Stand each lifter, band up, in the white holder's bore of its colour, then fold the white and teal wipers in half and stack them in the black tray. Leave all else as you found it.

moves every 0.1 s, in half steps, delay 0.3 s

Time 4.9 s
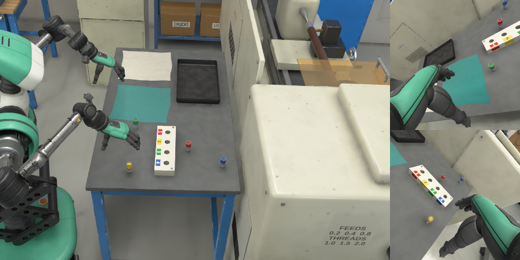C543 R449777530501600500596499528096t515488623i521606624m504606625r487607622l472604602e378751454 L423778627500600500404500472096t515512623i521394624m504394625r487393622l472396602e356756690

hold
R498494501 L497494499
R497480499e492474500 L497480499e507504496
R497462499501500497500e483446499 L496462499501500497500e510500493
R495446497e477422501 L496446499e505486488
R493440498e478412503 L496442499e502474487
R496440499e481412506 L497440499e502472485
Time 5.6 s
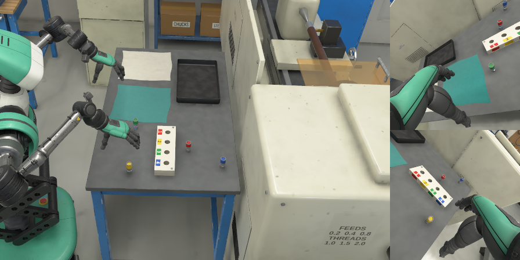C543 R449775530501600500596499528096t515488623i521606624m504606625r487607622l472604602e378749454 L423776627500600500404500472096t515512623i521394624m504394625r487393622l472396602e357756690

R502446499e483418507 L501446502e500470487
R503454501e487428506 L503454501e496470489
R502456499e489434505 L503458501e496470489
R500458500e491436505 L500458500e495470489
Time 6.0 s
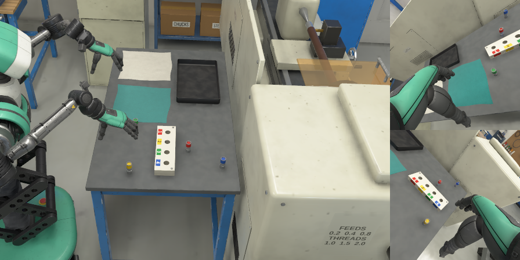C543 R448762529502600500596498528096t515488623i521606624m504606625r487607622l472604602e373732455 L422763627501600501404501472096t515512623i521394624m504394625r487393622l472396602e358752687

R500458500e491436505 L500458500e496472489
R500460500e494436506 L500458500e498474488
R503462501500500500500e494438506 L503464501e500478485
R503472501e497444505 L503474501499500503500e498484486
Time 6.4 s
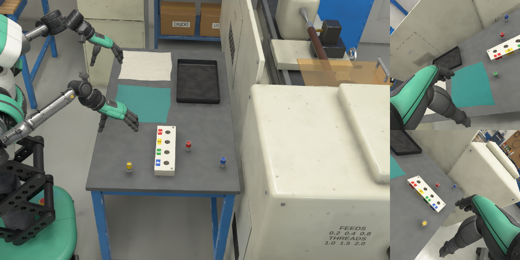C543 R448753530501600500596499528096t515488623i521606624m504606625r487607622l472604602e371718456 L423755627501600501404501472096t515512623i521394624m504394625r487393622l472396602e357746685

R503486501499500503500e501464504 L503488501e502502487
Re501486502 L502496499e503510491
L502504499
R502498499
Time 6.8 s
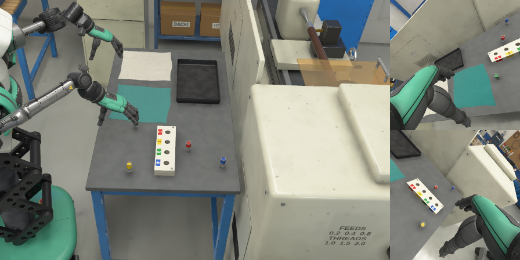C543 R448746530501600500596499528096t515488623i521606624m504606625r487607622l472604602e369706457 L423748627500600500404500472096t515512623i521394624m504394625r487393622l472396602e357741682

hold
hold
hold
R501500496
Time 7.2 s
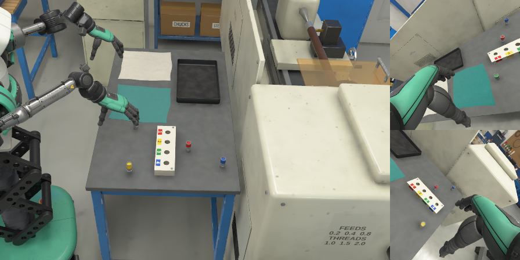C543 R449747530500600500596500528096t515488623i521606624m504606625r487607622l472604602e370704458 L424748627499600500404500472096t515512623i521394624m504394625r487393622l472396602e357743681

R505508484501502497500
R511518467501504497500
R515528454501506497500
R515540447501506497500
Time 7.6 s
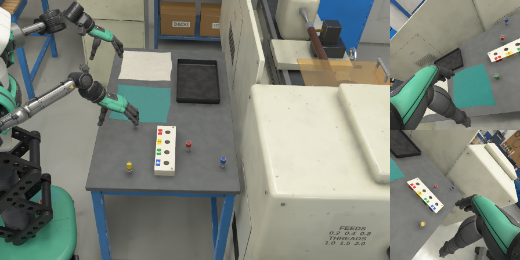C543 R449747529500600500596500528096t515488623i521606624m504606625r487607622l472604602e370704457 L423748627500600500404500472096t515512623i521394624m504394625r487393622l472396602e357742681

R516554449501506497500
R515568460e504604474
R513580475502500499500e510612484
R510586497502498499500e514618491
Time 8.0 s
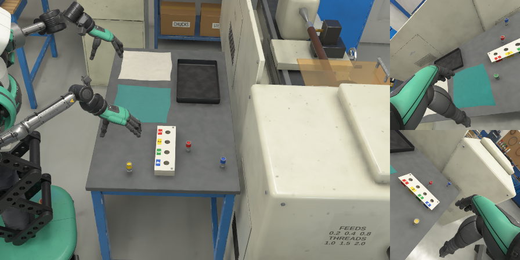C543 R451752521502600501597498524096t515488623i521606624m504606625r487607622l472604602e368714452 L423748627500600500404500472096t515512623i521394624m504394625r487393622l472396602e357742681

R507582521501494497500e519614507
R501578544499490498500e524610518
R498570561499486498500e530606530
R498556574501484496500e533596540
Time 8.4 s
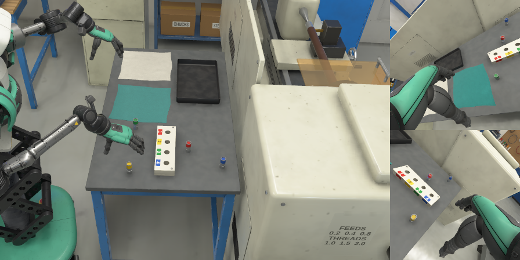C543 R454770516503600503597497524096t515488623i521606624m504606625r487607622l472604602e370736449 L423748627500600500404500472096t515512623i521394624m504394625r487393622l472396602e357743681

R496542576500484494500e530580543
R493528573500486494500e528562542
R492516561500488494500e521548535
R493510544501492496500e516530524
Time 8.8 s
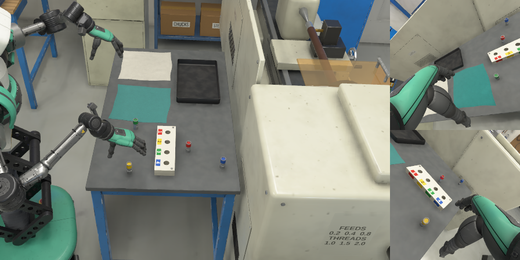C543 R455782526504600503595495532096t515488623i521606624m504606625r487607622l472604602e376757454 L423748627500600500404500472096t515512623i521394624m504394625r487393622l472396602e357743681

R497504524
R499500509500498500500
hold
hold
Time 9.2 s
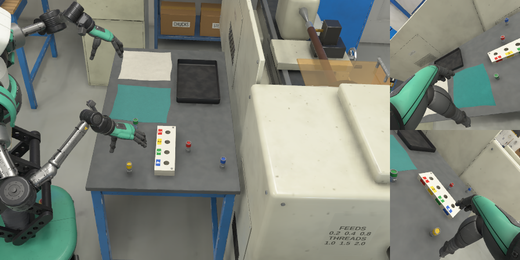C543 R454787539508600503591492539096t515488623i521606624m504606625r487607622l472604602e381767461 L423748627500600500404500472096t515512623i521394624m504394625r487393622l472396602e357743681

hold
R500500500
R500510500t500504501i500496501m500496500r500496500l500497502
R500536500t500510501i500490501m500490500r500490500l500493504
R500558500499500498500t500511501i500488501m500488500r500488500l500491504
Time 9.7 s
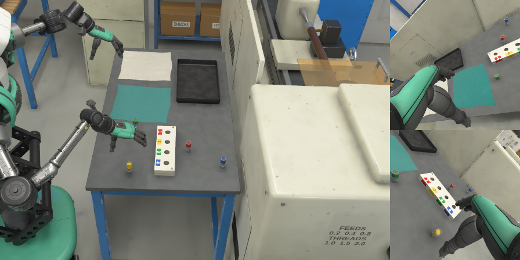C543 R454787540508600503591492540096t515488623i521606624m504606625r487607622l472604602e381768462 L423748627500600500404500472096t515512623i521394624m504394625r487393622l472396602e357743681

R498568501t500513500i500488500m500488500r500488500l501491504
R498558501t500512500i500489500m500488500r500488500l501492503
R500534500502500499500t500512500i500489500m500488500r500488500l500491502
Rt500513500i500489500m500488500r500488500l500487501
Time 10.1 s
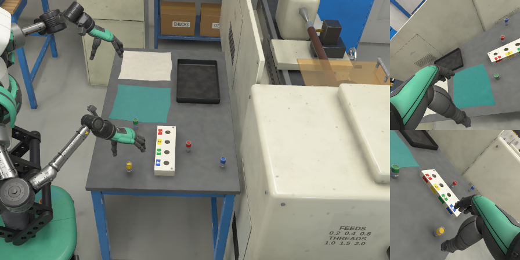C543 R454793540508600503591492540084t515497624i521595626m504597625r488597622l472598606e379769462 L423748627500600500404500472096t515512623i521394624m504394625r487393622l472396602e357743681

Rt500506500i500493500r500493500l500491500
Rt500506500i500497500m500499500r500495500l500495500
Rt500499500i500498500m500499500r500499500
Rt500503500i500496500m500496500r500496500l500497500
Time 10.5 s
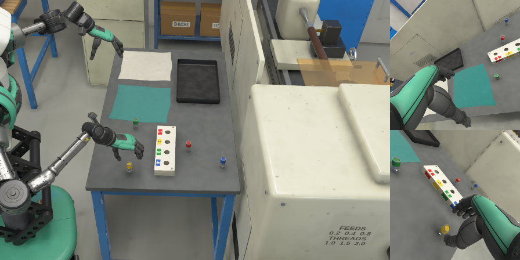C543 R454801540508600504591491540051t515514624i521580626m504580625r488580622l473582609e377771461 L423748627500600500404500472096t515512623i521394624m504394625r487393622l472396602e357743681

Rt500504500m500498500r500497500
Rt501518497i500491498m500495499
Rt500502500i500498500m500497500r500498500l500498500
R499512498t500502500i500496500m500495500r500495500l500495500
R501530496i500499501m500496500l500495500
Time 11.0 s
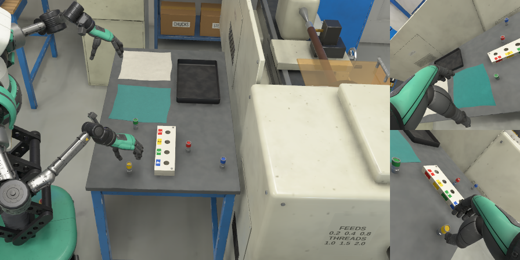C543 R454801540508600504591491540045t515517624i521576626m504577625r488576622l472578609e377771461 L423748627500600500404500472096t515512623i521394624m504394625r487393622l472396602e357743681

R501544496i500499500m500501500
R501546496t500499500i500499500m500500501
R501540497t500503500i500495500m500495500r500495500l500495500
R502530499m500495500r500495500
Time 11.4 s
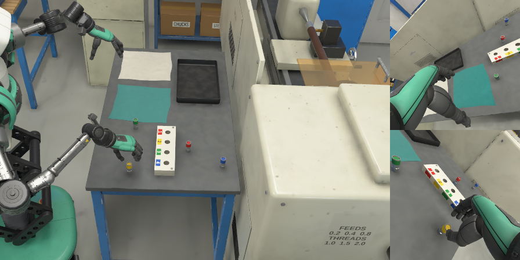C543 R454803540508600504591491540033t515523624i521571625m504572625r488572622l472574609e376771461 L423748627500600500404500472096t515512623i521394624m504394625r487393622l472396602e357743681

R500518500t500504500i500495500m500494499r500495500l500495500
R498508501t500503500i500495500m500495500r500495500l500495500
Rt500503500i500495500m500495500r500495500l500495500
Rt500503500i500495500m500495500r500495500l500495500
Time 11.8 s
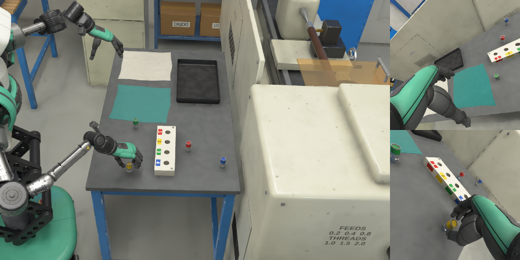C543 R454812539508600504591491540026t515526624i521566625m504568625r488567622l472568609e375773461 L423748627500600500404500472096t515512623i521394624m504394625r487393622l472396602e357743681

Rt499504500i500494500m500495500r500495500l500495500
Rt499501500i500499500m500495500r500495500l500495500
Rt500502500i500498499m500500499r500495500l500496500
Rt501507498i500496498m500500499
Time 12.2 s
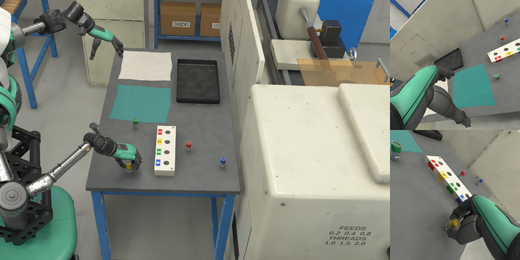C543 R454813539508600504591491540017t516529624i521561626m504562625r488561622l472562609e374774461 L423748627500600500404500472096t515512623i521394624m504394625r487393622l472396602e357743681

Rt501510497i500495498m500499499
Rt501508498
Rm500496499l500499500
R500492500
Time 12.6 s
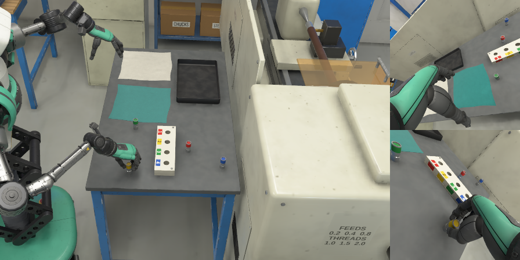C543 R454813539508600504591491540016t515529624i521559625m504561625r488555622l472557609e374774461 L423748627500600500404500472096t515512623i521394624m504394625r487393622l472396602e357743681

R500470500
R503442501
R504418505
R513414515t500508498i499496499
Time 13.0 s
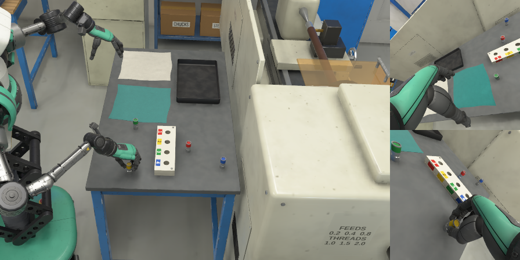C543 R454813539508600504591491540014t516531624i521558625m504561625r488554622l472556609e374774461 L423748627500600500404500472096t515512623i521394624m504394625r487393622l472396602e357743681

R533434538t500510497i499495499
R554460561m501496498
R566482578
R569492581i500494498
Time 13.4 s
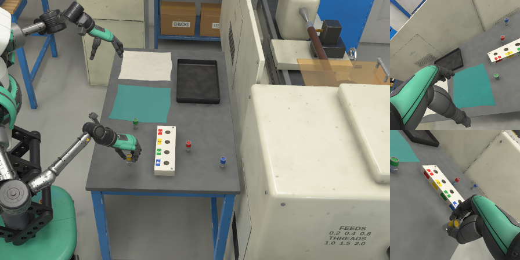C543 R455799540509600504591491540013t516531624i521558625m504561625r488554622l472556609e378771462 L423748627500600500404500472096t515512623i521394624m504394625r487393622l472396602e357742681

R569498581m500495498
R568500579499500498500
R568500579
R565504576
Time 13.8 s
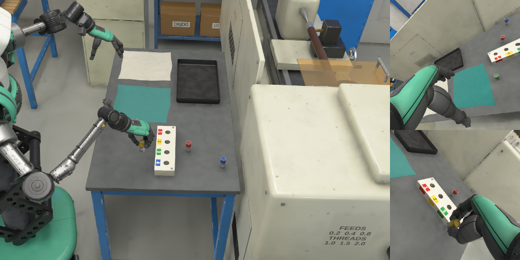C543 R468794554508600504591491540013t516531624i521558625m504561625r488554622l472556609e392777479 L423748627500600500404500472096t515512623i521394624m504394625r487393622l472396602e357742681

R559518568
R548532554
R532542534
R518538517
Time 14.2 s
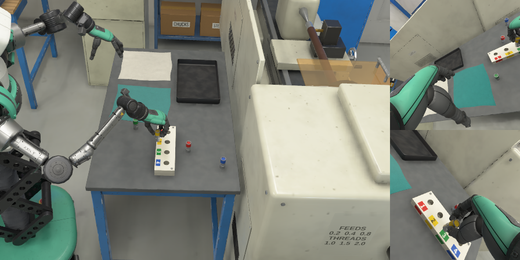C543 R482794569507600504591492541013t516531624i521557625m504561625r488554622l472556609e402776498 L423748627500600500404500472096t515512623i521394624m504394625r487393622l472396602e357742681

R506526505
hold
hold
hold
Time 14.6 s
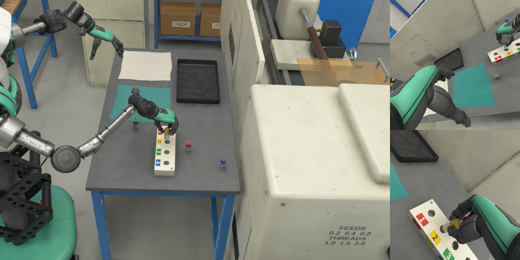C543 R489800577507600503591492540013t516531624i521557625m504561625r488554622l472556609e405776508 L423748627500600500404500472096t515512623i521394624m504394625r487393622l472396602e357742681

hold
R500502500
R497506499497500499500
R497510499
R499510498
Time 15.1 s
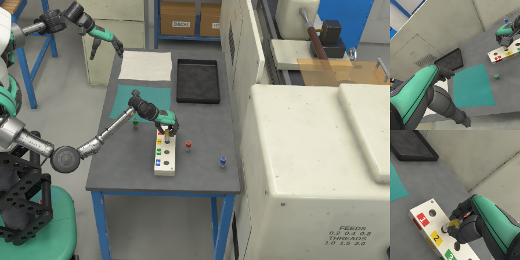C543 R489802578508600504591491540013t516531624i521557625m504561625r488554622l472556609e404776508 L423748627500600500404500472096t515512623i521394624m504394625r487393622l472396602e357743681

R503508497
R504508499
R504508499
R500508500
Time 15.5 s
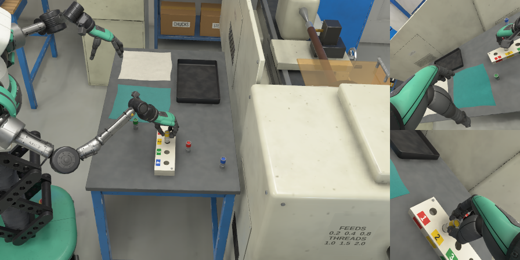C543 R489805577509600503591491540013t516531624i521557625m504561625r488554622l472556609e404777507 L423748627500600500404500472096t515512623i521394624m504394625r487393622l472396602e357743681

R498510501
R498510501
R498510501
R498510501
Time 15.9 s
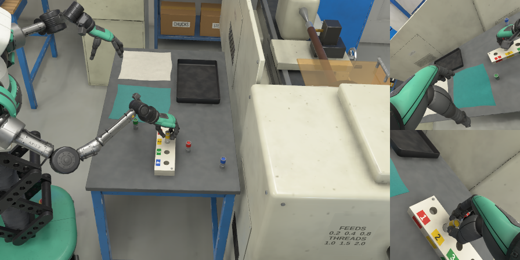C543 R490806577509600503591491540013t516531624i521557625m504561625r488554622l472556609e404777508 L423748627500600500404500472096t515512623i521394624m504394625r487393622l472396602e357743681

R498512501
R499510498
R499510498
R500508500
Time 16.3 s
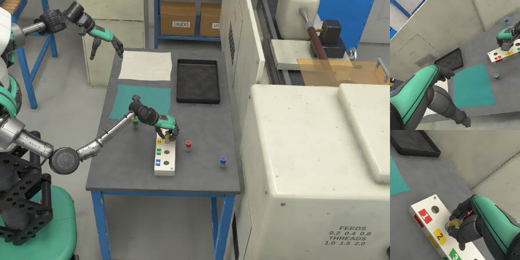C543 R490809577509600503591491540013t516531624i521557625m504561625r488554622l472556609e403778508 L423748627500600500404500472096t515512623i521394624m504394625r487393622l472396602e357743681

R500508500
R500508500
R500508500
R500498500
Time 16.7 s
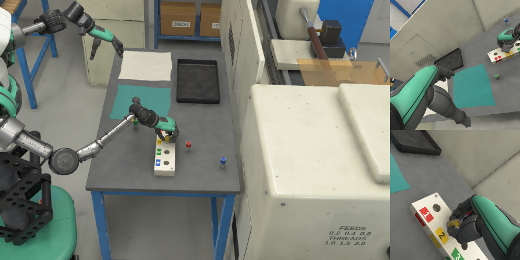C543 R490811577509600503591491540013t516531624i521557625m504561625r488554622l472556609e403779508 L423748627500600500404500472096t515512623i521394624m504394625r487393622l472396602e357743681

Ri499496499m501494498
hold
hold
hold
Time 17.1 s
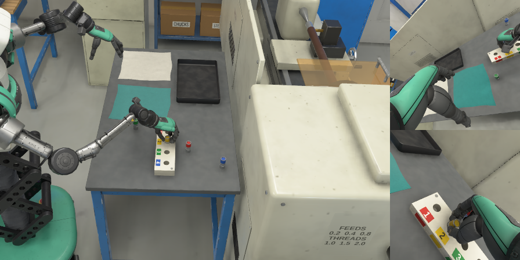C543 R490811577509600503591491540012t516532624i521557625m504561625r488554622l472556609e403779508 L423748627500600500404500472096t515512623i521394624m504394625r487393622l472396602e357742681

hold
Rt500508498m500495497
Rt500504499i500498499m500498499
Rt500499500i500501500m500501500
Rr500501500l500501500
Rt500498500i500502500m500502500r500502500l500502500
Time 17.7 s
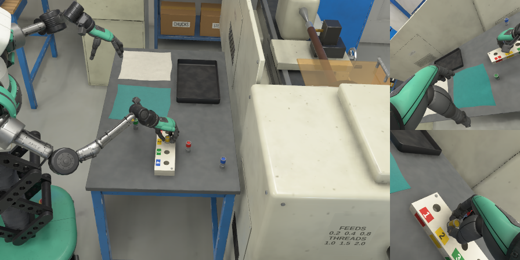C543 R490811577509600503591491540013t516531624i521557625m504561625r488554622l472556609e403779508 L423748627500600500404500472096t515512623i521394624m504394625r487393622l472396602e357743681

Rt500498500i500503500m500502500r500503500l500503500
Rt500496500i500504500m500504500r500505500l500505500
Rt500494500i500510500m500506500r500511500l500512500
Rt500496500l500511500
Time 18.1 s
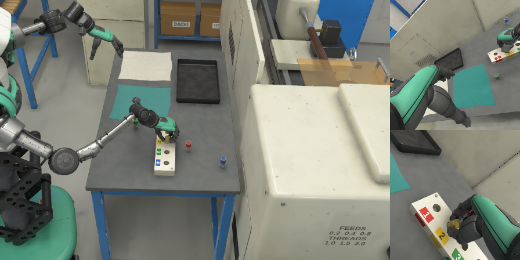C543 R490811577509600503591491540016t515530624i521559626m504563626r488555622l472557609e403779508 L423748627500600500404500472096t515512623i521394624m504394625r487393622l472396602e357743681

Rr500509500l500509500
Rr500505500l501505500 Lt500499500i500501500m500501500r500501500l500501500
R497480499 L508514493500504500500t500494501i500506501m500507500r500507500l500505503e494496506
R499452498t500499501i500501500m500501500r500502500 L519534486499510498500t500489501i500511501m500512500r500512500l500508504e493496504
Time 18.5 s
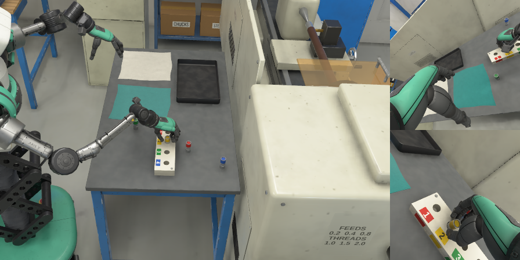C543 R490811577509600503591491540029t515524624i521568625m504569626r488565622l472568609e403779508 L423748627500600500404500472096t515512623i521394624m504394625r487393622l472396602e357743681

R502428480502502499500t500495501i500505500m500505500r500505500l500505500 L532556475501516496500t500485501i500514501m500512500r500512500e496512501
R505426455500506500500t500496500 L541572469501520496500t500487500i500512500m500512500r500512500l501507503e503530495
R509446422500510500500i500503500l500503500 L546582465501522496500t500488500i500511500m500512500r500512500l501507503e507538489
R512474398501512502500 L547584462499524496500t500487500i500511500m500512500r500512500l500511503e509540487
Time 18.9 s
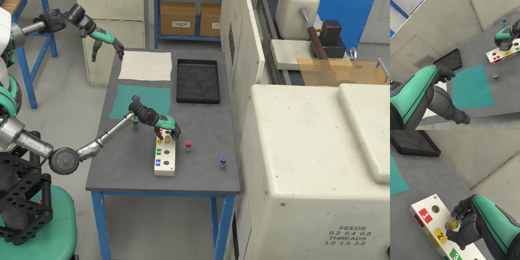C543 R490807577509600503591491540031t515523624i521570625m504570626r488570622l473573609e403778508 L425751626500600500403500475090t515506624i521401625m504401625r488400622l472400605e356742682

R513496385501512502500 L549586462498524494500t500488500i500512500m500512500r500512500l500514501e509540487
R512502383501512502500 L549586462500524494500t500496500i500501500m500501500r500505500l500509500
R512502383500512500500 L549586464500524494500t500502500i500501500m500501500
R512500383500514500500 L549586464500524494500t500498500i500503500m500504500r500503500l500501500
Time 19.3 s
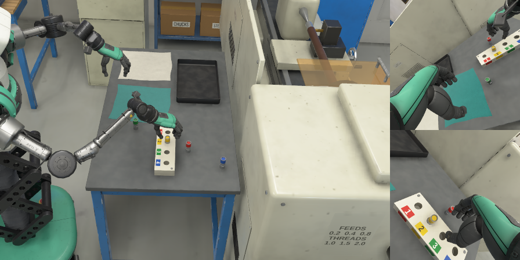C543 R491796563509600503593491535040t515520624i521574625m504574626r488575622l473577609e403775499 L434766619502600500401502490058t515489624i521417626m504416625r488416622l473411609e358748680

R512500383500514500500 L548586464498524494500m500505500l500503500
R512500383501512502500 L546584465500524494500t500496500m500504500
R512500383501512502500 L543574470501520496500t500489498i500506499m500503499
R513500385500512500500 L536562474501516496500t499500500i500501500m500501500l500501500
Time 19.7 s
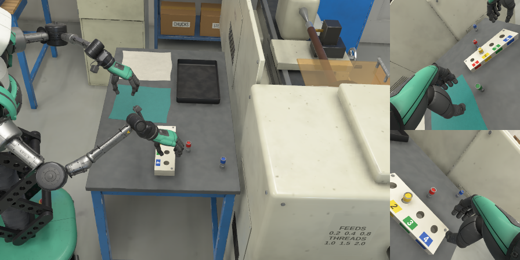C543 R493797543509600502596491528040t515520624i521574625m504574626r488575622l473577609e398775486 L442782612505600499400505505050t515485624i521421626m504420625r488421622l473420609e360756676

R510500398500512500500 L524538482499510496500t500501500
R509500414498510501500 L510516493
R504500446
R503498476500502500500
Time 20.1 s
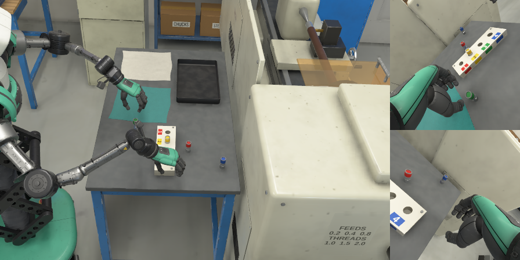C543 R495797516509600502598491518040t515520624i521574625m504575626r488575622l473577609e393772475 L452799605508600499403508521035t515477624i521428625m504426625r488425622l473423609e363763670

R499500496
hold
hold
L497518497t500497500i500505500m500504500r500504500l500504500
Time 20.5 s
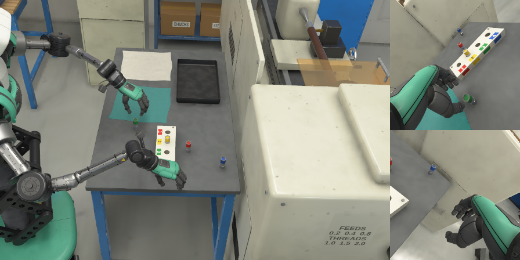C543 R496797504509600501599491514040t515520624i521574625m504574626r488575622l473577609e390770471 L453801604509600498403509523039t515480624i521426626m504426625r488425622l473423609e363764669

L496536495t500496500m500505500r500505500l500505500e496508499
L496548495t500499500i500501500m500501500
L497544497t500495499i500503499m500501499r500506500l500506500
R500500500 L497540497500502500500t500499500i500503500m500502500r500502500l500502500
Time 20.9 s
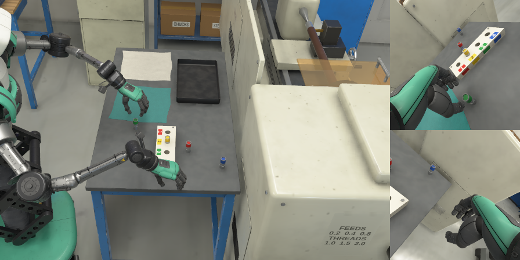C543 R496797504509600502599491514040t515520624i521574625m504575626r488575622l473577609e390770471 L453804603509600498403509523036t515479624i521429626m504428625r488427622l473425609e363764669

L499530498t500497500i500505500m500505500r500505500l500505500
L500516500t500498500i500504500r500505500l500505500
Lt500497500i500505500m500505500r500505500
Lt500497500i500505500m500505500r500505500l500505500
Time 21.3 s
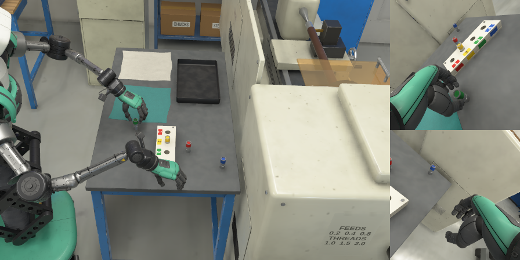C543 R496797504509600502599491514040t515520624i521574625m504575626r488575622l473577609e390770471 L453812603509600498403509524029t515476624i521432625m504430625r488432622l473430609e362767668

Lt500497500i500505500m500505500r500505500l500505500
Lt500497500i500505500m500505500r500505500l500505500
Lt499496500i500506500m500505500r500505500l500505500
Lt500501500i500500499m500505500r500505500l500505500
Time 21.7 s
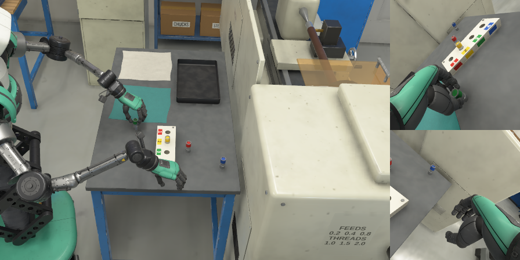C543 R496797504509600502599491514040t515520624i521574625m504575626r488575622l473577609e390770471 L453814603509600498403509524021t515473624i521438625m504436625r488438622l472436609e362768668

Lt500498500i500502499m500500499
Lt501493498i500504498m500500499
Lt501490498i500505499m500500499
Lm500502499
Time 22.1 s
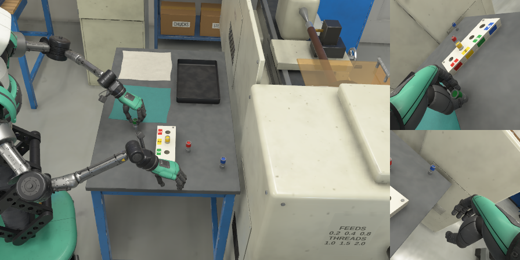C543 R496797504509600502599491514040t515520624i521574625m504575626r488575622l473577609e390770471 L453813603509600498403509524017t515473624i521441625m504441626r488445622l472443609e362768668

L500484500i499505499m500503499r500501500
L500458500i499506498l500501500
L501428496500498500500t500492498
L500408487
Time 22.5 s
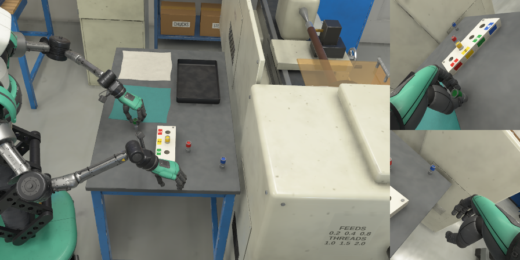C543 R496797504509600502599491514040t515520624i521574625m504575626r488575622l473577609e390770471 L453813603509600498403509524015t515470624i521441626m504440625r488446622l472444609e362768668

L500414460t501490497i500506498m500503499
L502446424t501489497i500507498e544476459
L503478394m500504499e552488438
L506494385e550494426
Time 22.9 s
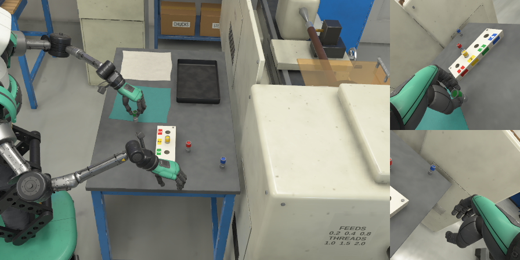C543 R496797504509600502599491514040t515520624i521574625m504575626r488575622l473577609e390770471 L453799601509600498403509523014t515470624i521442625m504440625r488447622l472445609e364764668

L504498386
L506498389
L502500399
L503500413
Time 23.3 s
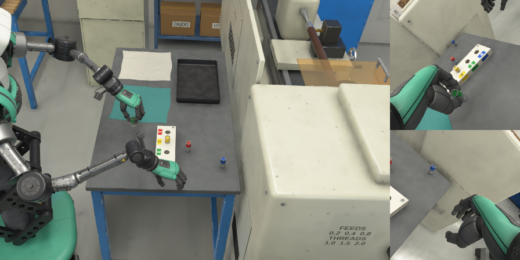C543 R496797504509600502599491514040t515520624i521574625m504575626r488575622l473577609e390770471 L454795581508600498403508523014t515470624i522442626m503440626r488447622l472445609e373761657

L503498441500500500500
L501498470
hold
hold
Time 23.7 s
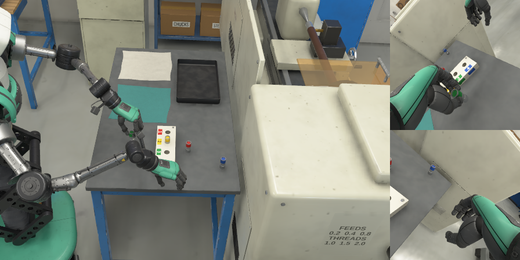C543 R496797504509600502599491514040t515520624i521574625m504575626r488575622l473577609e390770471 L454795561508600498403508523014t515470624i522442626m503440626r488447622l472445609e380761641

hold
hold
B501501499
B506504496
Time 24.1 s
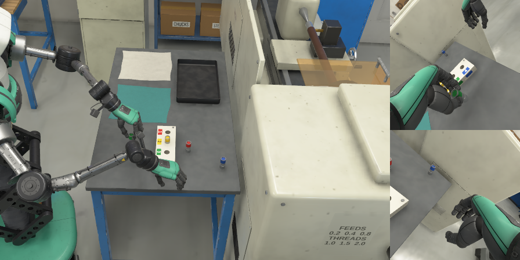C543 R496797504509600502599491514040t515520624i521574625m504575626r488575622l473577609e390770471 L454795560508600498403508523014t515470624i522442626m503440626r488447622l472445609e380760638

B512508490
B519512485
B525515480
B531519477
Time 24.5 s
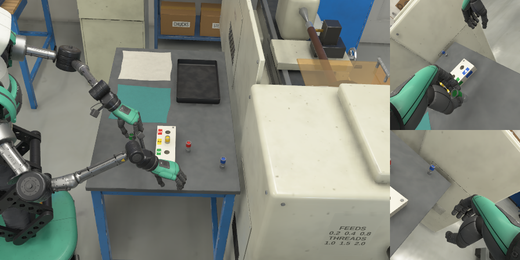C543 R496796503509600502599491513040t515520624i521574625m504575626r488575622l473577609e390770472 L455794559508600498403509524014t515470624i522442626m503440626r488447622l472445609e381761638

B535521473
B538523470
B540524468
B541525468
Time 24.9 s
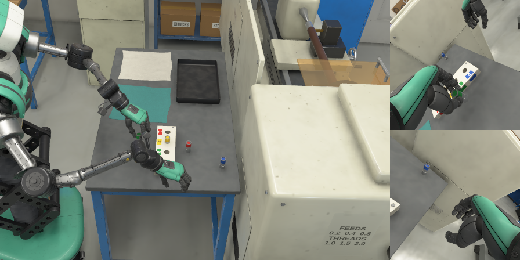C543 R500797503509600501599491508040t515520624i521574625m504575626r488575622l473577609e393770476 L461795561508600498404508528014t515470624i522442626m503440626r488447622l472445609e392761643

B541525468
B540524469
B537523471
B533521474
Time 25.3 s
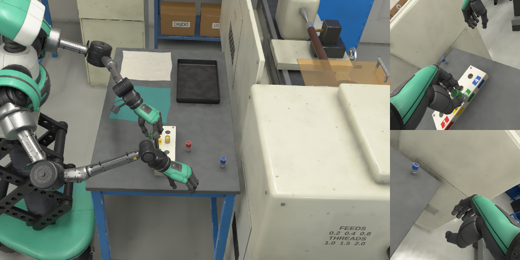C543 R507797501509600501600491500040t515520624i521574625m504575626r488575622l473577609e398770484 L473795562508600497407508537014t515470624i522442626m503440626r488447622l472445609e411761650

Lt502489498i499507498m501505498 B529518477
B524514481
B518511486
B511507492
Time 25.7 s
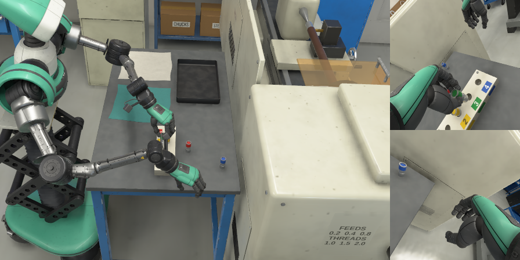C543 R514797498509600500599491490040t515520624i521574625m504575626r488575622l473577609e403770490 L486795562507600496411508545014t515470624i522442626m503440626r488447622l472445609e430761655

hold
hold
hold
hold
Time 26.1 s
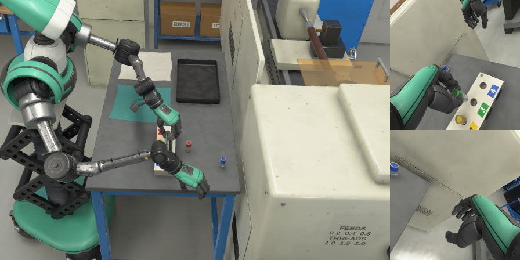C543 R517797497509600499599491487040t515520624i521574625m504575626r488575622l473577609e406770493 L491795562507600496413508548014t516470625i521442626m504441625r488447622l472445609e440761657

hold
L501502502
L498516501
L495532497
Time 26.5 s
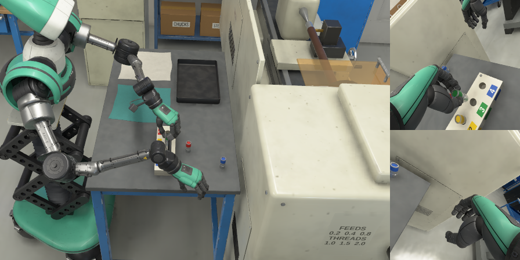C543 R516797497509600499599491487040t515520624i521574625m504575626r488575622l473577609e406770493 L490794561507600496413508548014t516470625i521442626m504441625r488447622l472445609e440760657

L497540497
L497536497500502500500
L499520498
L498508501
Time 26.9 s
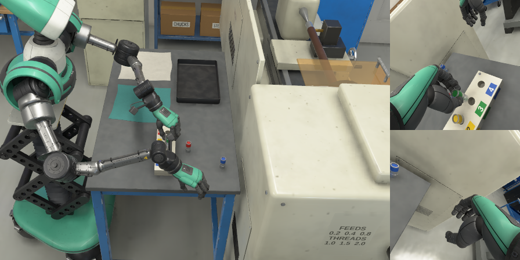C543 R516797497509600499599491487040t515520624i521574625m504575626r488575622l473577609e406770493 L490798561507600496413508548014t516470625i521442626m504441625r488447622l472445609e440762657

hold
hold
L500498500
L498500501t500489497m500504498
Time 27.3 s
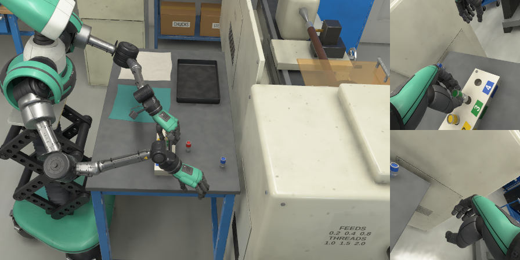C543 R516797497509600499599491487040t515520624i521574625m504575626r488575622l473577609e406770493 L490803561507600496413508549014t516470625i521442626m504441625r488447622l472445609e439764656

L496504499498500501500
L494508500499500503500
L494508500499500503500
L498506501
L503508501
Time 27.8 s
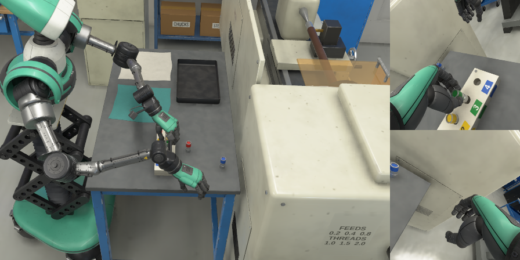C543 R516797497509600499599491487040t515520624i521574625m504575626r488575622l473577609e406770493 L489804561507600495413508549014t515470625i521442626m504441625r488447622l472445609e439765657

L505508503
L504510501
L501510502
L498510501
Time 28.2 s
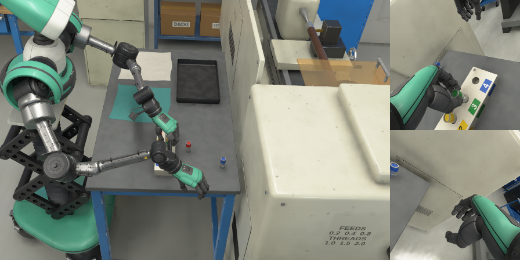C543 R516797497509600499599491487040t515520624i521574625m504575626r488575622l473577609e406770493 L489806561506600495413508549014t515470625i521442626m504441625r488447622l472445609e438766657

L498510501
L498512501
L498512501
L500510500
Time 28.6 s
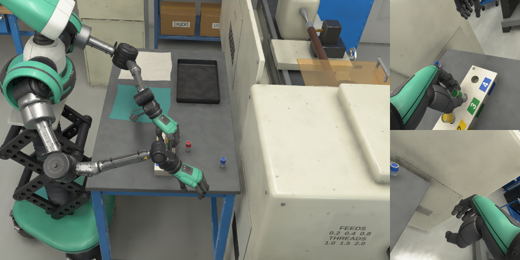C543 R516797497509600499599491487040t515520624i521574625m504575626r488575622l473577609e406770493 L489808561506600495413508549014t515470625i521442626m504441625r488447622l472445609e438767657

L500508500
L499508498
L500508500
L500508500
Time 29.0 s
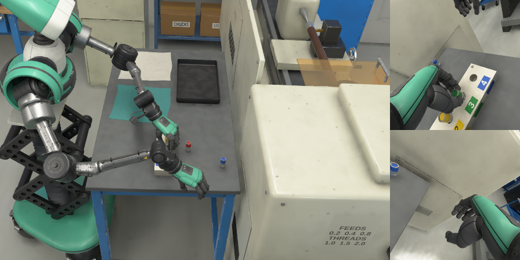C543 R516797497509600499599491487040t515520624i521574625m504575626r488575622l473577609e406770493 L489810561506600495413508548014t515470625i521442626m504441625r488447622l472445609e437768657

L499510503
L500498500
L500498500
hold
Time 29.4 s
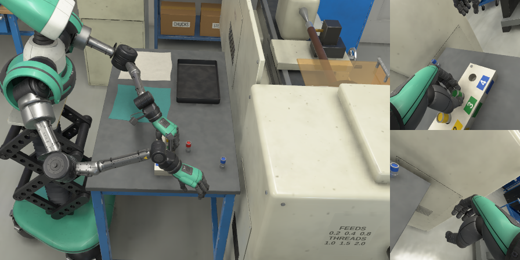C543 R516797497509600499599491487040t515520624i521574625m504575626r488575622l473577609e406770493 L489811561506600495413508549013t515470625i521442626m504441625r488447622l472445609e437768657

hold
hold
hold
Lt501490497i499506498m501503499
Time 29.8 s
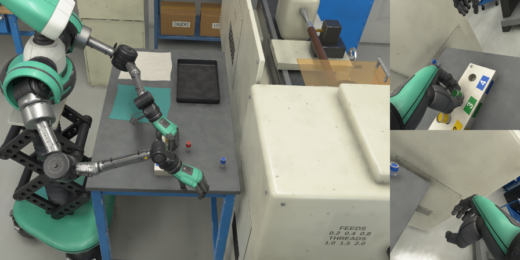C543 R516797497509600499599491487040t515520624i521574625m504575626r488575622l473577609e406770493 L489811561506600495413508549014t515470625i521442626m504441625r488447622l472445609e437768656

Lt500496499i500502499m500501499
Lt500501500i500499500m500499500
Lt500501500i500499500r500499500l500499500
Lt500502500i500498500m500498500r500497500l500497500
Lt500502500i500498500m500498500r500496500l500496500
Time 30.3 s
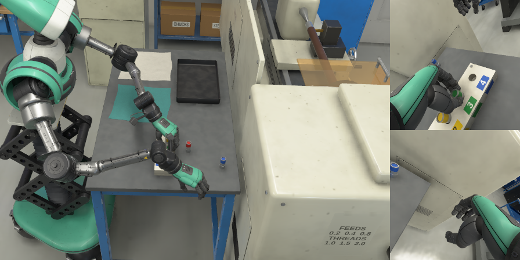C543 R516797497509600499599491487040t515520624i521574625m504575626r488575622l473577609e406770493 L489811561506600495413508549015t515470625i521441626m504440625r488447622l472445609e437768657

Lt500504500i500495500m500495500r500494500l500494500
Lt500506500i500490500m500492500r500488500l499487500
Lt500503500l500488500
Lr500491500l500491500
L498500501i500499500r500495500l501496500
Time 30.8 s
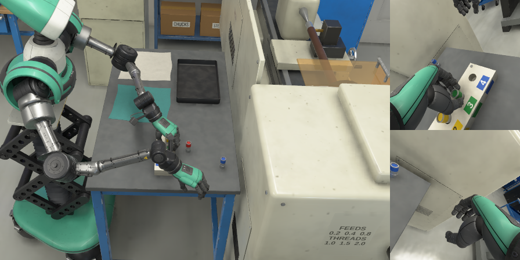C543 R516797497509600499599491487040t515520624i521574625m504575626r488575622l473577609e406770493 L489811561506600495413508549021t515474625i521438626m504437625r488443622l472441609e437768657

hold
R501498502 L498498501
R510500518500498500500 L500476500
R520502538 L501448502m500499500r500499500l500499500
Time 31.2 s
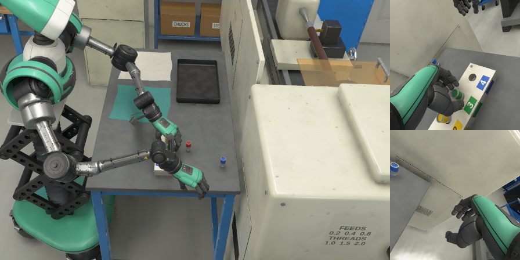C543 R516797497509600499599491487040t515520624i521574625m504575626r488575622l473577609e406770493 L489811561506600495413508549032t515477625i521430626m504430625r488430622l472428609e437768657

R533504561500496500500 L501428523500498500500t500504500i500496500m500495500r500495500l500495500
R542506575500494500500 L501428550500494500500
R547506586500492500500 L503450583500492500500m500497500
R549506590497494499500 L503478604500490500500e492496588
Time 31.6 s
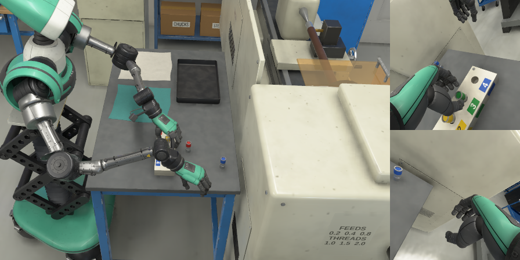C543 R519797501509600500599491488040t515520624i521574625m504575626r488575622l473577609e408771495 L489805561506600495413508549032t515477625i521430626m504430625r488429622l473427609e438767657

R549504592497494499500 L504498616500490500500e485500599
R549504592499494498500 L503500618500490500500e476500598
R549506590500492500500 L503502618501488502500e470502593
R550506587499492498500 L503498616503488501500e465498588
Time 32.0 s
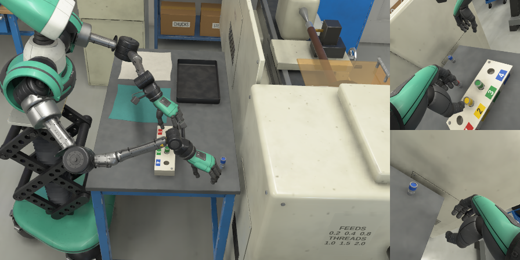C543 R529799518509600499599491493040t515520624i521574625m504575626r488575622l473577609e418772505 L490797578507600495410508543040t515480625i521426626m504426625r488425622l473423609e438765669

R547508586500494500500 L503502616503488501500e460496586
R547506584499494498500 L503498616500490500500e453490586
R540504574499494498500 L503500616500490500500
R532504561 L503500616502488499500
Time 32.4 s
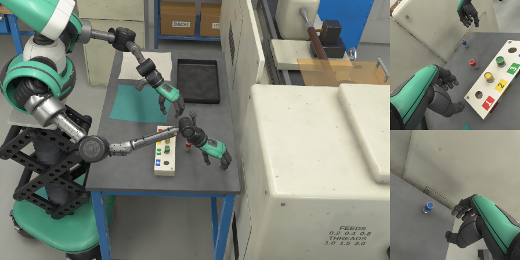C543 R539800536508600500600492498040t515520624i521574625m504575626r488575622l473577609e429771517 L491797602507600496407508536040t515480625i521426626m504426625r488425622l473423609e433765689

R520500538500498500500 L503500616502488499500
L503500616500490500500
L504498614500490500500
L503500612503488501500e443470553
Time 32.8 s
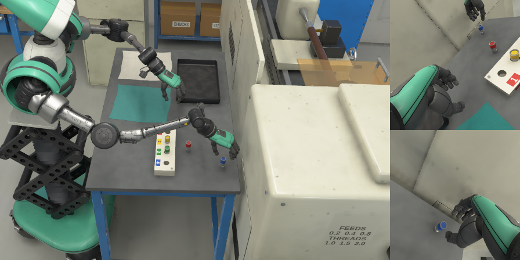C543 R547802550508600500600492501040t515520624i521574625m504575626r488575622l473577609e436767530 L492797625508600497405509528040t515480625i521426626m504426625r488425622l473423609e423763705

L503498597502490499500
L503500583500492500500
L499500551
L501500523
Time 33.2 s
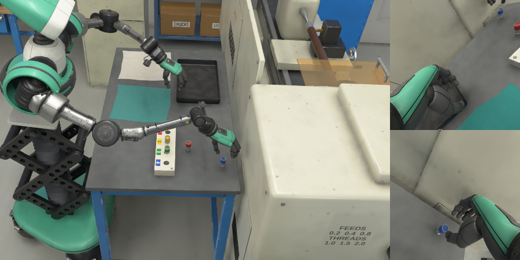C543 R548801551508600500600492502040t515520624i521574625m504575626r488575622l473577609e437765532 L493797649508600498403509521040t515480625i521426626m504426625r488425622l473423609e411759718

hold
hold
L499498498
hold
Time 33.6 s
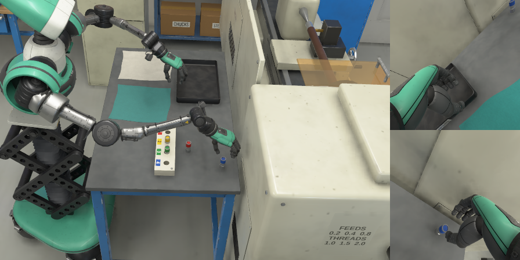C543 R548801551508600500600492501040t515520624i521574625m504575626r488575622l473577609e437765532 L494797658508600498402509519040t515480625i521426626m504426625r488425622l473423609e404755723

hold
hold
L499498498
hold
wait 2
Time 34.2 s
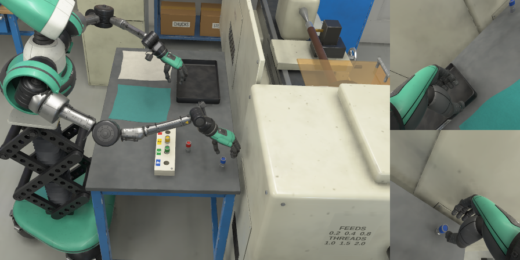C543 R548801551508600500600492501040t515520624i521574625m504575626r488575622l473577609e437765532 L494797657508600498402509519040t515480625i521426626m504426625r488425622l473423609e404755723

R498518501t500505500i500495500m500495500r500495500l500496500
R496536501t500504500i500498500m500499500l500495500
R496550501t500508499i500496499m500498499
R499546503t500503500i500496500m500495500r500496500l500497500
R499540503t500503500i500495500m500495500r500494500l500495500
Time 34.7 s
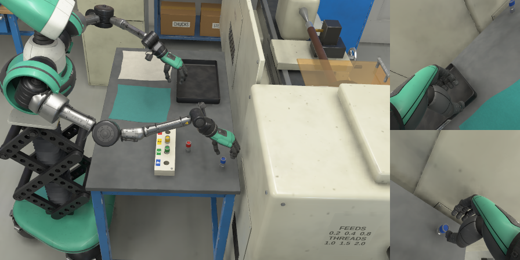C543 R547804551508600500600492501035t515522624i521572626m504572626r488572622l473575609e437766532 L494797657508600498402509519040t515480625i521426626m504426625r488425622l473423609e404755723

R500530500t500502500m500495500l500495500
Rt500503500i500495500m500495500r500494500l500495500
R500504500i500495500m500495500r500494500l500495500
Rt500503500i500495500m500495500r500494500l500495500
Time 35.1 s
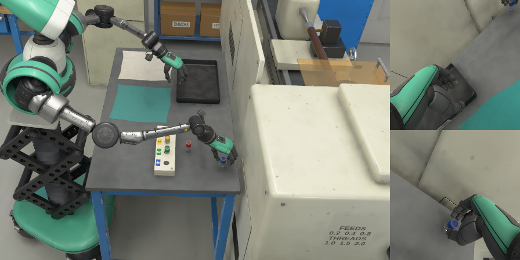C543 R547813551508600500600492502026t515527624i521567625m504568625r488566622l472569609e436769533 L494797657508600498402509519040t515480625i521426626m504426625r488425622l473423609e404755723

Rt500503500i500495500m500495500r500494500l500495500
Rt500504500i500495500m500495500r500494500l500495500
Rt500499500i500499500m500499500r500497500l500495500
Rt500504499i500498499m500499499
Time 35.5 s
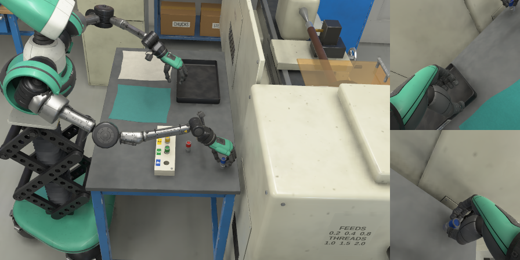C543 R547814551508600500600492501017t515529624i521562625m504562625r488559622l472563609e436769534 L494797657508600498402509519040t515480625i521426626m504426625r488425622l473423609e404755723

Rt501510497i500497498m500498498
Rt501512496i500495498
Rt501511497
Rt500508498m500496499
Rt500506499i499496499
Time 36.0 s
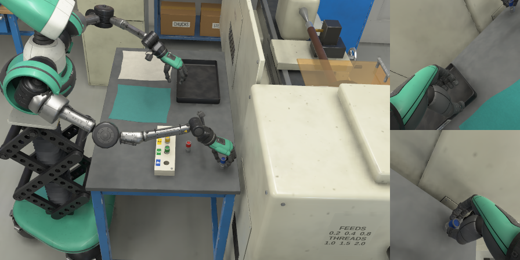C543 R547814551508600500600492501015t515530624i521560625m504561625r488555622l472557609e436769534 L494797657508600498402509519040t515480625i521426626m504426625r488425622l473423609e404755723

hold
Rm500497499
R499498498
hold
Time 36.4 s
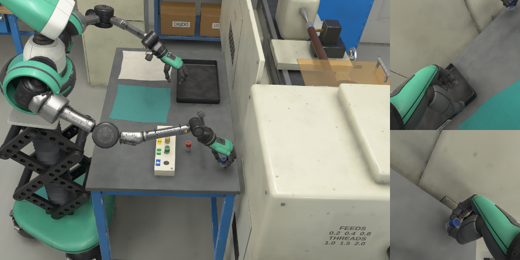C543 R547814551508600500600492501014t516531624i522560625m504561625r488555622l472557609e436769534 L494797657508600498402509519040t515480625i521426626m504426625r488425622l473423609e404755723

hold
hold
R498470501
R498442501
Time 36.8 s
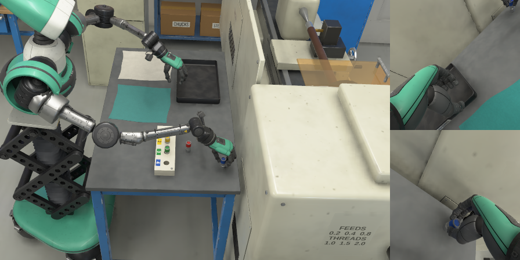C543 R547814551508600500600492501015t515531624i521560625m504561626r488555622l472557609e436769534 L494797657508600498402509519040t515480625i521426626m504426625r488425622l473423609e404755723

R492412500
R479408498 L498498501
R444428496t500508498i500495499
R412462492t500509497m501496498e451538423
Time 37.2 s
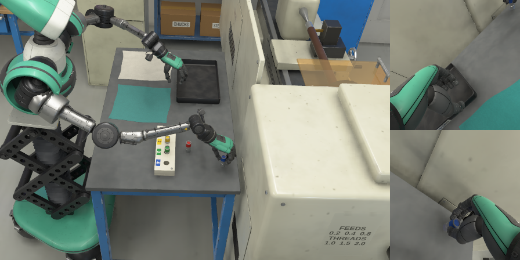C543 R547809551509600500600491501015t515531624i521560625m504561626r488555622l472557609e436768532 L494797657508600498402509519040t515480625i521426626m504426625r488425622l473423609e404755723

R390490490t500510497i500494498
R386498489
R386500489
R386502489
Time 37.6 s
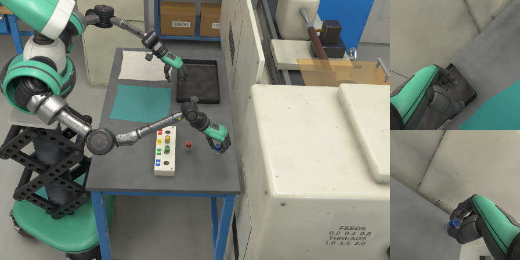C543 R538795550509600500600491501014t515531624i521560626m504561626r488555622l472557609e431771523 L494797657508600498402509519040t515480625i521426626m504426625r488425622l473423609e404755723

R384502490503500501500
R386504489
R396516490
R412528492
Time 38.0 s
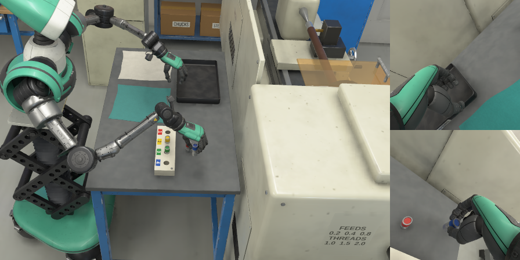C543 R518794549510600500600490501014t515531624i521559625m504561625r488555622l472557609e417778508 L494797657508600498402509519040t515480625i521426626m504426625r488425622l473423609e404755723

R440540496e446496467
R466542498
R485530498
hold
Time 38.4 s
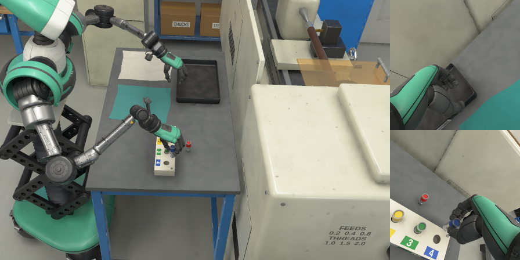C543 R494797547510599500599490501014t515531624i521559625m504561625r488555622l472557609e401780497 L493797657508600498402509519040t515480625i521426626m504426625r488425622l473423609e404755723

hold
hold
R500500500
R503506501
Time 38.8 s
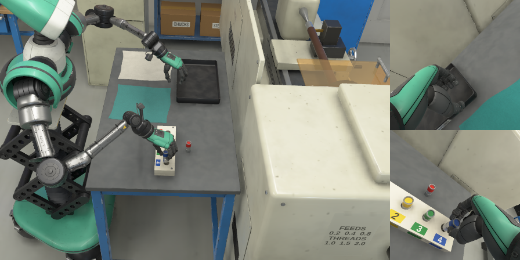C543 R490803547509600500600491501014t515531624i521559625m504561625r488555622l472557609e396780495 L494797657508600498402509519040t515480625i521426626m504426625r488425622l473423609e404755723

R503510501
R503510501
R502508499
R503508497
R503510495
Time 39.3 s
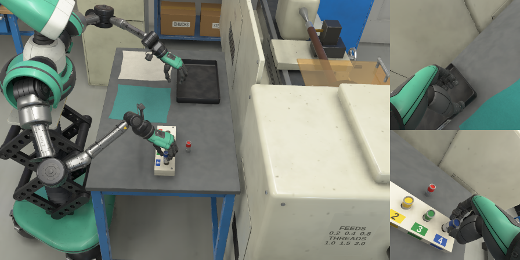C543 R490804547509600501600491501014t515531624i521559625m504561625r488555622l472557609e396780495 L494797657508600498402509519040t515480625i521426626m504426625r488425622l473423609e404755723

R501510497
R498510501t502510497
R499510503
R499512503
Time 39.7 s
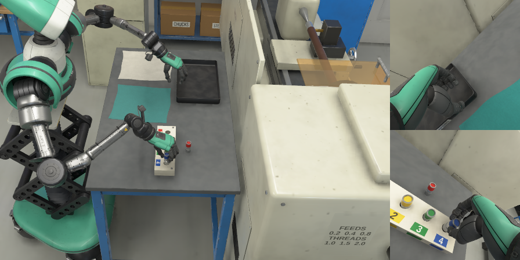C543 R491806547509600500600491501014t515531624i521559625m504561625r488555622l472557609e396780495 L494797657508600498402509519040t515480625i521426626m504426625r488425622l473423609e404755723

R498512501
R498510501
R500508500
R500508500
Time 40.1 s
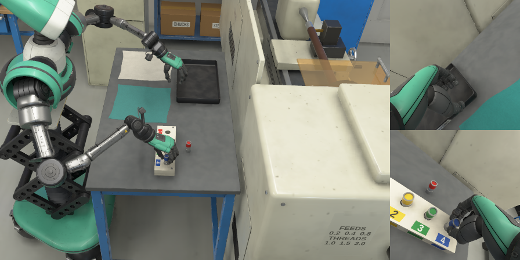C543 R491809547509600500600491501014t516531624i521559625m504561625r488555622l472557609e395781496 L494797657508600498402509519040t515480625i521426626m504426625r488425622l473423609e404755723

R500510500
R500510500
R500508500
R500508500
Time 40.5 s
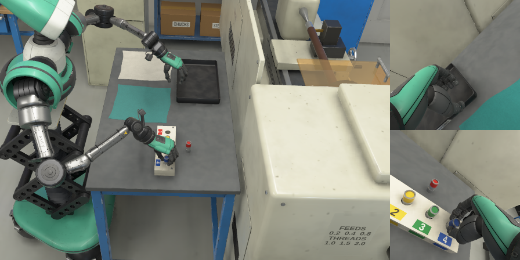C543 R491811547509600500600491501014t516531624i521559625m504561625r488555622l472557609e395782496 L494797657508600498402509519040t515480625i521426626m504426625r488425622l473423609e404755723

hold
R500498500
hold
Rt499509498
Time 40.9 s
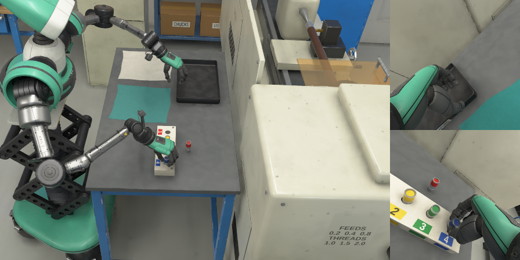C543 R491812547510600500600490501014t516531624i521559625m504561625r488555622l472557609e394782496 L493797657508600498402509519040t515480625i521426626m504426625r488425622l473423609e404755723

hold
hold
hold
Rt500505499i500498499m500498499
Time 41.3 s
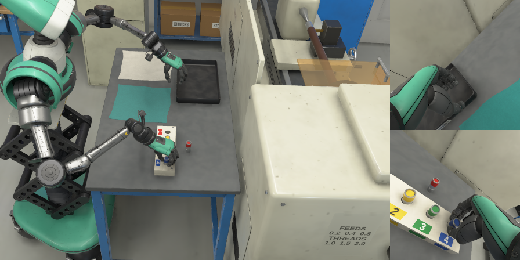C543 R491812547509600500600491501014t516531624i521559625m504561625r488555622l472557609e394782496 L494797657508600498402509519040t515480625i521426626m504426625r488425622l473423609e404755723

Rt501500500i500501500m500499500
Rt500499500m500501500r500501500l500501500
Rt500498500i500501500m500502500r500502500l500502500
Rt500498500i500502500m500503500r500503500l500503500
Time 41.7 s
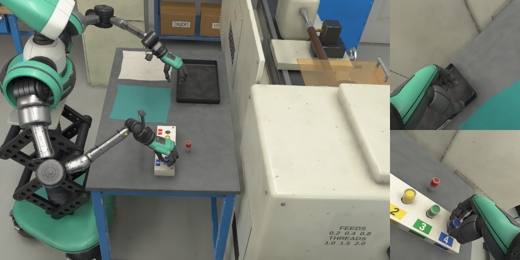C543 R491812547509600500600491501014t516531624i522559625m504561625r488555622l472557609e394782496 L494797657508600498402509519040t515480625i521426626m504426625r488425622l473423609e404755723

R497500499t500497500i500503500m500503500r500504500l500504500
Rt500495500i500508500m500506500r500510500l499510500
Rt499496500r500509499l499512500
Rm500504500r500509500l500509500
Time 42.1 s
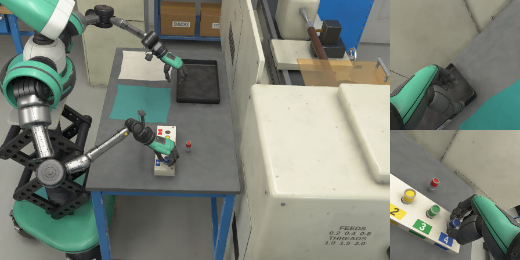C543 R491812547509600500600491501019t516528624i522562625m504564626r488557622l472559609e395782496 L494797657508600498402509519040t515480625i521426626m504426625r488425622l473423609e404755723

Rr500506500l501505500
R500486500i499501500 L502500487500502500500
R500460500 L508502464500506500500
R497436490t500495500i500505500m500505500r500505500l500505500 L516502436500510500500
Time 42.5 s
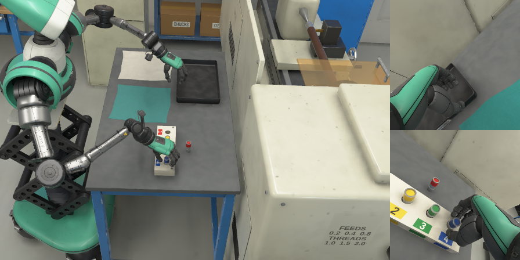C543 R490812547509600500600491501030t515524624i522569625m504570625r488568622l471571609e394782496 L493797657508600498402509519040t515480625i521426626m504426625r488425622l473423609e404755723

R490424474t500489500i500511500m500510500r500510500l500510500 L520504416500512500500
R477436446498502501500t500488500i500512500m500511500r500511500l501509500 L522506403500514500500
R463464421499506503500t500492500l501506500 L522506397502516499500
R455490407501506502500i500503500l500504500 L524504396500516500500e560514437
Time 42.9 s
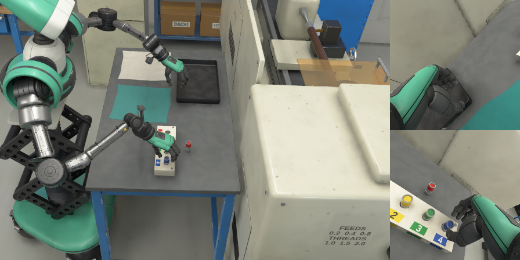C543 R490803546509600500600491501036t515521624i521572625m504573626r487573622l472575609e396780495 L496797649508600497403509523040t515480625i521426626m504426625r488425622l473423609e409757720

R454500405500506500500l500502500 L524504401499514498500
R458500417500504500500e419458469 L522504403499514498500
R464498430e430508497 L522506401499516498500
R472500444501504502500 L523506399500516500500
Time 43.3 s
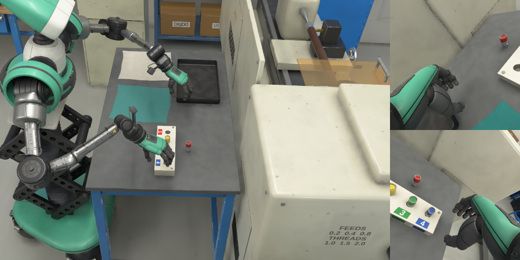C543 R482797530509600500600491498055t515512624i521582625m504582626r487582622l473585609e386770485 L500798628507600497406508534040t515480625i521426626m504426625r488425622l473423609e421762708

R486500467 L524504396500516500500
L524506396499514498500
R499500498498500501500 L526506396499516498500
L525504398499516498500e531490411
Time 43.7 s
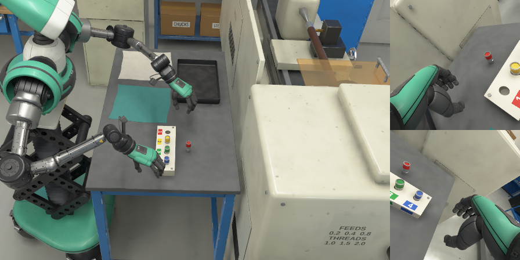C543 R476796517509600500600491496056t515511624i521582625m504582626r487582622l473585609e372767483 L504799608507600496410508543040t515480625i521426626m504426625r488425622l473423609e431764693

L523504399499514498500e527484410
R500500500 L522504407499514498500
L519504421499512498500
L513502441499508498500
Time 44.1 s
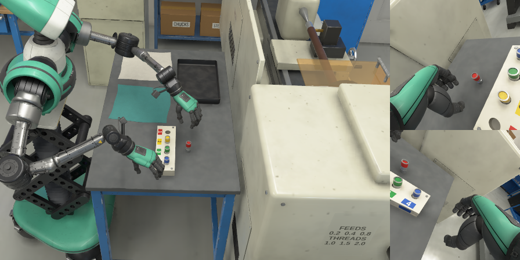C543 R476796517509600499600491496056t515511624i521582625m504582626r487582622l473585609e371767483 L509801587507600496416508553040t515480625i521426626m504426625r488425622l473423609e438763675

L508502470
hold
L501498504498500501500
hold
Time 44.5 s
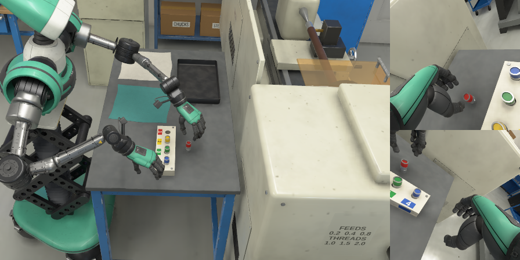C543 R476797517509600499600491496056t515511624i521582625m504582626r487582622l473585609e371767483 L512802572507600496420508559040t515480625i521426626m504426625r488425622l473423609e440761659

hold
hold
hold
L500500500
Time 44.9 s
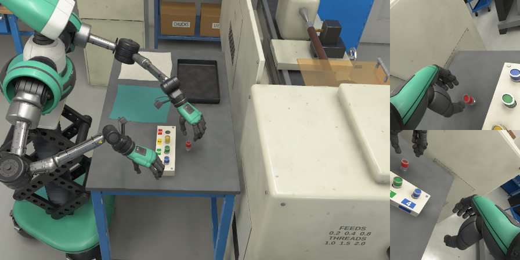C543 R476797517509600499600491496056t515511624i521582625m504582626r487582622l473585609e371767483 L512802572507600495420509559040t515480625i521426626m504426625r488425622l473423609e440760658

hold
L500500500
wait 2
L496518501t500495500i500505500m500505500r500505500l500504500
L494536502t500495499i500504499m500501500l500505500
L494548502t500490498i500506498m500502499
L496544501t500496500i500504500m500504500r500503500l500503500
L496538499i500503500r500505500l500505500
L497528499t500499501i500503501m500504501r500505500l500505500
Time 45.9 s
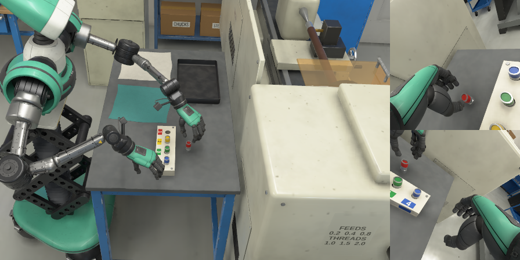C543 R476797517509600499600491496056t515511624i521582625m504582626r487582622l473585609e371767483 L512805572507600495420508559033t515477624i521430626m504428625r488429622l473426609e440762658

L500514500t500497500i500505500m500505500r500505500l500505500
L500506500t500496500m500505500r500505500l500505500
Lt500496500i500506500m500506500r500505500l500505500
Lt500501500i500505500m500505500r500506500l500505500
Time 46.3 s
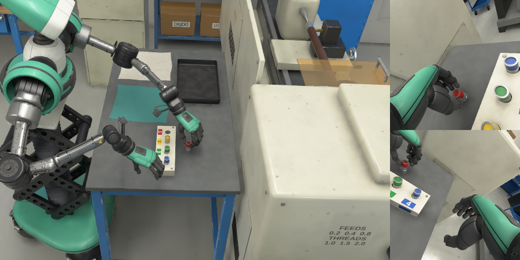C543 R476797517509600499600491496056t515511624i521582625m504582626r487582622l473585609e371767483 L511813572507600495420509559025t515473624i521434625m504432625r488434622l472432609e438766657

Li499500500m500506500r500506500l500505500
Lm500506500r500506500l500505500
Lm500503500r500506500l500505500
Lt500493499i500505499m500500499r500503500
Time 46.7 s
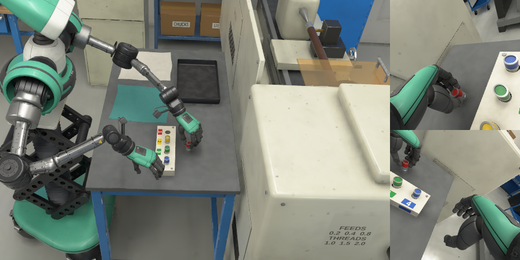C543 R476796517509600499600491496056t515511624i521582625m504582626r487582622l473585609e371767483 L511814572507600495420509559017t515471625i521439626m504439626r488440622l472438609e438766657

Lt500490498i500506499m500500499
Lt500493498
Lt501493499m500502499
L500486500t501492498i500506498
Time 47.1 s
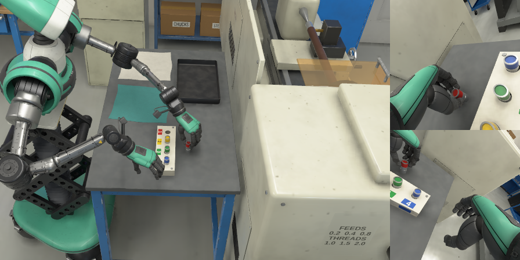C543 R476797517509600499600491496056t515511624i521582625m504582626r487582622l473585609e371767483 L511814572507600495420509559016t515472625i520439626m504442626r488447622l472444609e438766657

L500462500
L498434501t501490498i500508498m501504499r500501500l500501500
L495416504e513464515
L480418517t501489497e511468534
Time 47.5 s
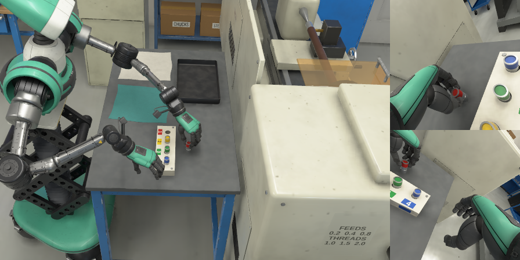C543 R476797517509600499600491496056t515511624i521582625m504582626r487582622l473585609e371767483 L511814572507600495420509559015t515470624i521439626m504441626r488447622l472445609e438766657

L455440537t501487496i499508497
L436468557m500504498
L426486567i499509497
L428504564
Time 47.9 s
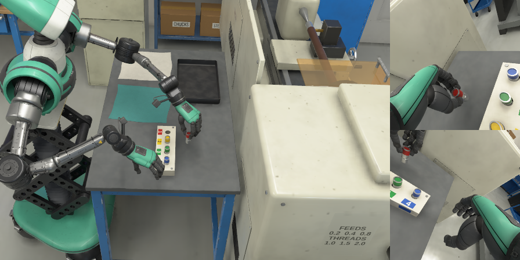C543 R476797517509600499600491496056t515511624i521582625m504582626r487582622l473585609e371767483 L510799573507600495420509559014t515470625i521440626m504442626r488448622l472445609e440760661

L436524556
L452538542
L470544526
L485534513
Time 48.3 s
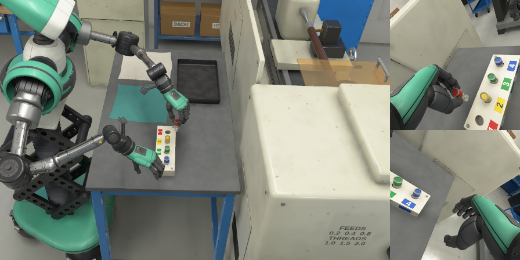C543 R476796517509600499600491496056t515511624i521582625m504582626r487582622l473585609e371767483 L497795585508600494420510559014t515470624i521440626m504442626r488448622l472445609e437763678

hold
L498502501
hold
hold
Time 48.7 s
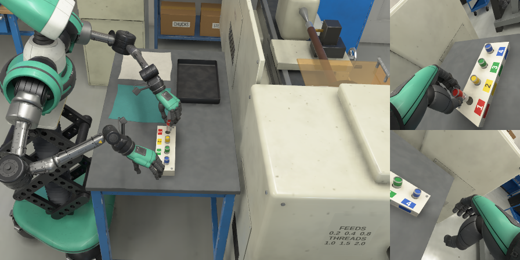C543 R476797517509600499600491496056t515511624i521582625m504582626r487582622l473585609e371767483 L490802591507600495420509559014t515470624i521440626m504442626r488448622l472445609e433767686

L497502499
L494504500
L492506500
L492506500
L494508502
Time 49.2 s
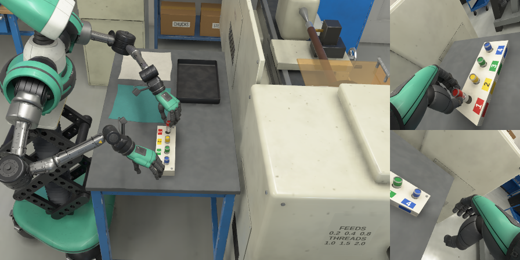C543 R476797517509600499600491496056t515511624i521582625m504582626r487582622l473585609e371767483 L489803591507600495420509559014t515470624i521440626m504442626r488448622l472445609e432768686

L500508500
L504508501
L506508500e501496502
L503510501
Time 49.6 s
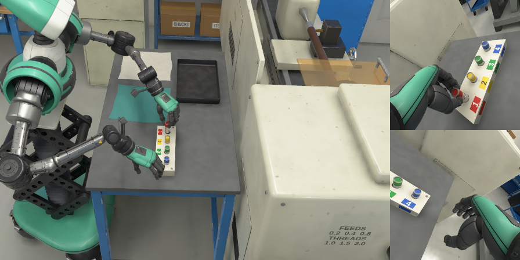C543 R476797517509600499600491496056t515511624i521582625m504582626r487582622l473585609e371767483 L488805591507600495420509559014t515470624i521440626m504442626r488448622l472445609e432768687

L500510500
L498512501
L498510501
L498510501
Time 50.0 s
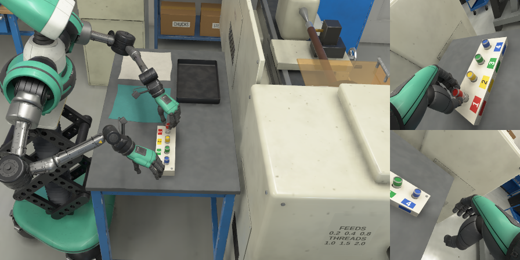C543 R476797517509600499600491496056t515511624i521582625m504582626r487582622l473585609e371767483 L489807591507600495420509559014t515470624i521440626m504442626r488448622l472445609e432768687

L498510501
L498512501
L500510500
L500510500
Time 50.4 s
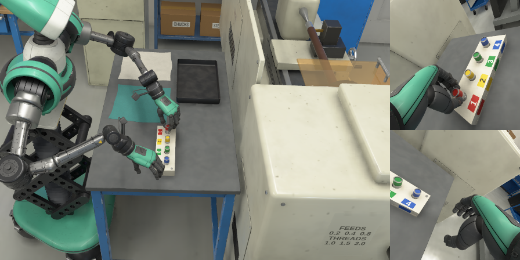C543 R476797517509600499600491496056t515511624i521582625m504582626r487582622l473585609e371767483 L489809591507600495420509559014t515470624i521440626m504442626r488448622l472445609e431769687

L500508500
L498508501
L498508501
L500498500t502488497m500503499
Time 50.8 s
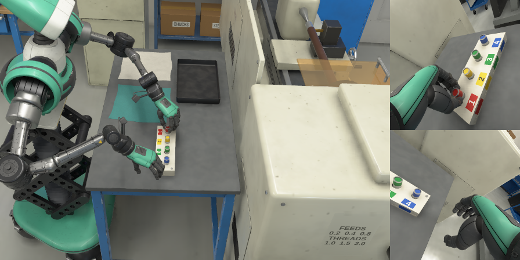C543 R476797517509600499600491496056t515511624i521582625m504582626r487582622l473585609e371767483 L489812591507600495420509559014t515470624i521440626m504442625r488448622l472445609e431770686

L500498500
hold
hold
hold
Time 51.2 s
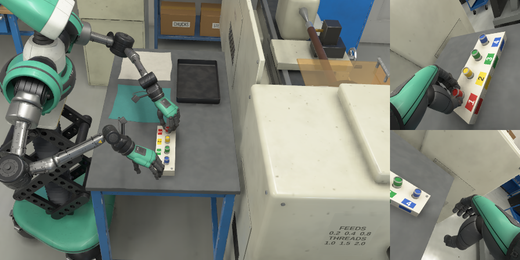C543 R475796517509600499600491496056t515511624i521582625m504582626r487582622l473585609e371767483 L488812591507600494420509559014t515470624i521440626m504442625r488448622l472445609e430771687

hold
L500500500t501489497
Lt501495499i500504499m500501500
Lt500501500i500499500m500499500
Li500499500r500499500l500499500
Lt500502500i500498500m500498500r500498500l500498500
Lt500502500i500498500m500497500r500497500l500497500
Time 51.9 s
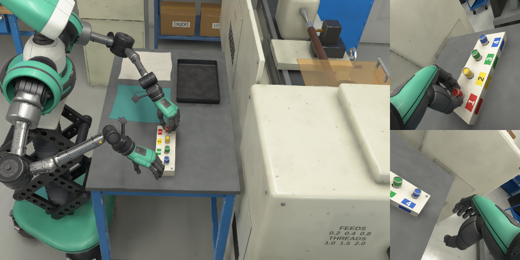C543 R476797517509600499600491496056t515511624i521582625m504582626r487582622l473585609e371767483 L489812591507600495420509559015t516470625i521440626m504442626r488448622l472445609e431771686

Lt500504500i500496500m500496500r500495500l500495500
Lt500506500i500492500m500490500r500490500l500487500
Lt500504500r500486500l500490500
Lt500501500l500492500
Lr500493500l500494500
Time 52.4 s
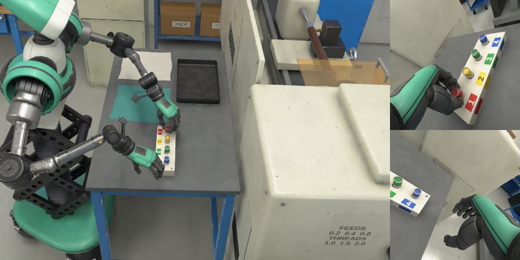C543 R476797517509600499600491496056t515511624i521582625m504582626r487582622l473585609e371767483 L489812591507600495420509559021t515474625i521436626m504439626r488445622l472442609e431771686

hold
Li500501500
R502500520 L500478500
R504500547501500502500 L499450503t500499500
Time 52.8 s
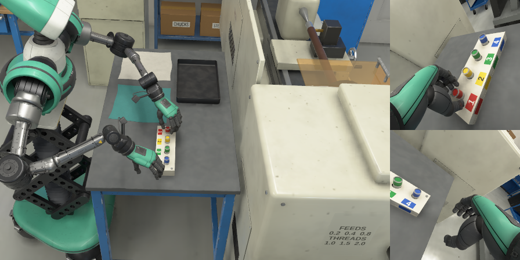C543 R476797517509600499600491496056t515511624i521582625m504582626r487582622l473585609e371767483 L489812591507600495420509559032t515477625i521430626m504430626r488431622l472430609e431771686

R506498574499500504500 L498434526498496501500t500505500i500495500m500495500r500494500l500495500
R507500592500502506500e569504508 L493440559501492504500t500511500i500489500m500489500r500489500l501491500
R509500604502502506500e580546534 L490460589502486506500t500512500i500488500m500489500r500489500l500489500
R510500612502500506500 L488480604502484508500i500493499
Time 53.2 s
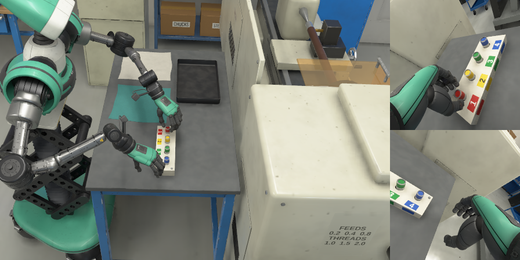C543 R476797521508600499600492496056t515511624i521582625m504582626r487582622l473585609e374766482 L488807591507600495420509559031t515477625i521430626m504430626r488430622l472428609e431769687

R510500614500500506500 L487498613503482510500i500497499
R510498614500500506500 L486502617503482510500t500501500e450480574
R510500612502500506500 L486500617503482510500e447474571
R509500610502500506500 L485500615505482509500e443474566
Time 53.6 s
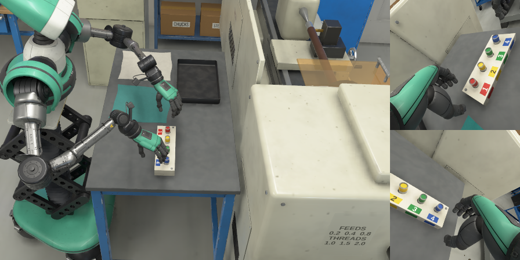C543 R478797540504600500600496494056t515511624i521582625m504582626r487582622l473585609e389772487 L487799607504600496415506552054t515488625i521419626m504419626r487418622l472416610e427765698

R509500610502500506500 L487500615505480509500e441474560
R509500610500500506500 L487500615503480510500
R509502610499502504500 L487500615503482510500
R509502610501502504500 L485500615503482510500
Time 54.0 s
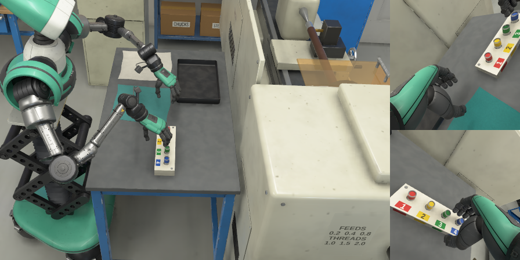C543 R480797563499600500600501494056t515511624i521582625m504582626r487582622l473585609e406782503 L484799630499600498409500541056t515489625i521418625m504418626r487418622l472416609e416761713

R509502610502502506500 L485500615505482509500
R508500608502500506500 L487498613504482507500
R500500609500500506500 L489500600504484507500
R489502608500500506500e538476576 L491500585502486506500
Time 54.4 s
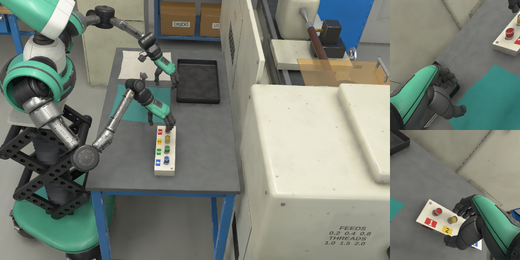C543 R482798585495600500600505493056t515511624i521582625m504582626r487582622l473585609e419786522 L482799654493600500404493529056t515489625i521418625m504418626r487418622l472416609e404755723

R473502603502502506500e542460554 L494500554501492504500
R459500592501502504500e540452540 L497498524501496502500
R453500577501500504500e533456534
R455500564501500504500e528458529
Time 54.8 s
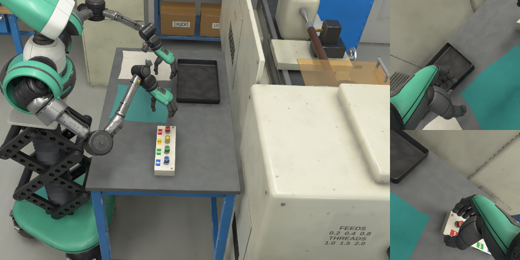C543 R483798605491600500599509493056t515511624i521582625m504582626r487582622l473585609e428784540 L480799672488599501402488518056t515489625i521418625m504418626r487418622l472416609e393749729

R471502540e516472518
Re507486508
R497498503
hold
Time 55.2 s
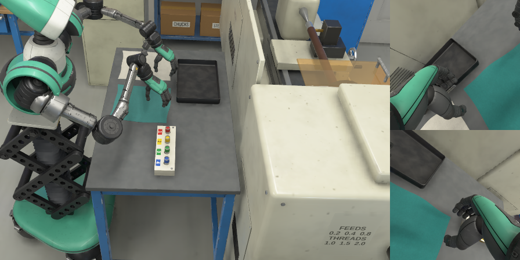C543 R474799624487599501599513492056t515511624i521582625m504582626r487582622l473585609e435775547 L479799677487599501402487516056t515489625i521418625m504418626r487418622l472416609e392748730

hold
R500500500 B500501500
B499505500
L500500500 B499512500
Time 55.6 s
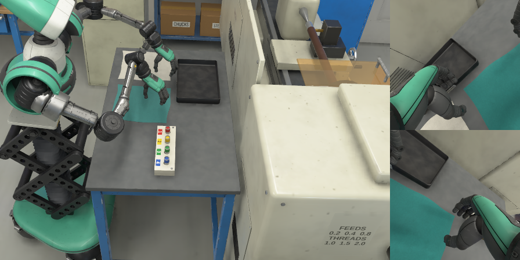C543 R473799627487599501599513492056t515511624i521582625m504582626r487582622l473585609e436773549 L479799677487599501402487516056t515489625i521418625m504418626r487418622l472416609e392748730

B498520500
L499502504500500500500 B497528500
L500502506 B496536500
B495542500
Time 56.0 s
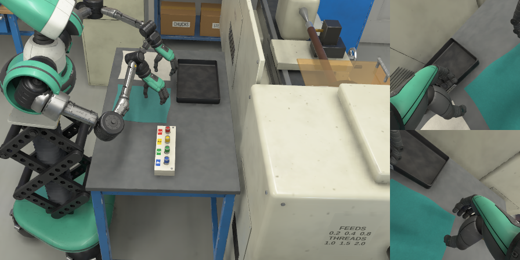C543 R473799628487599502599513492056t515511624i521582625m504582626r487582622l473585609e436773550 L479799679487599501402487516056t515489625i521418625m504418626r487418622l472416609e391748732

B495547500
B494550500
B494554501
B494556501
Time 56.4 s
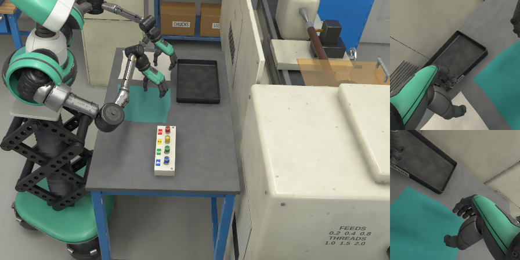C543 R471799639487599502599513492056t515511624i521582625m504582626r487582622l473585609e434773564 L478799690487599501402487516056t515489625i521418625m504418626r487418622l472416609e390748745

B494557500
B494556500
B494554500
B495551501
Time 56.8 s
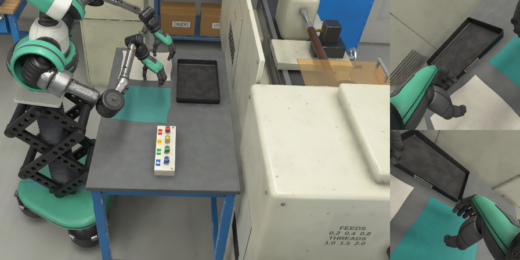C543 R468799663487599502599513492056t515511624i521582625m504582626r487582622l473585609e432773585 L475799714487599501402487515056t515489625i521418625m504418626r487418622l472416609e387748767

B495548500
B495543500
B496537500
B497530500
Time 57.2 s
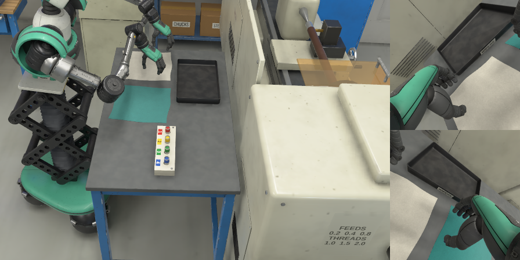C543 R466799683487599501599513492056t515511624i521582625m504582626r487582622l473585609e429773607 L472799734487599501402487515056t515489625i521418625m504418626r487418622l472416609e384748789

B497523500
B498515500
hold
hold
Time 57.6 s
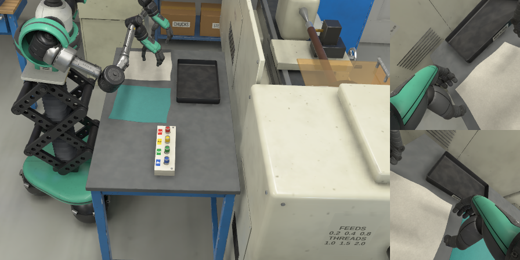C543 R464799702487599501599513492056t515511624i521582625m504582626r487582622l473585609e427773623 L470799752487599501402487515056t515489625i521418625m504418626r487418622l472416609e382748804

hold
hold
hold
hold
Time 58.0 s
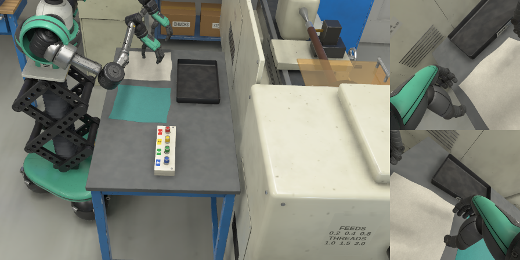C543 R463799705487599501599513492056t515511624i521582625m504582626r487582622l473585609e427773627 L470799756487599501402487515056t515489625i521418625m504418626r487418622l472416609e382748808

Li500499500m500500499
Lt500505500i499494501m500508497r500505499l501501500
Lt500513501i497485501m501524483r500520490l502515499
Lt500519499i495482499m502536461r502539469l505535488
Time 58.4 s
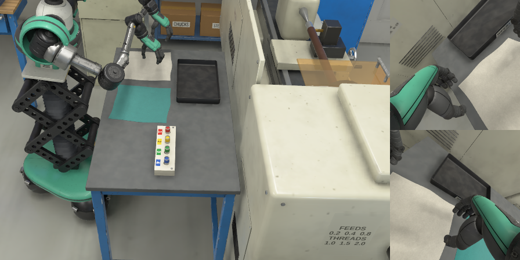C543 R463799705487599501599513492056t515511624i521582625m504582626r487582622l473585609e427773627 L470799756487599501402487515056t515489625i521418625m504418626r487418622l472416609e382748808

Lt500518498i495485497m502527456r503535454l507543463
Lm501512469r502518457l504526456
Li499496499m501501488l501509469
Lm500500496l500500488
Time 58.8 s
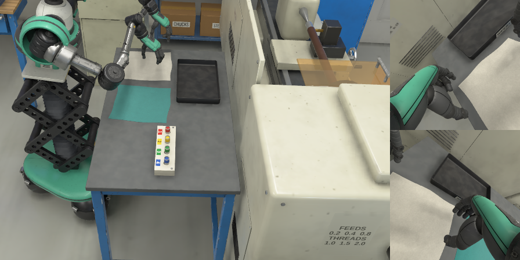C543 R463799705487599501599513492056t515511624i521582625m504582626r487582622l473585609e427773627 L470799756487599501402487515063t515501625i518403626m505445606r488442609l475434607e382748808

Lr500500498l501500498
Ll501500498
Ri500501500
Rt500495501i499506501m500492497r500496499l500499500 Ll500500498
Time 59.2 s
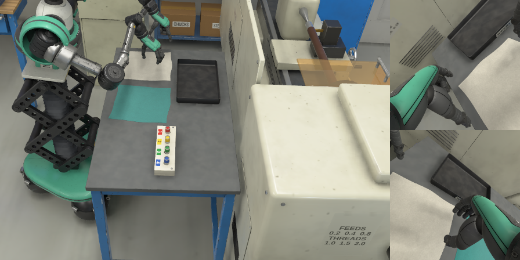C543 R463799705487599501599513492056t515511624i521582625m504582626r487582622l473585609e427773627 L470799756487599501402487515072t515512623i515394624m506456575r490460567l478462564e382748808

Rt500487501i497515501m500474482r500480490l502485499 Ll500500498
Rt500481499i495518499m501465464r502461469l505464487
Rt500482498i495515498m502473459r503464454l506456463 Ll500500498
Ri497509498m502488469r502482458l504473454
Rm501497485
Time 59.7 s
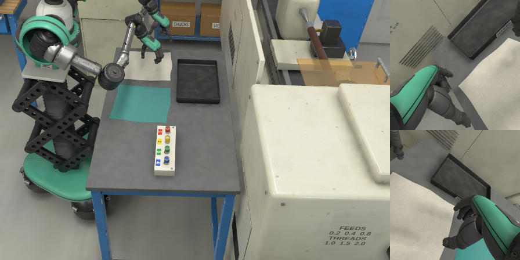C543 R463799705487599501599513492061t515502625i519594626m504562614r487567615l474574609e427773627 L470799756487599501402487515072t515512623i515394624m506456574r490460566l479462561e382748808

Rl500500488
Rm500500498r500500498l501500498
Rr500500499l500500498
hold
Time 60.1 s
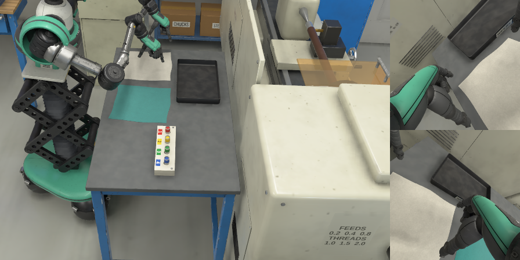C543 R463799705487599501599513492071t515488623i515604624m506543576r490540568l479538562e427773627 L470799756487599501402487515072t515512623i515394624m506456574r490460566l478462560e382748808

hold
Rl500501499
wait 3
R480500489500494500500t500509501i500496501e502494480 L479498494500496500500t500491501i500503501
R460500479500486500500t500514501i500491501e505490461 L461498489500492500500t500486502i500509502
R447498472500482500500t500515501i500488501e500494454 L442498482500488500500t500485501i500511501
R449498476500484500500t500513500e495502462 L435496480500488500500t500488500i500512500
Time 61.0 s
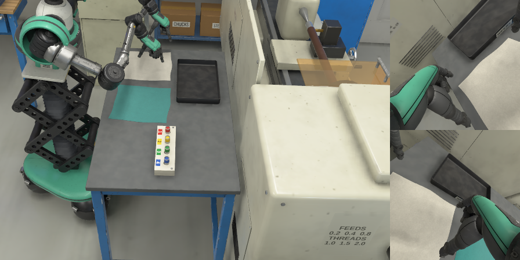C543 R463799705487599501599513492071t515488623i515604624m506543575r490540566l478539560e427773627 L470799756487599501402487515072t515512623i515394624m506456574r490460566l478462560e382748808

R466500485501490502500t500506500i500497498 L438496483501488502500t500490500i500511500
Rt500506500i500494499 L448498487501490502500i500511500
Rt500503500i500501500 L470500492t500496500i500506500
Rt500508500i500496500m500500498r500500498l501500499 L491500497500498500500t500499500i500501500
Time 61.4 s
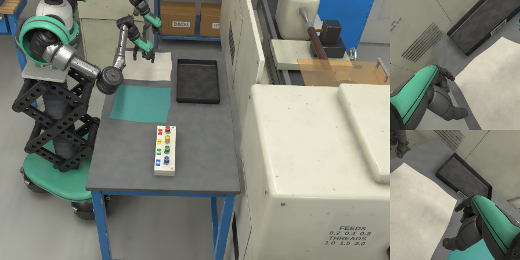C543 R453799700488599500599512503045t515506624i515590626m506543575r490540566l478539560e426772619 L458799752487599500401488507047t515494625i515409625m506456574r490460566l478462560e376745810

Rt500502500i500497500m500501500r500500499l501500500 Lt500494500i500504500m500500499r500500499l501499499
Ri500497499 Lt500499500i500501500m501500500r500499500l500499500
Rt500499500i500501500m500500501r500500501 Lt500498500i500504500r500500499
Rt500505500i500496500m500499499r501500500l500500499 Lt500502500i500499500r500500501
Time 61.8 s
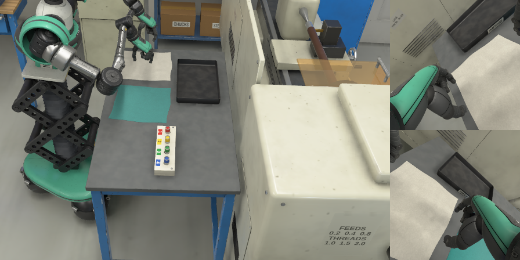C543 R453799700487599500599513504040t515511624i515588626m506543574r490540566l478539559e426773618 L453799751487599500401487504038t515489625i515417625m506456574r490460566l478462560e372742811

R500502500499500498500t500499500i500497500m500499500r500500501l500499500 L500502500
R504518501501498496500t500503500i500495500r500500499l500500499 L499518503501498496500
R507538502500496492500t500497500i499500500r499500500l500500501 L499538504501496491500
R509558503500494487500t500498500i500501500 L497558505502494487500
R509568503502494485500r500500501 L500566506502492485500
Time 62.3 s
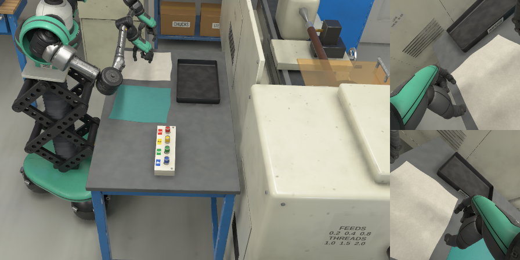C543 R453799700487599500599513504034t515514624i515582625m506543574r490540566l479539559e426773618 L453799751487599500401487504036t515488625i515418625m507456574r490460566l478461560e372742811

R509566501502496485500 L497566505500494487500
R505558503501496489500 L499558504501496491500
R503544501 L499546503500498494500
R500534500e497506497 L500534500
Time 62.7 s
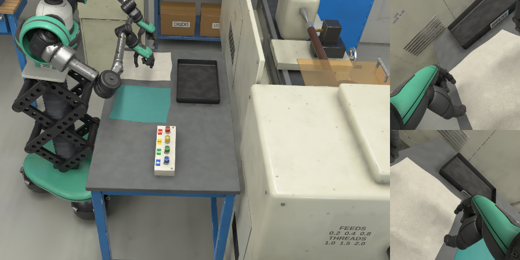C543 R455809701495600500600505507036t515512624i515582625m506543574r490540566l478539560e424776615 L453809752495600500400495500037t515488625i515418625m507456574r490460567l478461560e370743811

R500518500 L500516500
L500506500
hold
hold
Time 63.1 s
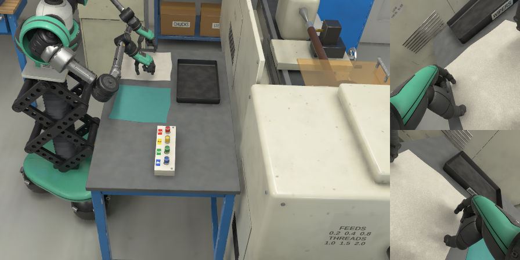C543 R456819701499600500600501509036t515511624i515582625m506543574r490540566l479539560e421779614 L453819753499600500400499498037t515488625i515418625m507456574r490460567l478461560e371746811

hold
R500500500
R500502500 L500502500
R500506500 L500504500
R500508500 L500506500
R500508500 L499508498
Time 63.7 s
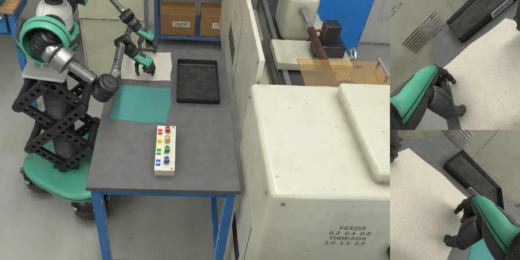C543 R456820701499600500600501509036t515511624i515582625m506543574r490540566l479539560e422779614 L453820753499600500400499498037t515488625i515418625m507456574r490460567l478461560e371746811

R500508500 L499508498
R499508498 L500508500
R499510498 L501506502
L501508502
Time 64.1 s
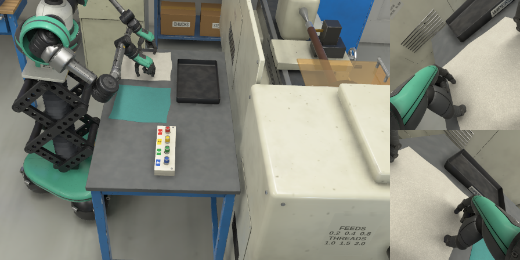C543 R456821701499600500600501509036t515511624i515582625m506543574r490540566l479539560e421779614 L453821752499600500400499498037t515488625i515418625m507456574r490460567l478461560e371747811

hold
Li499500500
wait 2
Rt500505500i500495500 L499508503t500495500i500505500
R500508500
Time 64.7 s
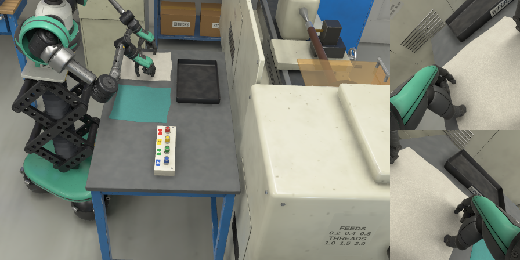C543 R456822701500600500600500509036t515511624i515582625m506543574r490540566l479539560e421779614 L453822752500600500400500498037t515489624i515418625m507456574r490460567l478461560e371747810

hold
L499506503
R499508498 Li500501500
Rt501500500i500499500 Lt501500500
Rt501511499i501489499m500500499r500500498l500500499 Lt501490499i501511499m500500499r500500498l501500499
Rt502522497i502478497m500500497r500500497l501500497 L501508502t501479497i502522497m500500497r500500497l501500497
Rt502531494i503470494r500500497 Lt502470494i503530494r500500497
Rt503530493i503475493m500500497r500500497l501501497 L501506502t502470493i503526493m500500497r500500497l501500497
Rt502524493i502483495m500500497r500500497l501500497 Lt503473492i502517494m500500497r500500497
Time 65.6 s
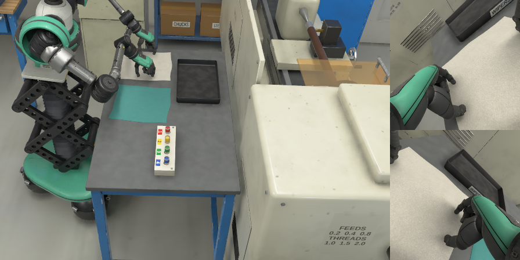C543 R456822701500600500600500509033t515513624i515579625m506543574r490540565l478539559e421779614 L453822752500600500400500498033t515486624i515422625m507456574r490460565l479461559e371747810

Rt501514496i501489497m500500497r500500497l501500498 Lt502485496i502511497m500500497r500500497l500500498
Rt501513496i501489496m500500497r500500497l500500498 Lm500500497r500500497l500500498
Rt501515495i502487495m500500497r500500497l500500498 Lt502484495i502512496m500500497l500500498
Rt502516494i503485494m500500497l500500498 Lt501483494i501515494m500500497r500499497l500499498
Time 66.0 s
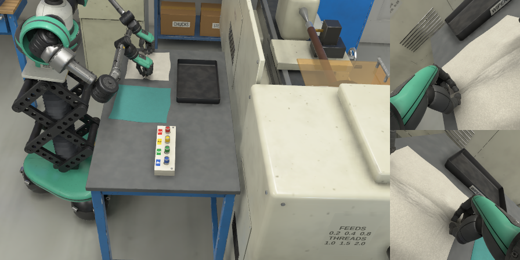C543 R456822701499600500600501509000t516539620i517554621m506543569r490540561l479539555e421780614 L453823753499600500400499498000t516462620i517447620m507456570r490460562l479460556e371747810

Rt502516494i503484494m500500497r500501498l500501498 Lt501482493i501516493m500500497l500499498
Rt502517493i503483493 Lt502480492i503517492m500500497r500499498l500499498
Rt501516494i501484493m500501498r500501499 Lt502481493i502517493m500499498r500499498
R502500499t501514495i501486494r500501499l500501499 L501500502t500484494i499514494m500499498l500499499
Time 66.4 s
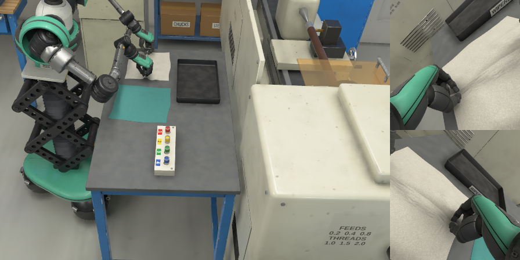C543 R456822701500600500600500509000t516540621i518555622m507543566r490540558l479539553e421780614 L453822752500600500400500498000t516461622i517447622m507456566r490460558l479460553e371747810

R502494499t501513496i501487495m500501499 L501492502t502486495i502513495r499499499
R502482499t501511497i501488496m500501499r499501499l500501499 L501482502t502486495i502512495r499498499
R500468500i500489496r499501499 L502468499t502487496i502511496
R498454501 L500454500
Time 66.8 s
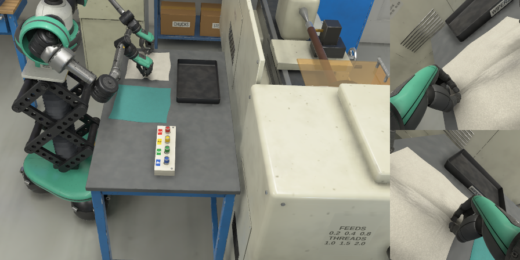C543 R456822701499600500600501509000t516540621i518555623m507544563r490541557l478541551e421779614 L453822752500600500400500498000t515461622i517447623m507455563r490458556l478459551e371747810

R498448501r500501499 L500448500
R500464500t501511496 L500462500i502511496
Ri502489496
Rt501510496
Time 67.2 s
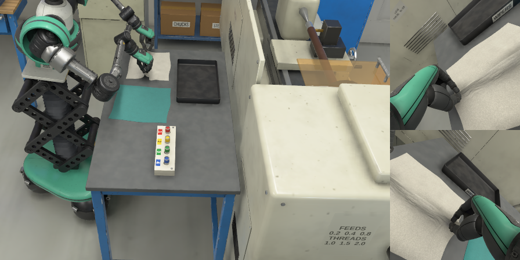C543 R456815701499600500600501509000t515540622i516555624m507545562r490542556l478542551e422778614 L453815753500600500400500498000t515461623i517447623m507455562r490457556l478458551e370745811

R500500500
hold
hold
R489520499 L489522497
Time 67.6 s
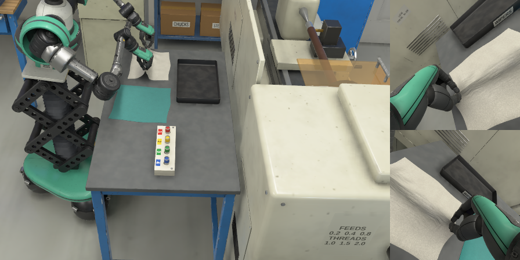C543 R456812701499600500600501509000t515540623i517554624m507545562r490543556l478542551e423777615 L453812753499600500400499498000t515462623i517447624m507455562r490457556l478458551e369743811

R480540498 L479542498
R476544497e489512493 L474544498
R479530498t501510496i502490496 L479530498t501488496
R487514500t501504498i501496498m500500502r500499502l500499501 L487516498t501494498i501504498m500500502r500501502l500501501
R494506500t500493501i499506501m500499507r500498506l501498506 L494506500t500505500i499492501m499501507r500502506l501501503
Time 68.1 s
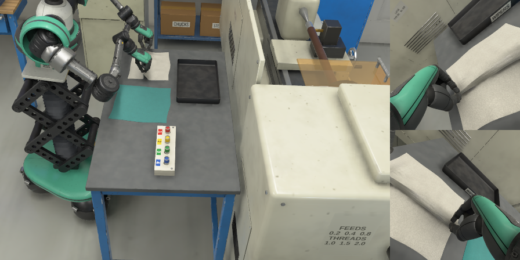C543 R454817701499600500600501509000t515540623i517554624m507545562r490543556l478542551e422779614 L451817752499600500400499498000t515462623i517447624m507455562r490457556l478458551e369744811

Rt499486502i498514502m500498508r500497507l500499506 Lt500513501i498485502m499500507r500501506l501503506
Rt499485502i498515502m500499508r500499507l501499507 Lt500515501i498484502m500501508r500501507l501502507
Ri499509501 Lt500510501i499490501m500501505
Rr500500502 Lm500501504r500501503
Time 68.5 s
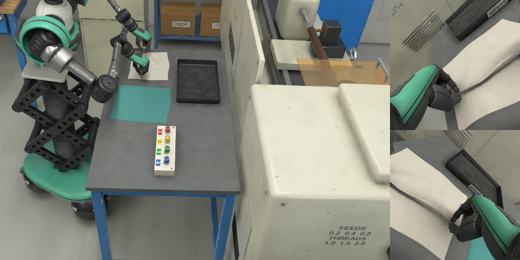C543 R451820701499600500600501509000t516537623i517557624m507544567r490541560l478540554e421779613 L448820752500600500400500498000t515463623i517444624m506456567r490459560l478459553e368744811

Rm500500502r500500501
Rr500500501
Lr500500501
R500496500 L499496498
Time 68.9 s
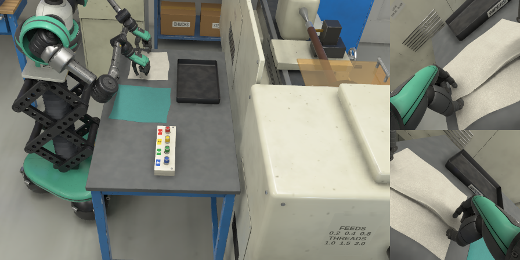C543 R451819701499600500600501509017t515524624i515569626m507543573r490540565l479539559e421779613 L448820752499600500400499498018t515476624i515430626m506457574r490460565l479461559e368743811

R500478500 L499478498
R500456500 L500456500
R498438501 L500438500
R499436498 L499434498
R499456498 L500454500
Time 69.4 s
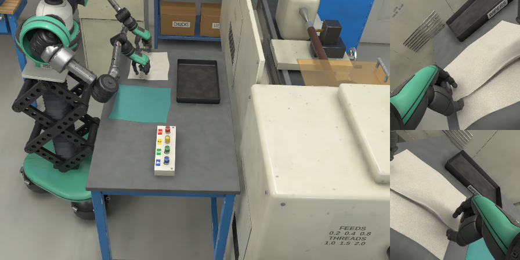C543 R451817701499600500600501509017t515524624i515569626m507543574r490540566l479539560e421779614 L448817752499600500400499498018t515476624i515430626m506457574r490460566l479461559e368743811

hold
R500498500
Rt500503500i500496500 Lt500497500i500504500
Rt500505500i500494500 Lt500495500i500506500
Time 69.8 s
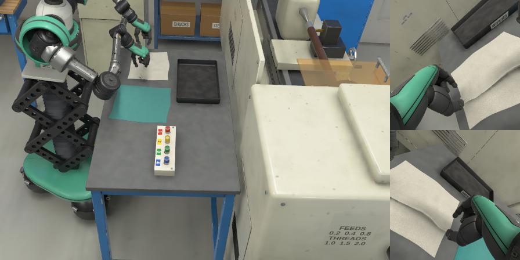C543 R451807701499600500600501509017t515524624i515569626m507543574r490540566l479539560e423776615 L448807752500600500400500498018t515476624i515430626m506457574r490460566l479461559e365738812

Rt500505500i500494500 Lt500495500i500506500
Rt500504500i500494500 Lt500495500i500506500
Rt500504500i500494500 Lt500496500i500506500
Rt500504500i501494500 Lt500496500i501506500
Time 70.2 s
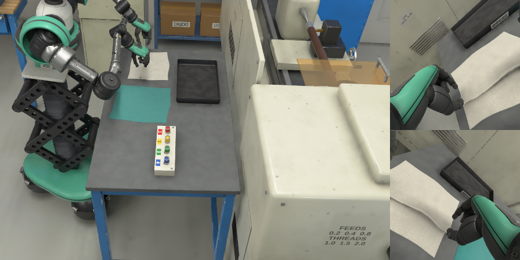C543 R451807701499600500600501509012t515527624i515565626m507543574r490540566l479539560e423776615 L448807752499600500400499498012t515473624i515434626m506457574r490460566l479461559e365738812

Rt500504500i501493500 Lt500496500i501507500
Rt500504500i501494500 Lt500495500i501507500
Rt500504500i501493499 Lt500495500i501507499
Rt500505500 Lt499495500i500505499
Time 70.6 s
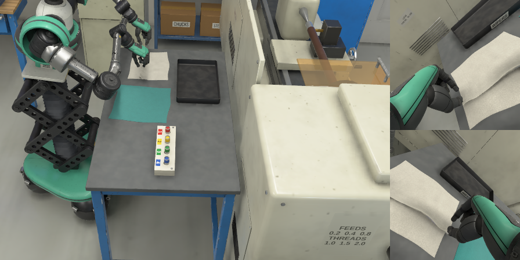C543 R451807701499600500600501509003t515532624i516558626m507543574r490540566l479539560e423776615 L448807752499600500400499498004t515468624i516442626m506457574r490460566l479461559e365738812

Rt500505500 Lt499495500
Rt500505500 Lt500495500i500501500
Rt500505500 Lt500498499i500503499
Rt500504499i500497499 Lt501492497i501508497m500500499r500500499l500500499
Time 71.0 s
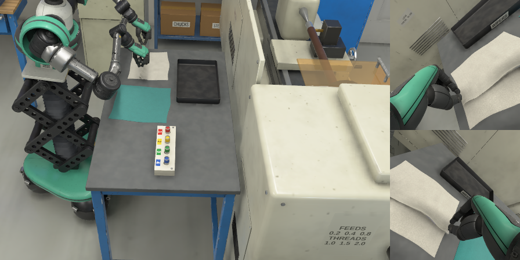C543 R451807701499600500600501509000t515537624i517551625m507543574r490540566l479539560e423776615 L448807752499600500400499498000t515462625i517448626m506457574r490460566l479461559e365738812

Rt501505498i501494498m500500498r500501498l500500498 Lt501495498i501506498m500500497r500500497l500499498
Rm500500497r500500497 Ll501500497
R494502502499500504500m500500497r500500497l500500497 L496502499500502506500m500500497r500500497l501499498
R486508502499500511500m500500497r500500497 L489508497500504513500m500500497r500499497l500499498
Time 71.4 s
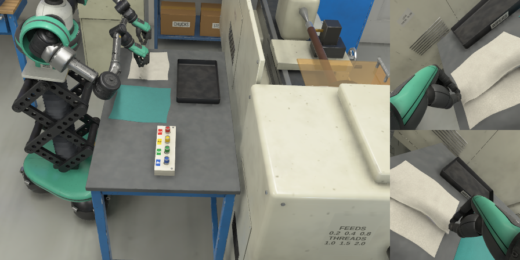C543 R451807701499600500600501509000t515540625i517552626m507543574r490540566l479539560e423776615 L448807752499600500400499498000t515460624i517450625m506457574r490460566l479461559e365738812

R478516505500500519500m500500497l500501498 L482514497500506521500i501504499
R472522504497500524500r500501498 L476520497501510529500l500500499
R468524506496500528500i500496499e495510512 L474524496500512534500t500496499
R466526504497500530500m500501499e495510512 L473526494499512536500
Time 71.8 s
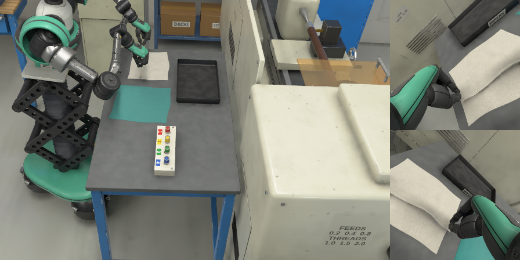C543 R450807701496600500600504509000t515540624i517551625m507543571r490540562l479539557e423777615 L447808752495600500400495499000t515460624i517449625m506457570r490459562l479460556e366739812

R470528505498500528500i501496499 L475528493500512534500
R476534503499500523500 L479528494499510530500
R484534503500500515500 L486532496500508521500
R492534500t500504499 L491536499
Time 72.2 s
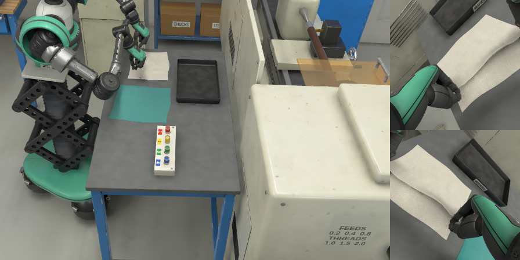C543 R443812702478597498597522509000t515540624i517551626m507543568r490541561l478540555e422779618 L441812751474597501404474506000t515461624i517449625m506457569r490459561l478460555e370743811

R496526499 L496532499
Rt500504498
L498504501t500496498
Ri500497499
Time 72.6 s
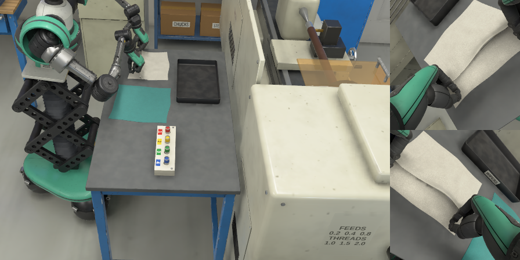C543 R439820703467594498594533509000t515539625i517551625m507544568r490541561l478540555e420782618 L437820751460591504409460512000t515461625i517449625m506457569r490459561l478460555e374747810

Li501503499
hold
hold
Lt501496499
L501498497i500501499
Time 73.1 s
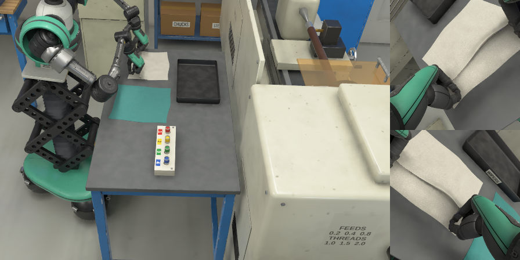C543 R439820703467594498594533509000t515539624i517550625m507544568r490541561l478540555e419783618 L437821751460592504409460511000t515461624i518450625m506457569r490459561l478460555e374748810

hold
Ri501498499 Lt500496499
Rt501504499 Li500499500
Rt500504499 Lm500500501r500500501l500500501
Lt500496498
R500500500i500501500m500500501
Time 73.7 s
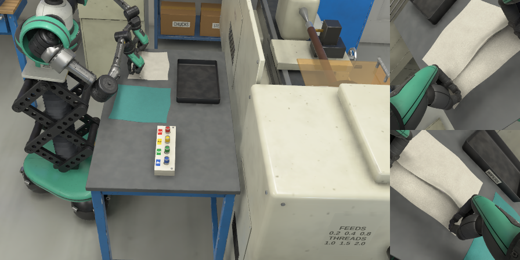C543 R439820703467594498594533509000t515539624i517550625m507544568r490541561l478540555e419783618 L437821751460592504409460511000t515462624i518451625m506457569r490459561l478460555e374748810

R498502501t500505498r500500501 L498502501
R498504501 L496506501l501500500
R498506501 L496506501m500500499r500500499l501500499
R497508499 L497506499i500499500
R497508499r500500499 L497506499
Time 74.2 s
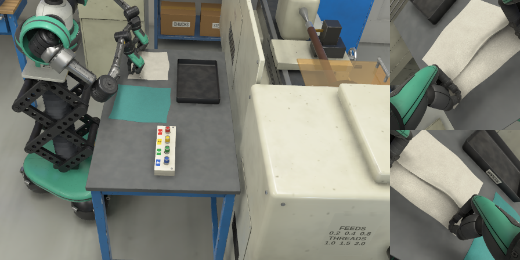C543 R439821703467594498594533509000t515538624i518549625m507544569r490541561l478540555e419783618 L437821751460592504409460511000t515463624i518451625m506457570r490459562l478460556e374748810

R496506499t501508498i501497499 L494506500t501490497i501507497
R485508498t501514496i501491496m500500499l501500499 L483506499t502483494i502512494m500499498r500499498l500500499
R472506498t502518494i502487494m500500497r500501498l500500498 L472502498t502482494i502513494m500500497r500499497l500499498
R464502499r500500497 L465498500m500500497
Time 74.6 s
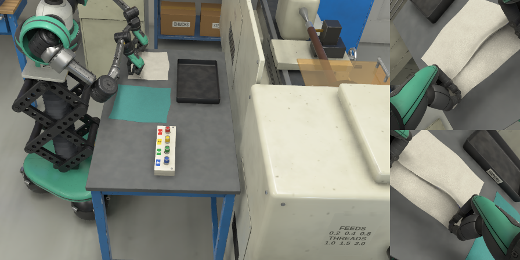C543 R439822703467594499594533509000t515537624i518548625m507544569r490541561l478540555e419783618 L437822751460592504409460511000t515463624i518452624m506457569r490459561l479460555e374748810

R466498498t503519493m500500497r500501497l500501498 L465496500t503481494m500500497r500499497l500499498
R468496499t503519494m500500497l500501498 L466494498l500499498
R470498499r499501498l500501498 L466496498m500499498
R470500499i502488494m500501498r499501498 L466500498r500499499
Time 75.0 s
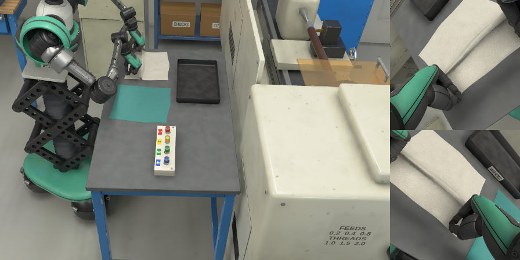C543 R435822703467594498594533509000t513538624i517546624m507544566r490541559l478540554e418784618 L433822750460592504409460511000t513463624i518455623m506456566r490458559l478459553e371746811

R470502499t504520493i503487494 L464504499t503480494i502512495m500499499
R468504499 L462506499t503485496i502505498
R468506497t503518494i502484493 L466506498t502493498i500498500m500500499r499500499l500500499
R477506499499500503500 L477504499t501498499i499496501m500501503r500501502l501501502
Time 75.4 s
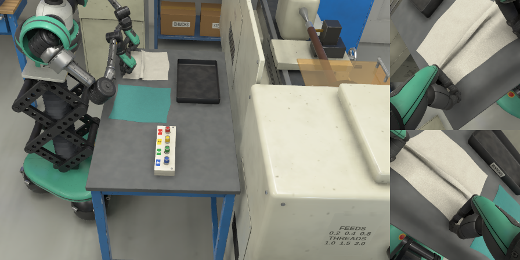C543 R428822703467594499594533509000t513539624i518548625m507545563r490543556l478542551e417786618 L425822750460592503409460511000t513463624i518455624m506455563r490457556l478458551e367741811

L485506500t501496498i499501499m500501505r500502504l501502503
R494506500t504519493
L492508502
Ll500500501
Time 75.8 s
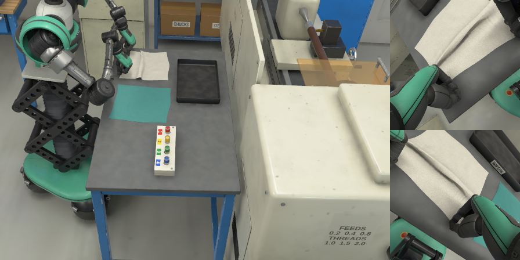C543 R424822702467594499594533508000t513541625i518549625m507545563r490543556l478542551e416787618 L420822750461592503409461511000t514461624i518449625m506456564r490458557l478459552e364737812

Li500501500
hold
Lt501496499
hold
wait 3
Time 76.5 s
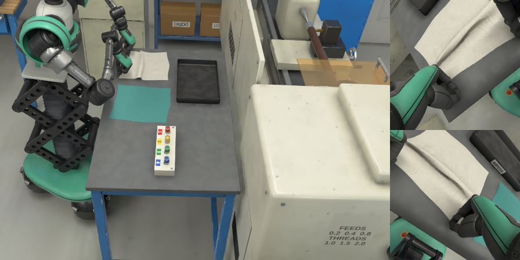C543 R424822702467594499594533508000t513541625i518548625m507545563r490543556l478542551e415787618 L420822750461592503409461511000t513461624i518450625m506456568r490459560l478460555e363737812

Lt501496499i501501500
hold
Li501500499
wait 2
R494486502 L496486499t501497499
R496460501e517482507 L500460500i500501500
R523444501500500492500e537456505 L524444503500498494500
R557448501501500483500e540448500 L552448505501496483500
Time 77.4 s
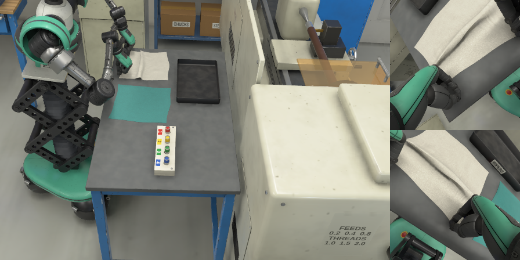C543 R424822702467594499594533508000t513541625i518548625m507545563r490543556l478542551e415787618 L420822750461592503409460511000t514460624i519450624m506456568r490459560l478460555e363737812

R587468504501502475500e530458497 L581468504500494473500
R602488506501502470500t503502500i499502501m500499502r500500501l501499501e520470496 L600486505500494465500
R609500506503502468500t502501500i499503501m500499506r500499505l501498504e517474493 L607498507498494461500
R609502506503502468500t502502499m500499507r500498507l501498505 L609502508500494460500
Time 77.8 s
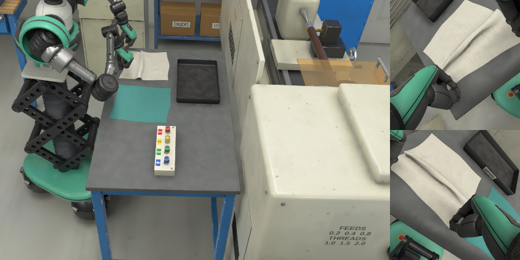C543 R426814703470595498595530508000t513541625i518548625m507545563r490543556l478542551e421781619 L422814751463593503408463510000t514460624i519448625m506456568r490459560l478460555e362735812

R609500506502502466500t502506498i501496499r500499505 L609504508500492460500t501497499
R607502507502502466500i501495498r500500502 L607504507500492460500
R592518505503502470500m499500500r500500499 L588520506500494466500
R568540504502502479500t501505498m500500499l500501499 L564540503499496475500
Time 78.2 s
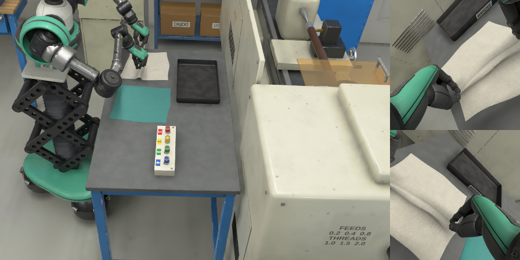C543 R450811703492600499599508507000t514540625i517552626m507544568r490541560l479540555e425775618 L446812752489599501401489506000t514460624i519448625m506456568r490459560l478460555e367741811

R537552503502500487500 L534552502500498485500i500503499
R513548502m500500499r500500499 L513550500
R500534500m500500499 L500534500
R499516498
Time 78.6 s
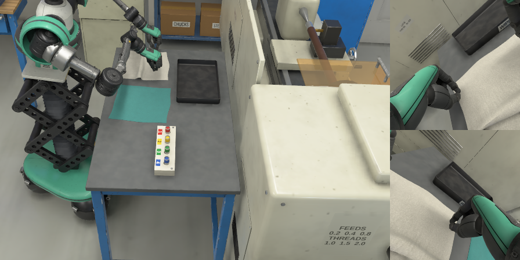C543 R470815704511599499599489505000t514541624i518552626m506544570r490541562l479540556e425774618 L465816752511599500401511502000t514459623i519448625m506456568r490459560l478460555e374750810

Ri501492498 Lt502494498i501509497m500500501r500500501
Rt502511497i502486495l501500499 Lt502488496i501515494m500500499r500500499l500500499
Rt503516494i503481492m500500498r500501498l501500498 Lt503486495i502518492m500500497r500499498l500499498
Rm500500497r500501497 Lt503485495r500499497
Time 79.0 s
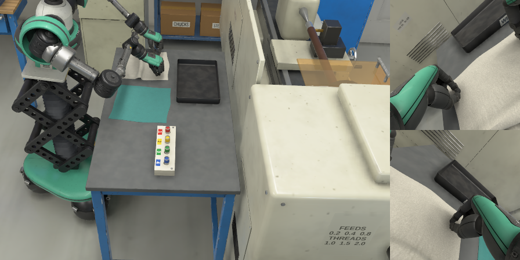C543 R471821704514599500599486506000t514542624i517552626m506544568r490541561l478540555e424776618 L466822752514599501401514502000t514458623i519448625m506456568r490459560l478460555e375753809

Rt503516494i502482492m500500497l500501498 L501508502m500500497l501499498
R501508497t504517494m500500497r500501497l500501498 Lm500499498r500499498l500499498
Rm500501498 Lm500499498
Rm500501498l500501498 Lt504484495i503517493r499499498
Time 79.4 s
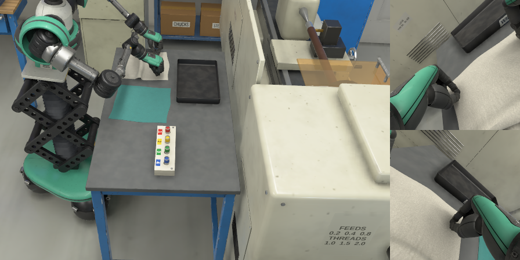C543 R471821704514599501599485506000t513542624i517550625m506544567r490542559l479540554e424776618 L466822752514599500401514502000t513458623i517450625m506456566r490458558l478459553e375753809

Ri503481492r500501499
R504510499 L503508503
R505510496 L507510502
Rt504517494 L513508502i502518492
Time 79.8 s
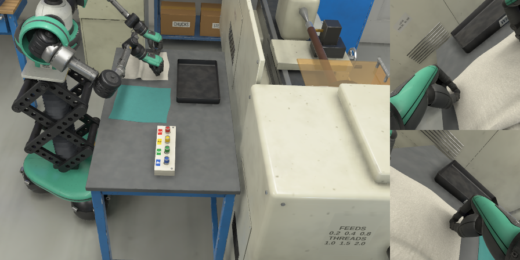C543 R471821704515599501599485506000t513543624i518551625m506545563r490542556l478542551e424777618 L466822752514599500401514502000t512458623i517450625m506455563r490457556l478458551e375753809

R508510493 L519508500
R510508493 L525508499
R514510490 L529506497
R515510489 L530506497
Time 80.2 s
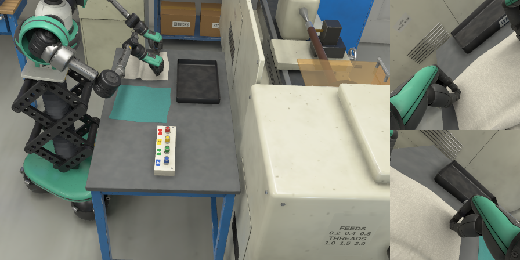C543 R471821704515599501599485506000t513542624i517550625m506545563r490543556l478542551e424776618 L467822752514599500401514502000t512458624i518451625m506455563r489457556l478458551e376754808

R517510488498502501500 L532504496
R515508489 L530504497
R515508489 L530504497
R515508489 L530504495
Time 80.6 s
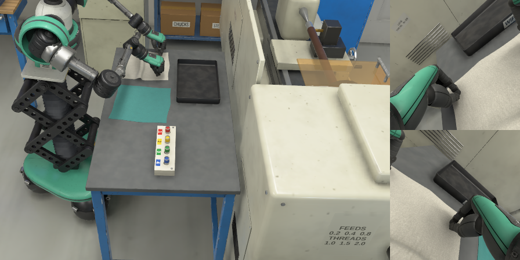C543 R473821704514599501599486506000t513540625i517549625m506545563r490543556l478542551e424776618 L471822751514599501401514502000t511458624i518452625m506455563r489457556l478458551e379757807

R514506490 L530504495
R514506490 L530504495
R514508490 L530504495
R514508491 L526504496
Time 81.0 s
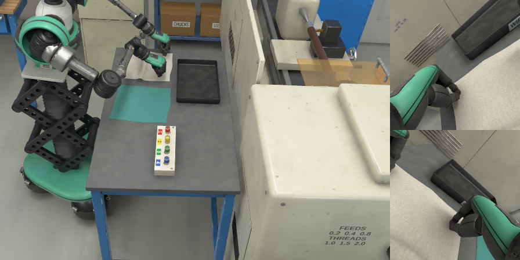C543 R475821702514599501599486505000t513540625i517548625m506545563r490543556l478542551e424776617 L477822751514599501401514502000t511458624i518452625m506455563r489457556l478458551e382760805

L516504497
R506508494 L508504500
hold
hold
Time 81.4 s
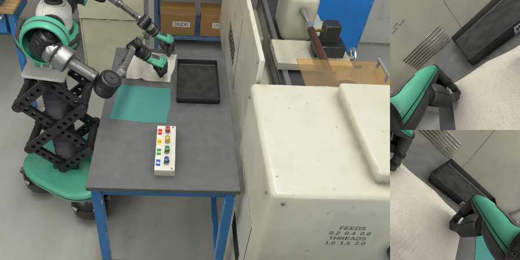C543 R477821701514599501599486505000t513540625i517548625m506545563r490543556l478542551e424776616 L482822749514599501401514502000t511458624i518452625m506455563r489457556l478458551e386762803

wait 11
R501480496i503484493 L500478500t506485494i502515493
R496454495499500503500t503515495i502489495m500499503r500499502l500499501 L492448500499500503500t505489496i501510495m500501503r500501502l501500501
R476430497499504511500t504503498i500501499m500498507r500498506l501499504 L471426501499504511500t504500499i499497500m500502507r501502506l501502505
R450430494500508521500t503490500i498514502m500500508r500499506l501498508e511478503 L444426501500508521500t504511500i498487500m500501507r501504507
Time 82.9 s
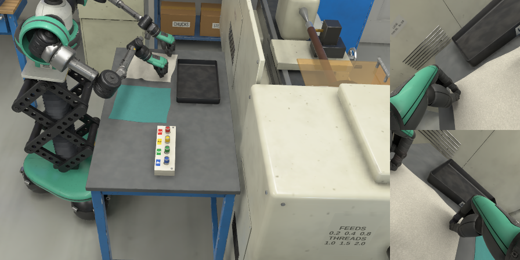C543 R477821701514599501599486505000t513540625i517548625m506545563r490543556l478542551e424776616 L483822749514599500401514502000t511458624i518452625m506455563r489457556l478458551e386763802

R431434494500510527500t503485500i498518501m500500506r500499504l500498504 L425432500501510529500t504518501i498482501m500500506r500502507l501502506
R426444490499510530500t502480500i499519500m500500502r500500502l500499502 L418442500499512532500t502521501i498479501m500500502
R432456492499508530500t501480500i500519499m500500502r500500502l500500502 L429456499500510527500t500520500i499479500m500500502r500499503
R448468493499508523500t500484500i500516499m500500502 L446466500500508521500t500514500i500485500m500500502l500500502
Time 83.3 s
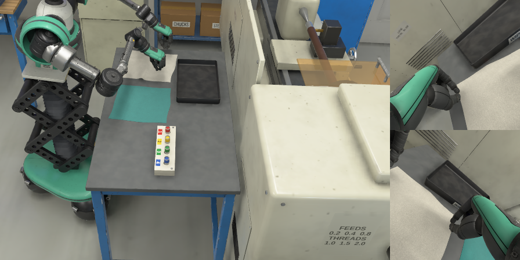C543 R471808700505600501600495502000t514537624i516557626m506544570r490542562l479540556e426773616 L476808750505600500400505505000t514464624i516444625m506457570r490460562l478460556e384756806

R470482497498504515500t500490500m500500503r500500502 L468482499500504515500l500500501
Rl500500501 L487492500m500500502
Rr500499501
R500500500500500500500r500499501l501499501
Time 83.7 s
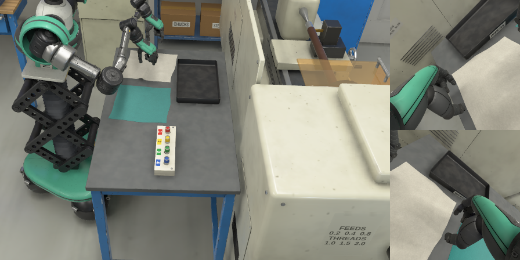C543 R458800699488599501599512496032t515514624i515580625m507544573r490541564l478540559e426772617 L462800750489599501401489511033t515487624i515420626m506456573r490460566l479461559e379749809

hold
R500514500501500496500 L500516500499502496500
R499542504499500490500 L501542502499502490500
R499566509500502485500 L501570504500500485500
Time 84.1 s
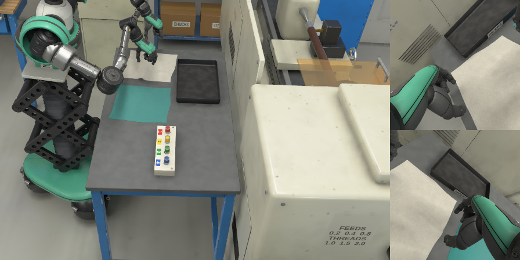C543 R457800699487599500599513496036t515511624i515582625m507544575r490541565l478539560e427772618 L461799750487599501401487511036t515489625i515418626m506457574r490460566l479461559e379748809

R499580511500502481500e486524494 L502584506499500482500
R498576507502500485500e487520493 L499580504500500485500
R499560503500500492500 L498562501500500492500
R500538500 L499538498
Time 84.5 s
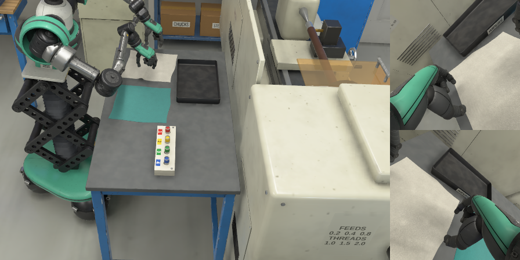C543 R458809700494600500600506495037t515511624i515582625m507544575r490540566l479539560e425774618 L462809750494600501401494511036t515489625i515418626m506456574r490460566l479461559e377749809

R500518500 L500518500
hold
hold
R500498500
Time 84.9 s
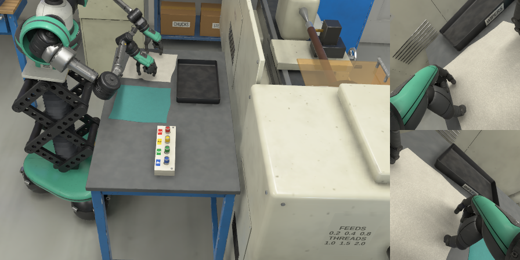C543 R458819700499600500600501495037t515511624i515582625m507544575r490540566l479539560e423778617 L462820751499600500401499512036t515489625i515418626m506456574r490460566l479461559e376752809

hold
R500502500 L500502500
R500506500 L500506500
R500508500 L500508500
R500508500 L500506500
R498508501 L500506500
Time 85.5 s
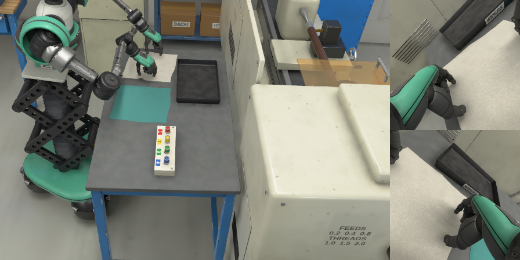C543 R458820700499600500600501495037t515511624i515582625m507544575r490540566l479539560e423778617 L462821751499600500401499512036t515489625i515418626m506456574r490460566l479461559e376752809

R498508501 L499508498
Li500499500
Ri500499501
hold
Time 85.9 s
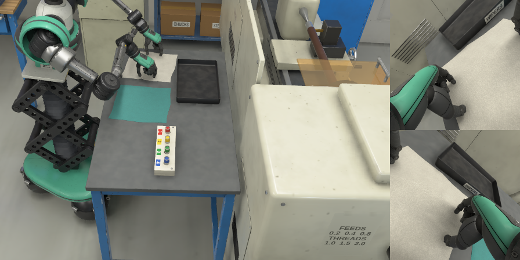C543 R458821700500600500600500495037t515511624i515583625m507544575r490540566l479539560e422779617 L462822751499600500401499512036t515489625i515418626m506456574r490460566l479461559e376752809

hold
Rt500505500i500495500 Lt500495500i500505500
hold
L500508500
Li501505500
Lt501495500
R499506498501500502500t501500500i501495500 Li501501500
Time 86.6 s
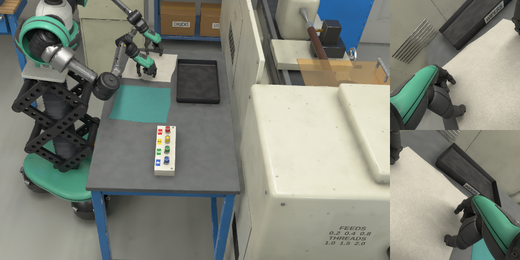C543 R458821701500600500600500495036t514512624i514582626m507544575r490540566l479539560e422779617 L462822750500600500401500512035t514487625i514419626m506456574r490460566l479461559e376752809

Li501500500
R500508500
Lt501500500
Ri500495500 L500506500t501490499i501511499m500500499r500500499l500500499
Lt502479497i503522497m500500497r500500497l500500497
Rt500501500i500499500 L500508500t502470493i503530493l501500497
Rt501512499i502488499m500500498r500500499l500500498 Lt502472492i503527492m500500497r500500497
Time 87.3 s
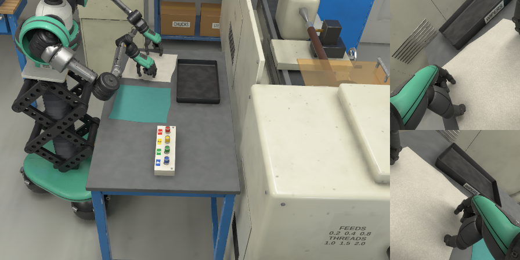C543 R458821700500600500600500495035t515512624i515581626m507544575r490540566l479539560e422779617 L462822751500600500401500512035t515487625i515418625m506456574r490460566l479461559e376752809

Rt502523496i503478496m500500497r500500497l500500497 Lt502478493i502518494m500500497r500500497l501499498
Rt503531494i504470493m500500497 Lm500500497l500500498
Rt502528493i503474492m500500497r500500497l501500497 L500504500t501486496i502512497m500500497r500500497l500500498
Rt502521494i502484495m500500497r500500497 L501506502t501485495i502513496m500500497r500500497l500500498
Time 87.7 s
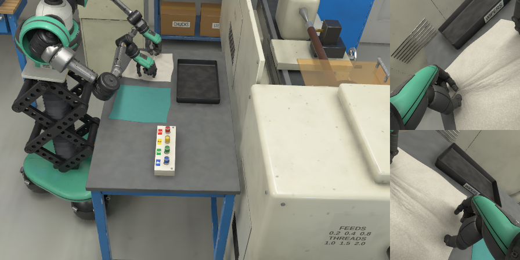C543 R458821701500600500600500495035t515512624i514581625m507544574r490540565l479539560e422779617 L462823751499600500401499512000t516461620i517445620m506456571r490460563l479461557e376753809

R502502499t501513496i501490497m500500497l501501498 Lt501484494i502515495m500500497l500499498
R502504499t501513496i502488497m500500497r500500497l500500498 Lt501482493i502516493m500500497r500499497l500499498
R500506500t501515495i502487496m500500497l500500498 Lt502481493i503517493m500500497l500499498
R500508500t501516494i502485494m500500497r500501497l500500498 Lt502480492m500499498
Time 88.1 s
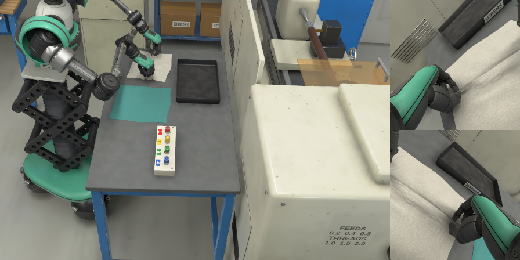C543 R458822701499600500600501495000t517539620i518554620m507544570r490540561l479539556e422779617 L462822750499600500401499512000t516461621i518446622m506456567r491460560l479460554e376753809

Rt501517493i501484493m500500497l500501498 Li503518492m500499498r499499499l500499499
Rt501518493i502483492m500500497r499501498 Lt502479492m500499499
Rm500501498r499501499l500501499 Li503519491r499498499
Ri503482492m500501498l500501499 Lt501479491
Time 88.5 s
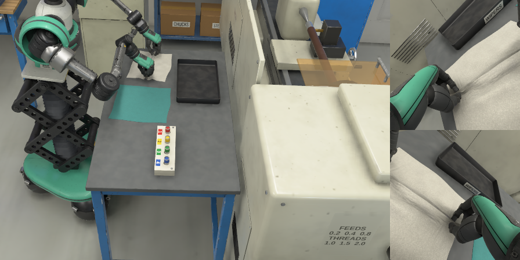C543 R458822700500600501600500495000t517539621i518554622m507544566r491540558l479539553e422779617 L462822750499600500401500512000t516461622i517446622m507456564r491459557l479459551e376753809

Rt502519493r500501499 Li501520491
Ri502481492r500501499l500501499 Li504520491
Rt501519492r500502499
Ri501480491 Lt502478491
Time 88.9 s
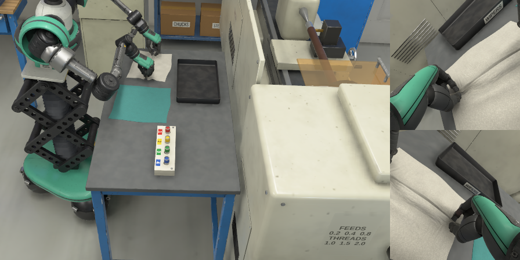C543 R458822700500600501600500495000t517540621i518555622m507545563r490542557l479541552e422779617 L462822750499600500401500512000t516460622i517445623m507455563r490457556l478458551e376753809

Rt503520492i504479491 Li504520491
Rt502518492i503481491 Lt502479491i503519491
R502506499t502516494i503483493 L501508504t502482493i503517493
R500502500t502515495i502485494 L501504504t501484494i502515494
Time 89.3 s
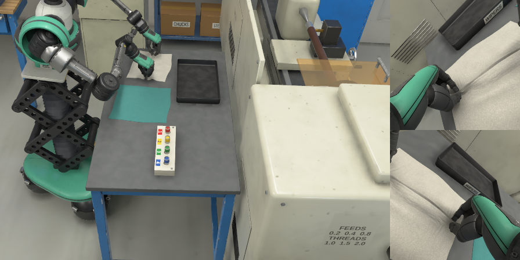C543 R458822700500600501600500495000t516540622i517555623m507545562r490543556l478542551e422779617 L462822750500600500401500512000t516461622i517446623m507455563r490457556l478458551e376753809

R501490502t500513495i497486494 L501492504t500485495i500514495
R501474502t500512496i495488495 L499478504t500486495i500513495
R501456502 L499460503
R498448501t504511496 L499448498
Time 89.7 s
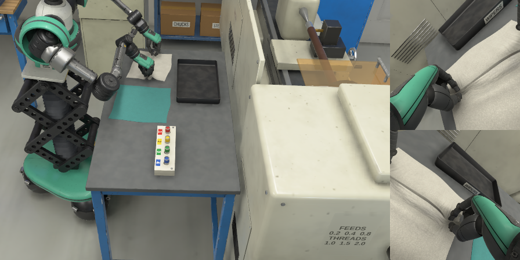C543 R458822700499600500600501495000t516540622i522554624m507545562r490543556l478542551e422779617 L462822750499600500401499512000t517461623i519446624m507455563r490457556l478458551e376753809

R498460501 L499460498
R500482500t504511496 L500480500t501486495i501512495
Ri502488495
Rt504511497 L500500500
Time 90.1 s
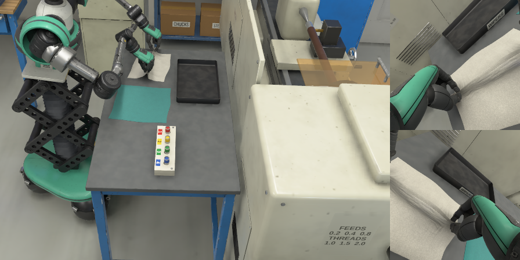C543 R458813701499600500600501495000t512540622i517555624m507545562r490543556l478542551e423777617 L462814751499600500401499512000t516461623i518446624m507455563r490457556l478458551e375750809

Lt501487495
hold
hold
R499500498i501487495
hold
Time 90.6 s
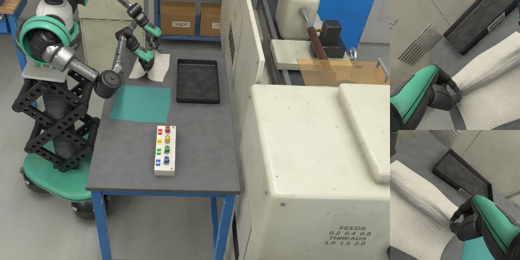C543 R458812701499600500600501495000t513541623i518555624m507545562r490543556l478542551e424776617 L462813751499600500401499512000t516461623i517446624m507455563r490457556l478458551e375749810

Li501511496
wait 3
R515474489 L514474490
R531446480e515470487 L530448480
R546428471e519460481 L542430472
R549426468 L546428467
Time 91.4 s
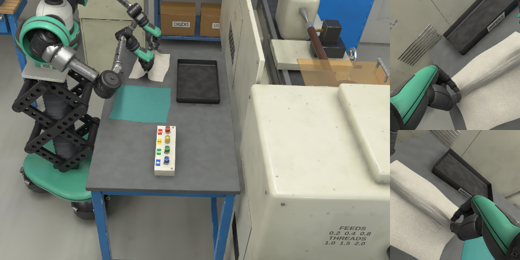C543 R458812700499600500600501495000t512541623i517555625m507545562r490543556l478542551e424776617 L462813751499600500401499512000t515461623i516446624m507455563r490457556l478458551e375749810

R555434462499498498500 L551432461
R561444454499498496500 L555442454499500498500
R567466446500496494500 L558462444500496492500
R569484439499492490500 L560480437500492487500
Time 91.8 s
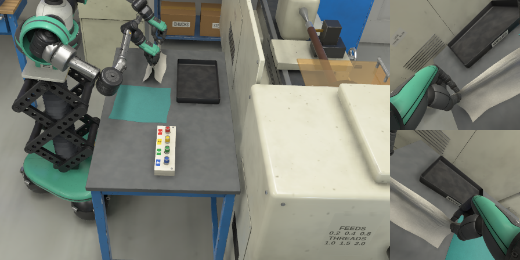C543 R467798694499600500600501495000t512541623i517555625m507545562r490543556l478542551e427770614 L470799745499600500401499512000t515461623i517446624m507455563r490457556l478458551e382753807

R570498436500490487500 L559496434500490487500e568528450
R570504436500492487500 L561504433500490487500e565524446
R571510438501492489500 L562510435500490485500
R572514442501492489500 L565516438500492485500
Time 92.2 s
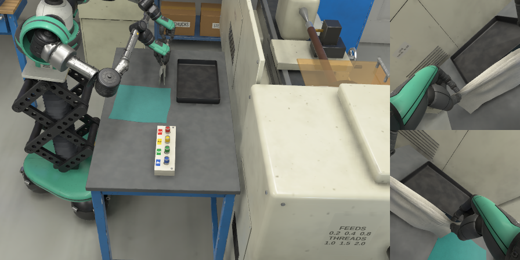C543 R480792683505600500600495499000t512541623i517555625m507545562r490543556l478542551e427766606 L482792733504600500400504508000t515461623i516446624m507455563r490457556l478458551e396759799

R576524454499492490500e490496476 L569528453500494487500
R580534467499496490500e498498494 L574538469
R579546484500498494500 L574550488501498496500
R577554497 L573554500
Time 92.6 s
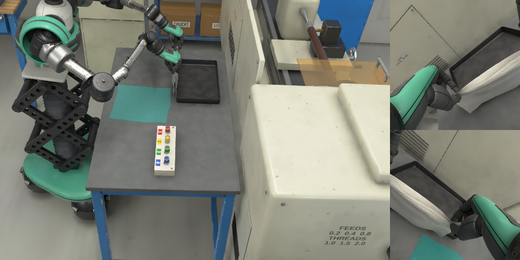C543 R495794671512599500599488505000t512541623i517555625m507545562r490543556l478542551e423765597 L495795720513599500401513502000t515461623i516446624m507455563r490457556l478458551e409764787

R575558504501500496500 L573558507501500496500
R575558506 L573558507498500494500
R573558507501500496500 L571556505
R571556505 L566554505499500496500
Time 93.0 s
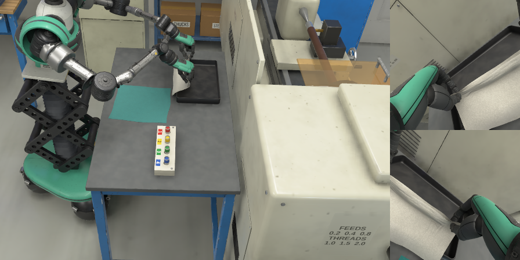C543 R511804667515599500599485507000t512541623i517555625m507545562r490543556l478542551e424765599 L510804717515599501401515501000t515461623i516446624m507455563r490457556l478458551e416768777

R558546505 L556546506501500496500
R545534505501500496500 L544536505
R525518505 L525518505
R508508504 L509506503
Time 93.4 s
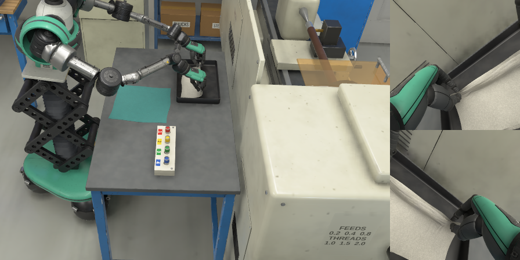C543 R524814667516599500598484507000t512541623i517555625m507545562r490543556l478542551e427767610 L523814717517599500401517501000t515461623i516446624m507455563r490457556l478458551e420770767

hold
hold
hold
hold
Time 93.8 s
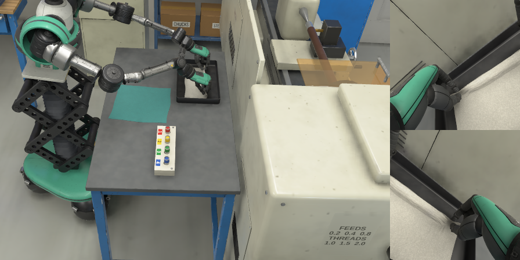C543 R531819668518598500598482507000t512541623i517555625m507545562r490543556l478542551e428768616 L529819718518598500402518501000t515461623i516446624m507455563r490457556l478458551e423770761

hold
Rt504505498i501493497m500500502r500499502l500499501 Lt501493498i501505498m500500502r500501502l500501501
R500498500t503493501i499504500m500499504r500498505l501498505 Lt500505500i499494500m500501504r500501504l500501503
Rt503486502i499512501m500499509r500496507l501498507 Lt500512501i499487501m500501509r501503507l501503506
Rt502485502i498514501m500499506r500498507l501499506 Lt500514501i498486501m500501505r500502508l501502507
Rt500490501i499510501 Lt500510501r500501505
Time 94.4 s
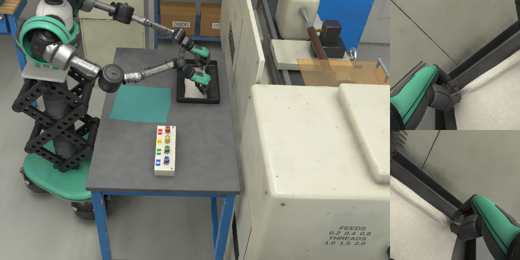C543 R530819668518598500598482507000t512540623i517555624m507545563r490543557l478541551e428768616 L529819718518598500402518501000t515462623i516446624m507455564r490458557l478459552e422770761

Rt500496500i499503500m499500502r500501503l500500502 Lt500504500m500500502
Rr500500502 Li500499500r500500501
R503500501m500500502 L502498499
R519498500m500500502 L519496500i500501500m499500502
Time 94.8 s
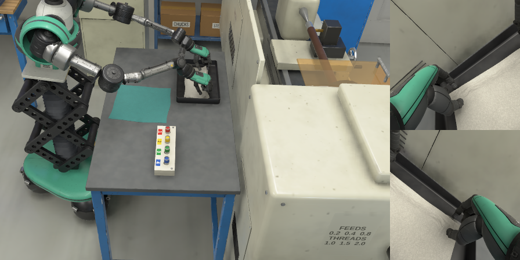C543 R531819668518598500598482507015t515526625i515568625m507543570r490540565l479539558e428768616 L529819718518598500402518501016t515475624i515432625m507456570r490460565l479461559e422770761

R534490502m500500502 L534490500m499500502
R528468502 L529468499e519472481
R511440501t500497500i500503500e511468496 L510444499t500504500i500497500m500500501
R492414494t500492500i500508500 L493416498t500509500i500491500
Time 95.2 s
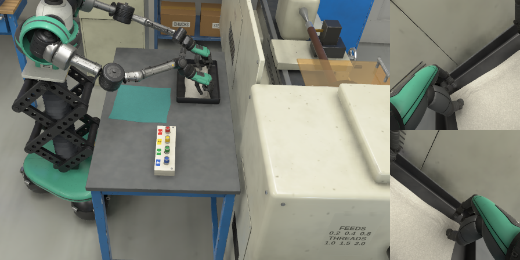C543 R533818668518598500598482507015t515525624i515568625m506543573r490540566l479539559e429767618 L531818718518598500402518501016t515475624i515431625m506457573r490460566l479461559e423770760

R477404486499500503500t500492500i500508500 L480406489i500492500
R448430468500502506500 L453428471499500504500
R422464451499502511500 L426462452499502511500
R402492440500504513500 L409488442500504515500
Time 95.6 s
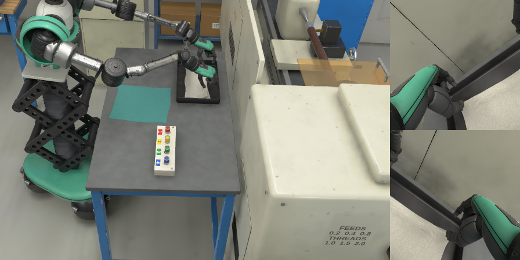C543 R534806668518598501598482507023t515520624i515574625m506543574r490540566l479539559e431761618 L533806718518598500402518501024t515481624i515425625m506457574r490460566l479461559e426764759

R397498438500504515500e459506400 L406496439500504515500e489510520
R397500438500504515500 L403500438500504513500e491508513
R397500438500502515500 L401502438500502513500
R398500440500502515500 L401502438500502515500
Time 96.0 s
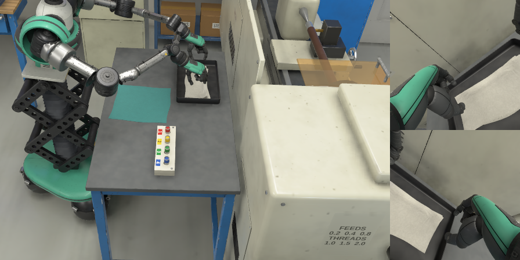C543 R518799658512599500599488505028t515517624i515577625m506543574r490540566l479539559e426762602 L518798709512599500401512502029t515484624i515423625m506457574r490460566l479461559e424764765

R397502438500502515500 L403502438500504515500
R399502437500504515500 L403502438500504515500
R399500439500504515500 L403502438500504513500
R398502440498504515500 L403502438500502513500e504510480
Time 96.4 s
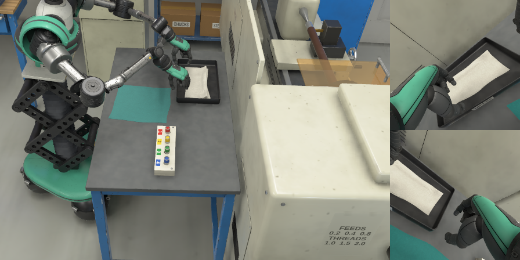C543 R498798647504600500600496503028t515517624i515577625m506543574r490540566l479539559e416761584 L498799697504600500400504504029t515484624i515423625m506457574r490460566l479461559e422766767

R398500440500502513500 L403502438500504513500e507508475
R399500439500502513500 L406500439500504515500
R404500440500502513500 L409500442500504513500
R415502449500504513500 L419500450501502510500
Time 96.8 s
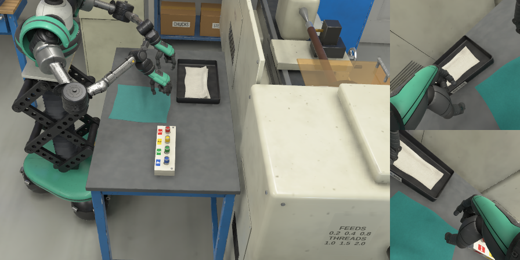C543 R477798635496600500600504500028t515517624i515577625m506543574r490540566l479539559e402758570 L479799685496600500400496506029t515484624i515423625m506457574r490460566l479461559e422769764

R431500461501502510500 L435500459500502508500
R459500477500502508500 L463500476
R484500490499500504500
L500500500501500502500
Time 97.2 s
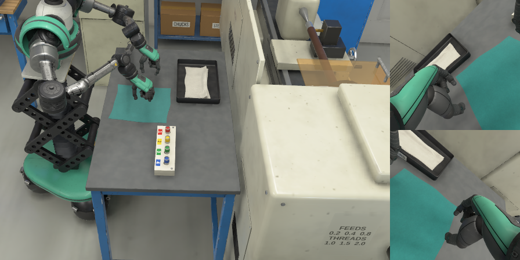C543 R458798624489599501599511498028t515517624i515577625m506543574r490540566l479539559e386750559 L461799674489599501401489508029t515484624i515423625m506457574r490460566l479461559e423772758

hold
hold
R500520500501498496500 L499520503499498496500
R501540502501498491500 L497540503500496492500
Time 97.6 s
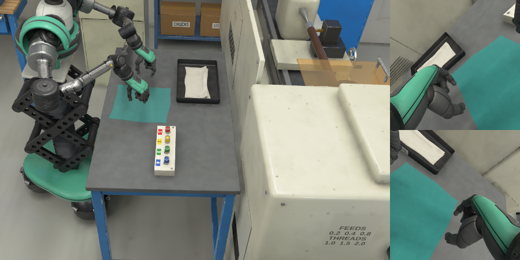C543 R455798622487599500599513498028t515517624i515577625m506543574r490540566l479539559e381746557 L458799673487599501401487509029t515484624i515423625m506457574r490460566l479461559e423773755

R501560502500496487500 L494562506500496487500
R501568502500496485500 L494566506500496485500e481520519
R501568502500496487500 L495568506500496487500
R501558502501498489500 L497558503500498492500
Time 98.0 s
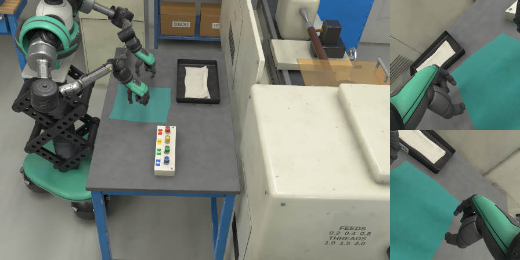C543 R455802622489599500599511499028t515517624i515577625m506543574r490540566l479539559e380747557 L457803673489599500401489507029t515484624i515423625m506457574r490460566l479461559e422774756

R501546502 L499546503
R500534500 L499534503499500498500
R500518500 L500518500
hold
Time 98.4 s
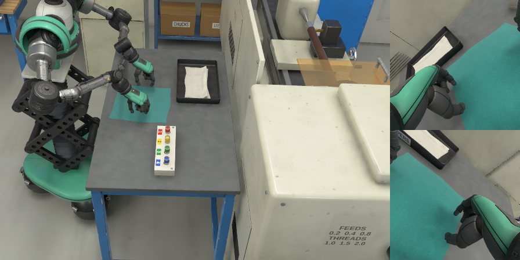C543 R456817622498600500600502502028t515517624i515577625m506543574r490540566l479539559e378749557 L457817674498600500400498505029t515484624i515423625m506457574r490460566l479461559e418779759

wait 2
R500500500 L498500501
R500504500 L500504500
R500506500 L500506500
R500508500 L500508500
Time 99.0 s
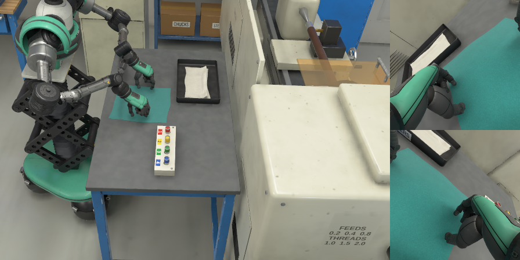C543 R456820622499600500600501502028t515517624i515577625m506543574r490540566l479539559e379751558 L457820674498600500400498505029t515484624i515423625m506457574r490460566l479461559e416780760

R498508501 L498508501
R498508501 L500508500
R498510501
L500508500
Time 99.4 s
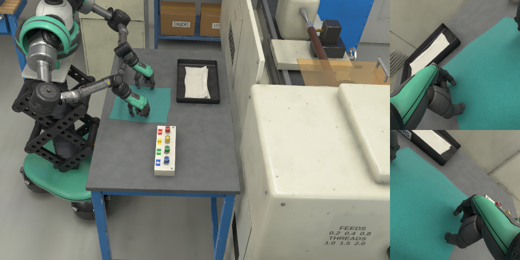C543 R456821622499600500600501502028t515517624i515577625m506543574r490540566l479539559e379752558 L457821674498600500400498505029t515484624i515423625m506457574r490460566l479461559e416781760

hold
hold
Ri501501500
hold
Ri501501501 L501506502i501500501
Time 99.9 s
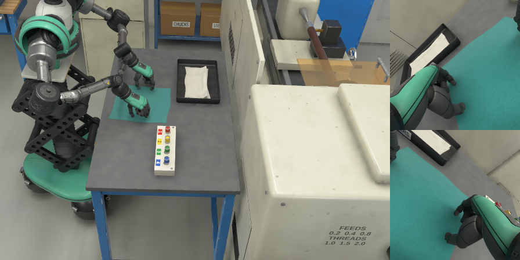C543 R456821622500600500600500501028t515517624i515577625m506543574r490540566l479539559e379752558 L457822674499600499400500505029t515484624i515423625m506457574r490460566l479461559e416781760

L501506502501500502500
Rt501499500
hold
Rt500499500i501502500
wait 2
R498508501 L500508500503500501500
hold
L500508500501500502500i500499500
hold
Ri500502501
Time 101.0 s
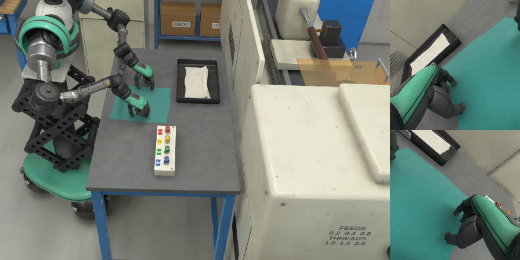C543 R456821622500600500600500501028t515516624i515577625m506543574r490540566l479539559e379752558 L457822674500600499400500505029t515484624i515423626m506457574r490460566l479461559e416781760

Li500499500
Rt500505500i500496500 Lt500495500i500505500
Rt500505500i500494500
hold
Rt500504500 Lt500496500i500506500
Rt500504500i501493500 Lt500496500
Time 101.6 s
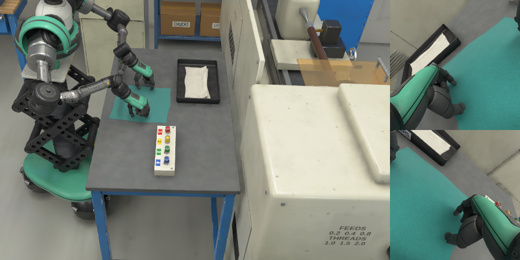C543 R456821622500600500600500501027t515518624i515577626m506543574r490540566l479539559e379752558 L457822674500600500400500505028t515483624i515423626m506457574r490460566l479461559e416781760

Rt500504500 Lt500496500i500507500
Rt500504500i501493500 Lt500496500i500502499
Rt500504500i501491499 Lt500496500
R496508499t500504500 Lt500496500
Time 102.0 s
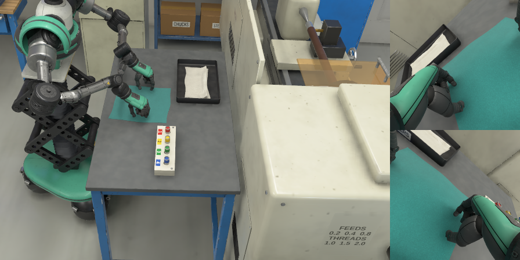C543 R456821622500600500600500502022t515522624i515575626m506543574r490540566l479539559e379752558 L457821674500600499400501505023t515479624i515425626m506457574r490460566l479461559e416781760

Rt500504500i501490499 Lt500495500i501500500
Rt500505500i501495499
Ri500496499 Lt500495500
R496510501t499505500 Lt500494499
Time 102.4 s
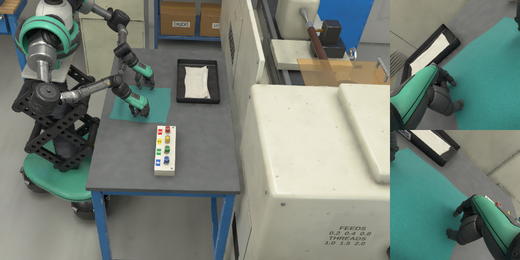C543 R456821622500600500600500502018t515526625i515574626m506543574r490540566l479539559e379752558 L457822674500600500400500505021t515477624i515425625m506457574r490460566l479461559e416781760

Rt500505500i500498500 L501506502
Rt500505500 Lt500493498i500506499
R499508498500500500500t501506500 L503508501t501483495i501517497m500500498r500499498l500499498
Rt501508498i501492499 Lt502476492i503526494m500500497r500500497l501500497
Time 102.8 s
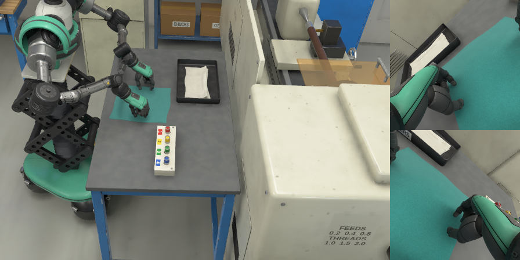C543 R456821623500600500600500502013t514530625i515572626m506543574r490540566l479539559e379752558 L456822674499600500400499505020t515475625i515423625m506457574r490460566l479461559e416781760

R499508498t502519493i502481495m500500498r500500498l500500498 Lt503478492i504527493m500500497r500500497l501499497
Rt503529488i504472491m500500497r500500497 Lt502485494i503519493m500500497r500500497l501499498
Rt504528488i504477491m500500497r500500497l501500497 L500506500t502487495i502516494m500500497r500500497l501500498
R502502499t502516493m500500497r500500497 Lt502486495i502516494m500500497r500500497l500500498
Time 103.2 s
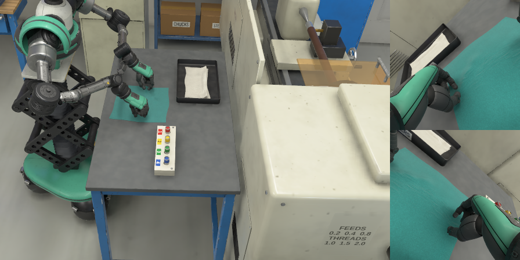C543 R456821623499600500600501502009t514532625i515568625m506543574r490540566l479539559e379752558 L457822674500600500400500505000t516456619i516439623m506457571r490460563l479461557e416781760

Rt499489504i498508503m500500503r500500503l500500503 Li502517494m500500497r500500497l500500498
Rt499494504i497506503 L500500500500500500500t502484493m500500497l500500498
Rt499496503i497505503l500500503 Lt502483493i503518493m500500497r500499498l500499498
Rt500499502i499501502 Li503518492m500500497r500499498
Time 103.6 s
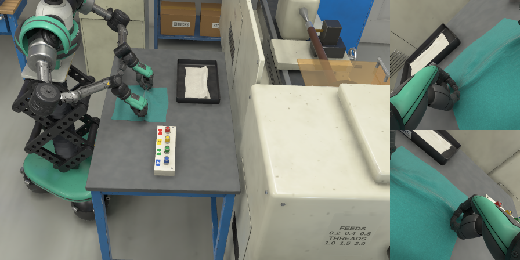C543 R456822622499600500600501501000t516546621i518556622m506543570r490540562l479539556e379752558 L457822674500600500400500505000t516455620i517441623m506457568r490460560l479460554e416781760

Rt500502501i500499501 Lt501485493i503517493m500499498l500499499
Rt500503501i500497501 Lt501484492i503518492r500499499l500499499
Ri500496500 Lm500498499
Rt500503500i501495500 Li504519492r499499499
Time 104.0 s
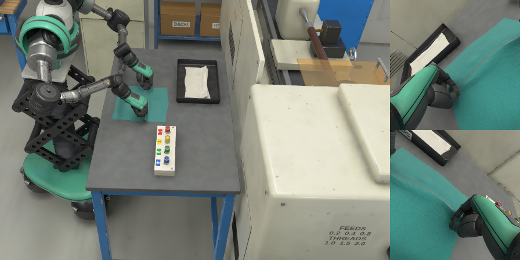C543 R456821623500600500600500502000t515543624i516558625m506543574r490540566l479539560e379752558 L457822674500600500400500505000t517452620i516443623m506457564r490459558l479459552e416781760

Ri501494499 L502502499r499499499
Ri501493499 L502504499t502484492
Ri501493498 L500506500t502483492r500499499
Ri501493498
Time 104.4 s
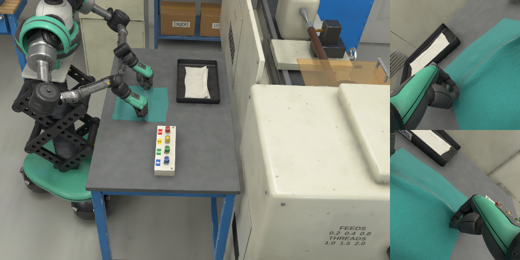C543 R456821623500600500600500502000t515544625i516556626m506543574r490540566l479539560e379752558 L457822674500600500400500505000t516452620i516443623m506455563r490458556l478458551e416781760

Rt500510497i501490497r500500499
Rt502521492i504480492m500500498r500500497l500500497
Rt503531486i506470486m500500497l501500497
Rt503532485i506469484m500500497r500500497 Lt502482491
R499502498t503530486i506470485l501500498 L502500499t502483492
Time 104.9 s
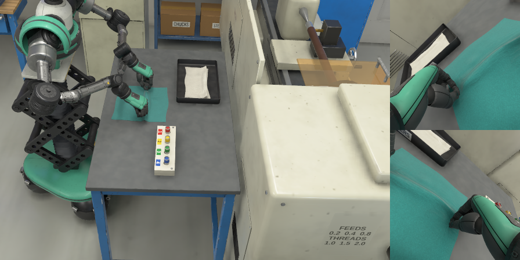C543 R456821623500600500600500502000t515544625i516554626m506544574r490540566l479539560e379752558 L457822674500600499400500505000t516452621i516444623m506455562r490457556l478458551e416781760

R501482497t503519492i504480491l500501500 L502482499t501491496i502513495m500501503r500501502l500500501
R511462501500500500500t502497499i500499499m500500502r500500502l500500502 L510462499500500500500t500506501i500502500m500503506r500501504l501502505
R535454506500500494500t502488500i499510500r500501503l500500502 L530452497500500494500t499516503i499495502m500501507r500502508l500501505
R559464515500498487500t502491499i499511500m500499503r500500502l500500502 L556462497500500487500t499515503m500500505l500501504
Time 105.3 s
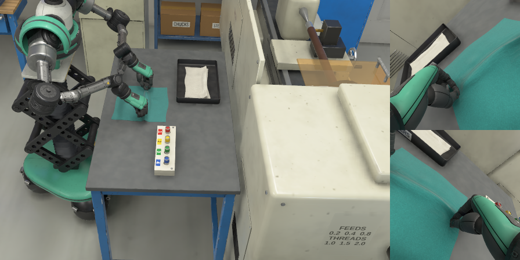C543 R456821623500600500600500502000t514546625i517554626m506544571r490540563l479539557e379752558 L457822674500600500400500505000t516452621i516443623m506455562r490457556l478458551e416781760

R579484518499498484500t500490500i499507500m500500502r500500502l500500502 L577480497501498483500i499495501m500500503r500500504
R583500518499498484500m500500501 L581498498501498483500m500500502r500500502l500500502e515484487
R567522515500498485500 L564520497500500485500m500500502r500500502
R545538511501500489500 L543536497501500489500m500500502
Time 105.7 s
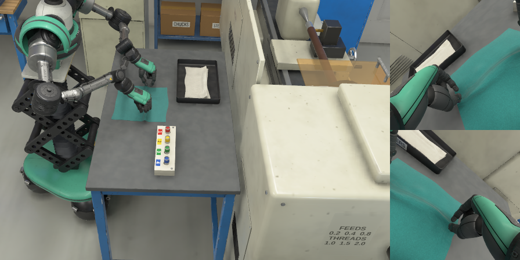C543 R462814624504600500600496502000t515537625i516560626m506544573r490540565l479540558e381752558 L463814673504600500400504505002t515465624i516440625m507456569r490459563l478460556e418778758

R521542506500500494500 L518540499m500500502l501500501
R507534502 L504532501m500500502
R500518500 L500518500
Ll500501501
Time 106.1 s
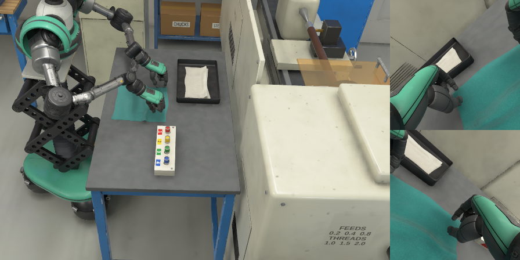C543 R476816626512599500599488503006t515532625i515562626m506544574r490540566l479539560e388760563 L476816673513599500401513504006t515468624i515438625m507457572r490459565l478460558e420777756

L500504500
R500508500t501499500
hold
Rt501499500
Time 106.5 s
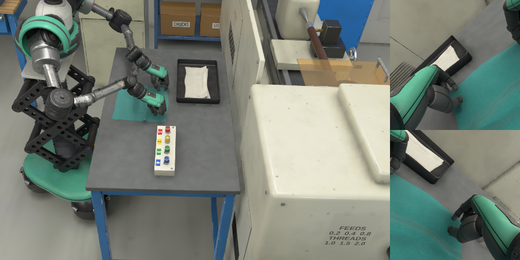C543 R477820627514599500599486503006t514532624i515562626m506544574r490540566l479539560e389762564 L477821673514599500401514504006t515468624i515438625m507457574r490459566l479460559e419778755

L503506501
hold
R500508500t502498501 L503508501t501501500
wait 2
R504510499 L504508501t501501501
R508510500 L509508501
R515508502 L517508501
R523508501 L526508502
R527508500 L532508503t501497500
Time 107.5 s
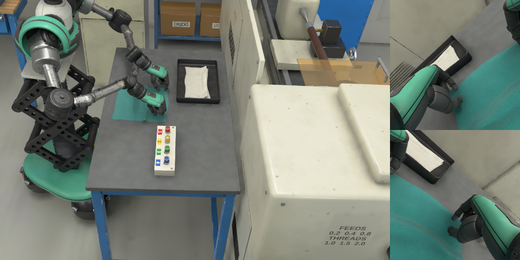C543 R478820627514599500599486503006t514531624i515562626m506544574r490540566l479539560e389762564 L477821672514599500401514504007t515469624i515438625m507457574r490459566l478461559e419779755

R532510501t503505499 L535508504t501493499
R527510500t503510499 L528508504t501491498
Rt503513498 Lt501490498
Rt503516498 Lt501491498
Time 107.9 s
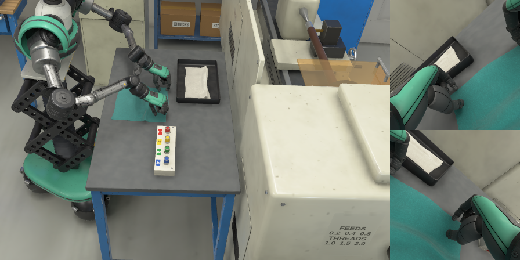C543 R480820627514599500599486503016t514522626i515562626m506544574r490540566l479539560e391763565 L480821672514599500401514504013t515476626i515438625m507457574r490459566l478461559e420778754

R506510498t503517497
Rt503515497
Rt502512497
Rt500504499
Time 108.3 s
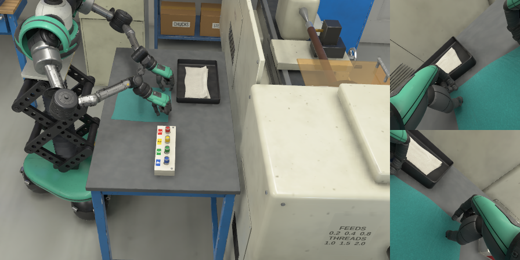C543 R483820627513599500599487503016t514522626i515562626m506544574r490540566l479539560e392764566 L483821673514599500401514504007t515469625i515438625m507457574r490459566l478461559e420778754

Rt499498500 Lt500498500
R500498500t499495501i500501500 L503500501t500501500i500498500
R497482499t498487501i500506500 L501484502t500507500i500493500
R493462498t498491501i500501499 L494462502t500504500i500498500
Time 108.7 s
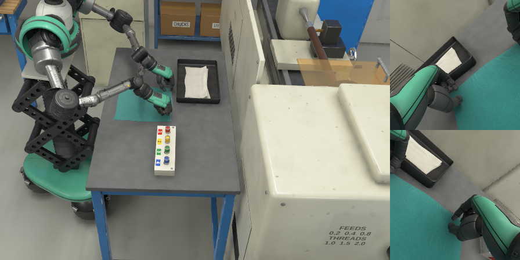C543 R484821627514599500599486503000t517539623i515562626m506544574r490540566l479539560e392764567 L484821673514599500401514504004t516466624i515438625m507457574r490459566l478461559e420778754

R480444496500500506500t499490501i500505500 L477442499498500507500t500508500i500495500
R462440493500498513500t500490501i500509500 L456436501498498515500t500511500i500491500
R444444488500496519500t500486500i500515500 L439440500498496521500t500516500i500485500e510484505
R433452485499496523500t500487500i500514500 L427450500499496523500t500513500i500488500e507488502
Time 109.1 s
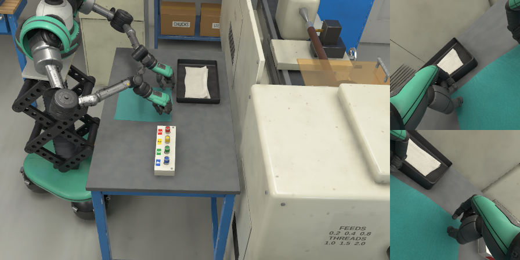C543 R483818627514599500599486503010t515529624i515565625m506544574r490540566l479539560e392763566 L484818673514599501401514504011t515471624i515433625m507457574r490459566l478461559e421777754

R431460486499498525500 L425458500499498523500e504494499
R435464487499498523500 L429462501501498523500e503496495
R446472489498498520500 L442470501500498521500
R457478490498498515500 L456474499501498516500
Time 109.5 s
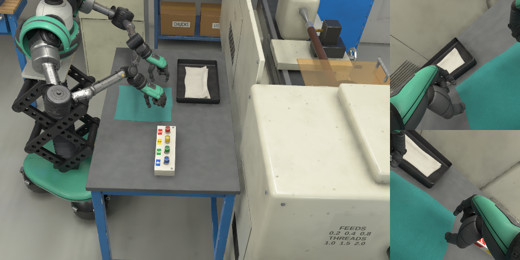C543 R473807625503600500600497505031t515515624i515579625m506544574r490540566l479539560e388756561 L472807673502600499400502502032t515485624i515420625m507457574r490459566l478461559e422774755

R475488495499498511500 L473486500
L489494499499500504500
R500498500501500502500
hold
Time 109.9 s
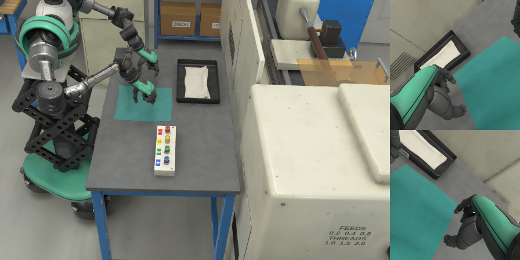C543 R461801623490599499599510506037t515511624i515582626m506544574r490540566l479539560e383750559 L460800674489599499401489501036t515489624i515418625m507457574r490459566l478461559e422774755

hold
R501526502500498494500 L499528498502498493500
R503554503502498487500 L499558496502498487500
R501576504502498485500 L497580497503496482500
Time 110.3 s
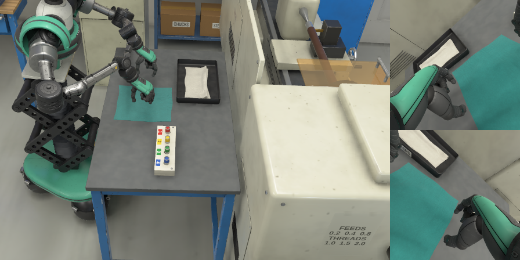C543 R460800622488599499599512506037t515511624i515582626m506544574r490540566l479539560e383749558 L458799674487599499401487501036t515489624i515418625m507457574r490459566l478461559e422774754

R503578503502496485500 L497580497500496481500
R501568504501496489500 L497570499500498487500e483520507
R499548503 L500552500
R498524501 L501528502
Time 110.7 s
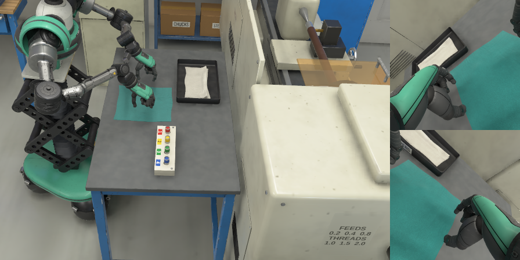C543 R461809623494600500600506507037t515511624i515582626m506544574r490540566l479539560e381750558 L458809673494600500400494499036t515489624i515418625m507457574r490459566l478461559e420777755

hold
R500502500
R500500500
hold
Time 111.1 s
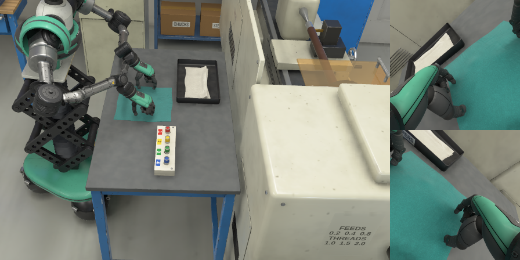C543 R461819623499600500600501509037t515511624i515583626m506544574r490540566l479539560e381753559 L459819673500600500400500498036t515489624i515418625m507457574r490459566l478461559e417781756

R500500500 L500502500
R500504500 L500504500
R500506500 L500506500
R500508500 L499506498
R500508500 L499508498
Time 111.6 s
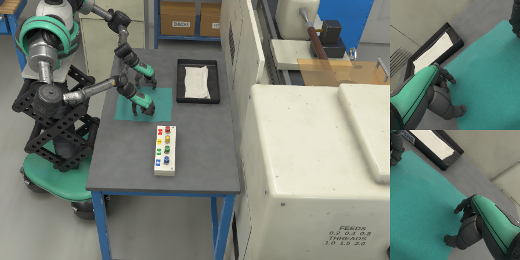C543 R461820623499600500600501509037t515511624i515583626m506544574r490540566l479539560e381754559 L458820673500600500400500498036t515489624i515418625m507457574r490459566l478461559e417781757

R498508501 L500508500
R498508501 L501506502
hold
Ri500499500
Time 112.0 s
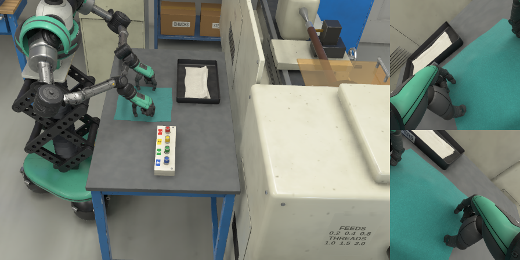C543 R461821623499600500600501509037t515511624i515582625m506544574r490540566l479539560e381754559 L458822673500600500400500498036t515489624i515418625m507457574r490459566l478461559e417781756

Lt499500500i499500500
hold
Li499499500
hold
Lt500500501
hold
R499508498500502500500 Li500499501
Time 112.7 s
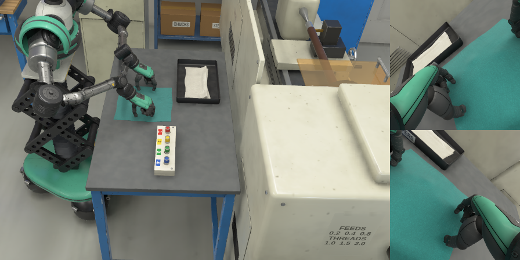C543 R461821623500600500600500509037t515511624i515582625m506544574r490540566l479539560e381754559 L458822673500600500400500498036t515488624i515418625m507457574r490459566l478461559e416782757

hold
R497508499501500502500t500501500 Lt499501500
R500508500 Li500499500
hold
Ri500499500
Rt500505500i500495500 Lt500497500i500504500
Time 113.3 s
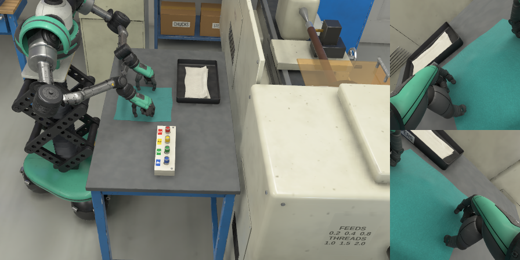C543 R461821623500600500600500509037t515511624i515583625m506544574r490540566l479539560e381754559 L458822673500600500400500498036t515488625i515418626m507457574r490459566l478461559e417781757

hold
R499506498 L501508502t500496500
Li500505500
hold
R500508500t501500500i500495500 Lt500501500
hold
L501508502
Ri501495500 Li500501500
Lt500490499i501510499m500500499r500500499l501500499
Lt501479496i502521496m500500497r500500497l501500497
Rt500501500 Lt502470494i503530493
Lt502472493i503528492m500500497r500500497l501500497
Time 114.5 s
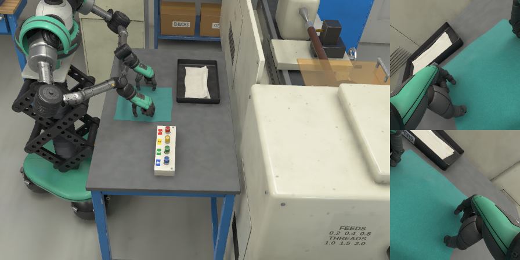C543 R461821623500600500600500509037t515510624i514581625m506544574r490540566l479539560e381754559 L458822673500600500400500498036t515489625i515419626m507457574r490459566l478461559e417781757

Ri500495500 Lt502478494i503519494m500500497r500500497
Rt501511499i501490499m500500499r500500499l500500499 L502502499t501486496i502512497m500500497l501499498
Rt501522497i502479496m500500497r500500497l500500497 L500506500i502513496m500500497r500500497l500500498
Rt503531494i504470493 Lt500486495i501514495m500500497l500500498
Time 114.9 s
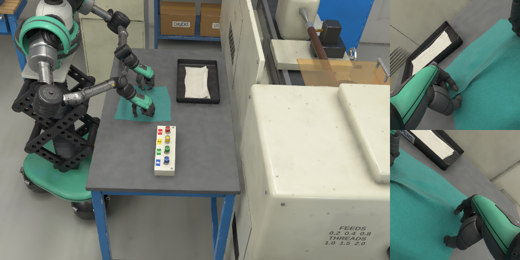C543 R461821623500600500600500509037t515510624i515580625m506544574r490540566l479539560e381754559 L458822673500600500400500498000t517463620i517446620m507457571r490460563l479461556e416782757

R499506498t502530493i503475493m500500497r500500497l501500497 Lt500483493i502516493m500500497r500499497l500500498
Rt503526493i502485495m500500497r500500497l501501498 Li502517493m500500497l500499498
R503502501t501514496i501491497m500500497l501501498 Lt501482493i503518493r500499498
R500504500t501513496i501490497m500500497r500500497l500500498 L499508504t501481492m500499498r499499498l500499499
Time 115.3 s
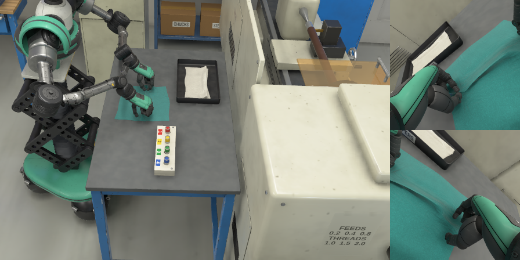C543 R460821623499600500600501509015t515522623i517561622m506544572r491540564l479539557e381754559 L458822673500600500400500498000t518461621i518446622m507457567r490460559l479460554e416782756

Rt501514495i501489496m500500497l500500498 Lt500479492i503519492l500499499
R500506500t502516494i503487495m500500497r499500497l500500498 Lt500478491i502519490m500499499r500499499
R500508500t502517494i503486494m500500497l500501498 Li502520490r500499499
R500508500i502485494m500500497r500501498l500501498 L499508504t501477490i504520490
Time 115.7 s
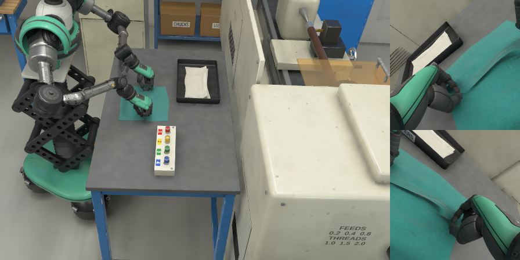C543 R461822623499600500600500509000t516538620i518552620m506544569r491540561l479540555e381754559 L459822673500600500400500498000t518462622i518448623m507456564r490459557l479459552e416782757

Ri496487494m500501498
Rt502517493i497486493r500501499l500501499 Lr500499500
Rt505519493i503482492m500501499r499501499 Li504521490
hold
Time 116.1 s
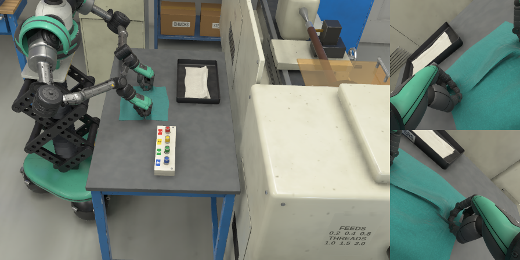C543 R461822623500600501600500509000t516540621i523551621m506544564r490540558l479541552e381754559 L458822672500600500400500498000t518462623i517448623m507455563r490458556l478459551e416782756

Rr500502499 Lt501476490
Rt505521492i503481491 Li504521489
R501508496t504519493i502482492 Lt501477490i504520490
R501504496t504517494i502485493 L499506503t500479492i503518492
R500500494t504516495i502485494 L501500502t500481493i503516493
R500486494t504515495i502487494 L501488502t500483494i503515494
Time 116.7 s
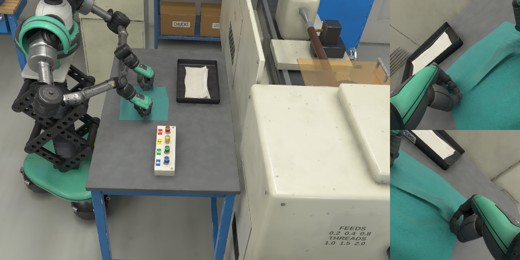C543 R461822624500600501600500509000t513539622i517551623m506545562r490543556l478542551e381755559 L458822673500600499400500498000t517462623i517448624m507455563r490457556l478459551e416782756

R501472497t503514495i500487494 L501472502i503514494
R500454500i497487495 L499454503i501514494
R500448500i501487495 L498448501t501488496i497510495
R498464501t505513496 L500464500t502489496
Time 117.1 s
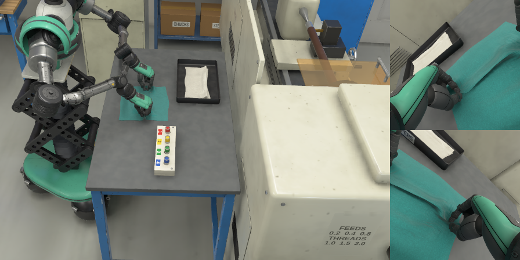C543 R461820623499600501600501509000t514540623i520551624m506545562r490543556l478542551e381754559 L458820673500600500400500498000t517458623i521451624m507455563r490457556l478459551e417781756

R500486500 Lt501500502i498499502m499501512r500503510l501502509
hold
Rt503514495 L500500500t501498501i499501501
Lt501494498i500507498m500500502r500500502l500500501
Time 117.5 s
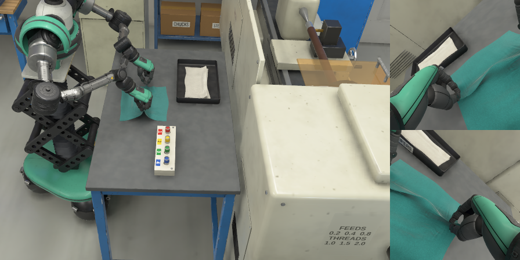C543 R461812623500600500600500509000t513539623i520551624m506545562r490543556l478542551e380751558 L458812673500600500400500498000t514459623i518449624m507455563r490457556l478459551e418779756

Ri499488495 Lt502490496i501511496m500500497r500500497l500500497
Lt502494498i501505498
Lm500500497r500500497
R499498503 Lt502495499m500500497r500499498l500499498
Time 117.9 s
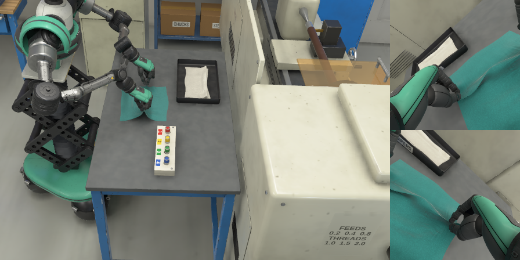C543 R461812623500600500600500509000t514539623i520551624m506545562r490543556l478542551e380751558 L458812673500600500400500498000t514459625i517449626m506457574r490460566l479461559e418779756

R497496505 L499498498
R499492504 L499494498m500500498r500499499
R501492502 L499490498i501504499
R501494502
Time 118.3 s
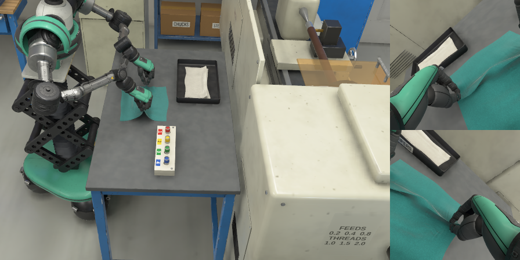C543 R461812623499600500600501509000t512539624i518551625m506545562r490543556l478542551e380751558 L458812673500600500400500498000t514459624i517449625m506456570r490459562l479460556e418779756

Lt501496498
hold
hold
hold
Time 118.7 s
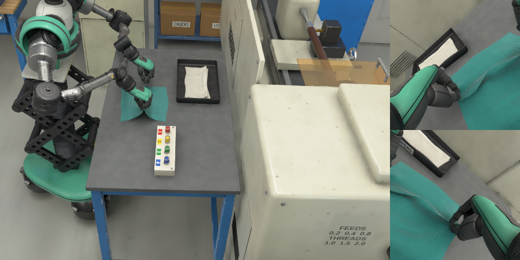C543 R461811624500600500600500509000t512539624i518551625m506545562r490543556l478542551e380751558 L458811672500600500400500498000t514459625i517448626m506456568r490459561l479460555e419779755

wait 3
L501500502t501496499
hold
Li500503499
hold
hold
L513500500501502496500
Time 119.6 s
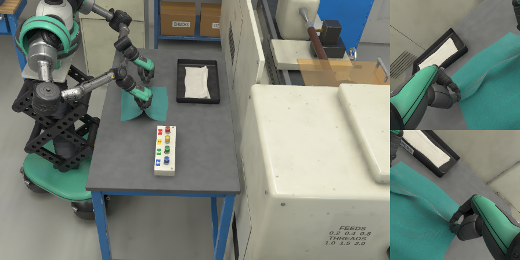C543 R461811624499600500600500509000t512539624i518551625m506545562r490543556l478542551e380751558 L458811673500600500400500498000t514460624i517448626m506456568r490459561l479460555e419779755

R500502500 L534502502501504489500
R501506502 L554506504500506485500
R499506503 L567510507500508481500t501497499
R499506503 L561522506501506483500i501503499
R499504503 L545536503500504487500
R499504503 L523542501t501497498e495506504
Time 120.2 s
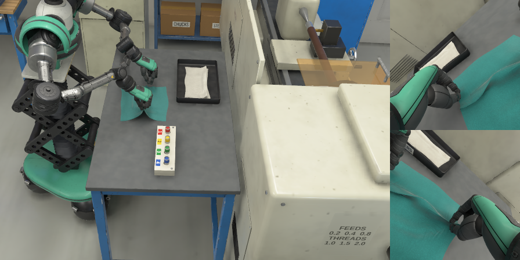C543 R461811624500600500600500509000t512539624i518551625m506545562r490543556l478542551e380751558 L465812673505600500400505500000t514459624i517448626m506456568r490459561l479460555e419778756

R501502502 L509536501e497506503
R501502502 L501522502499500498500e497504503
L498510501
hold
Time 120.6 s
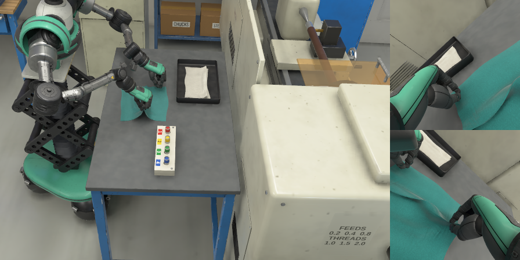C543 R461812625499600500600500509000t512539624i518551625m506545562r490543556l478542551e381752558 L474818673514599500401514504000t514460624i518449626m506456568r490459561l479460555e419779757

hold
L499500498t501496499
L500504500
L500506500
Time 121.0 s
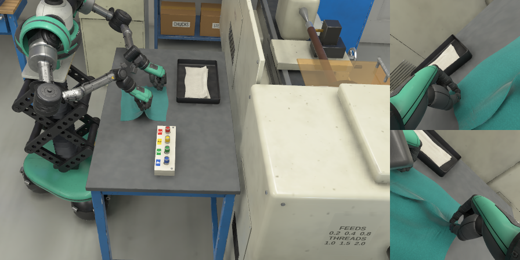C543 R461813625499600500600500509000t512539624i518551625m506545562r490543556l478542551e381752558 L475821674514599500401514504000t514460623i518449626m506456568r490459561l479460555e418779757

L500508500
L502508499t501492498i500507497
L506508498t502486496i501513495m500500499r500500498l500500499
L512508498t503484495i502515494m500500497r500500497l500499498
L518506499
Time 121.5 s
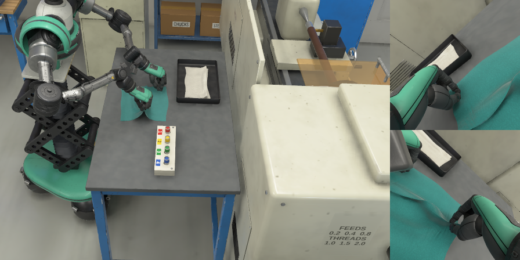C543 R461813625499600500600500509000t512539624i518551625m506545562r490543556l478542551e381752558 L475822673515599500401515504000t514460623i518449626m506456568r490459561l479460555e418779757

L525506499t504484494m501500497r500499498l500499498
L528504496m501499498r499499498l500499498
L530502495m500499498
L529500493t505490497r500499498
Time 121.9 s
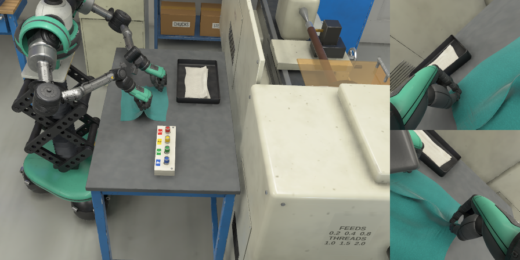C543 R461812625500600500600500509000t512539624i518551625m506545562r490543556l478542551e381752558 L475822673514599500401514504000t513458623i521451625m506456566r490459559l478459554e418779756

L528502496m500499499r500499499
L527502494
L525502494
hold
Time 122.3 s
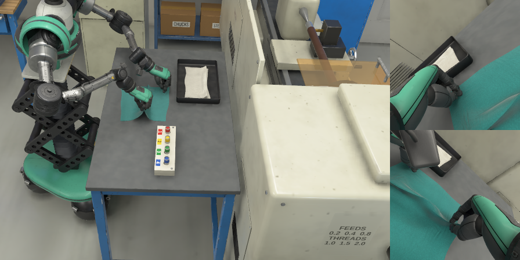C543 R461813625499600500600500509000t512539624i518551625m506545562r490543556l478542551e381752558 L482822672514599500401514504000t511452621i522457623m506455564r490458557l478458552e420779753

hold
hold
R500500500
L500492500t505493497i498506497
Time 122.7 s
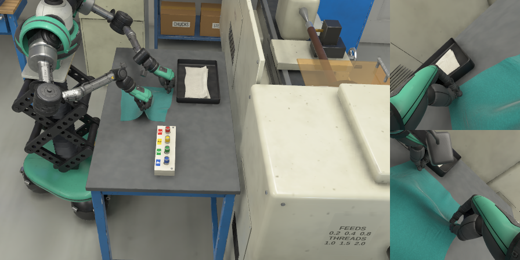C543 R461812625500600500600500509000t512539624i518551625m506545562r490543556l478542551e381752558 L486822670514599500401514504000t511451622i521458622m507455563r490457556l478458551e421778751

L496468501t505501500i497499500m500501503r500501502l501501502
L485446500501500502500t504506502i496494502m500502507r500502506l501501503
L455438503499498509500t505516503i496484502m499500508l501503506
L426446506499498517500t505520503i497481503m499500506r500501507l501502506
L411460509500498521500t504524502i496470503m500500505l500501504e497496518
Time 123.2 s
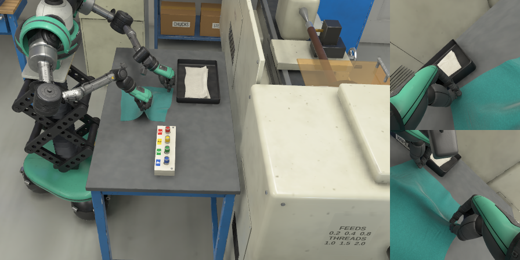C543 R461813625499600500600501509000t512539624i518551625m506545562r490543556l478542551e381752558 L486818671514599500401514504000t510452621i519456623m507455565r490458557l478458552e421777751

L411472509500498521500t504522501i498478501m500500502r500500502l500500502e498498513
L423480507501498518500t502518500i499481499m500500502r500500501l500500501
L443488505500500515500
L469494501500500508500i500494500
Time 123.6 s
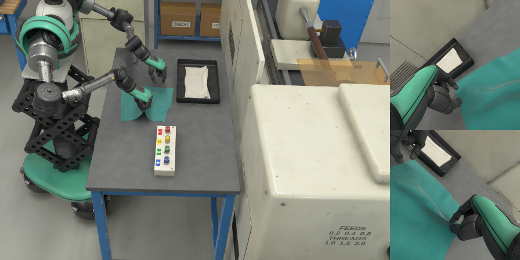C543 R461813625499600500600500509000t512539624i518551625m506545562r490543556l478542551e381752558 L471809672504600500400504503015t513474624i515432626m506456573r490460565l479461559e421776754

L488498502
hold
hold
L501520497499500498500
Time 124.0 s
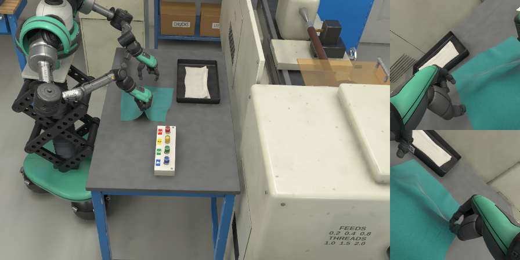C543 R461813625499600500600500509000t512539624i518551625m506545562r490543556l478542551e381752558 L461806673496600500400496502036t515488624i515418625m506456574r490460566l479461559e420777756

L501540497501500496500
L500554500501500496500
L500552500
L501544502499500498500
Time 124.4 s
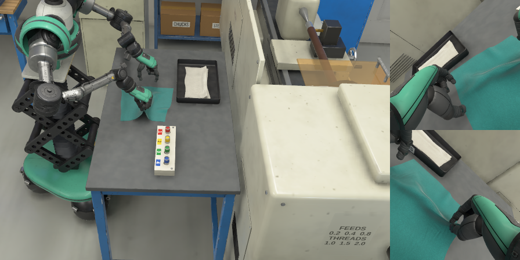C543 R461813625499600500600500509000t512539624i518551625m506545562r490543556l478542551e381752558 L461809673497600500400497502037t515489624i515418626m506456574r490460566l479461559e420777756

L501532502
L500518500
hold
hold
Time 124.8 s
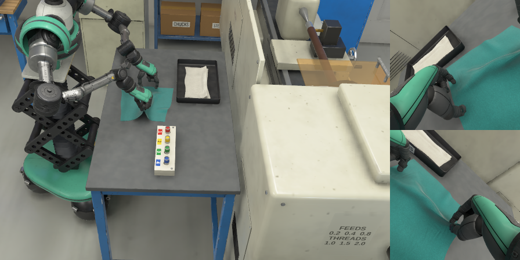C543 R461813625499600500600500509000t512539624i518551625m506545562r490543556l478542551e381752558 L461819673499600500400499502037t515489624i515418626m506456574r490460566l479461559e417781757

hold
L498500501
L498504501
L500508500
L500510500
L500510500
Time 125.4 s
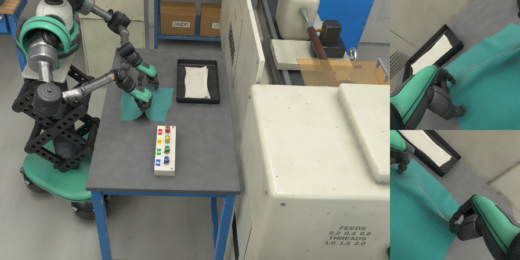C543 R461813625499600500600500509000t512539624i518551625m506545562r490543556l478542551e381752558 L461820673499600500400499502037t515489624i515418626m506456574r490460566l479461559e416782757

L500510500
L498512501
hold
hold
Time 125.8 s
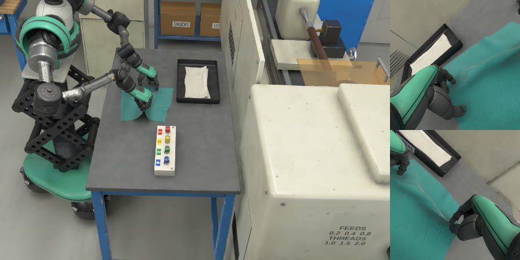C543 R461813625500600500600500509000t512539624i518551625m506545562r490543556l478542551e381752558 L461822673500600500400500502037t515489624i515418626m506456574r490460566l479461559e416782757

hold
Lt500494500i500505500
hold
L499510503
Lt501499500i501501500
Lt501489499i502512499m500501498r500500499l500500499
L499508503t502478497i503522497m500500497r500500497l501500497
Lt502470494i503530494m500500497
L498510501t502473493i503528493m500500497r500500497l501499497
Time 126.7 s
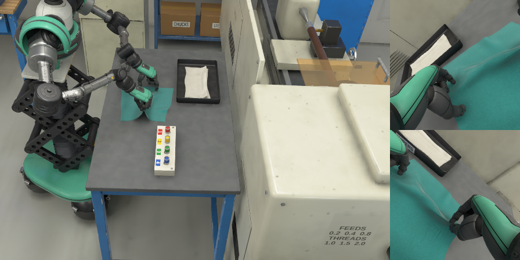C543 R461813625500600500600500509000t512539624i518551625m506545562r490543556l478542551e381752558 L461822673500600499400500502036t514487624i514418625m506456574r490460566l479461559e416782757

Lt501481494i502521493m500500497r500500497l501500498
Lt501488496i502513496m500500497l500500498
L498502501t501488496m500500497r500500497l500500498
Lt502487496i503515495m500500497l500500498
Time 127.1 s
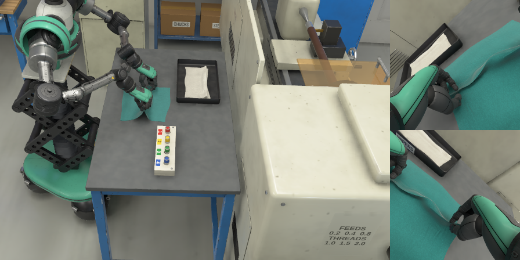C543 R461813625499600500600501509000t512539624i518551625m506545562r490543556l478542551e381752558 L461823673499600500400499502000t517461619i517444621m506456571r490460563l479461556e416783757

Lt501485495i502516494m500500497r500499497l500499498
Lt501484494i502517493m500500497l500499498
Lt501484493i502519492m500500497
Lt502483493i503520492m500499498r500499499l500499499
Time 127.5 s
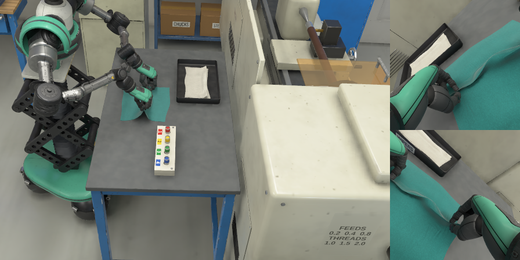C543 R461813625500600500600500509000t512539624i518551625m506545562r490543556l478542551e381752558 L461822673500600500400500502000t517460620i518444622m506456567r490460559l479460554e416783757

L499498498t500487495i500517494l500499499
L497496499t500489496i496512495m500499499r499499499
L497492499i498513495r499499499
L498484501t502489496
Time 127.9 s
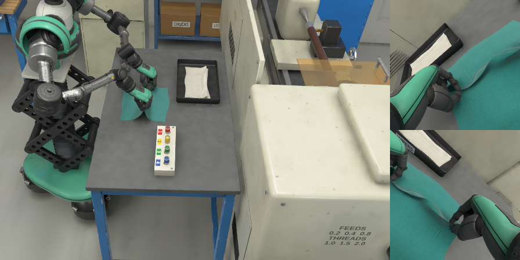C543 R461813625499600500600500509000t512539624i518551625m506545562r490543556l478542551e381752558 L462822673500600500400500502000t518459621i523445623m506456563r490459557l478459552e416782757

L500474500t502490497i501512496r500499499
L500470500
L500468500
L500468500
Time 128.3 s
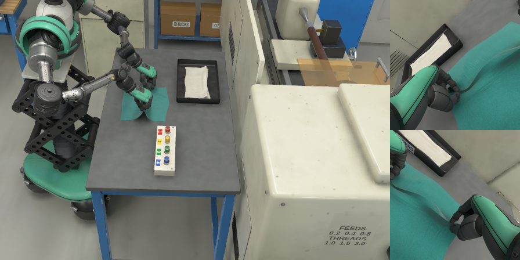C543 R461813625499600501600500509000t512539624i518551625m506545562r490543556l478542551e381752558 L461821673499600500400499502000t515459621i518445624m506455562r490458556l478458551e416782757

L500476500
L498488501
hold
Li501511496
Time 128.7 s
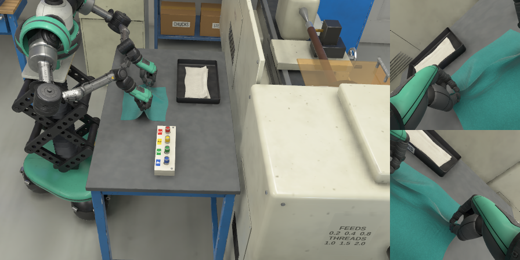C543 R461813625499600500600500509000t512539624i518551625m506545562r490543556l478542551e381752558 L461815673499600500400499502000t514460622i517445624m506455562r490457556l478458551e417781756

Lt502490497
L500502500
L492510500502502499500t503489497
L483522499i502512495
L477528499499502498500t503489496
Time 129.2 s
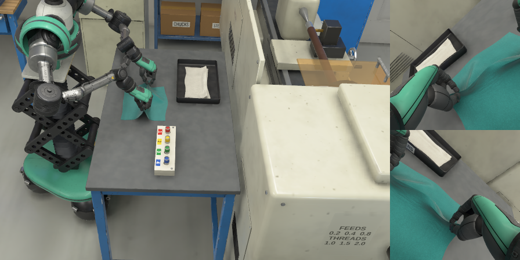C543 R461813625499600500600500509000t512539624i518551625m506545562r490543556l478542551e381752558 L461813673499600500400499502000t514460622i516445624m506455562r490457556l478458551e418780756

L477528499
L483516499t502495498i501507497m500500502r500501502l500501501
Lt502505501i500497500m500501507r500502506l500501503
L500500500t502513502i499490501m500500507r500501506l501503506
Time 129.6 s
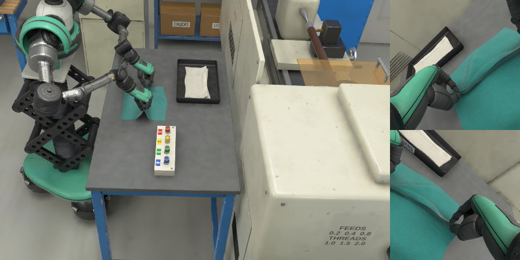C543 R461813625499600500600500509000t512539624i518551625m506545562r490543556l478542551e381752558 L458817673500600500400500503000t513459623i516445625m506455562r490457556l478458551e416782757

Lt502514502i499488501m500501509r500501504l501502507
L500500500t500509501i499492501r500500502
Lr500500502
Lr500500502
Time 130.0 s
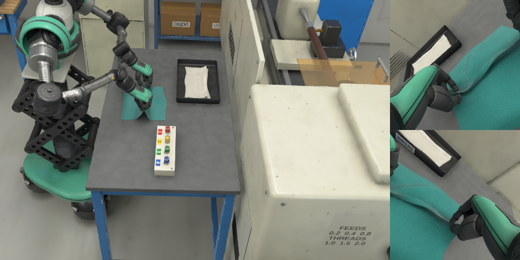C543 R461813625499600500600500509000t512539624i518551625m506545562r490543556l478542551e381752558 L456819673500600500400500503005t515467624i516439625m506456569r490459561l478461556e415783757

L500496500r500500502
L500484500501500497500r500500502
L504470501500500494500e513486500
L515458500501500491500r500501501e515480502
L528458502501500489500t500497500i500503500
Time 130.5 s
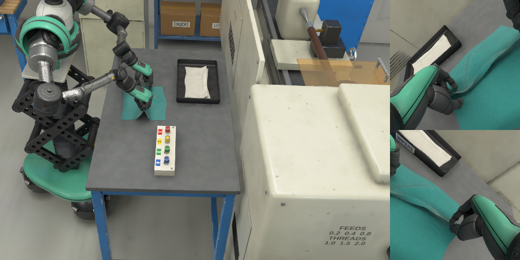C543 R461813625499600500600500509000t512539624i518551625m506545562r490543556l478542551e381752558 L456819673500600500400500503013t515473624i515433626m506457574r490459564l479461559e415783757

L545472503500500487500t500494500i500505500
L557496503500500487500i500506500
L557518503500500487500t500495500i500506500
L545530503499500490500t500495500i501506500
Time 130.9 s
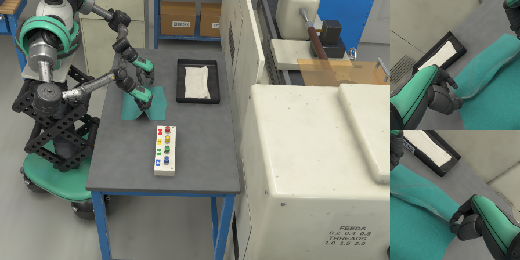C543 R461812625500600500600500509000t512539624i518551625m506545562r490543556l478542551e381752558 L459812673506600500400506503012t515472624i515434626m506457574r490460566l479461559e418780757

L526538502t500496500i501506500
L513536502t500495500i501506500
L504532501t500495500i501506500
L502526499t500495500e499502503
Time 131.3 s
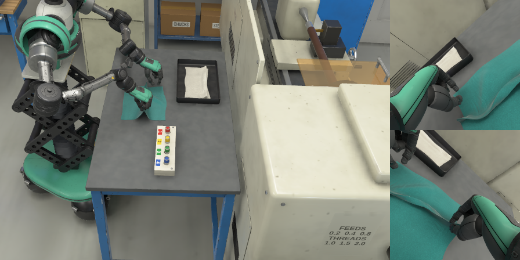C543 R461813625499600500600501509000t512539624i518551625m506545562r490543556l478542551e381752558 L469813673513599501401513503003t515466625i516440626m506457574r490460566l479461559e418779757

L500514500t500498499i500503499
L500504500t500494498i500507498r500500499
Lt500494498i500505498m500500498r500500498l500499498
Lm500500497r500500497
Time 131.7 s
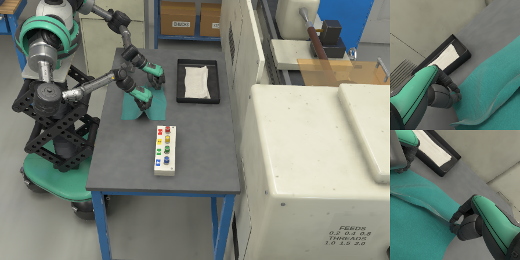C543 R461813625499600500600500509000t512539624i518551625m506545562r490543556l478542551e381752558 L472820673514599500401514503000t515461625i517447626m506457574r490460566l479461559e417781757

Lm500500497r500500497l501500498
L500502500m500500497r500499498l501500498
L500504500i501505499r500499498
L500506500i501506498m500500498
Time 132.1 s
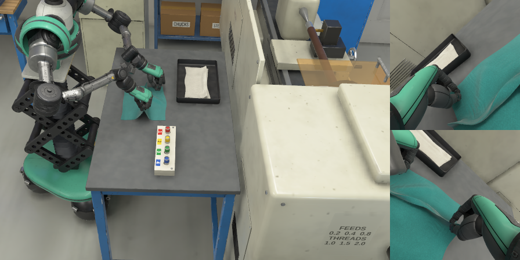C543 R461813625500600500600500509000t512539624i518551625m506545562r490543556l478542551e381752558 L472821673514599500401514503000t515460624i517449625m506456572r490460564l478460558e417781757

L501508502t501489497i502512496l500499499
L503508501t502484494i503517493m500499498r500499498l500499498
L507508502502500499500t502483494i503518493m500500497r500500497
L515508502m500500497r500500497l500499498
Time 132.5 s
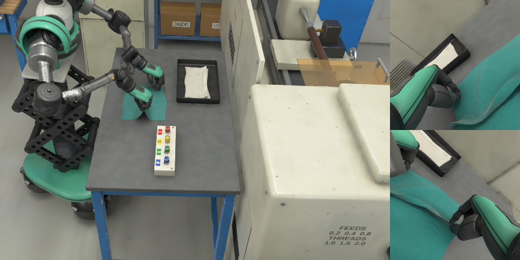C543 R461813625500600500600500509000t512539624i518551625m506545562r490543556l478542551e381752558 L472821673514599500401514503000t515460624i517448626m506456569r490459561l479460556e417781757

L523506501m500500497r500499497l500499498
L530506501t503480493i502516493l500499498
L534506500m500499498
L535504500r499499499l500500499
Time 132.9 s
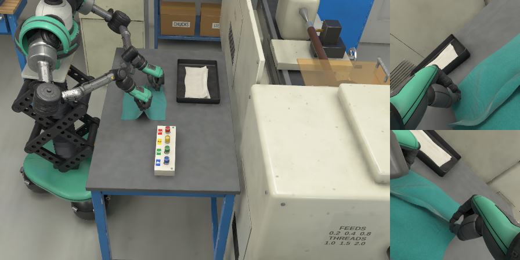C543 R461812625500600500600500509000t512539624i518551625m506545562r490543556l478542551e381752558 L473821673515599500401514504000t514460625i518452625m506456566r490459559l479459554e417781756

L537504499
L535502500
L535502498
L533502498
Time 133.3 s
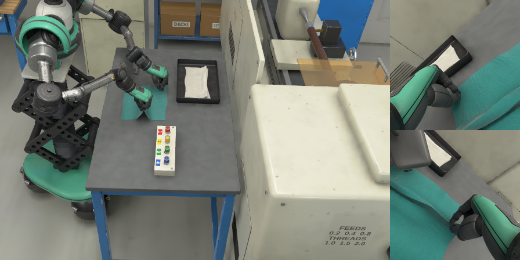C543 R461813625500600500600500509000t512539624i518551625m506545562r490543556l478542551e381752558 L478821672514599501401514503000t513461625i517453624m506455563r490458557l478458552e419780754

L531502499
L525502499
hold
hold
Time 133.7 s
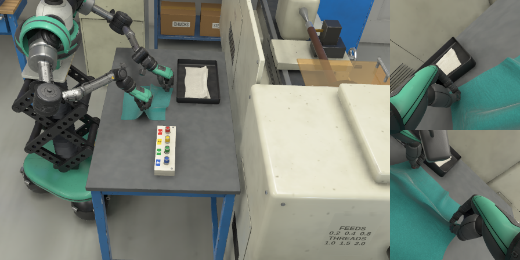C543 R461813625500600500600500509000t512539624i518551625m506545562r490543556l478542551e381752558 L485821672514599501401514503000t512461625i517453624m506455563r490457556l478458551e420779752

L503502501
hold
hold
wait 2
L500478500
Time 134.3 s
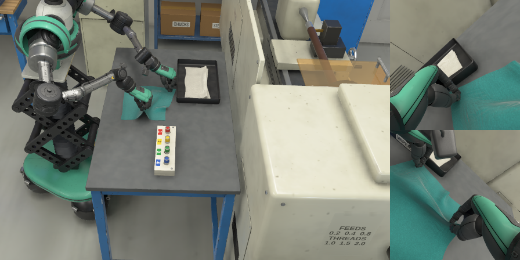C543 R461813625500600500600500509000t512539624i518551625m506545562r490543556l478542551e381752558 L488821671514599501401514503000t512460625i517453624m506455563r490457556l478458551e421778751

L494458502t504484495i502511496m500501502r500501502l500501501
L475442501499500504500t504496498i500499500m500501507r501503504l501503503
L451446503499500511500t503508500i498486502r500502508l501502507
L430456503498500515500t502515500i497481502m500500506r500501507
L416470505499500517500t502519500i498478501m500500505l500500504e495500516
L415480503499498517500t500519500i499478499r500500502e494502514
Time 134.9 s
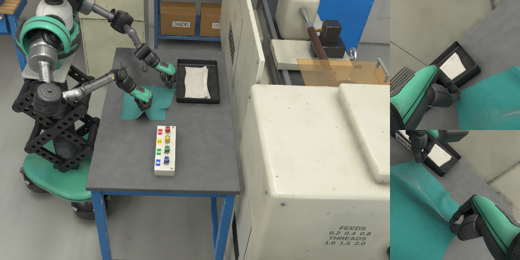C543 R461813625499600500600501509000t512539624i518551625m506545562r490543556l478542551e381752558 L486815672514599501401514503000t512461625i518452625m506456566r490459558l478460553e421777752

L421484503501498516500t501515499i500482498l500500501
L434488504500500515500t500509499i500488499r500500501
L449490503499500511500
L471494501500500506500
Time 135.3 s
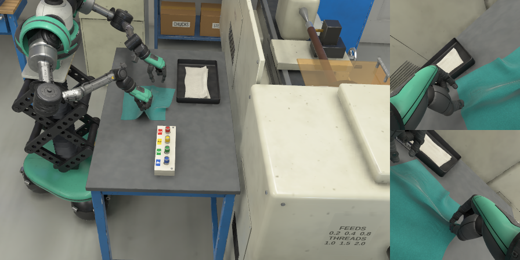C543 R461813625500600500600500509000t512539624i518551625m506545562r490543556l478542551e381752558 L471807673504600499400504503022t515480625i515429626m506456573r490460565l478461559e420777755

hold
hold
hold
L496520501499500498500
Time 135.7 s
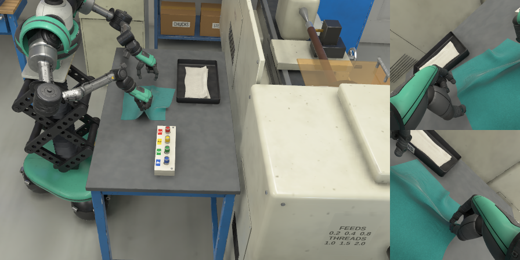C543 R461813625499600500600500509000t512539624i518551625m506545562r490543556l478542551e381752558 L460805673497600499400497502036t515488624i515418625m506456574r490460566l478461559e419778756

L494540502501500496500
L492556502501500496500
L496556501501498496500
L498550501
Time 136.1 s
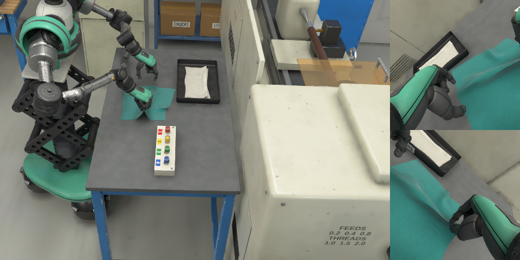C543 R461813625499600500600500509000t512539624i518551625m506545562r490543556l478542551e381752558 L460807673497600499400497502037t515489624i515418625m506456574r490460566l478461559e419779756

L498536501e495506504
L498518501
hold
hold
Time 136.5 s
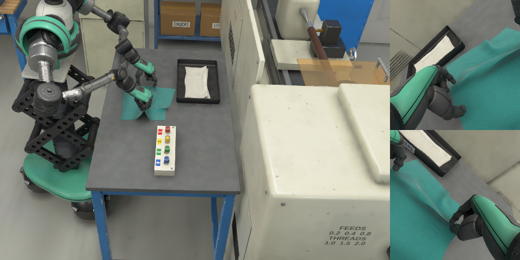C543 R461813625499600500600500509000t512539624i518551625m506545562r490543556l478542551e381752558 L459816674499600500400499502037t515489624i515418625m506456574r490460566l478461559e416783757

L500500500
hold
L500502500
L500506500
L500508500
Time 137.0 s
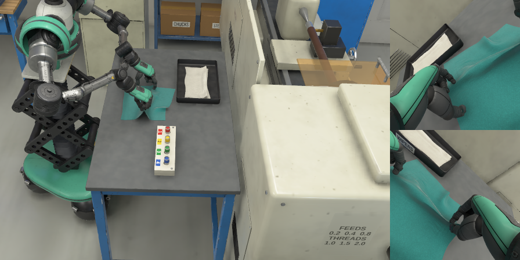C543 R461813625500600500600500509000t512539624i518551625m506545562r490543556l478542551e381752558 L459820674499600500400499502037t515489624i515418625m506456574r490460566l478461559e416783758

L498510501
L498510501
L500510500
L500510500
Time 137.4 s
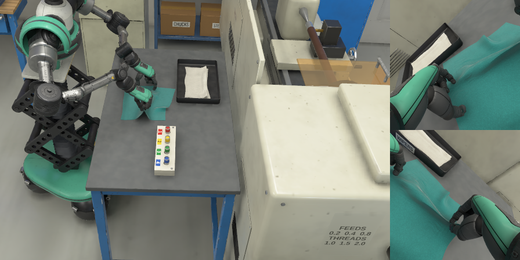C543 R461813625499600500600500509000t512539624i518551625m506545562r490543556l478542551e381752558 L459821674499600500400499502037t515489624i515418625m506456574r490460566l478461559e415783758

hold
L498510501
Lt501499501
hold
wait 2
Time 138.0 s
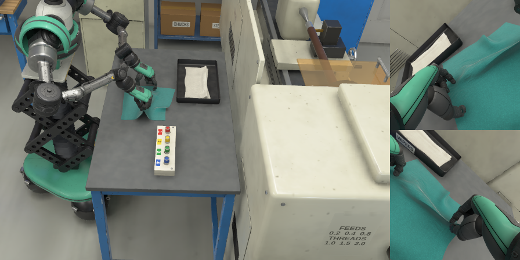C543 R461813625500600500600500509000t512539624i518551625m506545562r490543556l478542551e381752558 L459822673500600500400500502037t514489624i515418625m506456574r490460566l478461559e415783758

Li500500501
hold
hold
Lt501496500i500504500
L501510502
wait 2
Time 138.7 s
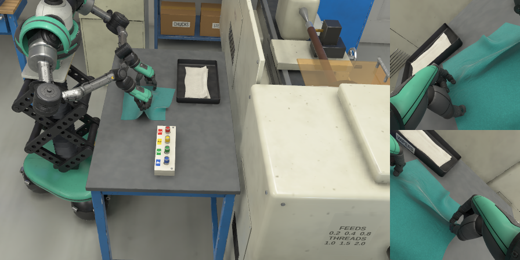C543 R461813625500600500600500509000t512539624i518551625m506545562r490543556l478542551e381752558 L459822673500600500400500502036t514489625i515418626m506456574r490460566l478461559e415783758

L498508501t501501500i501505500
hold
L498510501
hold
Li500505500
Li500501500
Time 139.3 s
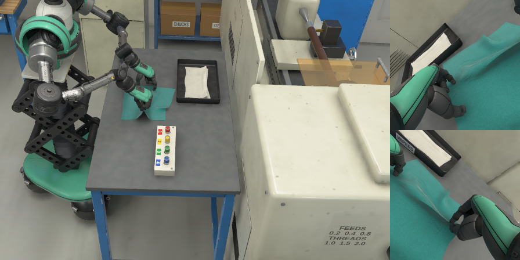C543 R461813625500600500600500509000t512539624i518551625m506545562r490543556l478542551e381752558 L459822673500600500400500502037t514489625i515419626m506456574r490460566l478461559e415783758

Lt501489499i501511499m500500499r500500499l501500499
Lt502478497i502522496m500500497r500500497l501500497
Lt503470494i504530493
Lt503471493i504529492m500500497r500500497l501500497
Lt503474493i502517494m500500497r500500497l501499498
L503502501t502484495i501510497m500500497l501499498
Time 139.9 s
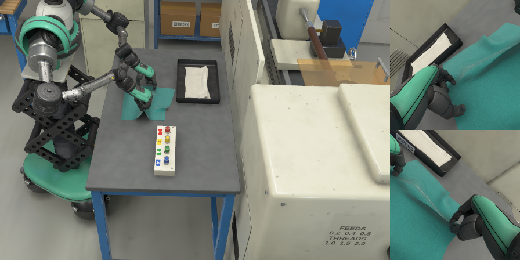C543 R461813625500600500600500509000t512539624i518551625m506545562r490543556l478542551e381752558 L459822673500600500400500502028t514484624i515424625m506456573r490460565l479461558e415783758

Li501510497m500500497r500500497l500500498
Lt502484495i502511496m500500497l500500498
Lt502483494i502513495m500500497r500499497l500500498
R500500500 Lt502482493i502514494m500500497l500499498
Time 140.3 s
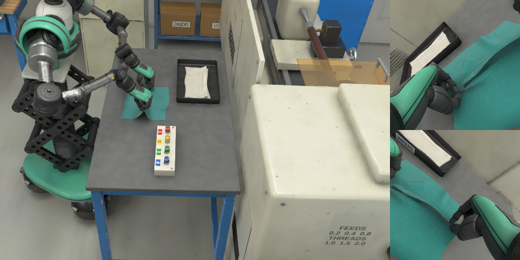C543 R461813625500600500600500509000t512539624i518551625m506545562r490543556l478542551e381752558 L458822673499600500400499502000t516464620i518448619m506456569r490460561l479460555e415784757

Lt501481493i501516494r500499498
Lt502480492i502516493m500499498r500499498l500499499
Lt502479492i502517492l500499499
Lt502477492i503518492r499499499
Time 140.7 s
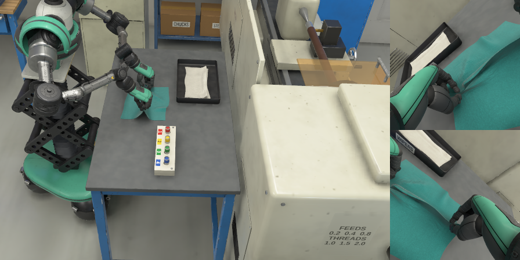C543 R461812625500600500600500509000t512539624i518551625m506545562r490543556l478542551e381752558 L458822673499600500400499502000t516463622i518448621m507456565r490459558l479460552e415783758

Lt502478492i503516493
L498506501t501488496i501507497m500500502r500501502l500501501
L494508502t500503500i499492501m500501504r500501506l501502506
L490506501t500511502i498483503m500501510l501502505
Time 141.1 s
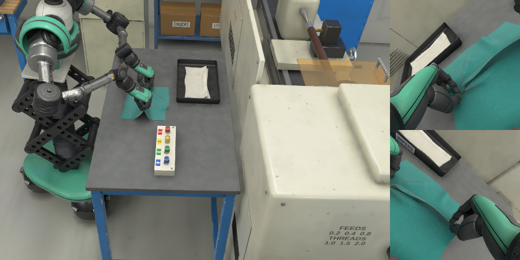C543 R461813625500600500600500509000t512539624i518551625m506545562r490543556l478542551e381752558 L459822673499600500400499502000t516464623i518449623m507455563r490458556l478458551e415783758

L490506501t500514502i497482503r500501504l500501503
L490504501t500515502i497482502r500500502l500500502
L490506503t499513502i497484502m500500502r500500502
L492506502t500511501i498486501m500500501r500500502
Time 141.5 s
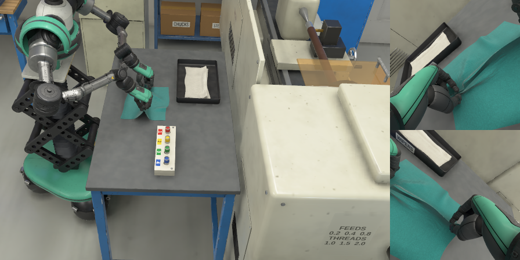C543 R461813625499600500600500509000t512539624i518551625m506545562r490543556l478542551e381752558 L458822673499600500400499502000t515464622i517444623m507456568r490459561l479461555e415784758

L494504502i498489502r500500502l500500502
L496494501r500500502
L503480501t500499500i500496501
L513464502t501487498i502508498m500500499r500500499l501500500
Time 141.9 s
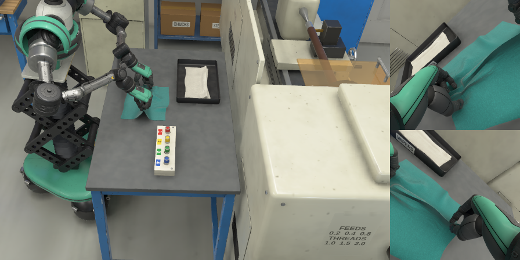C543 R461813625500600500600500509000t512539624i518551625m506545562r490543556l478542551e381752558 L456822673500600500400500502018t515476624i515430625m507456574r490460564l478461557e414784758

L517456501t501478496i503519496m500500497r500500497l501500497
L521460500t500501500i500501500m499500500r500500499l501500500
L519472500t499507502i499496502m499500502r500500502l500500502
L513486500m500500502r500500502l500500502
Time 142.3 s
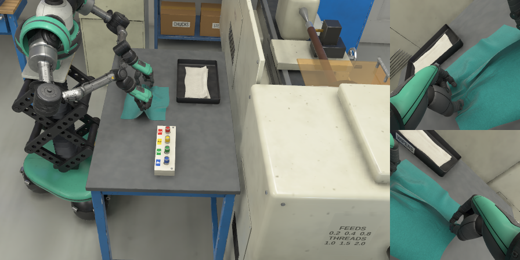C543 R461813625499600500600501509000t512539624i518551625m506545562r490543556l478542551e381752558 L457817674499600500400499502014t516473623i516431625m507456573r490460565l479461559e415783758

Lt500503501m500500501l500500501
hold
hold
L500512500500502500500t500497499i500503499
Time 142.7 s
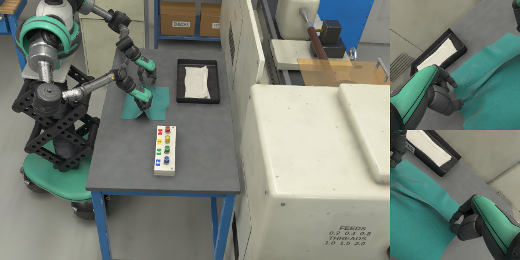C543 R461813625499600500600500509000t512539624i518551625m506545562r490543556l478542551e381752558 L460812673499600500400499502017t515475625i515430626m506456574r490460566l479461559e417781756

L500524500t500492498i500508498m500500499
L501532502t500497500i500504500m500500501
L501530502501500497500t500496499i500505499m501500500e495502506
L500526500t501489497i502512496m500500497r500500498l500500498
L500520500t500501500i500501500m499500500r500500501l501500500
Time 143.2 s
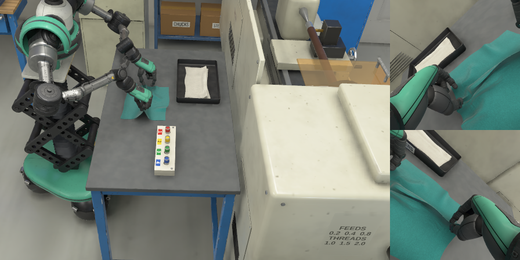C543 R461813625499600500600500509000t512539624i518551625m506545562r490543556l478542551e381752558 L460815673499600500400499503010t515471623i515435625m506457574r490460566l479461559e417782757

L499512498t500497499i500504499m500500499r500500499l500500499
Lt499507502i498492502m500500502r500500501l500500501
hold
hold
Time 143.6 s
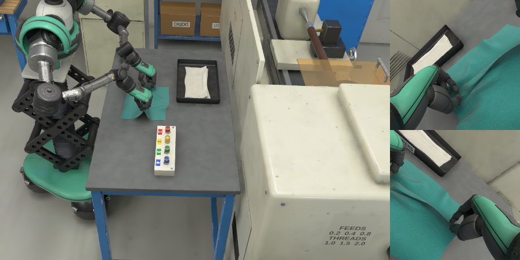C543 R461813625499600500600500509000t512539624i518551625m506545562r490543556l478542551e381752558 L460820673500600501400500503003t516466623i516441624m506457573r490460565l479461559e416782757

Li500498501
L500500500
L500504500
L500506500
L498508501
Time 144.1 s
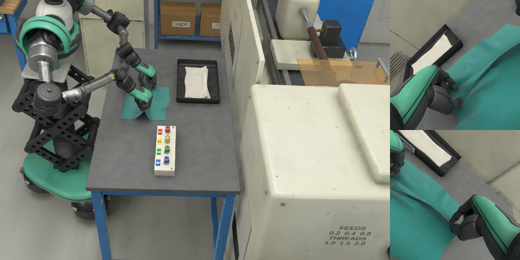C543 R461813625499600500600500509000t512539624i518551625m506545562r490543556l478542551e381752558 L460820673500600501400500503011t515471624i515435625m506457574r490460566l478461559e416783757

L498508501
hold
L500506500
Lt501501501
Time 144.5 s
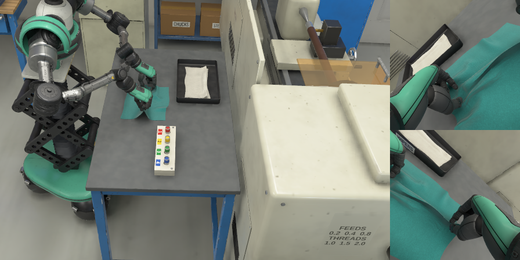C543 R461813625499600500600500509000t512539624i518551625m506545562r490543556l478542551e381752558 L460821673500600501400500503010t515470624i515435626m506457574r490460566l478461559e415783757

hold
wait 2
Lt501497500i500503500
Lt500494500i500506500
hold
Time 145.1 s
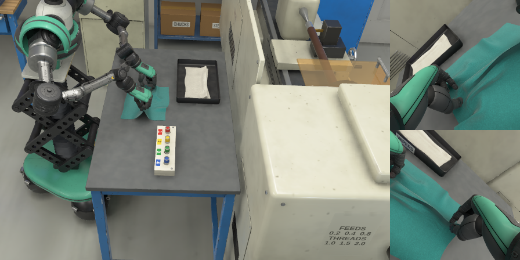C543 R461813625500600500600500509000t512539624i518551625m506545562r490543556l478542551e381752558 L460821673500600500400500503010t515471625i515435626m506457574r490460566l478461559e415783757

Lt500493499
Lt500493499i500502499
L496508501
Lt500496500
Lt500496500
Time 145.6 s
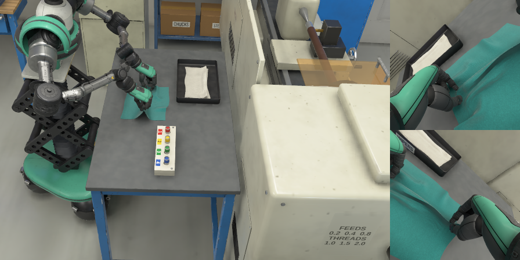C543 R461813625499600500600500509000t512539624i518551625m506545562r490543556l478542551e381752558 L461821673501600500400501503004t515466625i515437626m506457574r490460566l478461559e415783757

Lt500496500
Lt500495500
Lt500494500
Lt500494500
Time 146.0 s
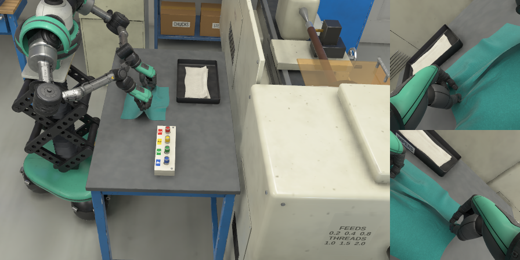C543 R461813625500600500600500509000t512539624i518551625m506545562r490543556l478542551e381752558 L460821673501600500400501503000t515462625i515436626m506457574r490460566l478461559e415783757

Lt500494499
Lt501489495i502513496m500500499r500500499
Lt502478491i504525492m500500497r500500497l501500497
Lt503473487i506532487
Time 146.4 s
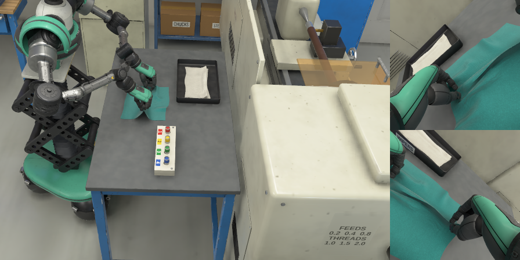C543 R461813625500600500600500509000t512539624i518551625m506545562r490543556l478542551e381752558 L460821673501600500400501503000t515457626i515436626m506457574r490460566l478461559e415783757

Lm500500497r500500497
Lm500500497r500500497l501500498
Lm500500497l501500498
Lm500500497r500500497l500500498
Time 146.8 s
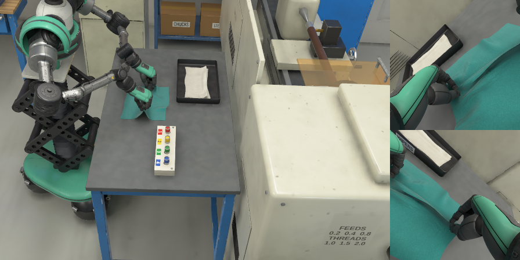C543 R461813625499600500600501509000t512539624i518551625m506545562r490543556l478542551e381752558 L461821673501600500400501503000t515453624i515439626m506456572r490460563l479461557e415783757

Lm500500497l500500498
Lm500500497r500499497l500500498
L500500500500500500500t503477489i505527488m500500497l500499498
L498500501501500502500t502480491i504524490m500500497r500499498
L496498501t502482492i504523491m500500497l500499499
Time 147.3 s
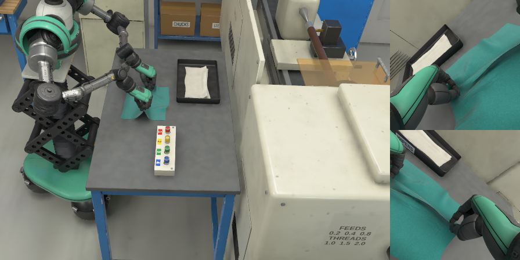C543 R461813625499600500600500509000t512539624i518551625m506545562r490543556l478542551e381752558 L461821673501600500400501502000t515452624i515439626m506456567r490460559l479461554e415783757

L496490501t502483493i504521492m500499498r499499499l500499499
L498482501t502484493i504520492
L500476500r500499499l500499499
L500472500t500485494i501519493r500499499
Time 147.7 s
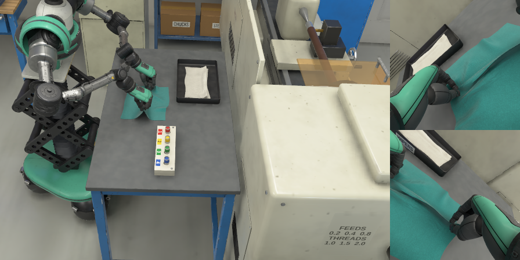C543 R461813625499600500600501509000t512539624i518551625m506545562r490543556l478542551e381752558 L460821673500600501400500502000t515452624i515439626m507456564r490459557l478459552e415783757

L502470499
L500476500i502518493
L500488500t502486494r500499500
Lt501485494i503519493
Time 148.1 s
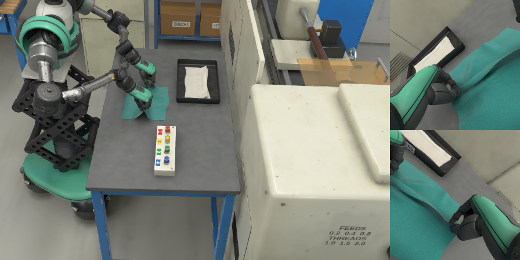C543 R461813625499600500600500509000t512539624i518551625m506545562r490543556l478542551e381752558 L460817673500600501400500502000t516452624i517439626m507455563r490458556l478458551e416782757

Lt501485494
L500498500
hold
L500502500498500501500t501493497i502514496m500500502r500501502l500501501
Lt500507500i501505498m500501503r500503504l501502505
L502494499t501512500i500498499m500501509r500502506l500501505
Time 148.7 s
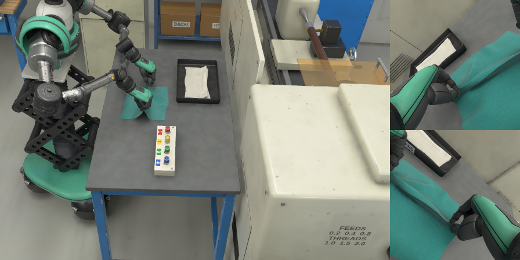C543 R461813625499600500600500509000t512539624i518551625m506545562r490543556l478542551e381752558 L460814673500600501400500502000t515452624i515439626m507455563r490457556l478458551e417781757

L504484499499500498500t500516500i500496500m500501505l501501507
L510476499500500494500t499513500r500500503
L520478502499500490500t499497500i500501500m500500504r500501504
L537488503500500487500t500495500i500505500
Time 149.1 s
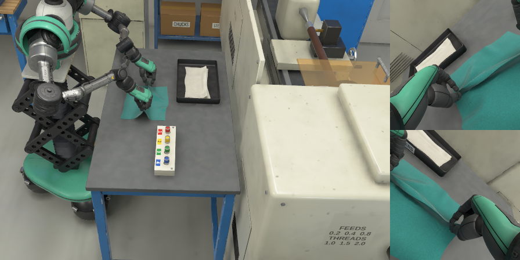C543 R461813625499600500600500509000t512539624i518551625m506545562r490543556l478542551e381752558 L461813673500600500400500502000t516461624i516440625m507456569r490459561l478460555e417781757

L547502504500500485500t500494500i500505500e507488502
L549520502502500485500t500495500i500505500
L545532503500500487500i501505500
L530538501t500496500i501505500
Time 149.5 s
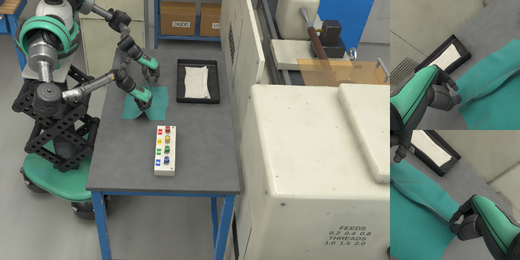C543 R461813625500600500600500509000t512539624i518551625m506545562r490543556l478542551e381752558 L466810673507600500400507502000t515463624i516440626m507456574r490460565l479461559e418780757

L517536501t500496500i501505500
L506532500499500498500t500497499i500503499
L500526500t501491497i501508497m500500499r500499499l500500499
L498514501i501508497m500500497r500500497l500500497
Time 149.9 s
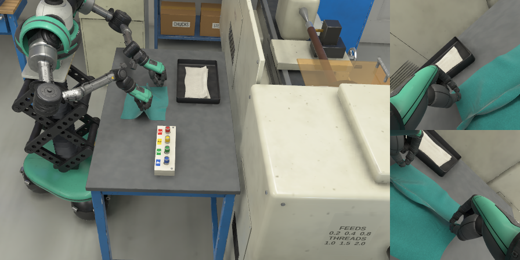C543 R461813625499600500600501509000t512539624i518551625m506545562r490543556l478542551e381752558 L474816674513599500401513502000t515459625i516445626m507456574r490460566l479461559e418780757

Lt501495499i501505499r500500497
Lm500500497r500500497l500500497
Lm500500497r500499498l500499498
Lm500500497
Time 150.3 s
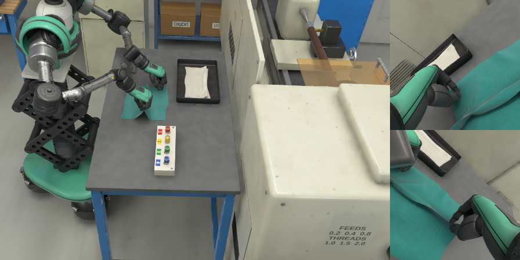C543 R461813625499600500600500509000t512539624i518551625m506545562r490543556l478542551e381752558 L475821674514599500401514503000t515457624i516447626m507456572r490460564l479461558e417781756

L500502500r500499499
L500504500
L500508500
L500508500
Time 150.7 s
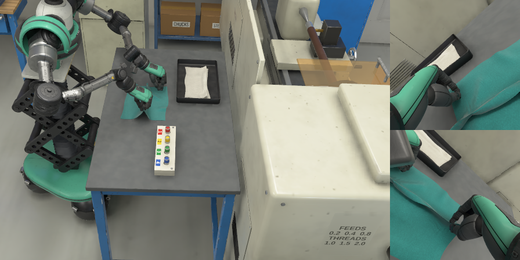C543 R461813625499600500600500509000t512539624i518551625m506545562r490543556l478542551e381752558 L475821674514599500401514502000t515458625i517447626m507456568r490459561l478460555e417781757

L503510501t501490496i501510496
L506510500t502484494i503516493m500500499r499499498l501500499
L515508500t502483493i503517493m500500497r500499497l500499498
L523508499
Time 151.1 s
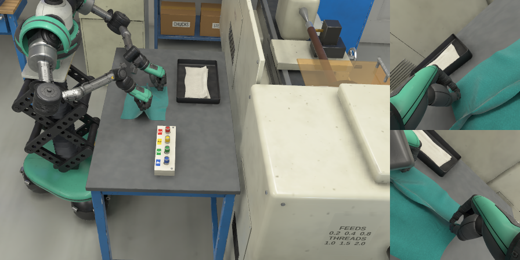C543 R461812625500600500600500509000t512539624i518551625m506545562r490543556l478542551e381752558 L475821674515599499401515503000t515457625i517447626m507456568r490459561l478460555e416782756

L529506499m500500497r500499497l500499498
L529506499m500499498l500500498
L531504499t503484494i501515493m500499498
L531504499l500500499
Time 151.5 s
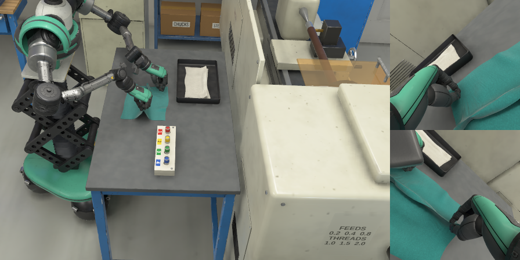C543 R461813625500600500600500509000t512539624i518551625m506545562r490543556l478542551e381752558 L477822673514599499401514503000t514457624i519449626m507456565r490458558l478459553e417781756

L531504499
L531504499
L525504499
L515504500
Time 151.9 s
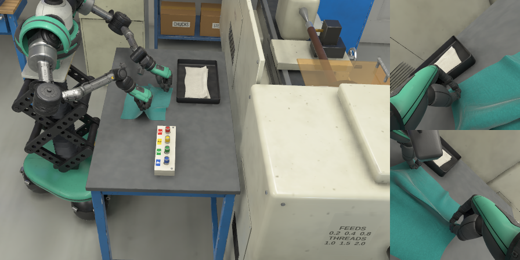C543 R461813625500600500600500509000t512539624i518551625m506545562r490543556l478542551e381752558 L482822673514599500401514503000t514457624i520449625m507455563r490457556l478459551e418780753

hold
hold
hold
L498476501t502487495i499513495m500500501
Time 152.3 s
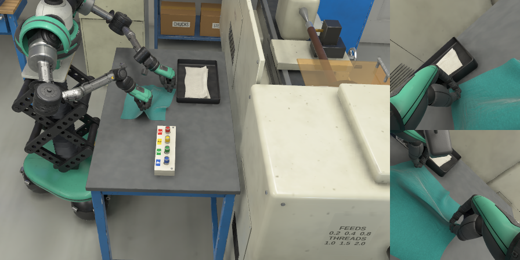C543 R461813625500600500600500509000t512539624i518551625m506545562r490543556l478542551e381752558 L487822672514599500401514503000t514457624i520449625m507455563r490457556l478458551e419780752

L492454500t501493497i498507497m500501505r500500503l501501503
L466440500500500508500t501506500i496495500m500502508r500502508l501503505
L435450501501498516500t501516500i498486500m500500506r500501506l500502504
L417462503500500521500t501518500i498483500m499500506r500501503e498498513
L413476502500500521500t500521500i498479500r500500502l500500502e495502512
L423486501500500519500t500520500i498480500m500500502e494504508
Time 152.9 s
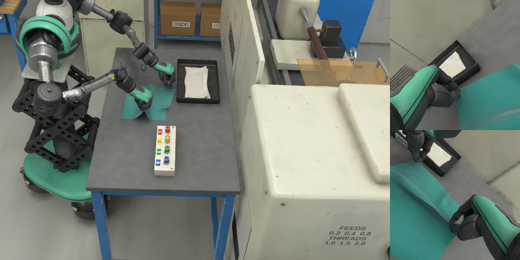C543 R461813625499600500600501509000t512539624i518551625m506545562r490543556l478542551e381752558 L484815672513599500401513502000t514458624i518447625m507457568r490458560l479460554e420778752

L439490500500500515500t500517500i499483500m500500501r500500502
L465494500501500510500r500500502l501500502
hold
L498500501r500501501
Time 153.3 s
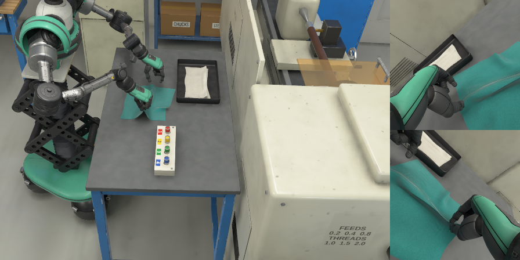C543 R461813625499600500600500509000t512539624i518551625m506545562r490543556l478542551e381752558 L469809673501600500400501502022t515479624i516427626m506457573r490459564l478461557e419779755

Ll500500501
hold
L496508501t500494500i500504500
L492524500t500495500
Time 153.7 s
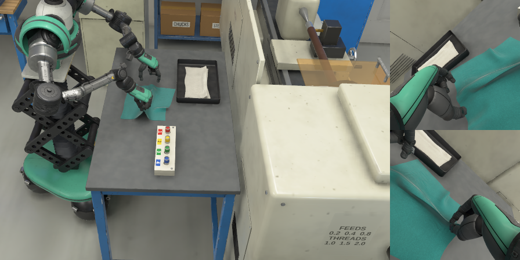C543 R461813625499600500600500509000t512539624i518551625m506545562r490543556l478542551e381752558 L463808673496600500400496502042t515492624i515414626m506457574r490459566l479461559e419779755

L490536501t500495500i500504500
L494540500t500496500i500505500
L497536499t500499500i500502500
L500530500t501490499i501511499m500500498r500500498l500500499
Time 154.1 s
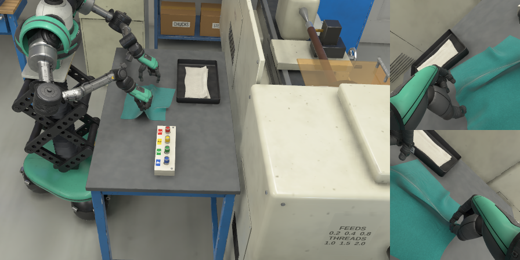C543 R461813625499600500600500509000t512539624i518551625m506545562r490543556l478542551e381752558 L462810673495600500400495502037t515489624i515417626m506457574r490460566l479461560e418780755

L500524500t500501500i500501500m500500501r499500500l501500500
L500518500t500491499i500509499m500500499r500500499l500500499
L500512500t500503500i500496500m500500501r500500501l500500501
Li500497500
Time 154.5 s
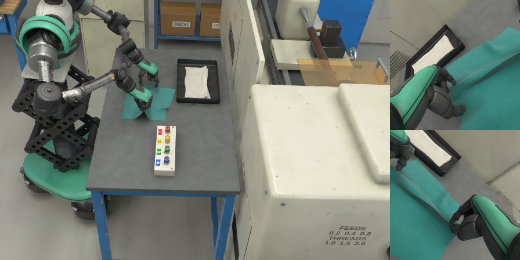C543 R461813625499600500600500509000t512539624i518551625m506545562r490543556l478542551e381752558 L461817673495600500400495502030t515484624i515422625m506456574r490460566l479461559e416782756

hold
hold
hold
hold
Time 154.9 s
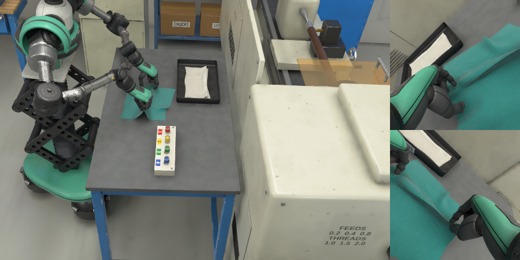C543 R461813625499600500600500509000t512539624i518551625m506545562r490543556l478542551e381752558 L461820673495600500400495502028t515483624i515423625m506457574r490460566l478461560e415783756

L500502500
L498506501
L498508501
L500508500
L500508500
L498508501
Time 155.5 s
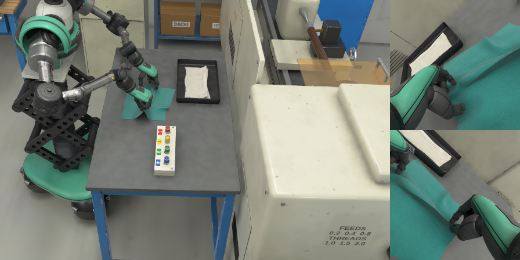C543 R461813625499600500600500509000t512539624i518551625m506545562r490543556l478542551e381752558 L461821673495600500400495502030t515484624i515422625m506457574r490460566l478461560e415783756

L498510501
Li500499500
Li500498501
hold
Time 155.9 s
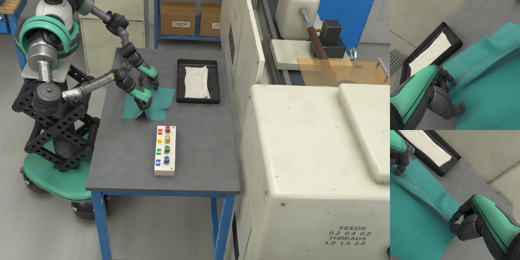C543 R461813625500600500600500509000t512539624i518551625m506545562r490543556l478542551e381752558 L461821673496600500400496502030t515485624i515423625m506457574r490460566l478461560e415784756

hold
Lt500495500i500505500
L500508500
hold
Lt499496501i500506500
L496506501
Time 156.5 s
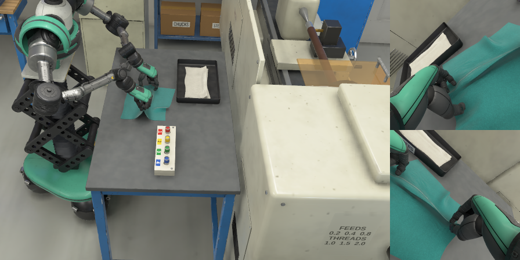C543 R461813625500600500600500509000t512539624i518551625m506545562r490543556l478542551e381752558 L461821673497600500400497502028t515483624i515423625m506457574r490460566l478461560e415784756

Lt500497500
Lt500495500i500502500
Lt500495500
L497508503t500496500i501502500
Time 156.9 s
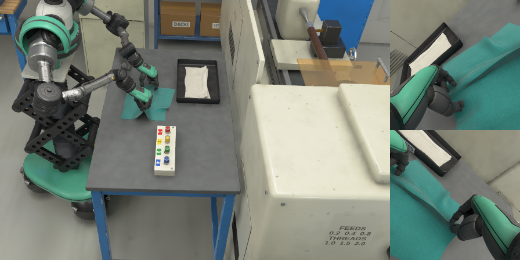C543 R461813625499600500600500509000t512539624i518551625m506545562r490543556l478542551e381752558 L462821673497600500400497502023t515478625i514424626m506457574r490460566l478461560e415784756

Lt500495500
Lt500495500
hold
Lt500496500
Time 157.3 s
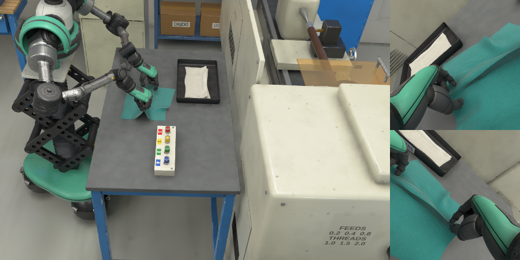C543 R461813625500600500600500509000t512539624i518551625m506545562r490543556l478542551e381752558 L462821673497600500400497502018t515473625i515424626m506457574r490460566l478461560e415784756

Lt500496500
Lt500496500
Lt500496500
Lt500495500
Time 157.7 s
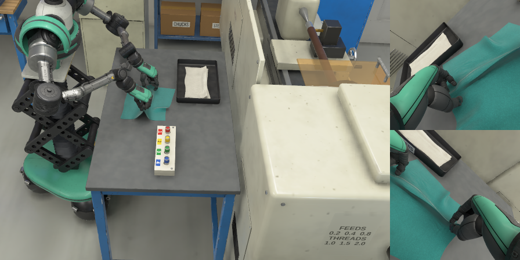C543 R461813625500600500600500509000t512539624i518551625m506545562r490543556l478542551e381752558 L462821673497600500400497502013t515468625i515424626m506457574r490460566l478461560e415784756

hold
Lt500495500
Lt500495500
Lt500494500
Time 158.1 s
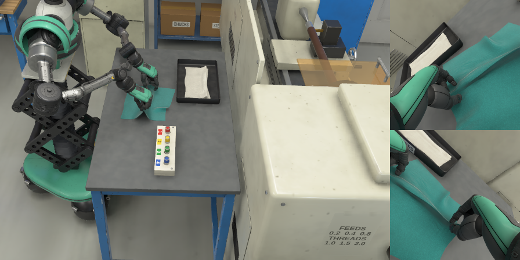C543 R461813625500600500600500509000t512539624i518551625m506545562r490543556l478542551e381752558 L462821673497600500400497502007t515462625i515424626m506457574r490460566l478461560e415784756

L498508501t500495500
hold
Lt500495498i500510499l500500499
Lt501484493i502520496m500500498r500500498l501500498
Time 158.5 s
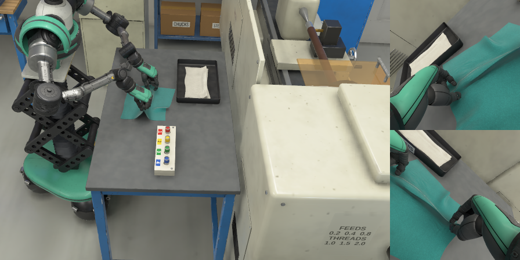C543 R461813625500600500600500509000t512539624i518551625m506545562r490543556l478542551e381752558 L462821673497600500400497502001t515456625i515424626m506457574r490460566l478461560e415784756

Lt503475488i504530491m500500497r500500497l501500497
Lt502477488i504529490m500500497r500500497
Lt502480490m500500497r500500497l501500497
Lm500500497r500500497
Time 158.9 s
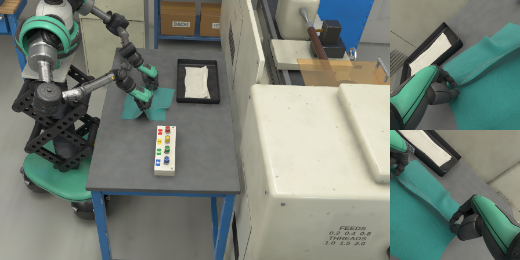C543 R461813625499600500600500509000t512539624i518551625m506545562r490543556l478542551e381752558 L462821673497600500400497502000t516447622i515432625m506457573r490460565l479461559e415784756

Lm500500497r500500497l501500498
Lm500500497r500500497l500500498
Lm500500497l500500498
L500500500500500500500t503483491i504523492m500500497r500499497l500500498
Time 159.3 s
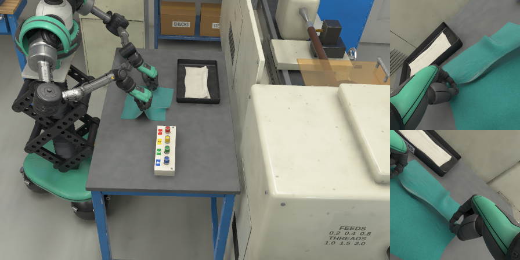C543 R461813625500600501600500509000t512539624i518551625m506545562r490543556l478542551e381752558 L462822673496600500400496502000t515446622i515432625m506456570r490460561l479461555e415784756

L498500501t502485493i503520494m500500497l500499498
L496498501501500502500t502487494i503518495m500500497
L494492502t502489495i503517495m500500497r499499499l500499499
L494484500t502488495m500500497l500499499
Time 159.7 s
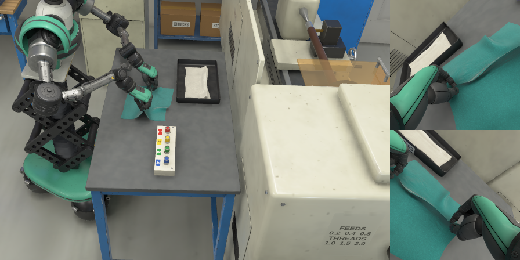C543 R461813625499600500600500509000t512539624i518551625m506545562r490543556l478542551e381752558 L462821673497600500400497502000t516446622i515432625m506455568r491460558l479461553e415784756

L496476499t501489495i502517495r500499499
L496470499i502516496m500500498r500498499l500499499
L494468500t501490496
L494470500i502516496m500501498
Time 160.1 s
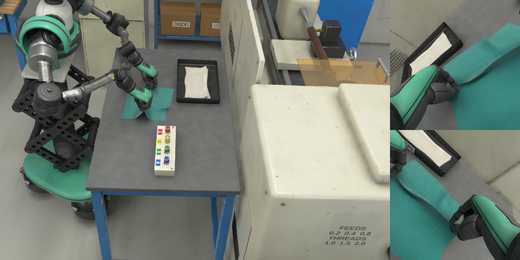C543 R461813625499600500600500509000t512539624i518551625m506545562r490543556l478542551e381752558 L461819673496600500400496502000t516446622i516432625m506454565r490459557l478459551e415784756

L496480499
hold
hold
hold
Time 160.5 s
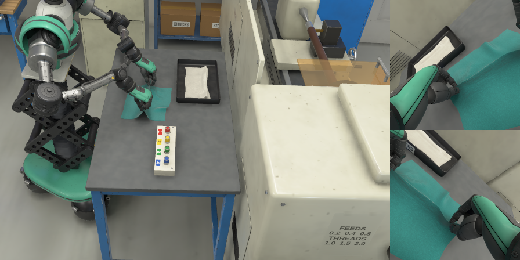C543 R461813625499600500600500509000t512539624i518551625m506545562r490543556l478542551e381752558 L460814673496600500400496502000t516446622i516432626m506454564r490457556l478458551e416783756

R507476515 L507476515
R514452531 L513452529t500490495
R520434544 L519434542
R521430548 L521434546e511470530
R523428547 L521430548e511466530
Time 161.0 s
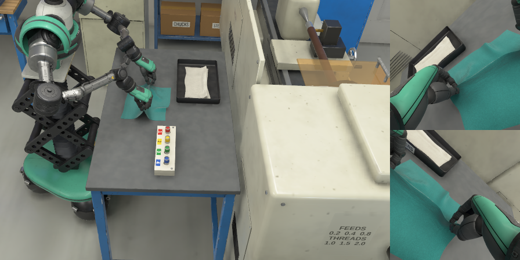C543 R461811625499600501600500509000t512539624i518551625m506545562r490543556l478542551e381752559 L460812674496600500400496502000t516446623i516432626m506454564r490457556l478458551e416782756

R526432549 L523432547
R533440553499500498500 L529438552
R541452558499500496500 L537450558499498498500
R552470561500500494500 L545468564500498492500
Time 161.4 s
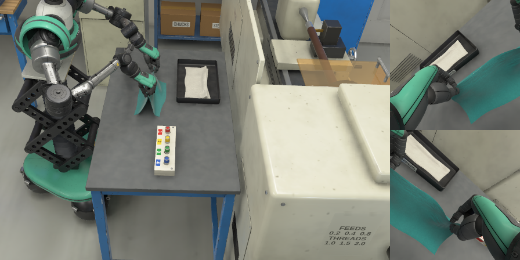C543 R465799633499600501600500509000t512539624i518551625m506545562r490543556l478542551e391756563 L464800682496600500400496502000t516447622i516433625m506455564r490457556l478458551e418776762

R559486563500502492500 L551482564500498487500
R561498561501502489500 L556496564502500485500
R561502561500502487500 L556504564500500487500
R562506558500502487500e545508557 L555508563500498487500
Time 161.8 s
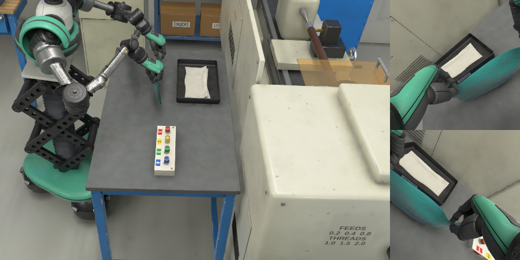C543 R472788644501600500600499509000t512539624i518551625m506545562r490543556l478542551e405760573 L470789692497600500400497501000t516447622i516433625m506455564r490457556l478458551e418772768

R564508560501502489500e543504558 L557510562500498487500
R567514553501502489500 L561518554500498485500
R569522546501500489500 L565526547500500487500
R571532533501500491500 L566536532501500491500e499500503
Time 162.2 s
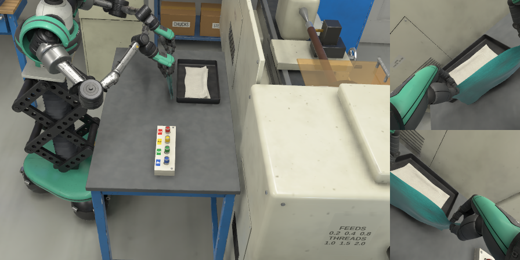C543 R485788656507600500599493508000t512539624i518551625m506545562r490543556l478542551e416764585 L482788705506600500400506501000t516447622i516433625m506455564r490457556l478458551e414770777

R573542519500500494500 L569544519
R572552509 L568550508499500496500
R571556505501500496500 L566554503
R570556502 L566554503
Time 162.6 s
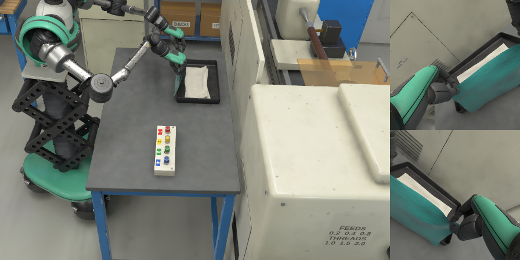C543 R501792667514599500599486507000t512538624i518551625m506545562r490543556l478542551e422765596 L497794716514599500401514501000t516447622i516433625m506455564r490457556l478458551e412770780

R570556502501500496500 L568552502501498496500
R570556502501500496500 L567552500
R567556500 L565552499501500496500
R558548499501500496500 L554546500
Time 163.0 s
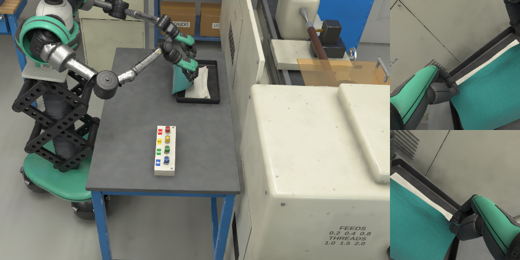C543 R516802669515599500599485507000t512538624i518551625m506545562r490543556l478542551e425767605 L510804717515599500401515501000t516447622i516433625m506455563r490457556l478458551e415772774

R546538498 L542536500
R527520500 L523518499
hold
R501500497 L500498500
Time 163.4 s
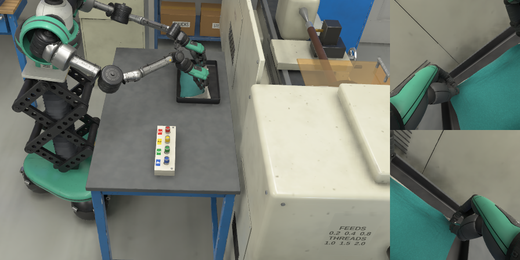C543 R528812669516599500598484507000t512538624i518551625m506545562r490543556l478542551e428767616 L522813718517599501401517500000t516447622i516433625m506455563r490457556l478458551e419773765

hold
L500500500
hold
Rt504512496i501490496m500499501r500500501 Lt500493497i501513496r500500501l500500501
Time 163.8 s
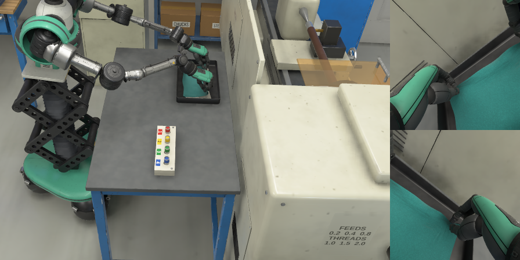C543 R532816669518598500598482507000t512538624i518551625m506545562r490543556l478542551e429767620 L526817718518598500402518500000t516447622i516433625m506455563r490457556l478458551e420773762

Rt503502499i499501499m500499505r500498503l500499501 Lt499507501i500508498m500502503r500501502l501502502
Rt503491501i498513501m500498510r500498505l500499504 L499498498t500517502i500501500m500503506r500502505l501502505
Rt503487501i497517501m500500508r500498508l501498505 Lt499526502i500498500m500501506r500502508l501502507
Rt502487501i498515501m500500502l500499504 Lt499522501m500500504r500501507l500501506
Rt500494500i499507500m500500502r500500504 Lt499513500m500500502
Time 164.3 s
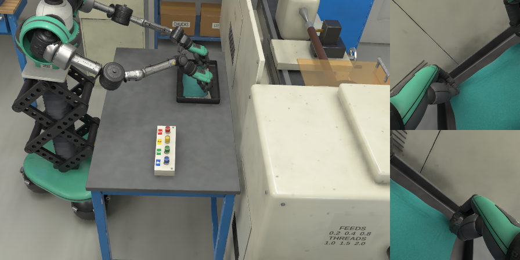C543 R532816669518598500598482507000t512538624i518551625m506544564r490542557l478542552e429767619 L527817718518598501402518500000t516448623i515434625m506455564r490458557l478459552e420773762

Rm500500502r500500502l500500502 Lm500500502r500500502
Lm500500502
R509498501m500500502 L511498501m500500502
R528496502l500500501 L528496502m500500502
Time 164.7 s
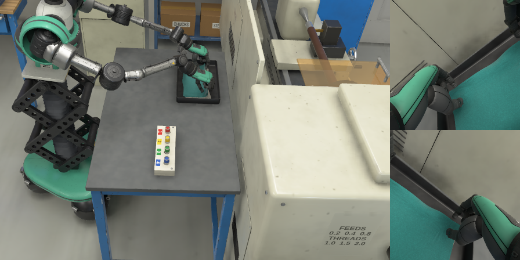C543 R532816669518598500598482507015t515525624i515568625m507544571r490540565l478540557e429767619 L527817718518598501402518500014t515474625i515432625m506457570r490460565l478461559e420773762

R534482502 L534482502
R521460500l501499501e512470511 L519460500m500499502
R502434499 L504432501e508472512
R491414497 L492412500e507470523
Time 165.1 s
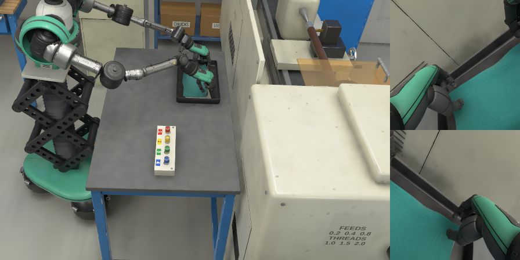C543 R535816669518598501598482507015t515525624i515569625m507543574r490540566l478540558e430766622 L529817718518598501402518500016t515475624i515431625m506458572r490460566l478461559e422772760

R469416493t500494500i500506500 L471412503t500506500i500494500e498476534
R440434487501500504500t500489500i500511500 L441430506499500503500t500511500i500489500
R414458480500500506500 L417452509499500504500i500491500
R401474478500500506500 L400470510500500506500
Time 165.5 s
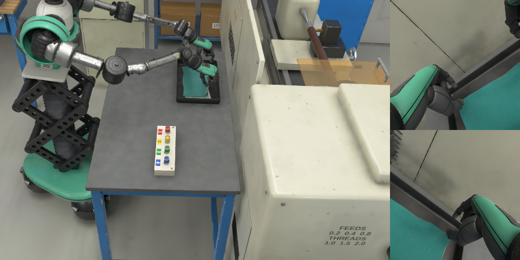C543 R537804669518598500598482507015t515525624i515569625m507543574r490540566l479539559e432760621 L531805718518598501402518500016t515475624i515431625m506457574r490460566l478461559e424767760

R397478479500500506500 L395476512500500506500
R397480478500500508500 L393480512500500508500
R399482479500500508500e470502436 L395482512500500508500e456498560
R401482478500500508500e472498442 L397482511500500508500e458492555
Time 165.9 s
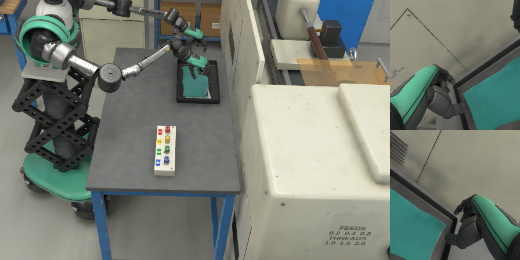C543 R524794666517599501598483507030t515516624i515579625m507544574r490540566l479539559e428762606 L519794719517599500401517500031t515485624i515421625m506457574r490460566l478461559e419767772

R408484480498500507500e474498451 L407484510
R422486484500500506500e477498461 L421486508500500506500
R446492489499500504500 L445492504
L474496504499500504500
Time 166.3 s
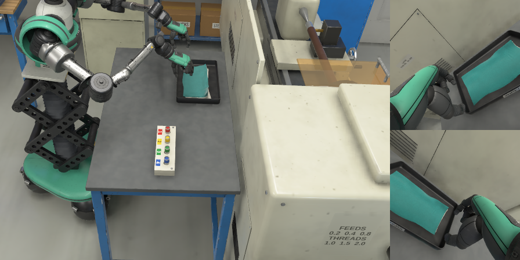C543 R502790662513599501599487507032t515514624i515579625m507544574r490540566l479539559e421763593 L496790722513599501401513500032t515486624i515421625m506457574r490460566l478461559e410767784

R494500500
hold
R500500500 L500500500
R502500499t500503500i500497500 L502500499t501495500i500503500
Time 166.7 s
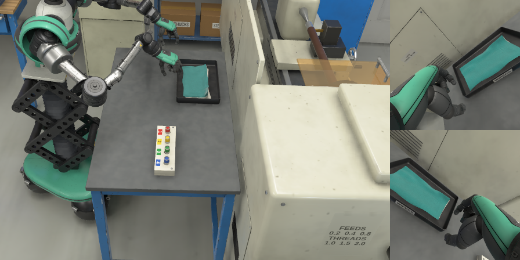C543 R490788660511599501599489506032t515514624i515579625m507544574r490540566l479539559e418763587 L484787724511599500401511500032t515486624i515421625m506457574r490460566l478461559e405766790

R518508505499500498500t500506500i500495500 L520508496499500498500t501493500i500505500
R539516511501500496500 L541516491500502494500t500494500
R551522516500500494500t500504500i500495500 L555522489500502494500t500496500i500505500
R555524516500500492500t500504500i500495500 L560520490500500494500t500496500i500504500
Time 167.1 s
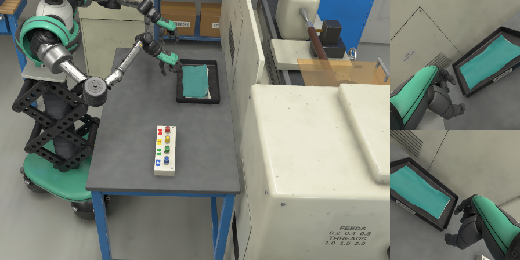C543 R490788660510599500599490506031t515515624i515579625m507544574r490540566l479539559e418763587 L484788724510600500400510500031t515485624i515422625m506457574r490460566l478461559e405766789

R553522517501500491500i500495500 L560520490500500492500t500496500i500504500
R553522515501500491500t500504500i500495500 L560520490501500491500t500496500i500504500
R553522515501500491500t500504500i500495500 L558522490501500491500t500496500i500504500
R553524515500500492500t500504500i500495500 L558520490500500492500t500496500i500504500
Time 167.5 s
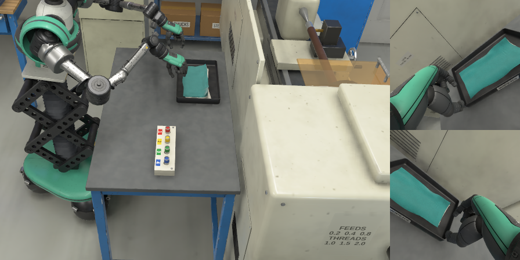C543 R499792662513599500599487506022t515521624i515572625m507544574r490540566l479539559e420765592 L494791722513599500401513501021t515478624i515428625m506457574r490460566l478461559e409768785

R550530512500500494500t500504500i500495500 L558524490500500492500t500496500i500504500
R545536509501500496500t500504500i500495500 L555530494500500494500t500496500i500505500e518502471
R541542504t500504500i500495500 L549538495501500496500t500496500i500505500e515502474
R539544503t499505500i500495500 L544544499t500496500i500505500
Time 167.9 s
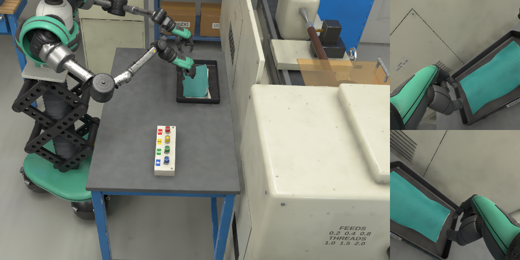C543 R511796665519598501598481506014t515525624i515566625m507544574r490540566l479539559e423766598 L506796720518598501402518501014t515473624i516432625m506457574r490460566l478461559e413770778

R538546501t500504500i501495500 L540550502t499496500i500505500
R539546503t500505500i501495500 L540550502t499496500i500505500
R540544502499500498500t500505500i501495500 L542548502t500495500i501505500
R543542503t500505500i500495500e512496540 L545544503t500495500i501505500
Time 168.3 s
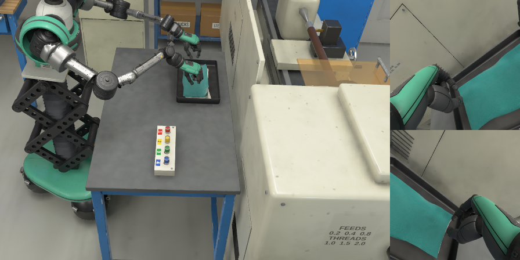C543 R519805666520598501598480506006t515530624i516560626m507544574r490540566l479539559e425768604 L517803719521598501402521501006t516468624i516438626m506457574r490460566l478461559e416771772

R549536502t500505500i500495500 L547540504t500495500i501505500
R549528502t500505500 L547534502t500495500i500505500
R534502502t500505500i501495499 L538510501
R519472500t500506500i501495499 L525480501t501494498i501507498
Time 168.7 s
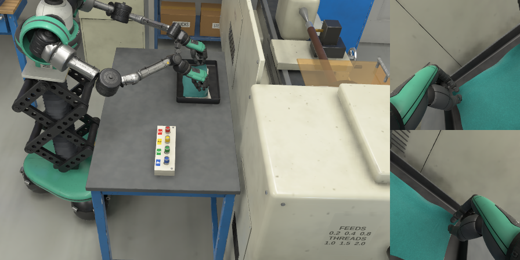C543 R527813667520598501598480507000t515536625i517555626m507544574r490540566l479539559e427769612 L524812719521598501402521501000t515464625i516443626m506457574r490460566l478461559e419772765

R504450499t500507500 L509452501t501488496i502513496m500500497r500500497l501499498
R494440500t500507499 L496442499t501483493i503517493
R492440500t501508497i501494498m500500499 L492438500i503517493m500500497r500500497l501499497
R492450500t501516495i502487495m500500497r500501498l500500498 L492446500t502484494m500500497r500500497
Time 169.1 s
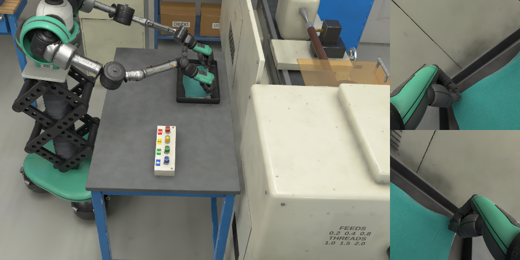C543 R535815667520598501598480507000t515540625i517551626m507544574r490540566l479539559e429766619 L533816719521598501402521501000t515459625i516448626m506457574r490460566l478461559e423770758

R494470500t500503498i500499500r500500497 L494468500t502488496i501513495m500500497r500500497l500500498
R497486499m500500499r500500499l500500499 L497486499t500497499i499504499m500500497r500500497l500500498
Rm500500501l500500501 Lm500500497r500500497l500500498
Rt501509497i501494498m500500499r499500500l500501500 Lt500497498i500504498m500499498r500499499l500499499
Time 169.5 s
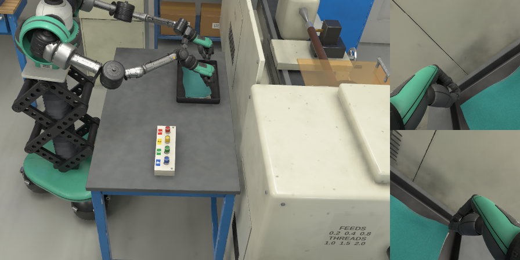C543 R534804667521598501598479506000t515540626i517550625m507544573r490540566l479539559e430763616 L532804719521598501402521501000t515458624i518449626m506457570r490460562l479460556e424768761

Rt501507498i501495498r499501498l500501499 Li501504499
Ri500496499m500500498r500501498 Lm500500501l500500501
Rt501503499i500501500m499500500r500500499 Lr499499501
Rm500500502r500500502l500499501
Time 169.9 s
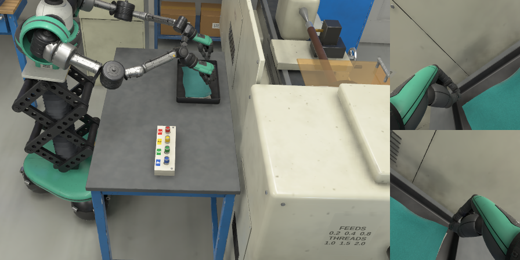C543 R534803667521598501598479506000t514540625i517551626m507544572r490540564l479539558e430763615 L532803719521598501402521501000t514459624i517448626m506456566r490460559l479460554e424767761

Rl500499502 Lm500500501r500500501
Rm500500502r500500502
Rt501503499 Li500503499
Rm500500501r500500501l501500501
Rt500503499 Lt500496499
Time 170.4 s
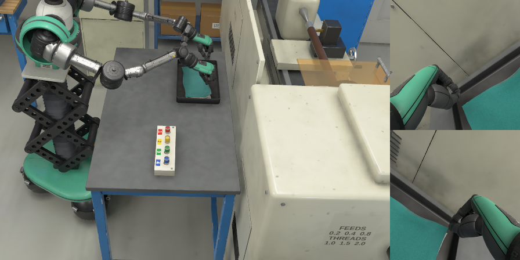C543 R534803667521598501598479506000t514539625i517550625m506544573r490541565l478539558e430763615 L532803719521598501402521501000t515460624i518449626m506456568r490459560l478460555e424767761

Ri500502500m500500501
hold
R487494498t500501499i499505501 L486494502t500499499i500499500m500500501l501500501e495496516
R464486492501500502500t500490500i498515502 L464486505499500503500t500511500i499487502m500500503r500500502l500500502
R437476486499500504500t501480500i498526501e484502440 L436476509499500504500t500524500i498476502m500500505r500502503
R417470482500500506500t500477500i498527500 L416470511500500506500t500525500i498472501m500500505r500502504l500500502
R406466479500500508500t500484499 L404466513500500508500i499480498r500501503
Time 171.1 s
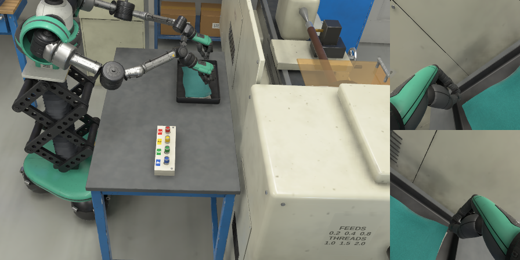C543 R532802667521598501598479507000t514538625i517551625m506544574r490541566l479539559e430763615 L530802719521598501402521501000t514461624i518449625m506456569r490459561l479460555e423767762

R401464476499500511500 L399464512499500511500t500507500l500500502
R401462476499500511500 L399464512499500511500r500499501
R401464476499500511500e473490439 L399464512499500511500t501500500e463488555
R410468480t501500500 L410466513500500508500t501499500l501501501
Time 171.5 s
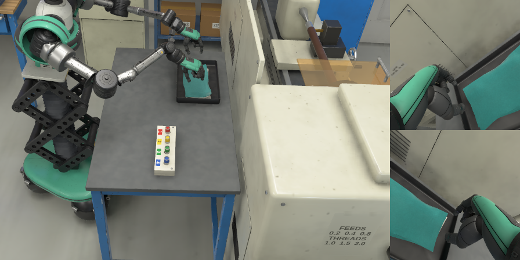C543 R516796663517599501598483506031t514515625i515578626m506544574r490541566l479539559e425764602 L514796722517599501401517501033t514486624i516422626m506456574r490461565l478460557e417768774

R423472482499500509500 L421472510500500508500i500501500
R446480487 L445482506
L474490504499500504500t500499500
hold
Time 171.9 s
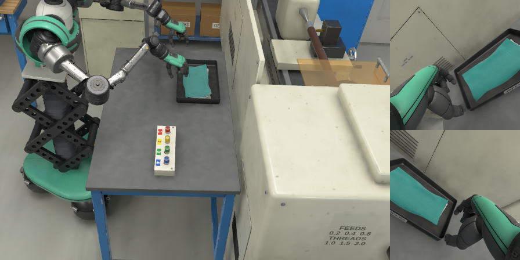C543 R497789659513599500599487506033t515514624i515580626m506544574r490541566l479539559e419763590 L494789725512599500401512501034t515487624i516419626m506456574r490460566l479460559e409767785

R502500499
hold
hold
hold
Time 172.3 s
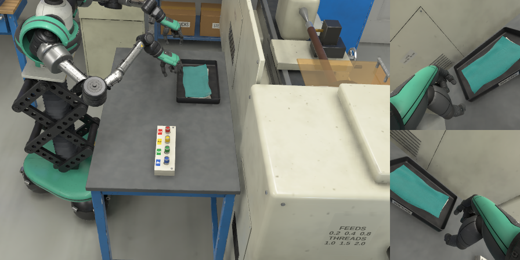C543 R492788658510600500599490506032t515514624i515580626m506544574r490541566l479539559e417762586 L489788725510599500401510500033t515486624i516420626m506456574r490460566l479461559e406766788

hold
hold
hold
hold
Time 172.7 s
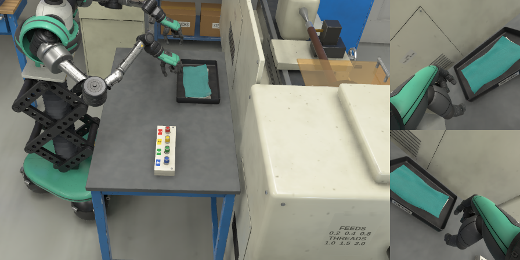C543 R492787658510600500599490506032t515514624i515580626m506544574r490541566l479539559e418762586 L489787725510600500400510500033t515486624i516420626m506456574r490460566l479461559e407766788

hold
hold
hold
hold
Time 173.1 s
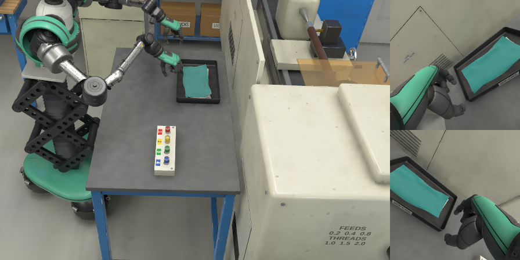C543 R492787658510600500599490506032t515514624i515580626m506544574r490541566l479539559e418762586 L489788725510600500400510500033t515486624i516420626m506456574r490460566l479461559e407766788

hold
hold
hold
hold
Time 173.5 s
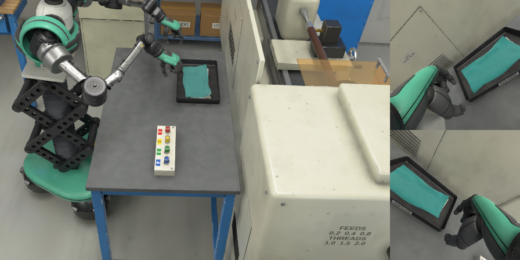C543 R492787658510600500599490506032t515514624i515580626m506544574r490541566l479539559e418762586 L489787725510600500400510500033t515486624i516420626m506456574r490460566l479461559e407766788

done
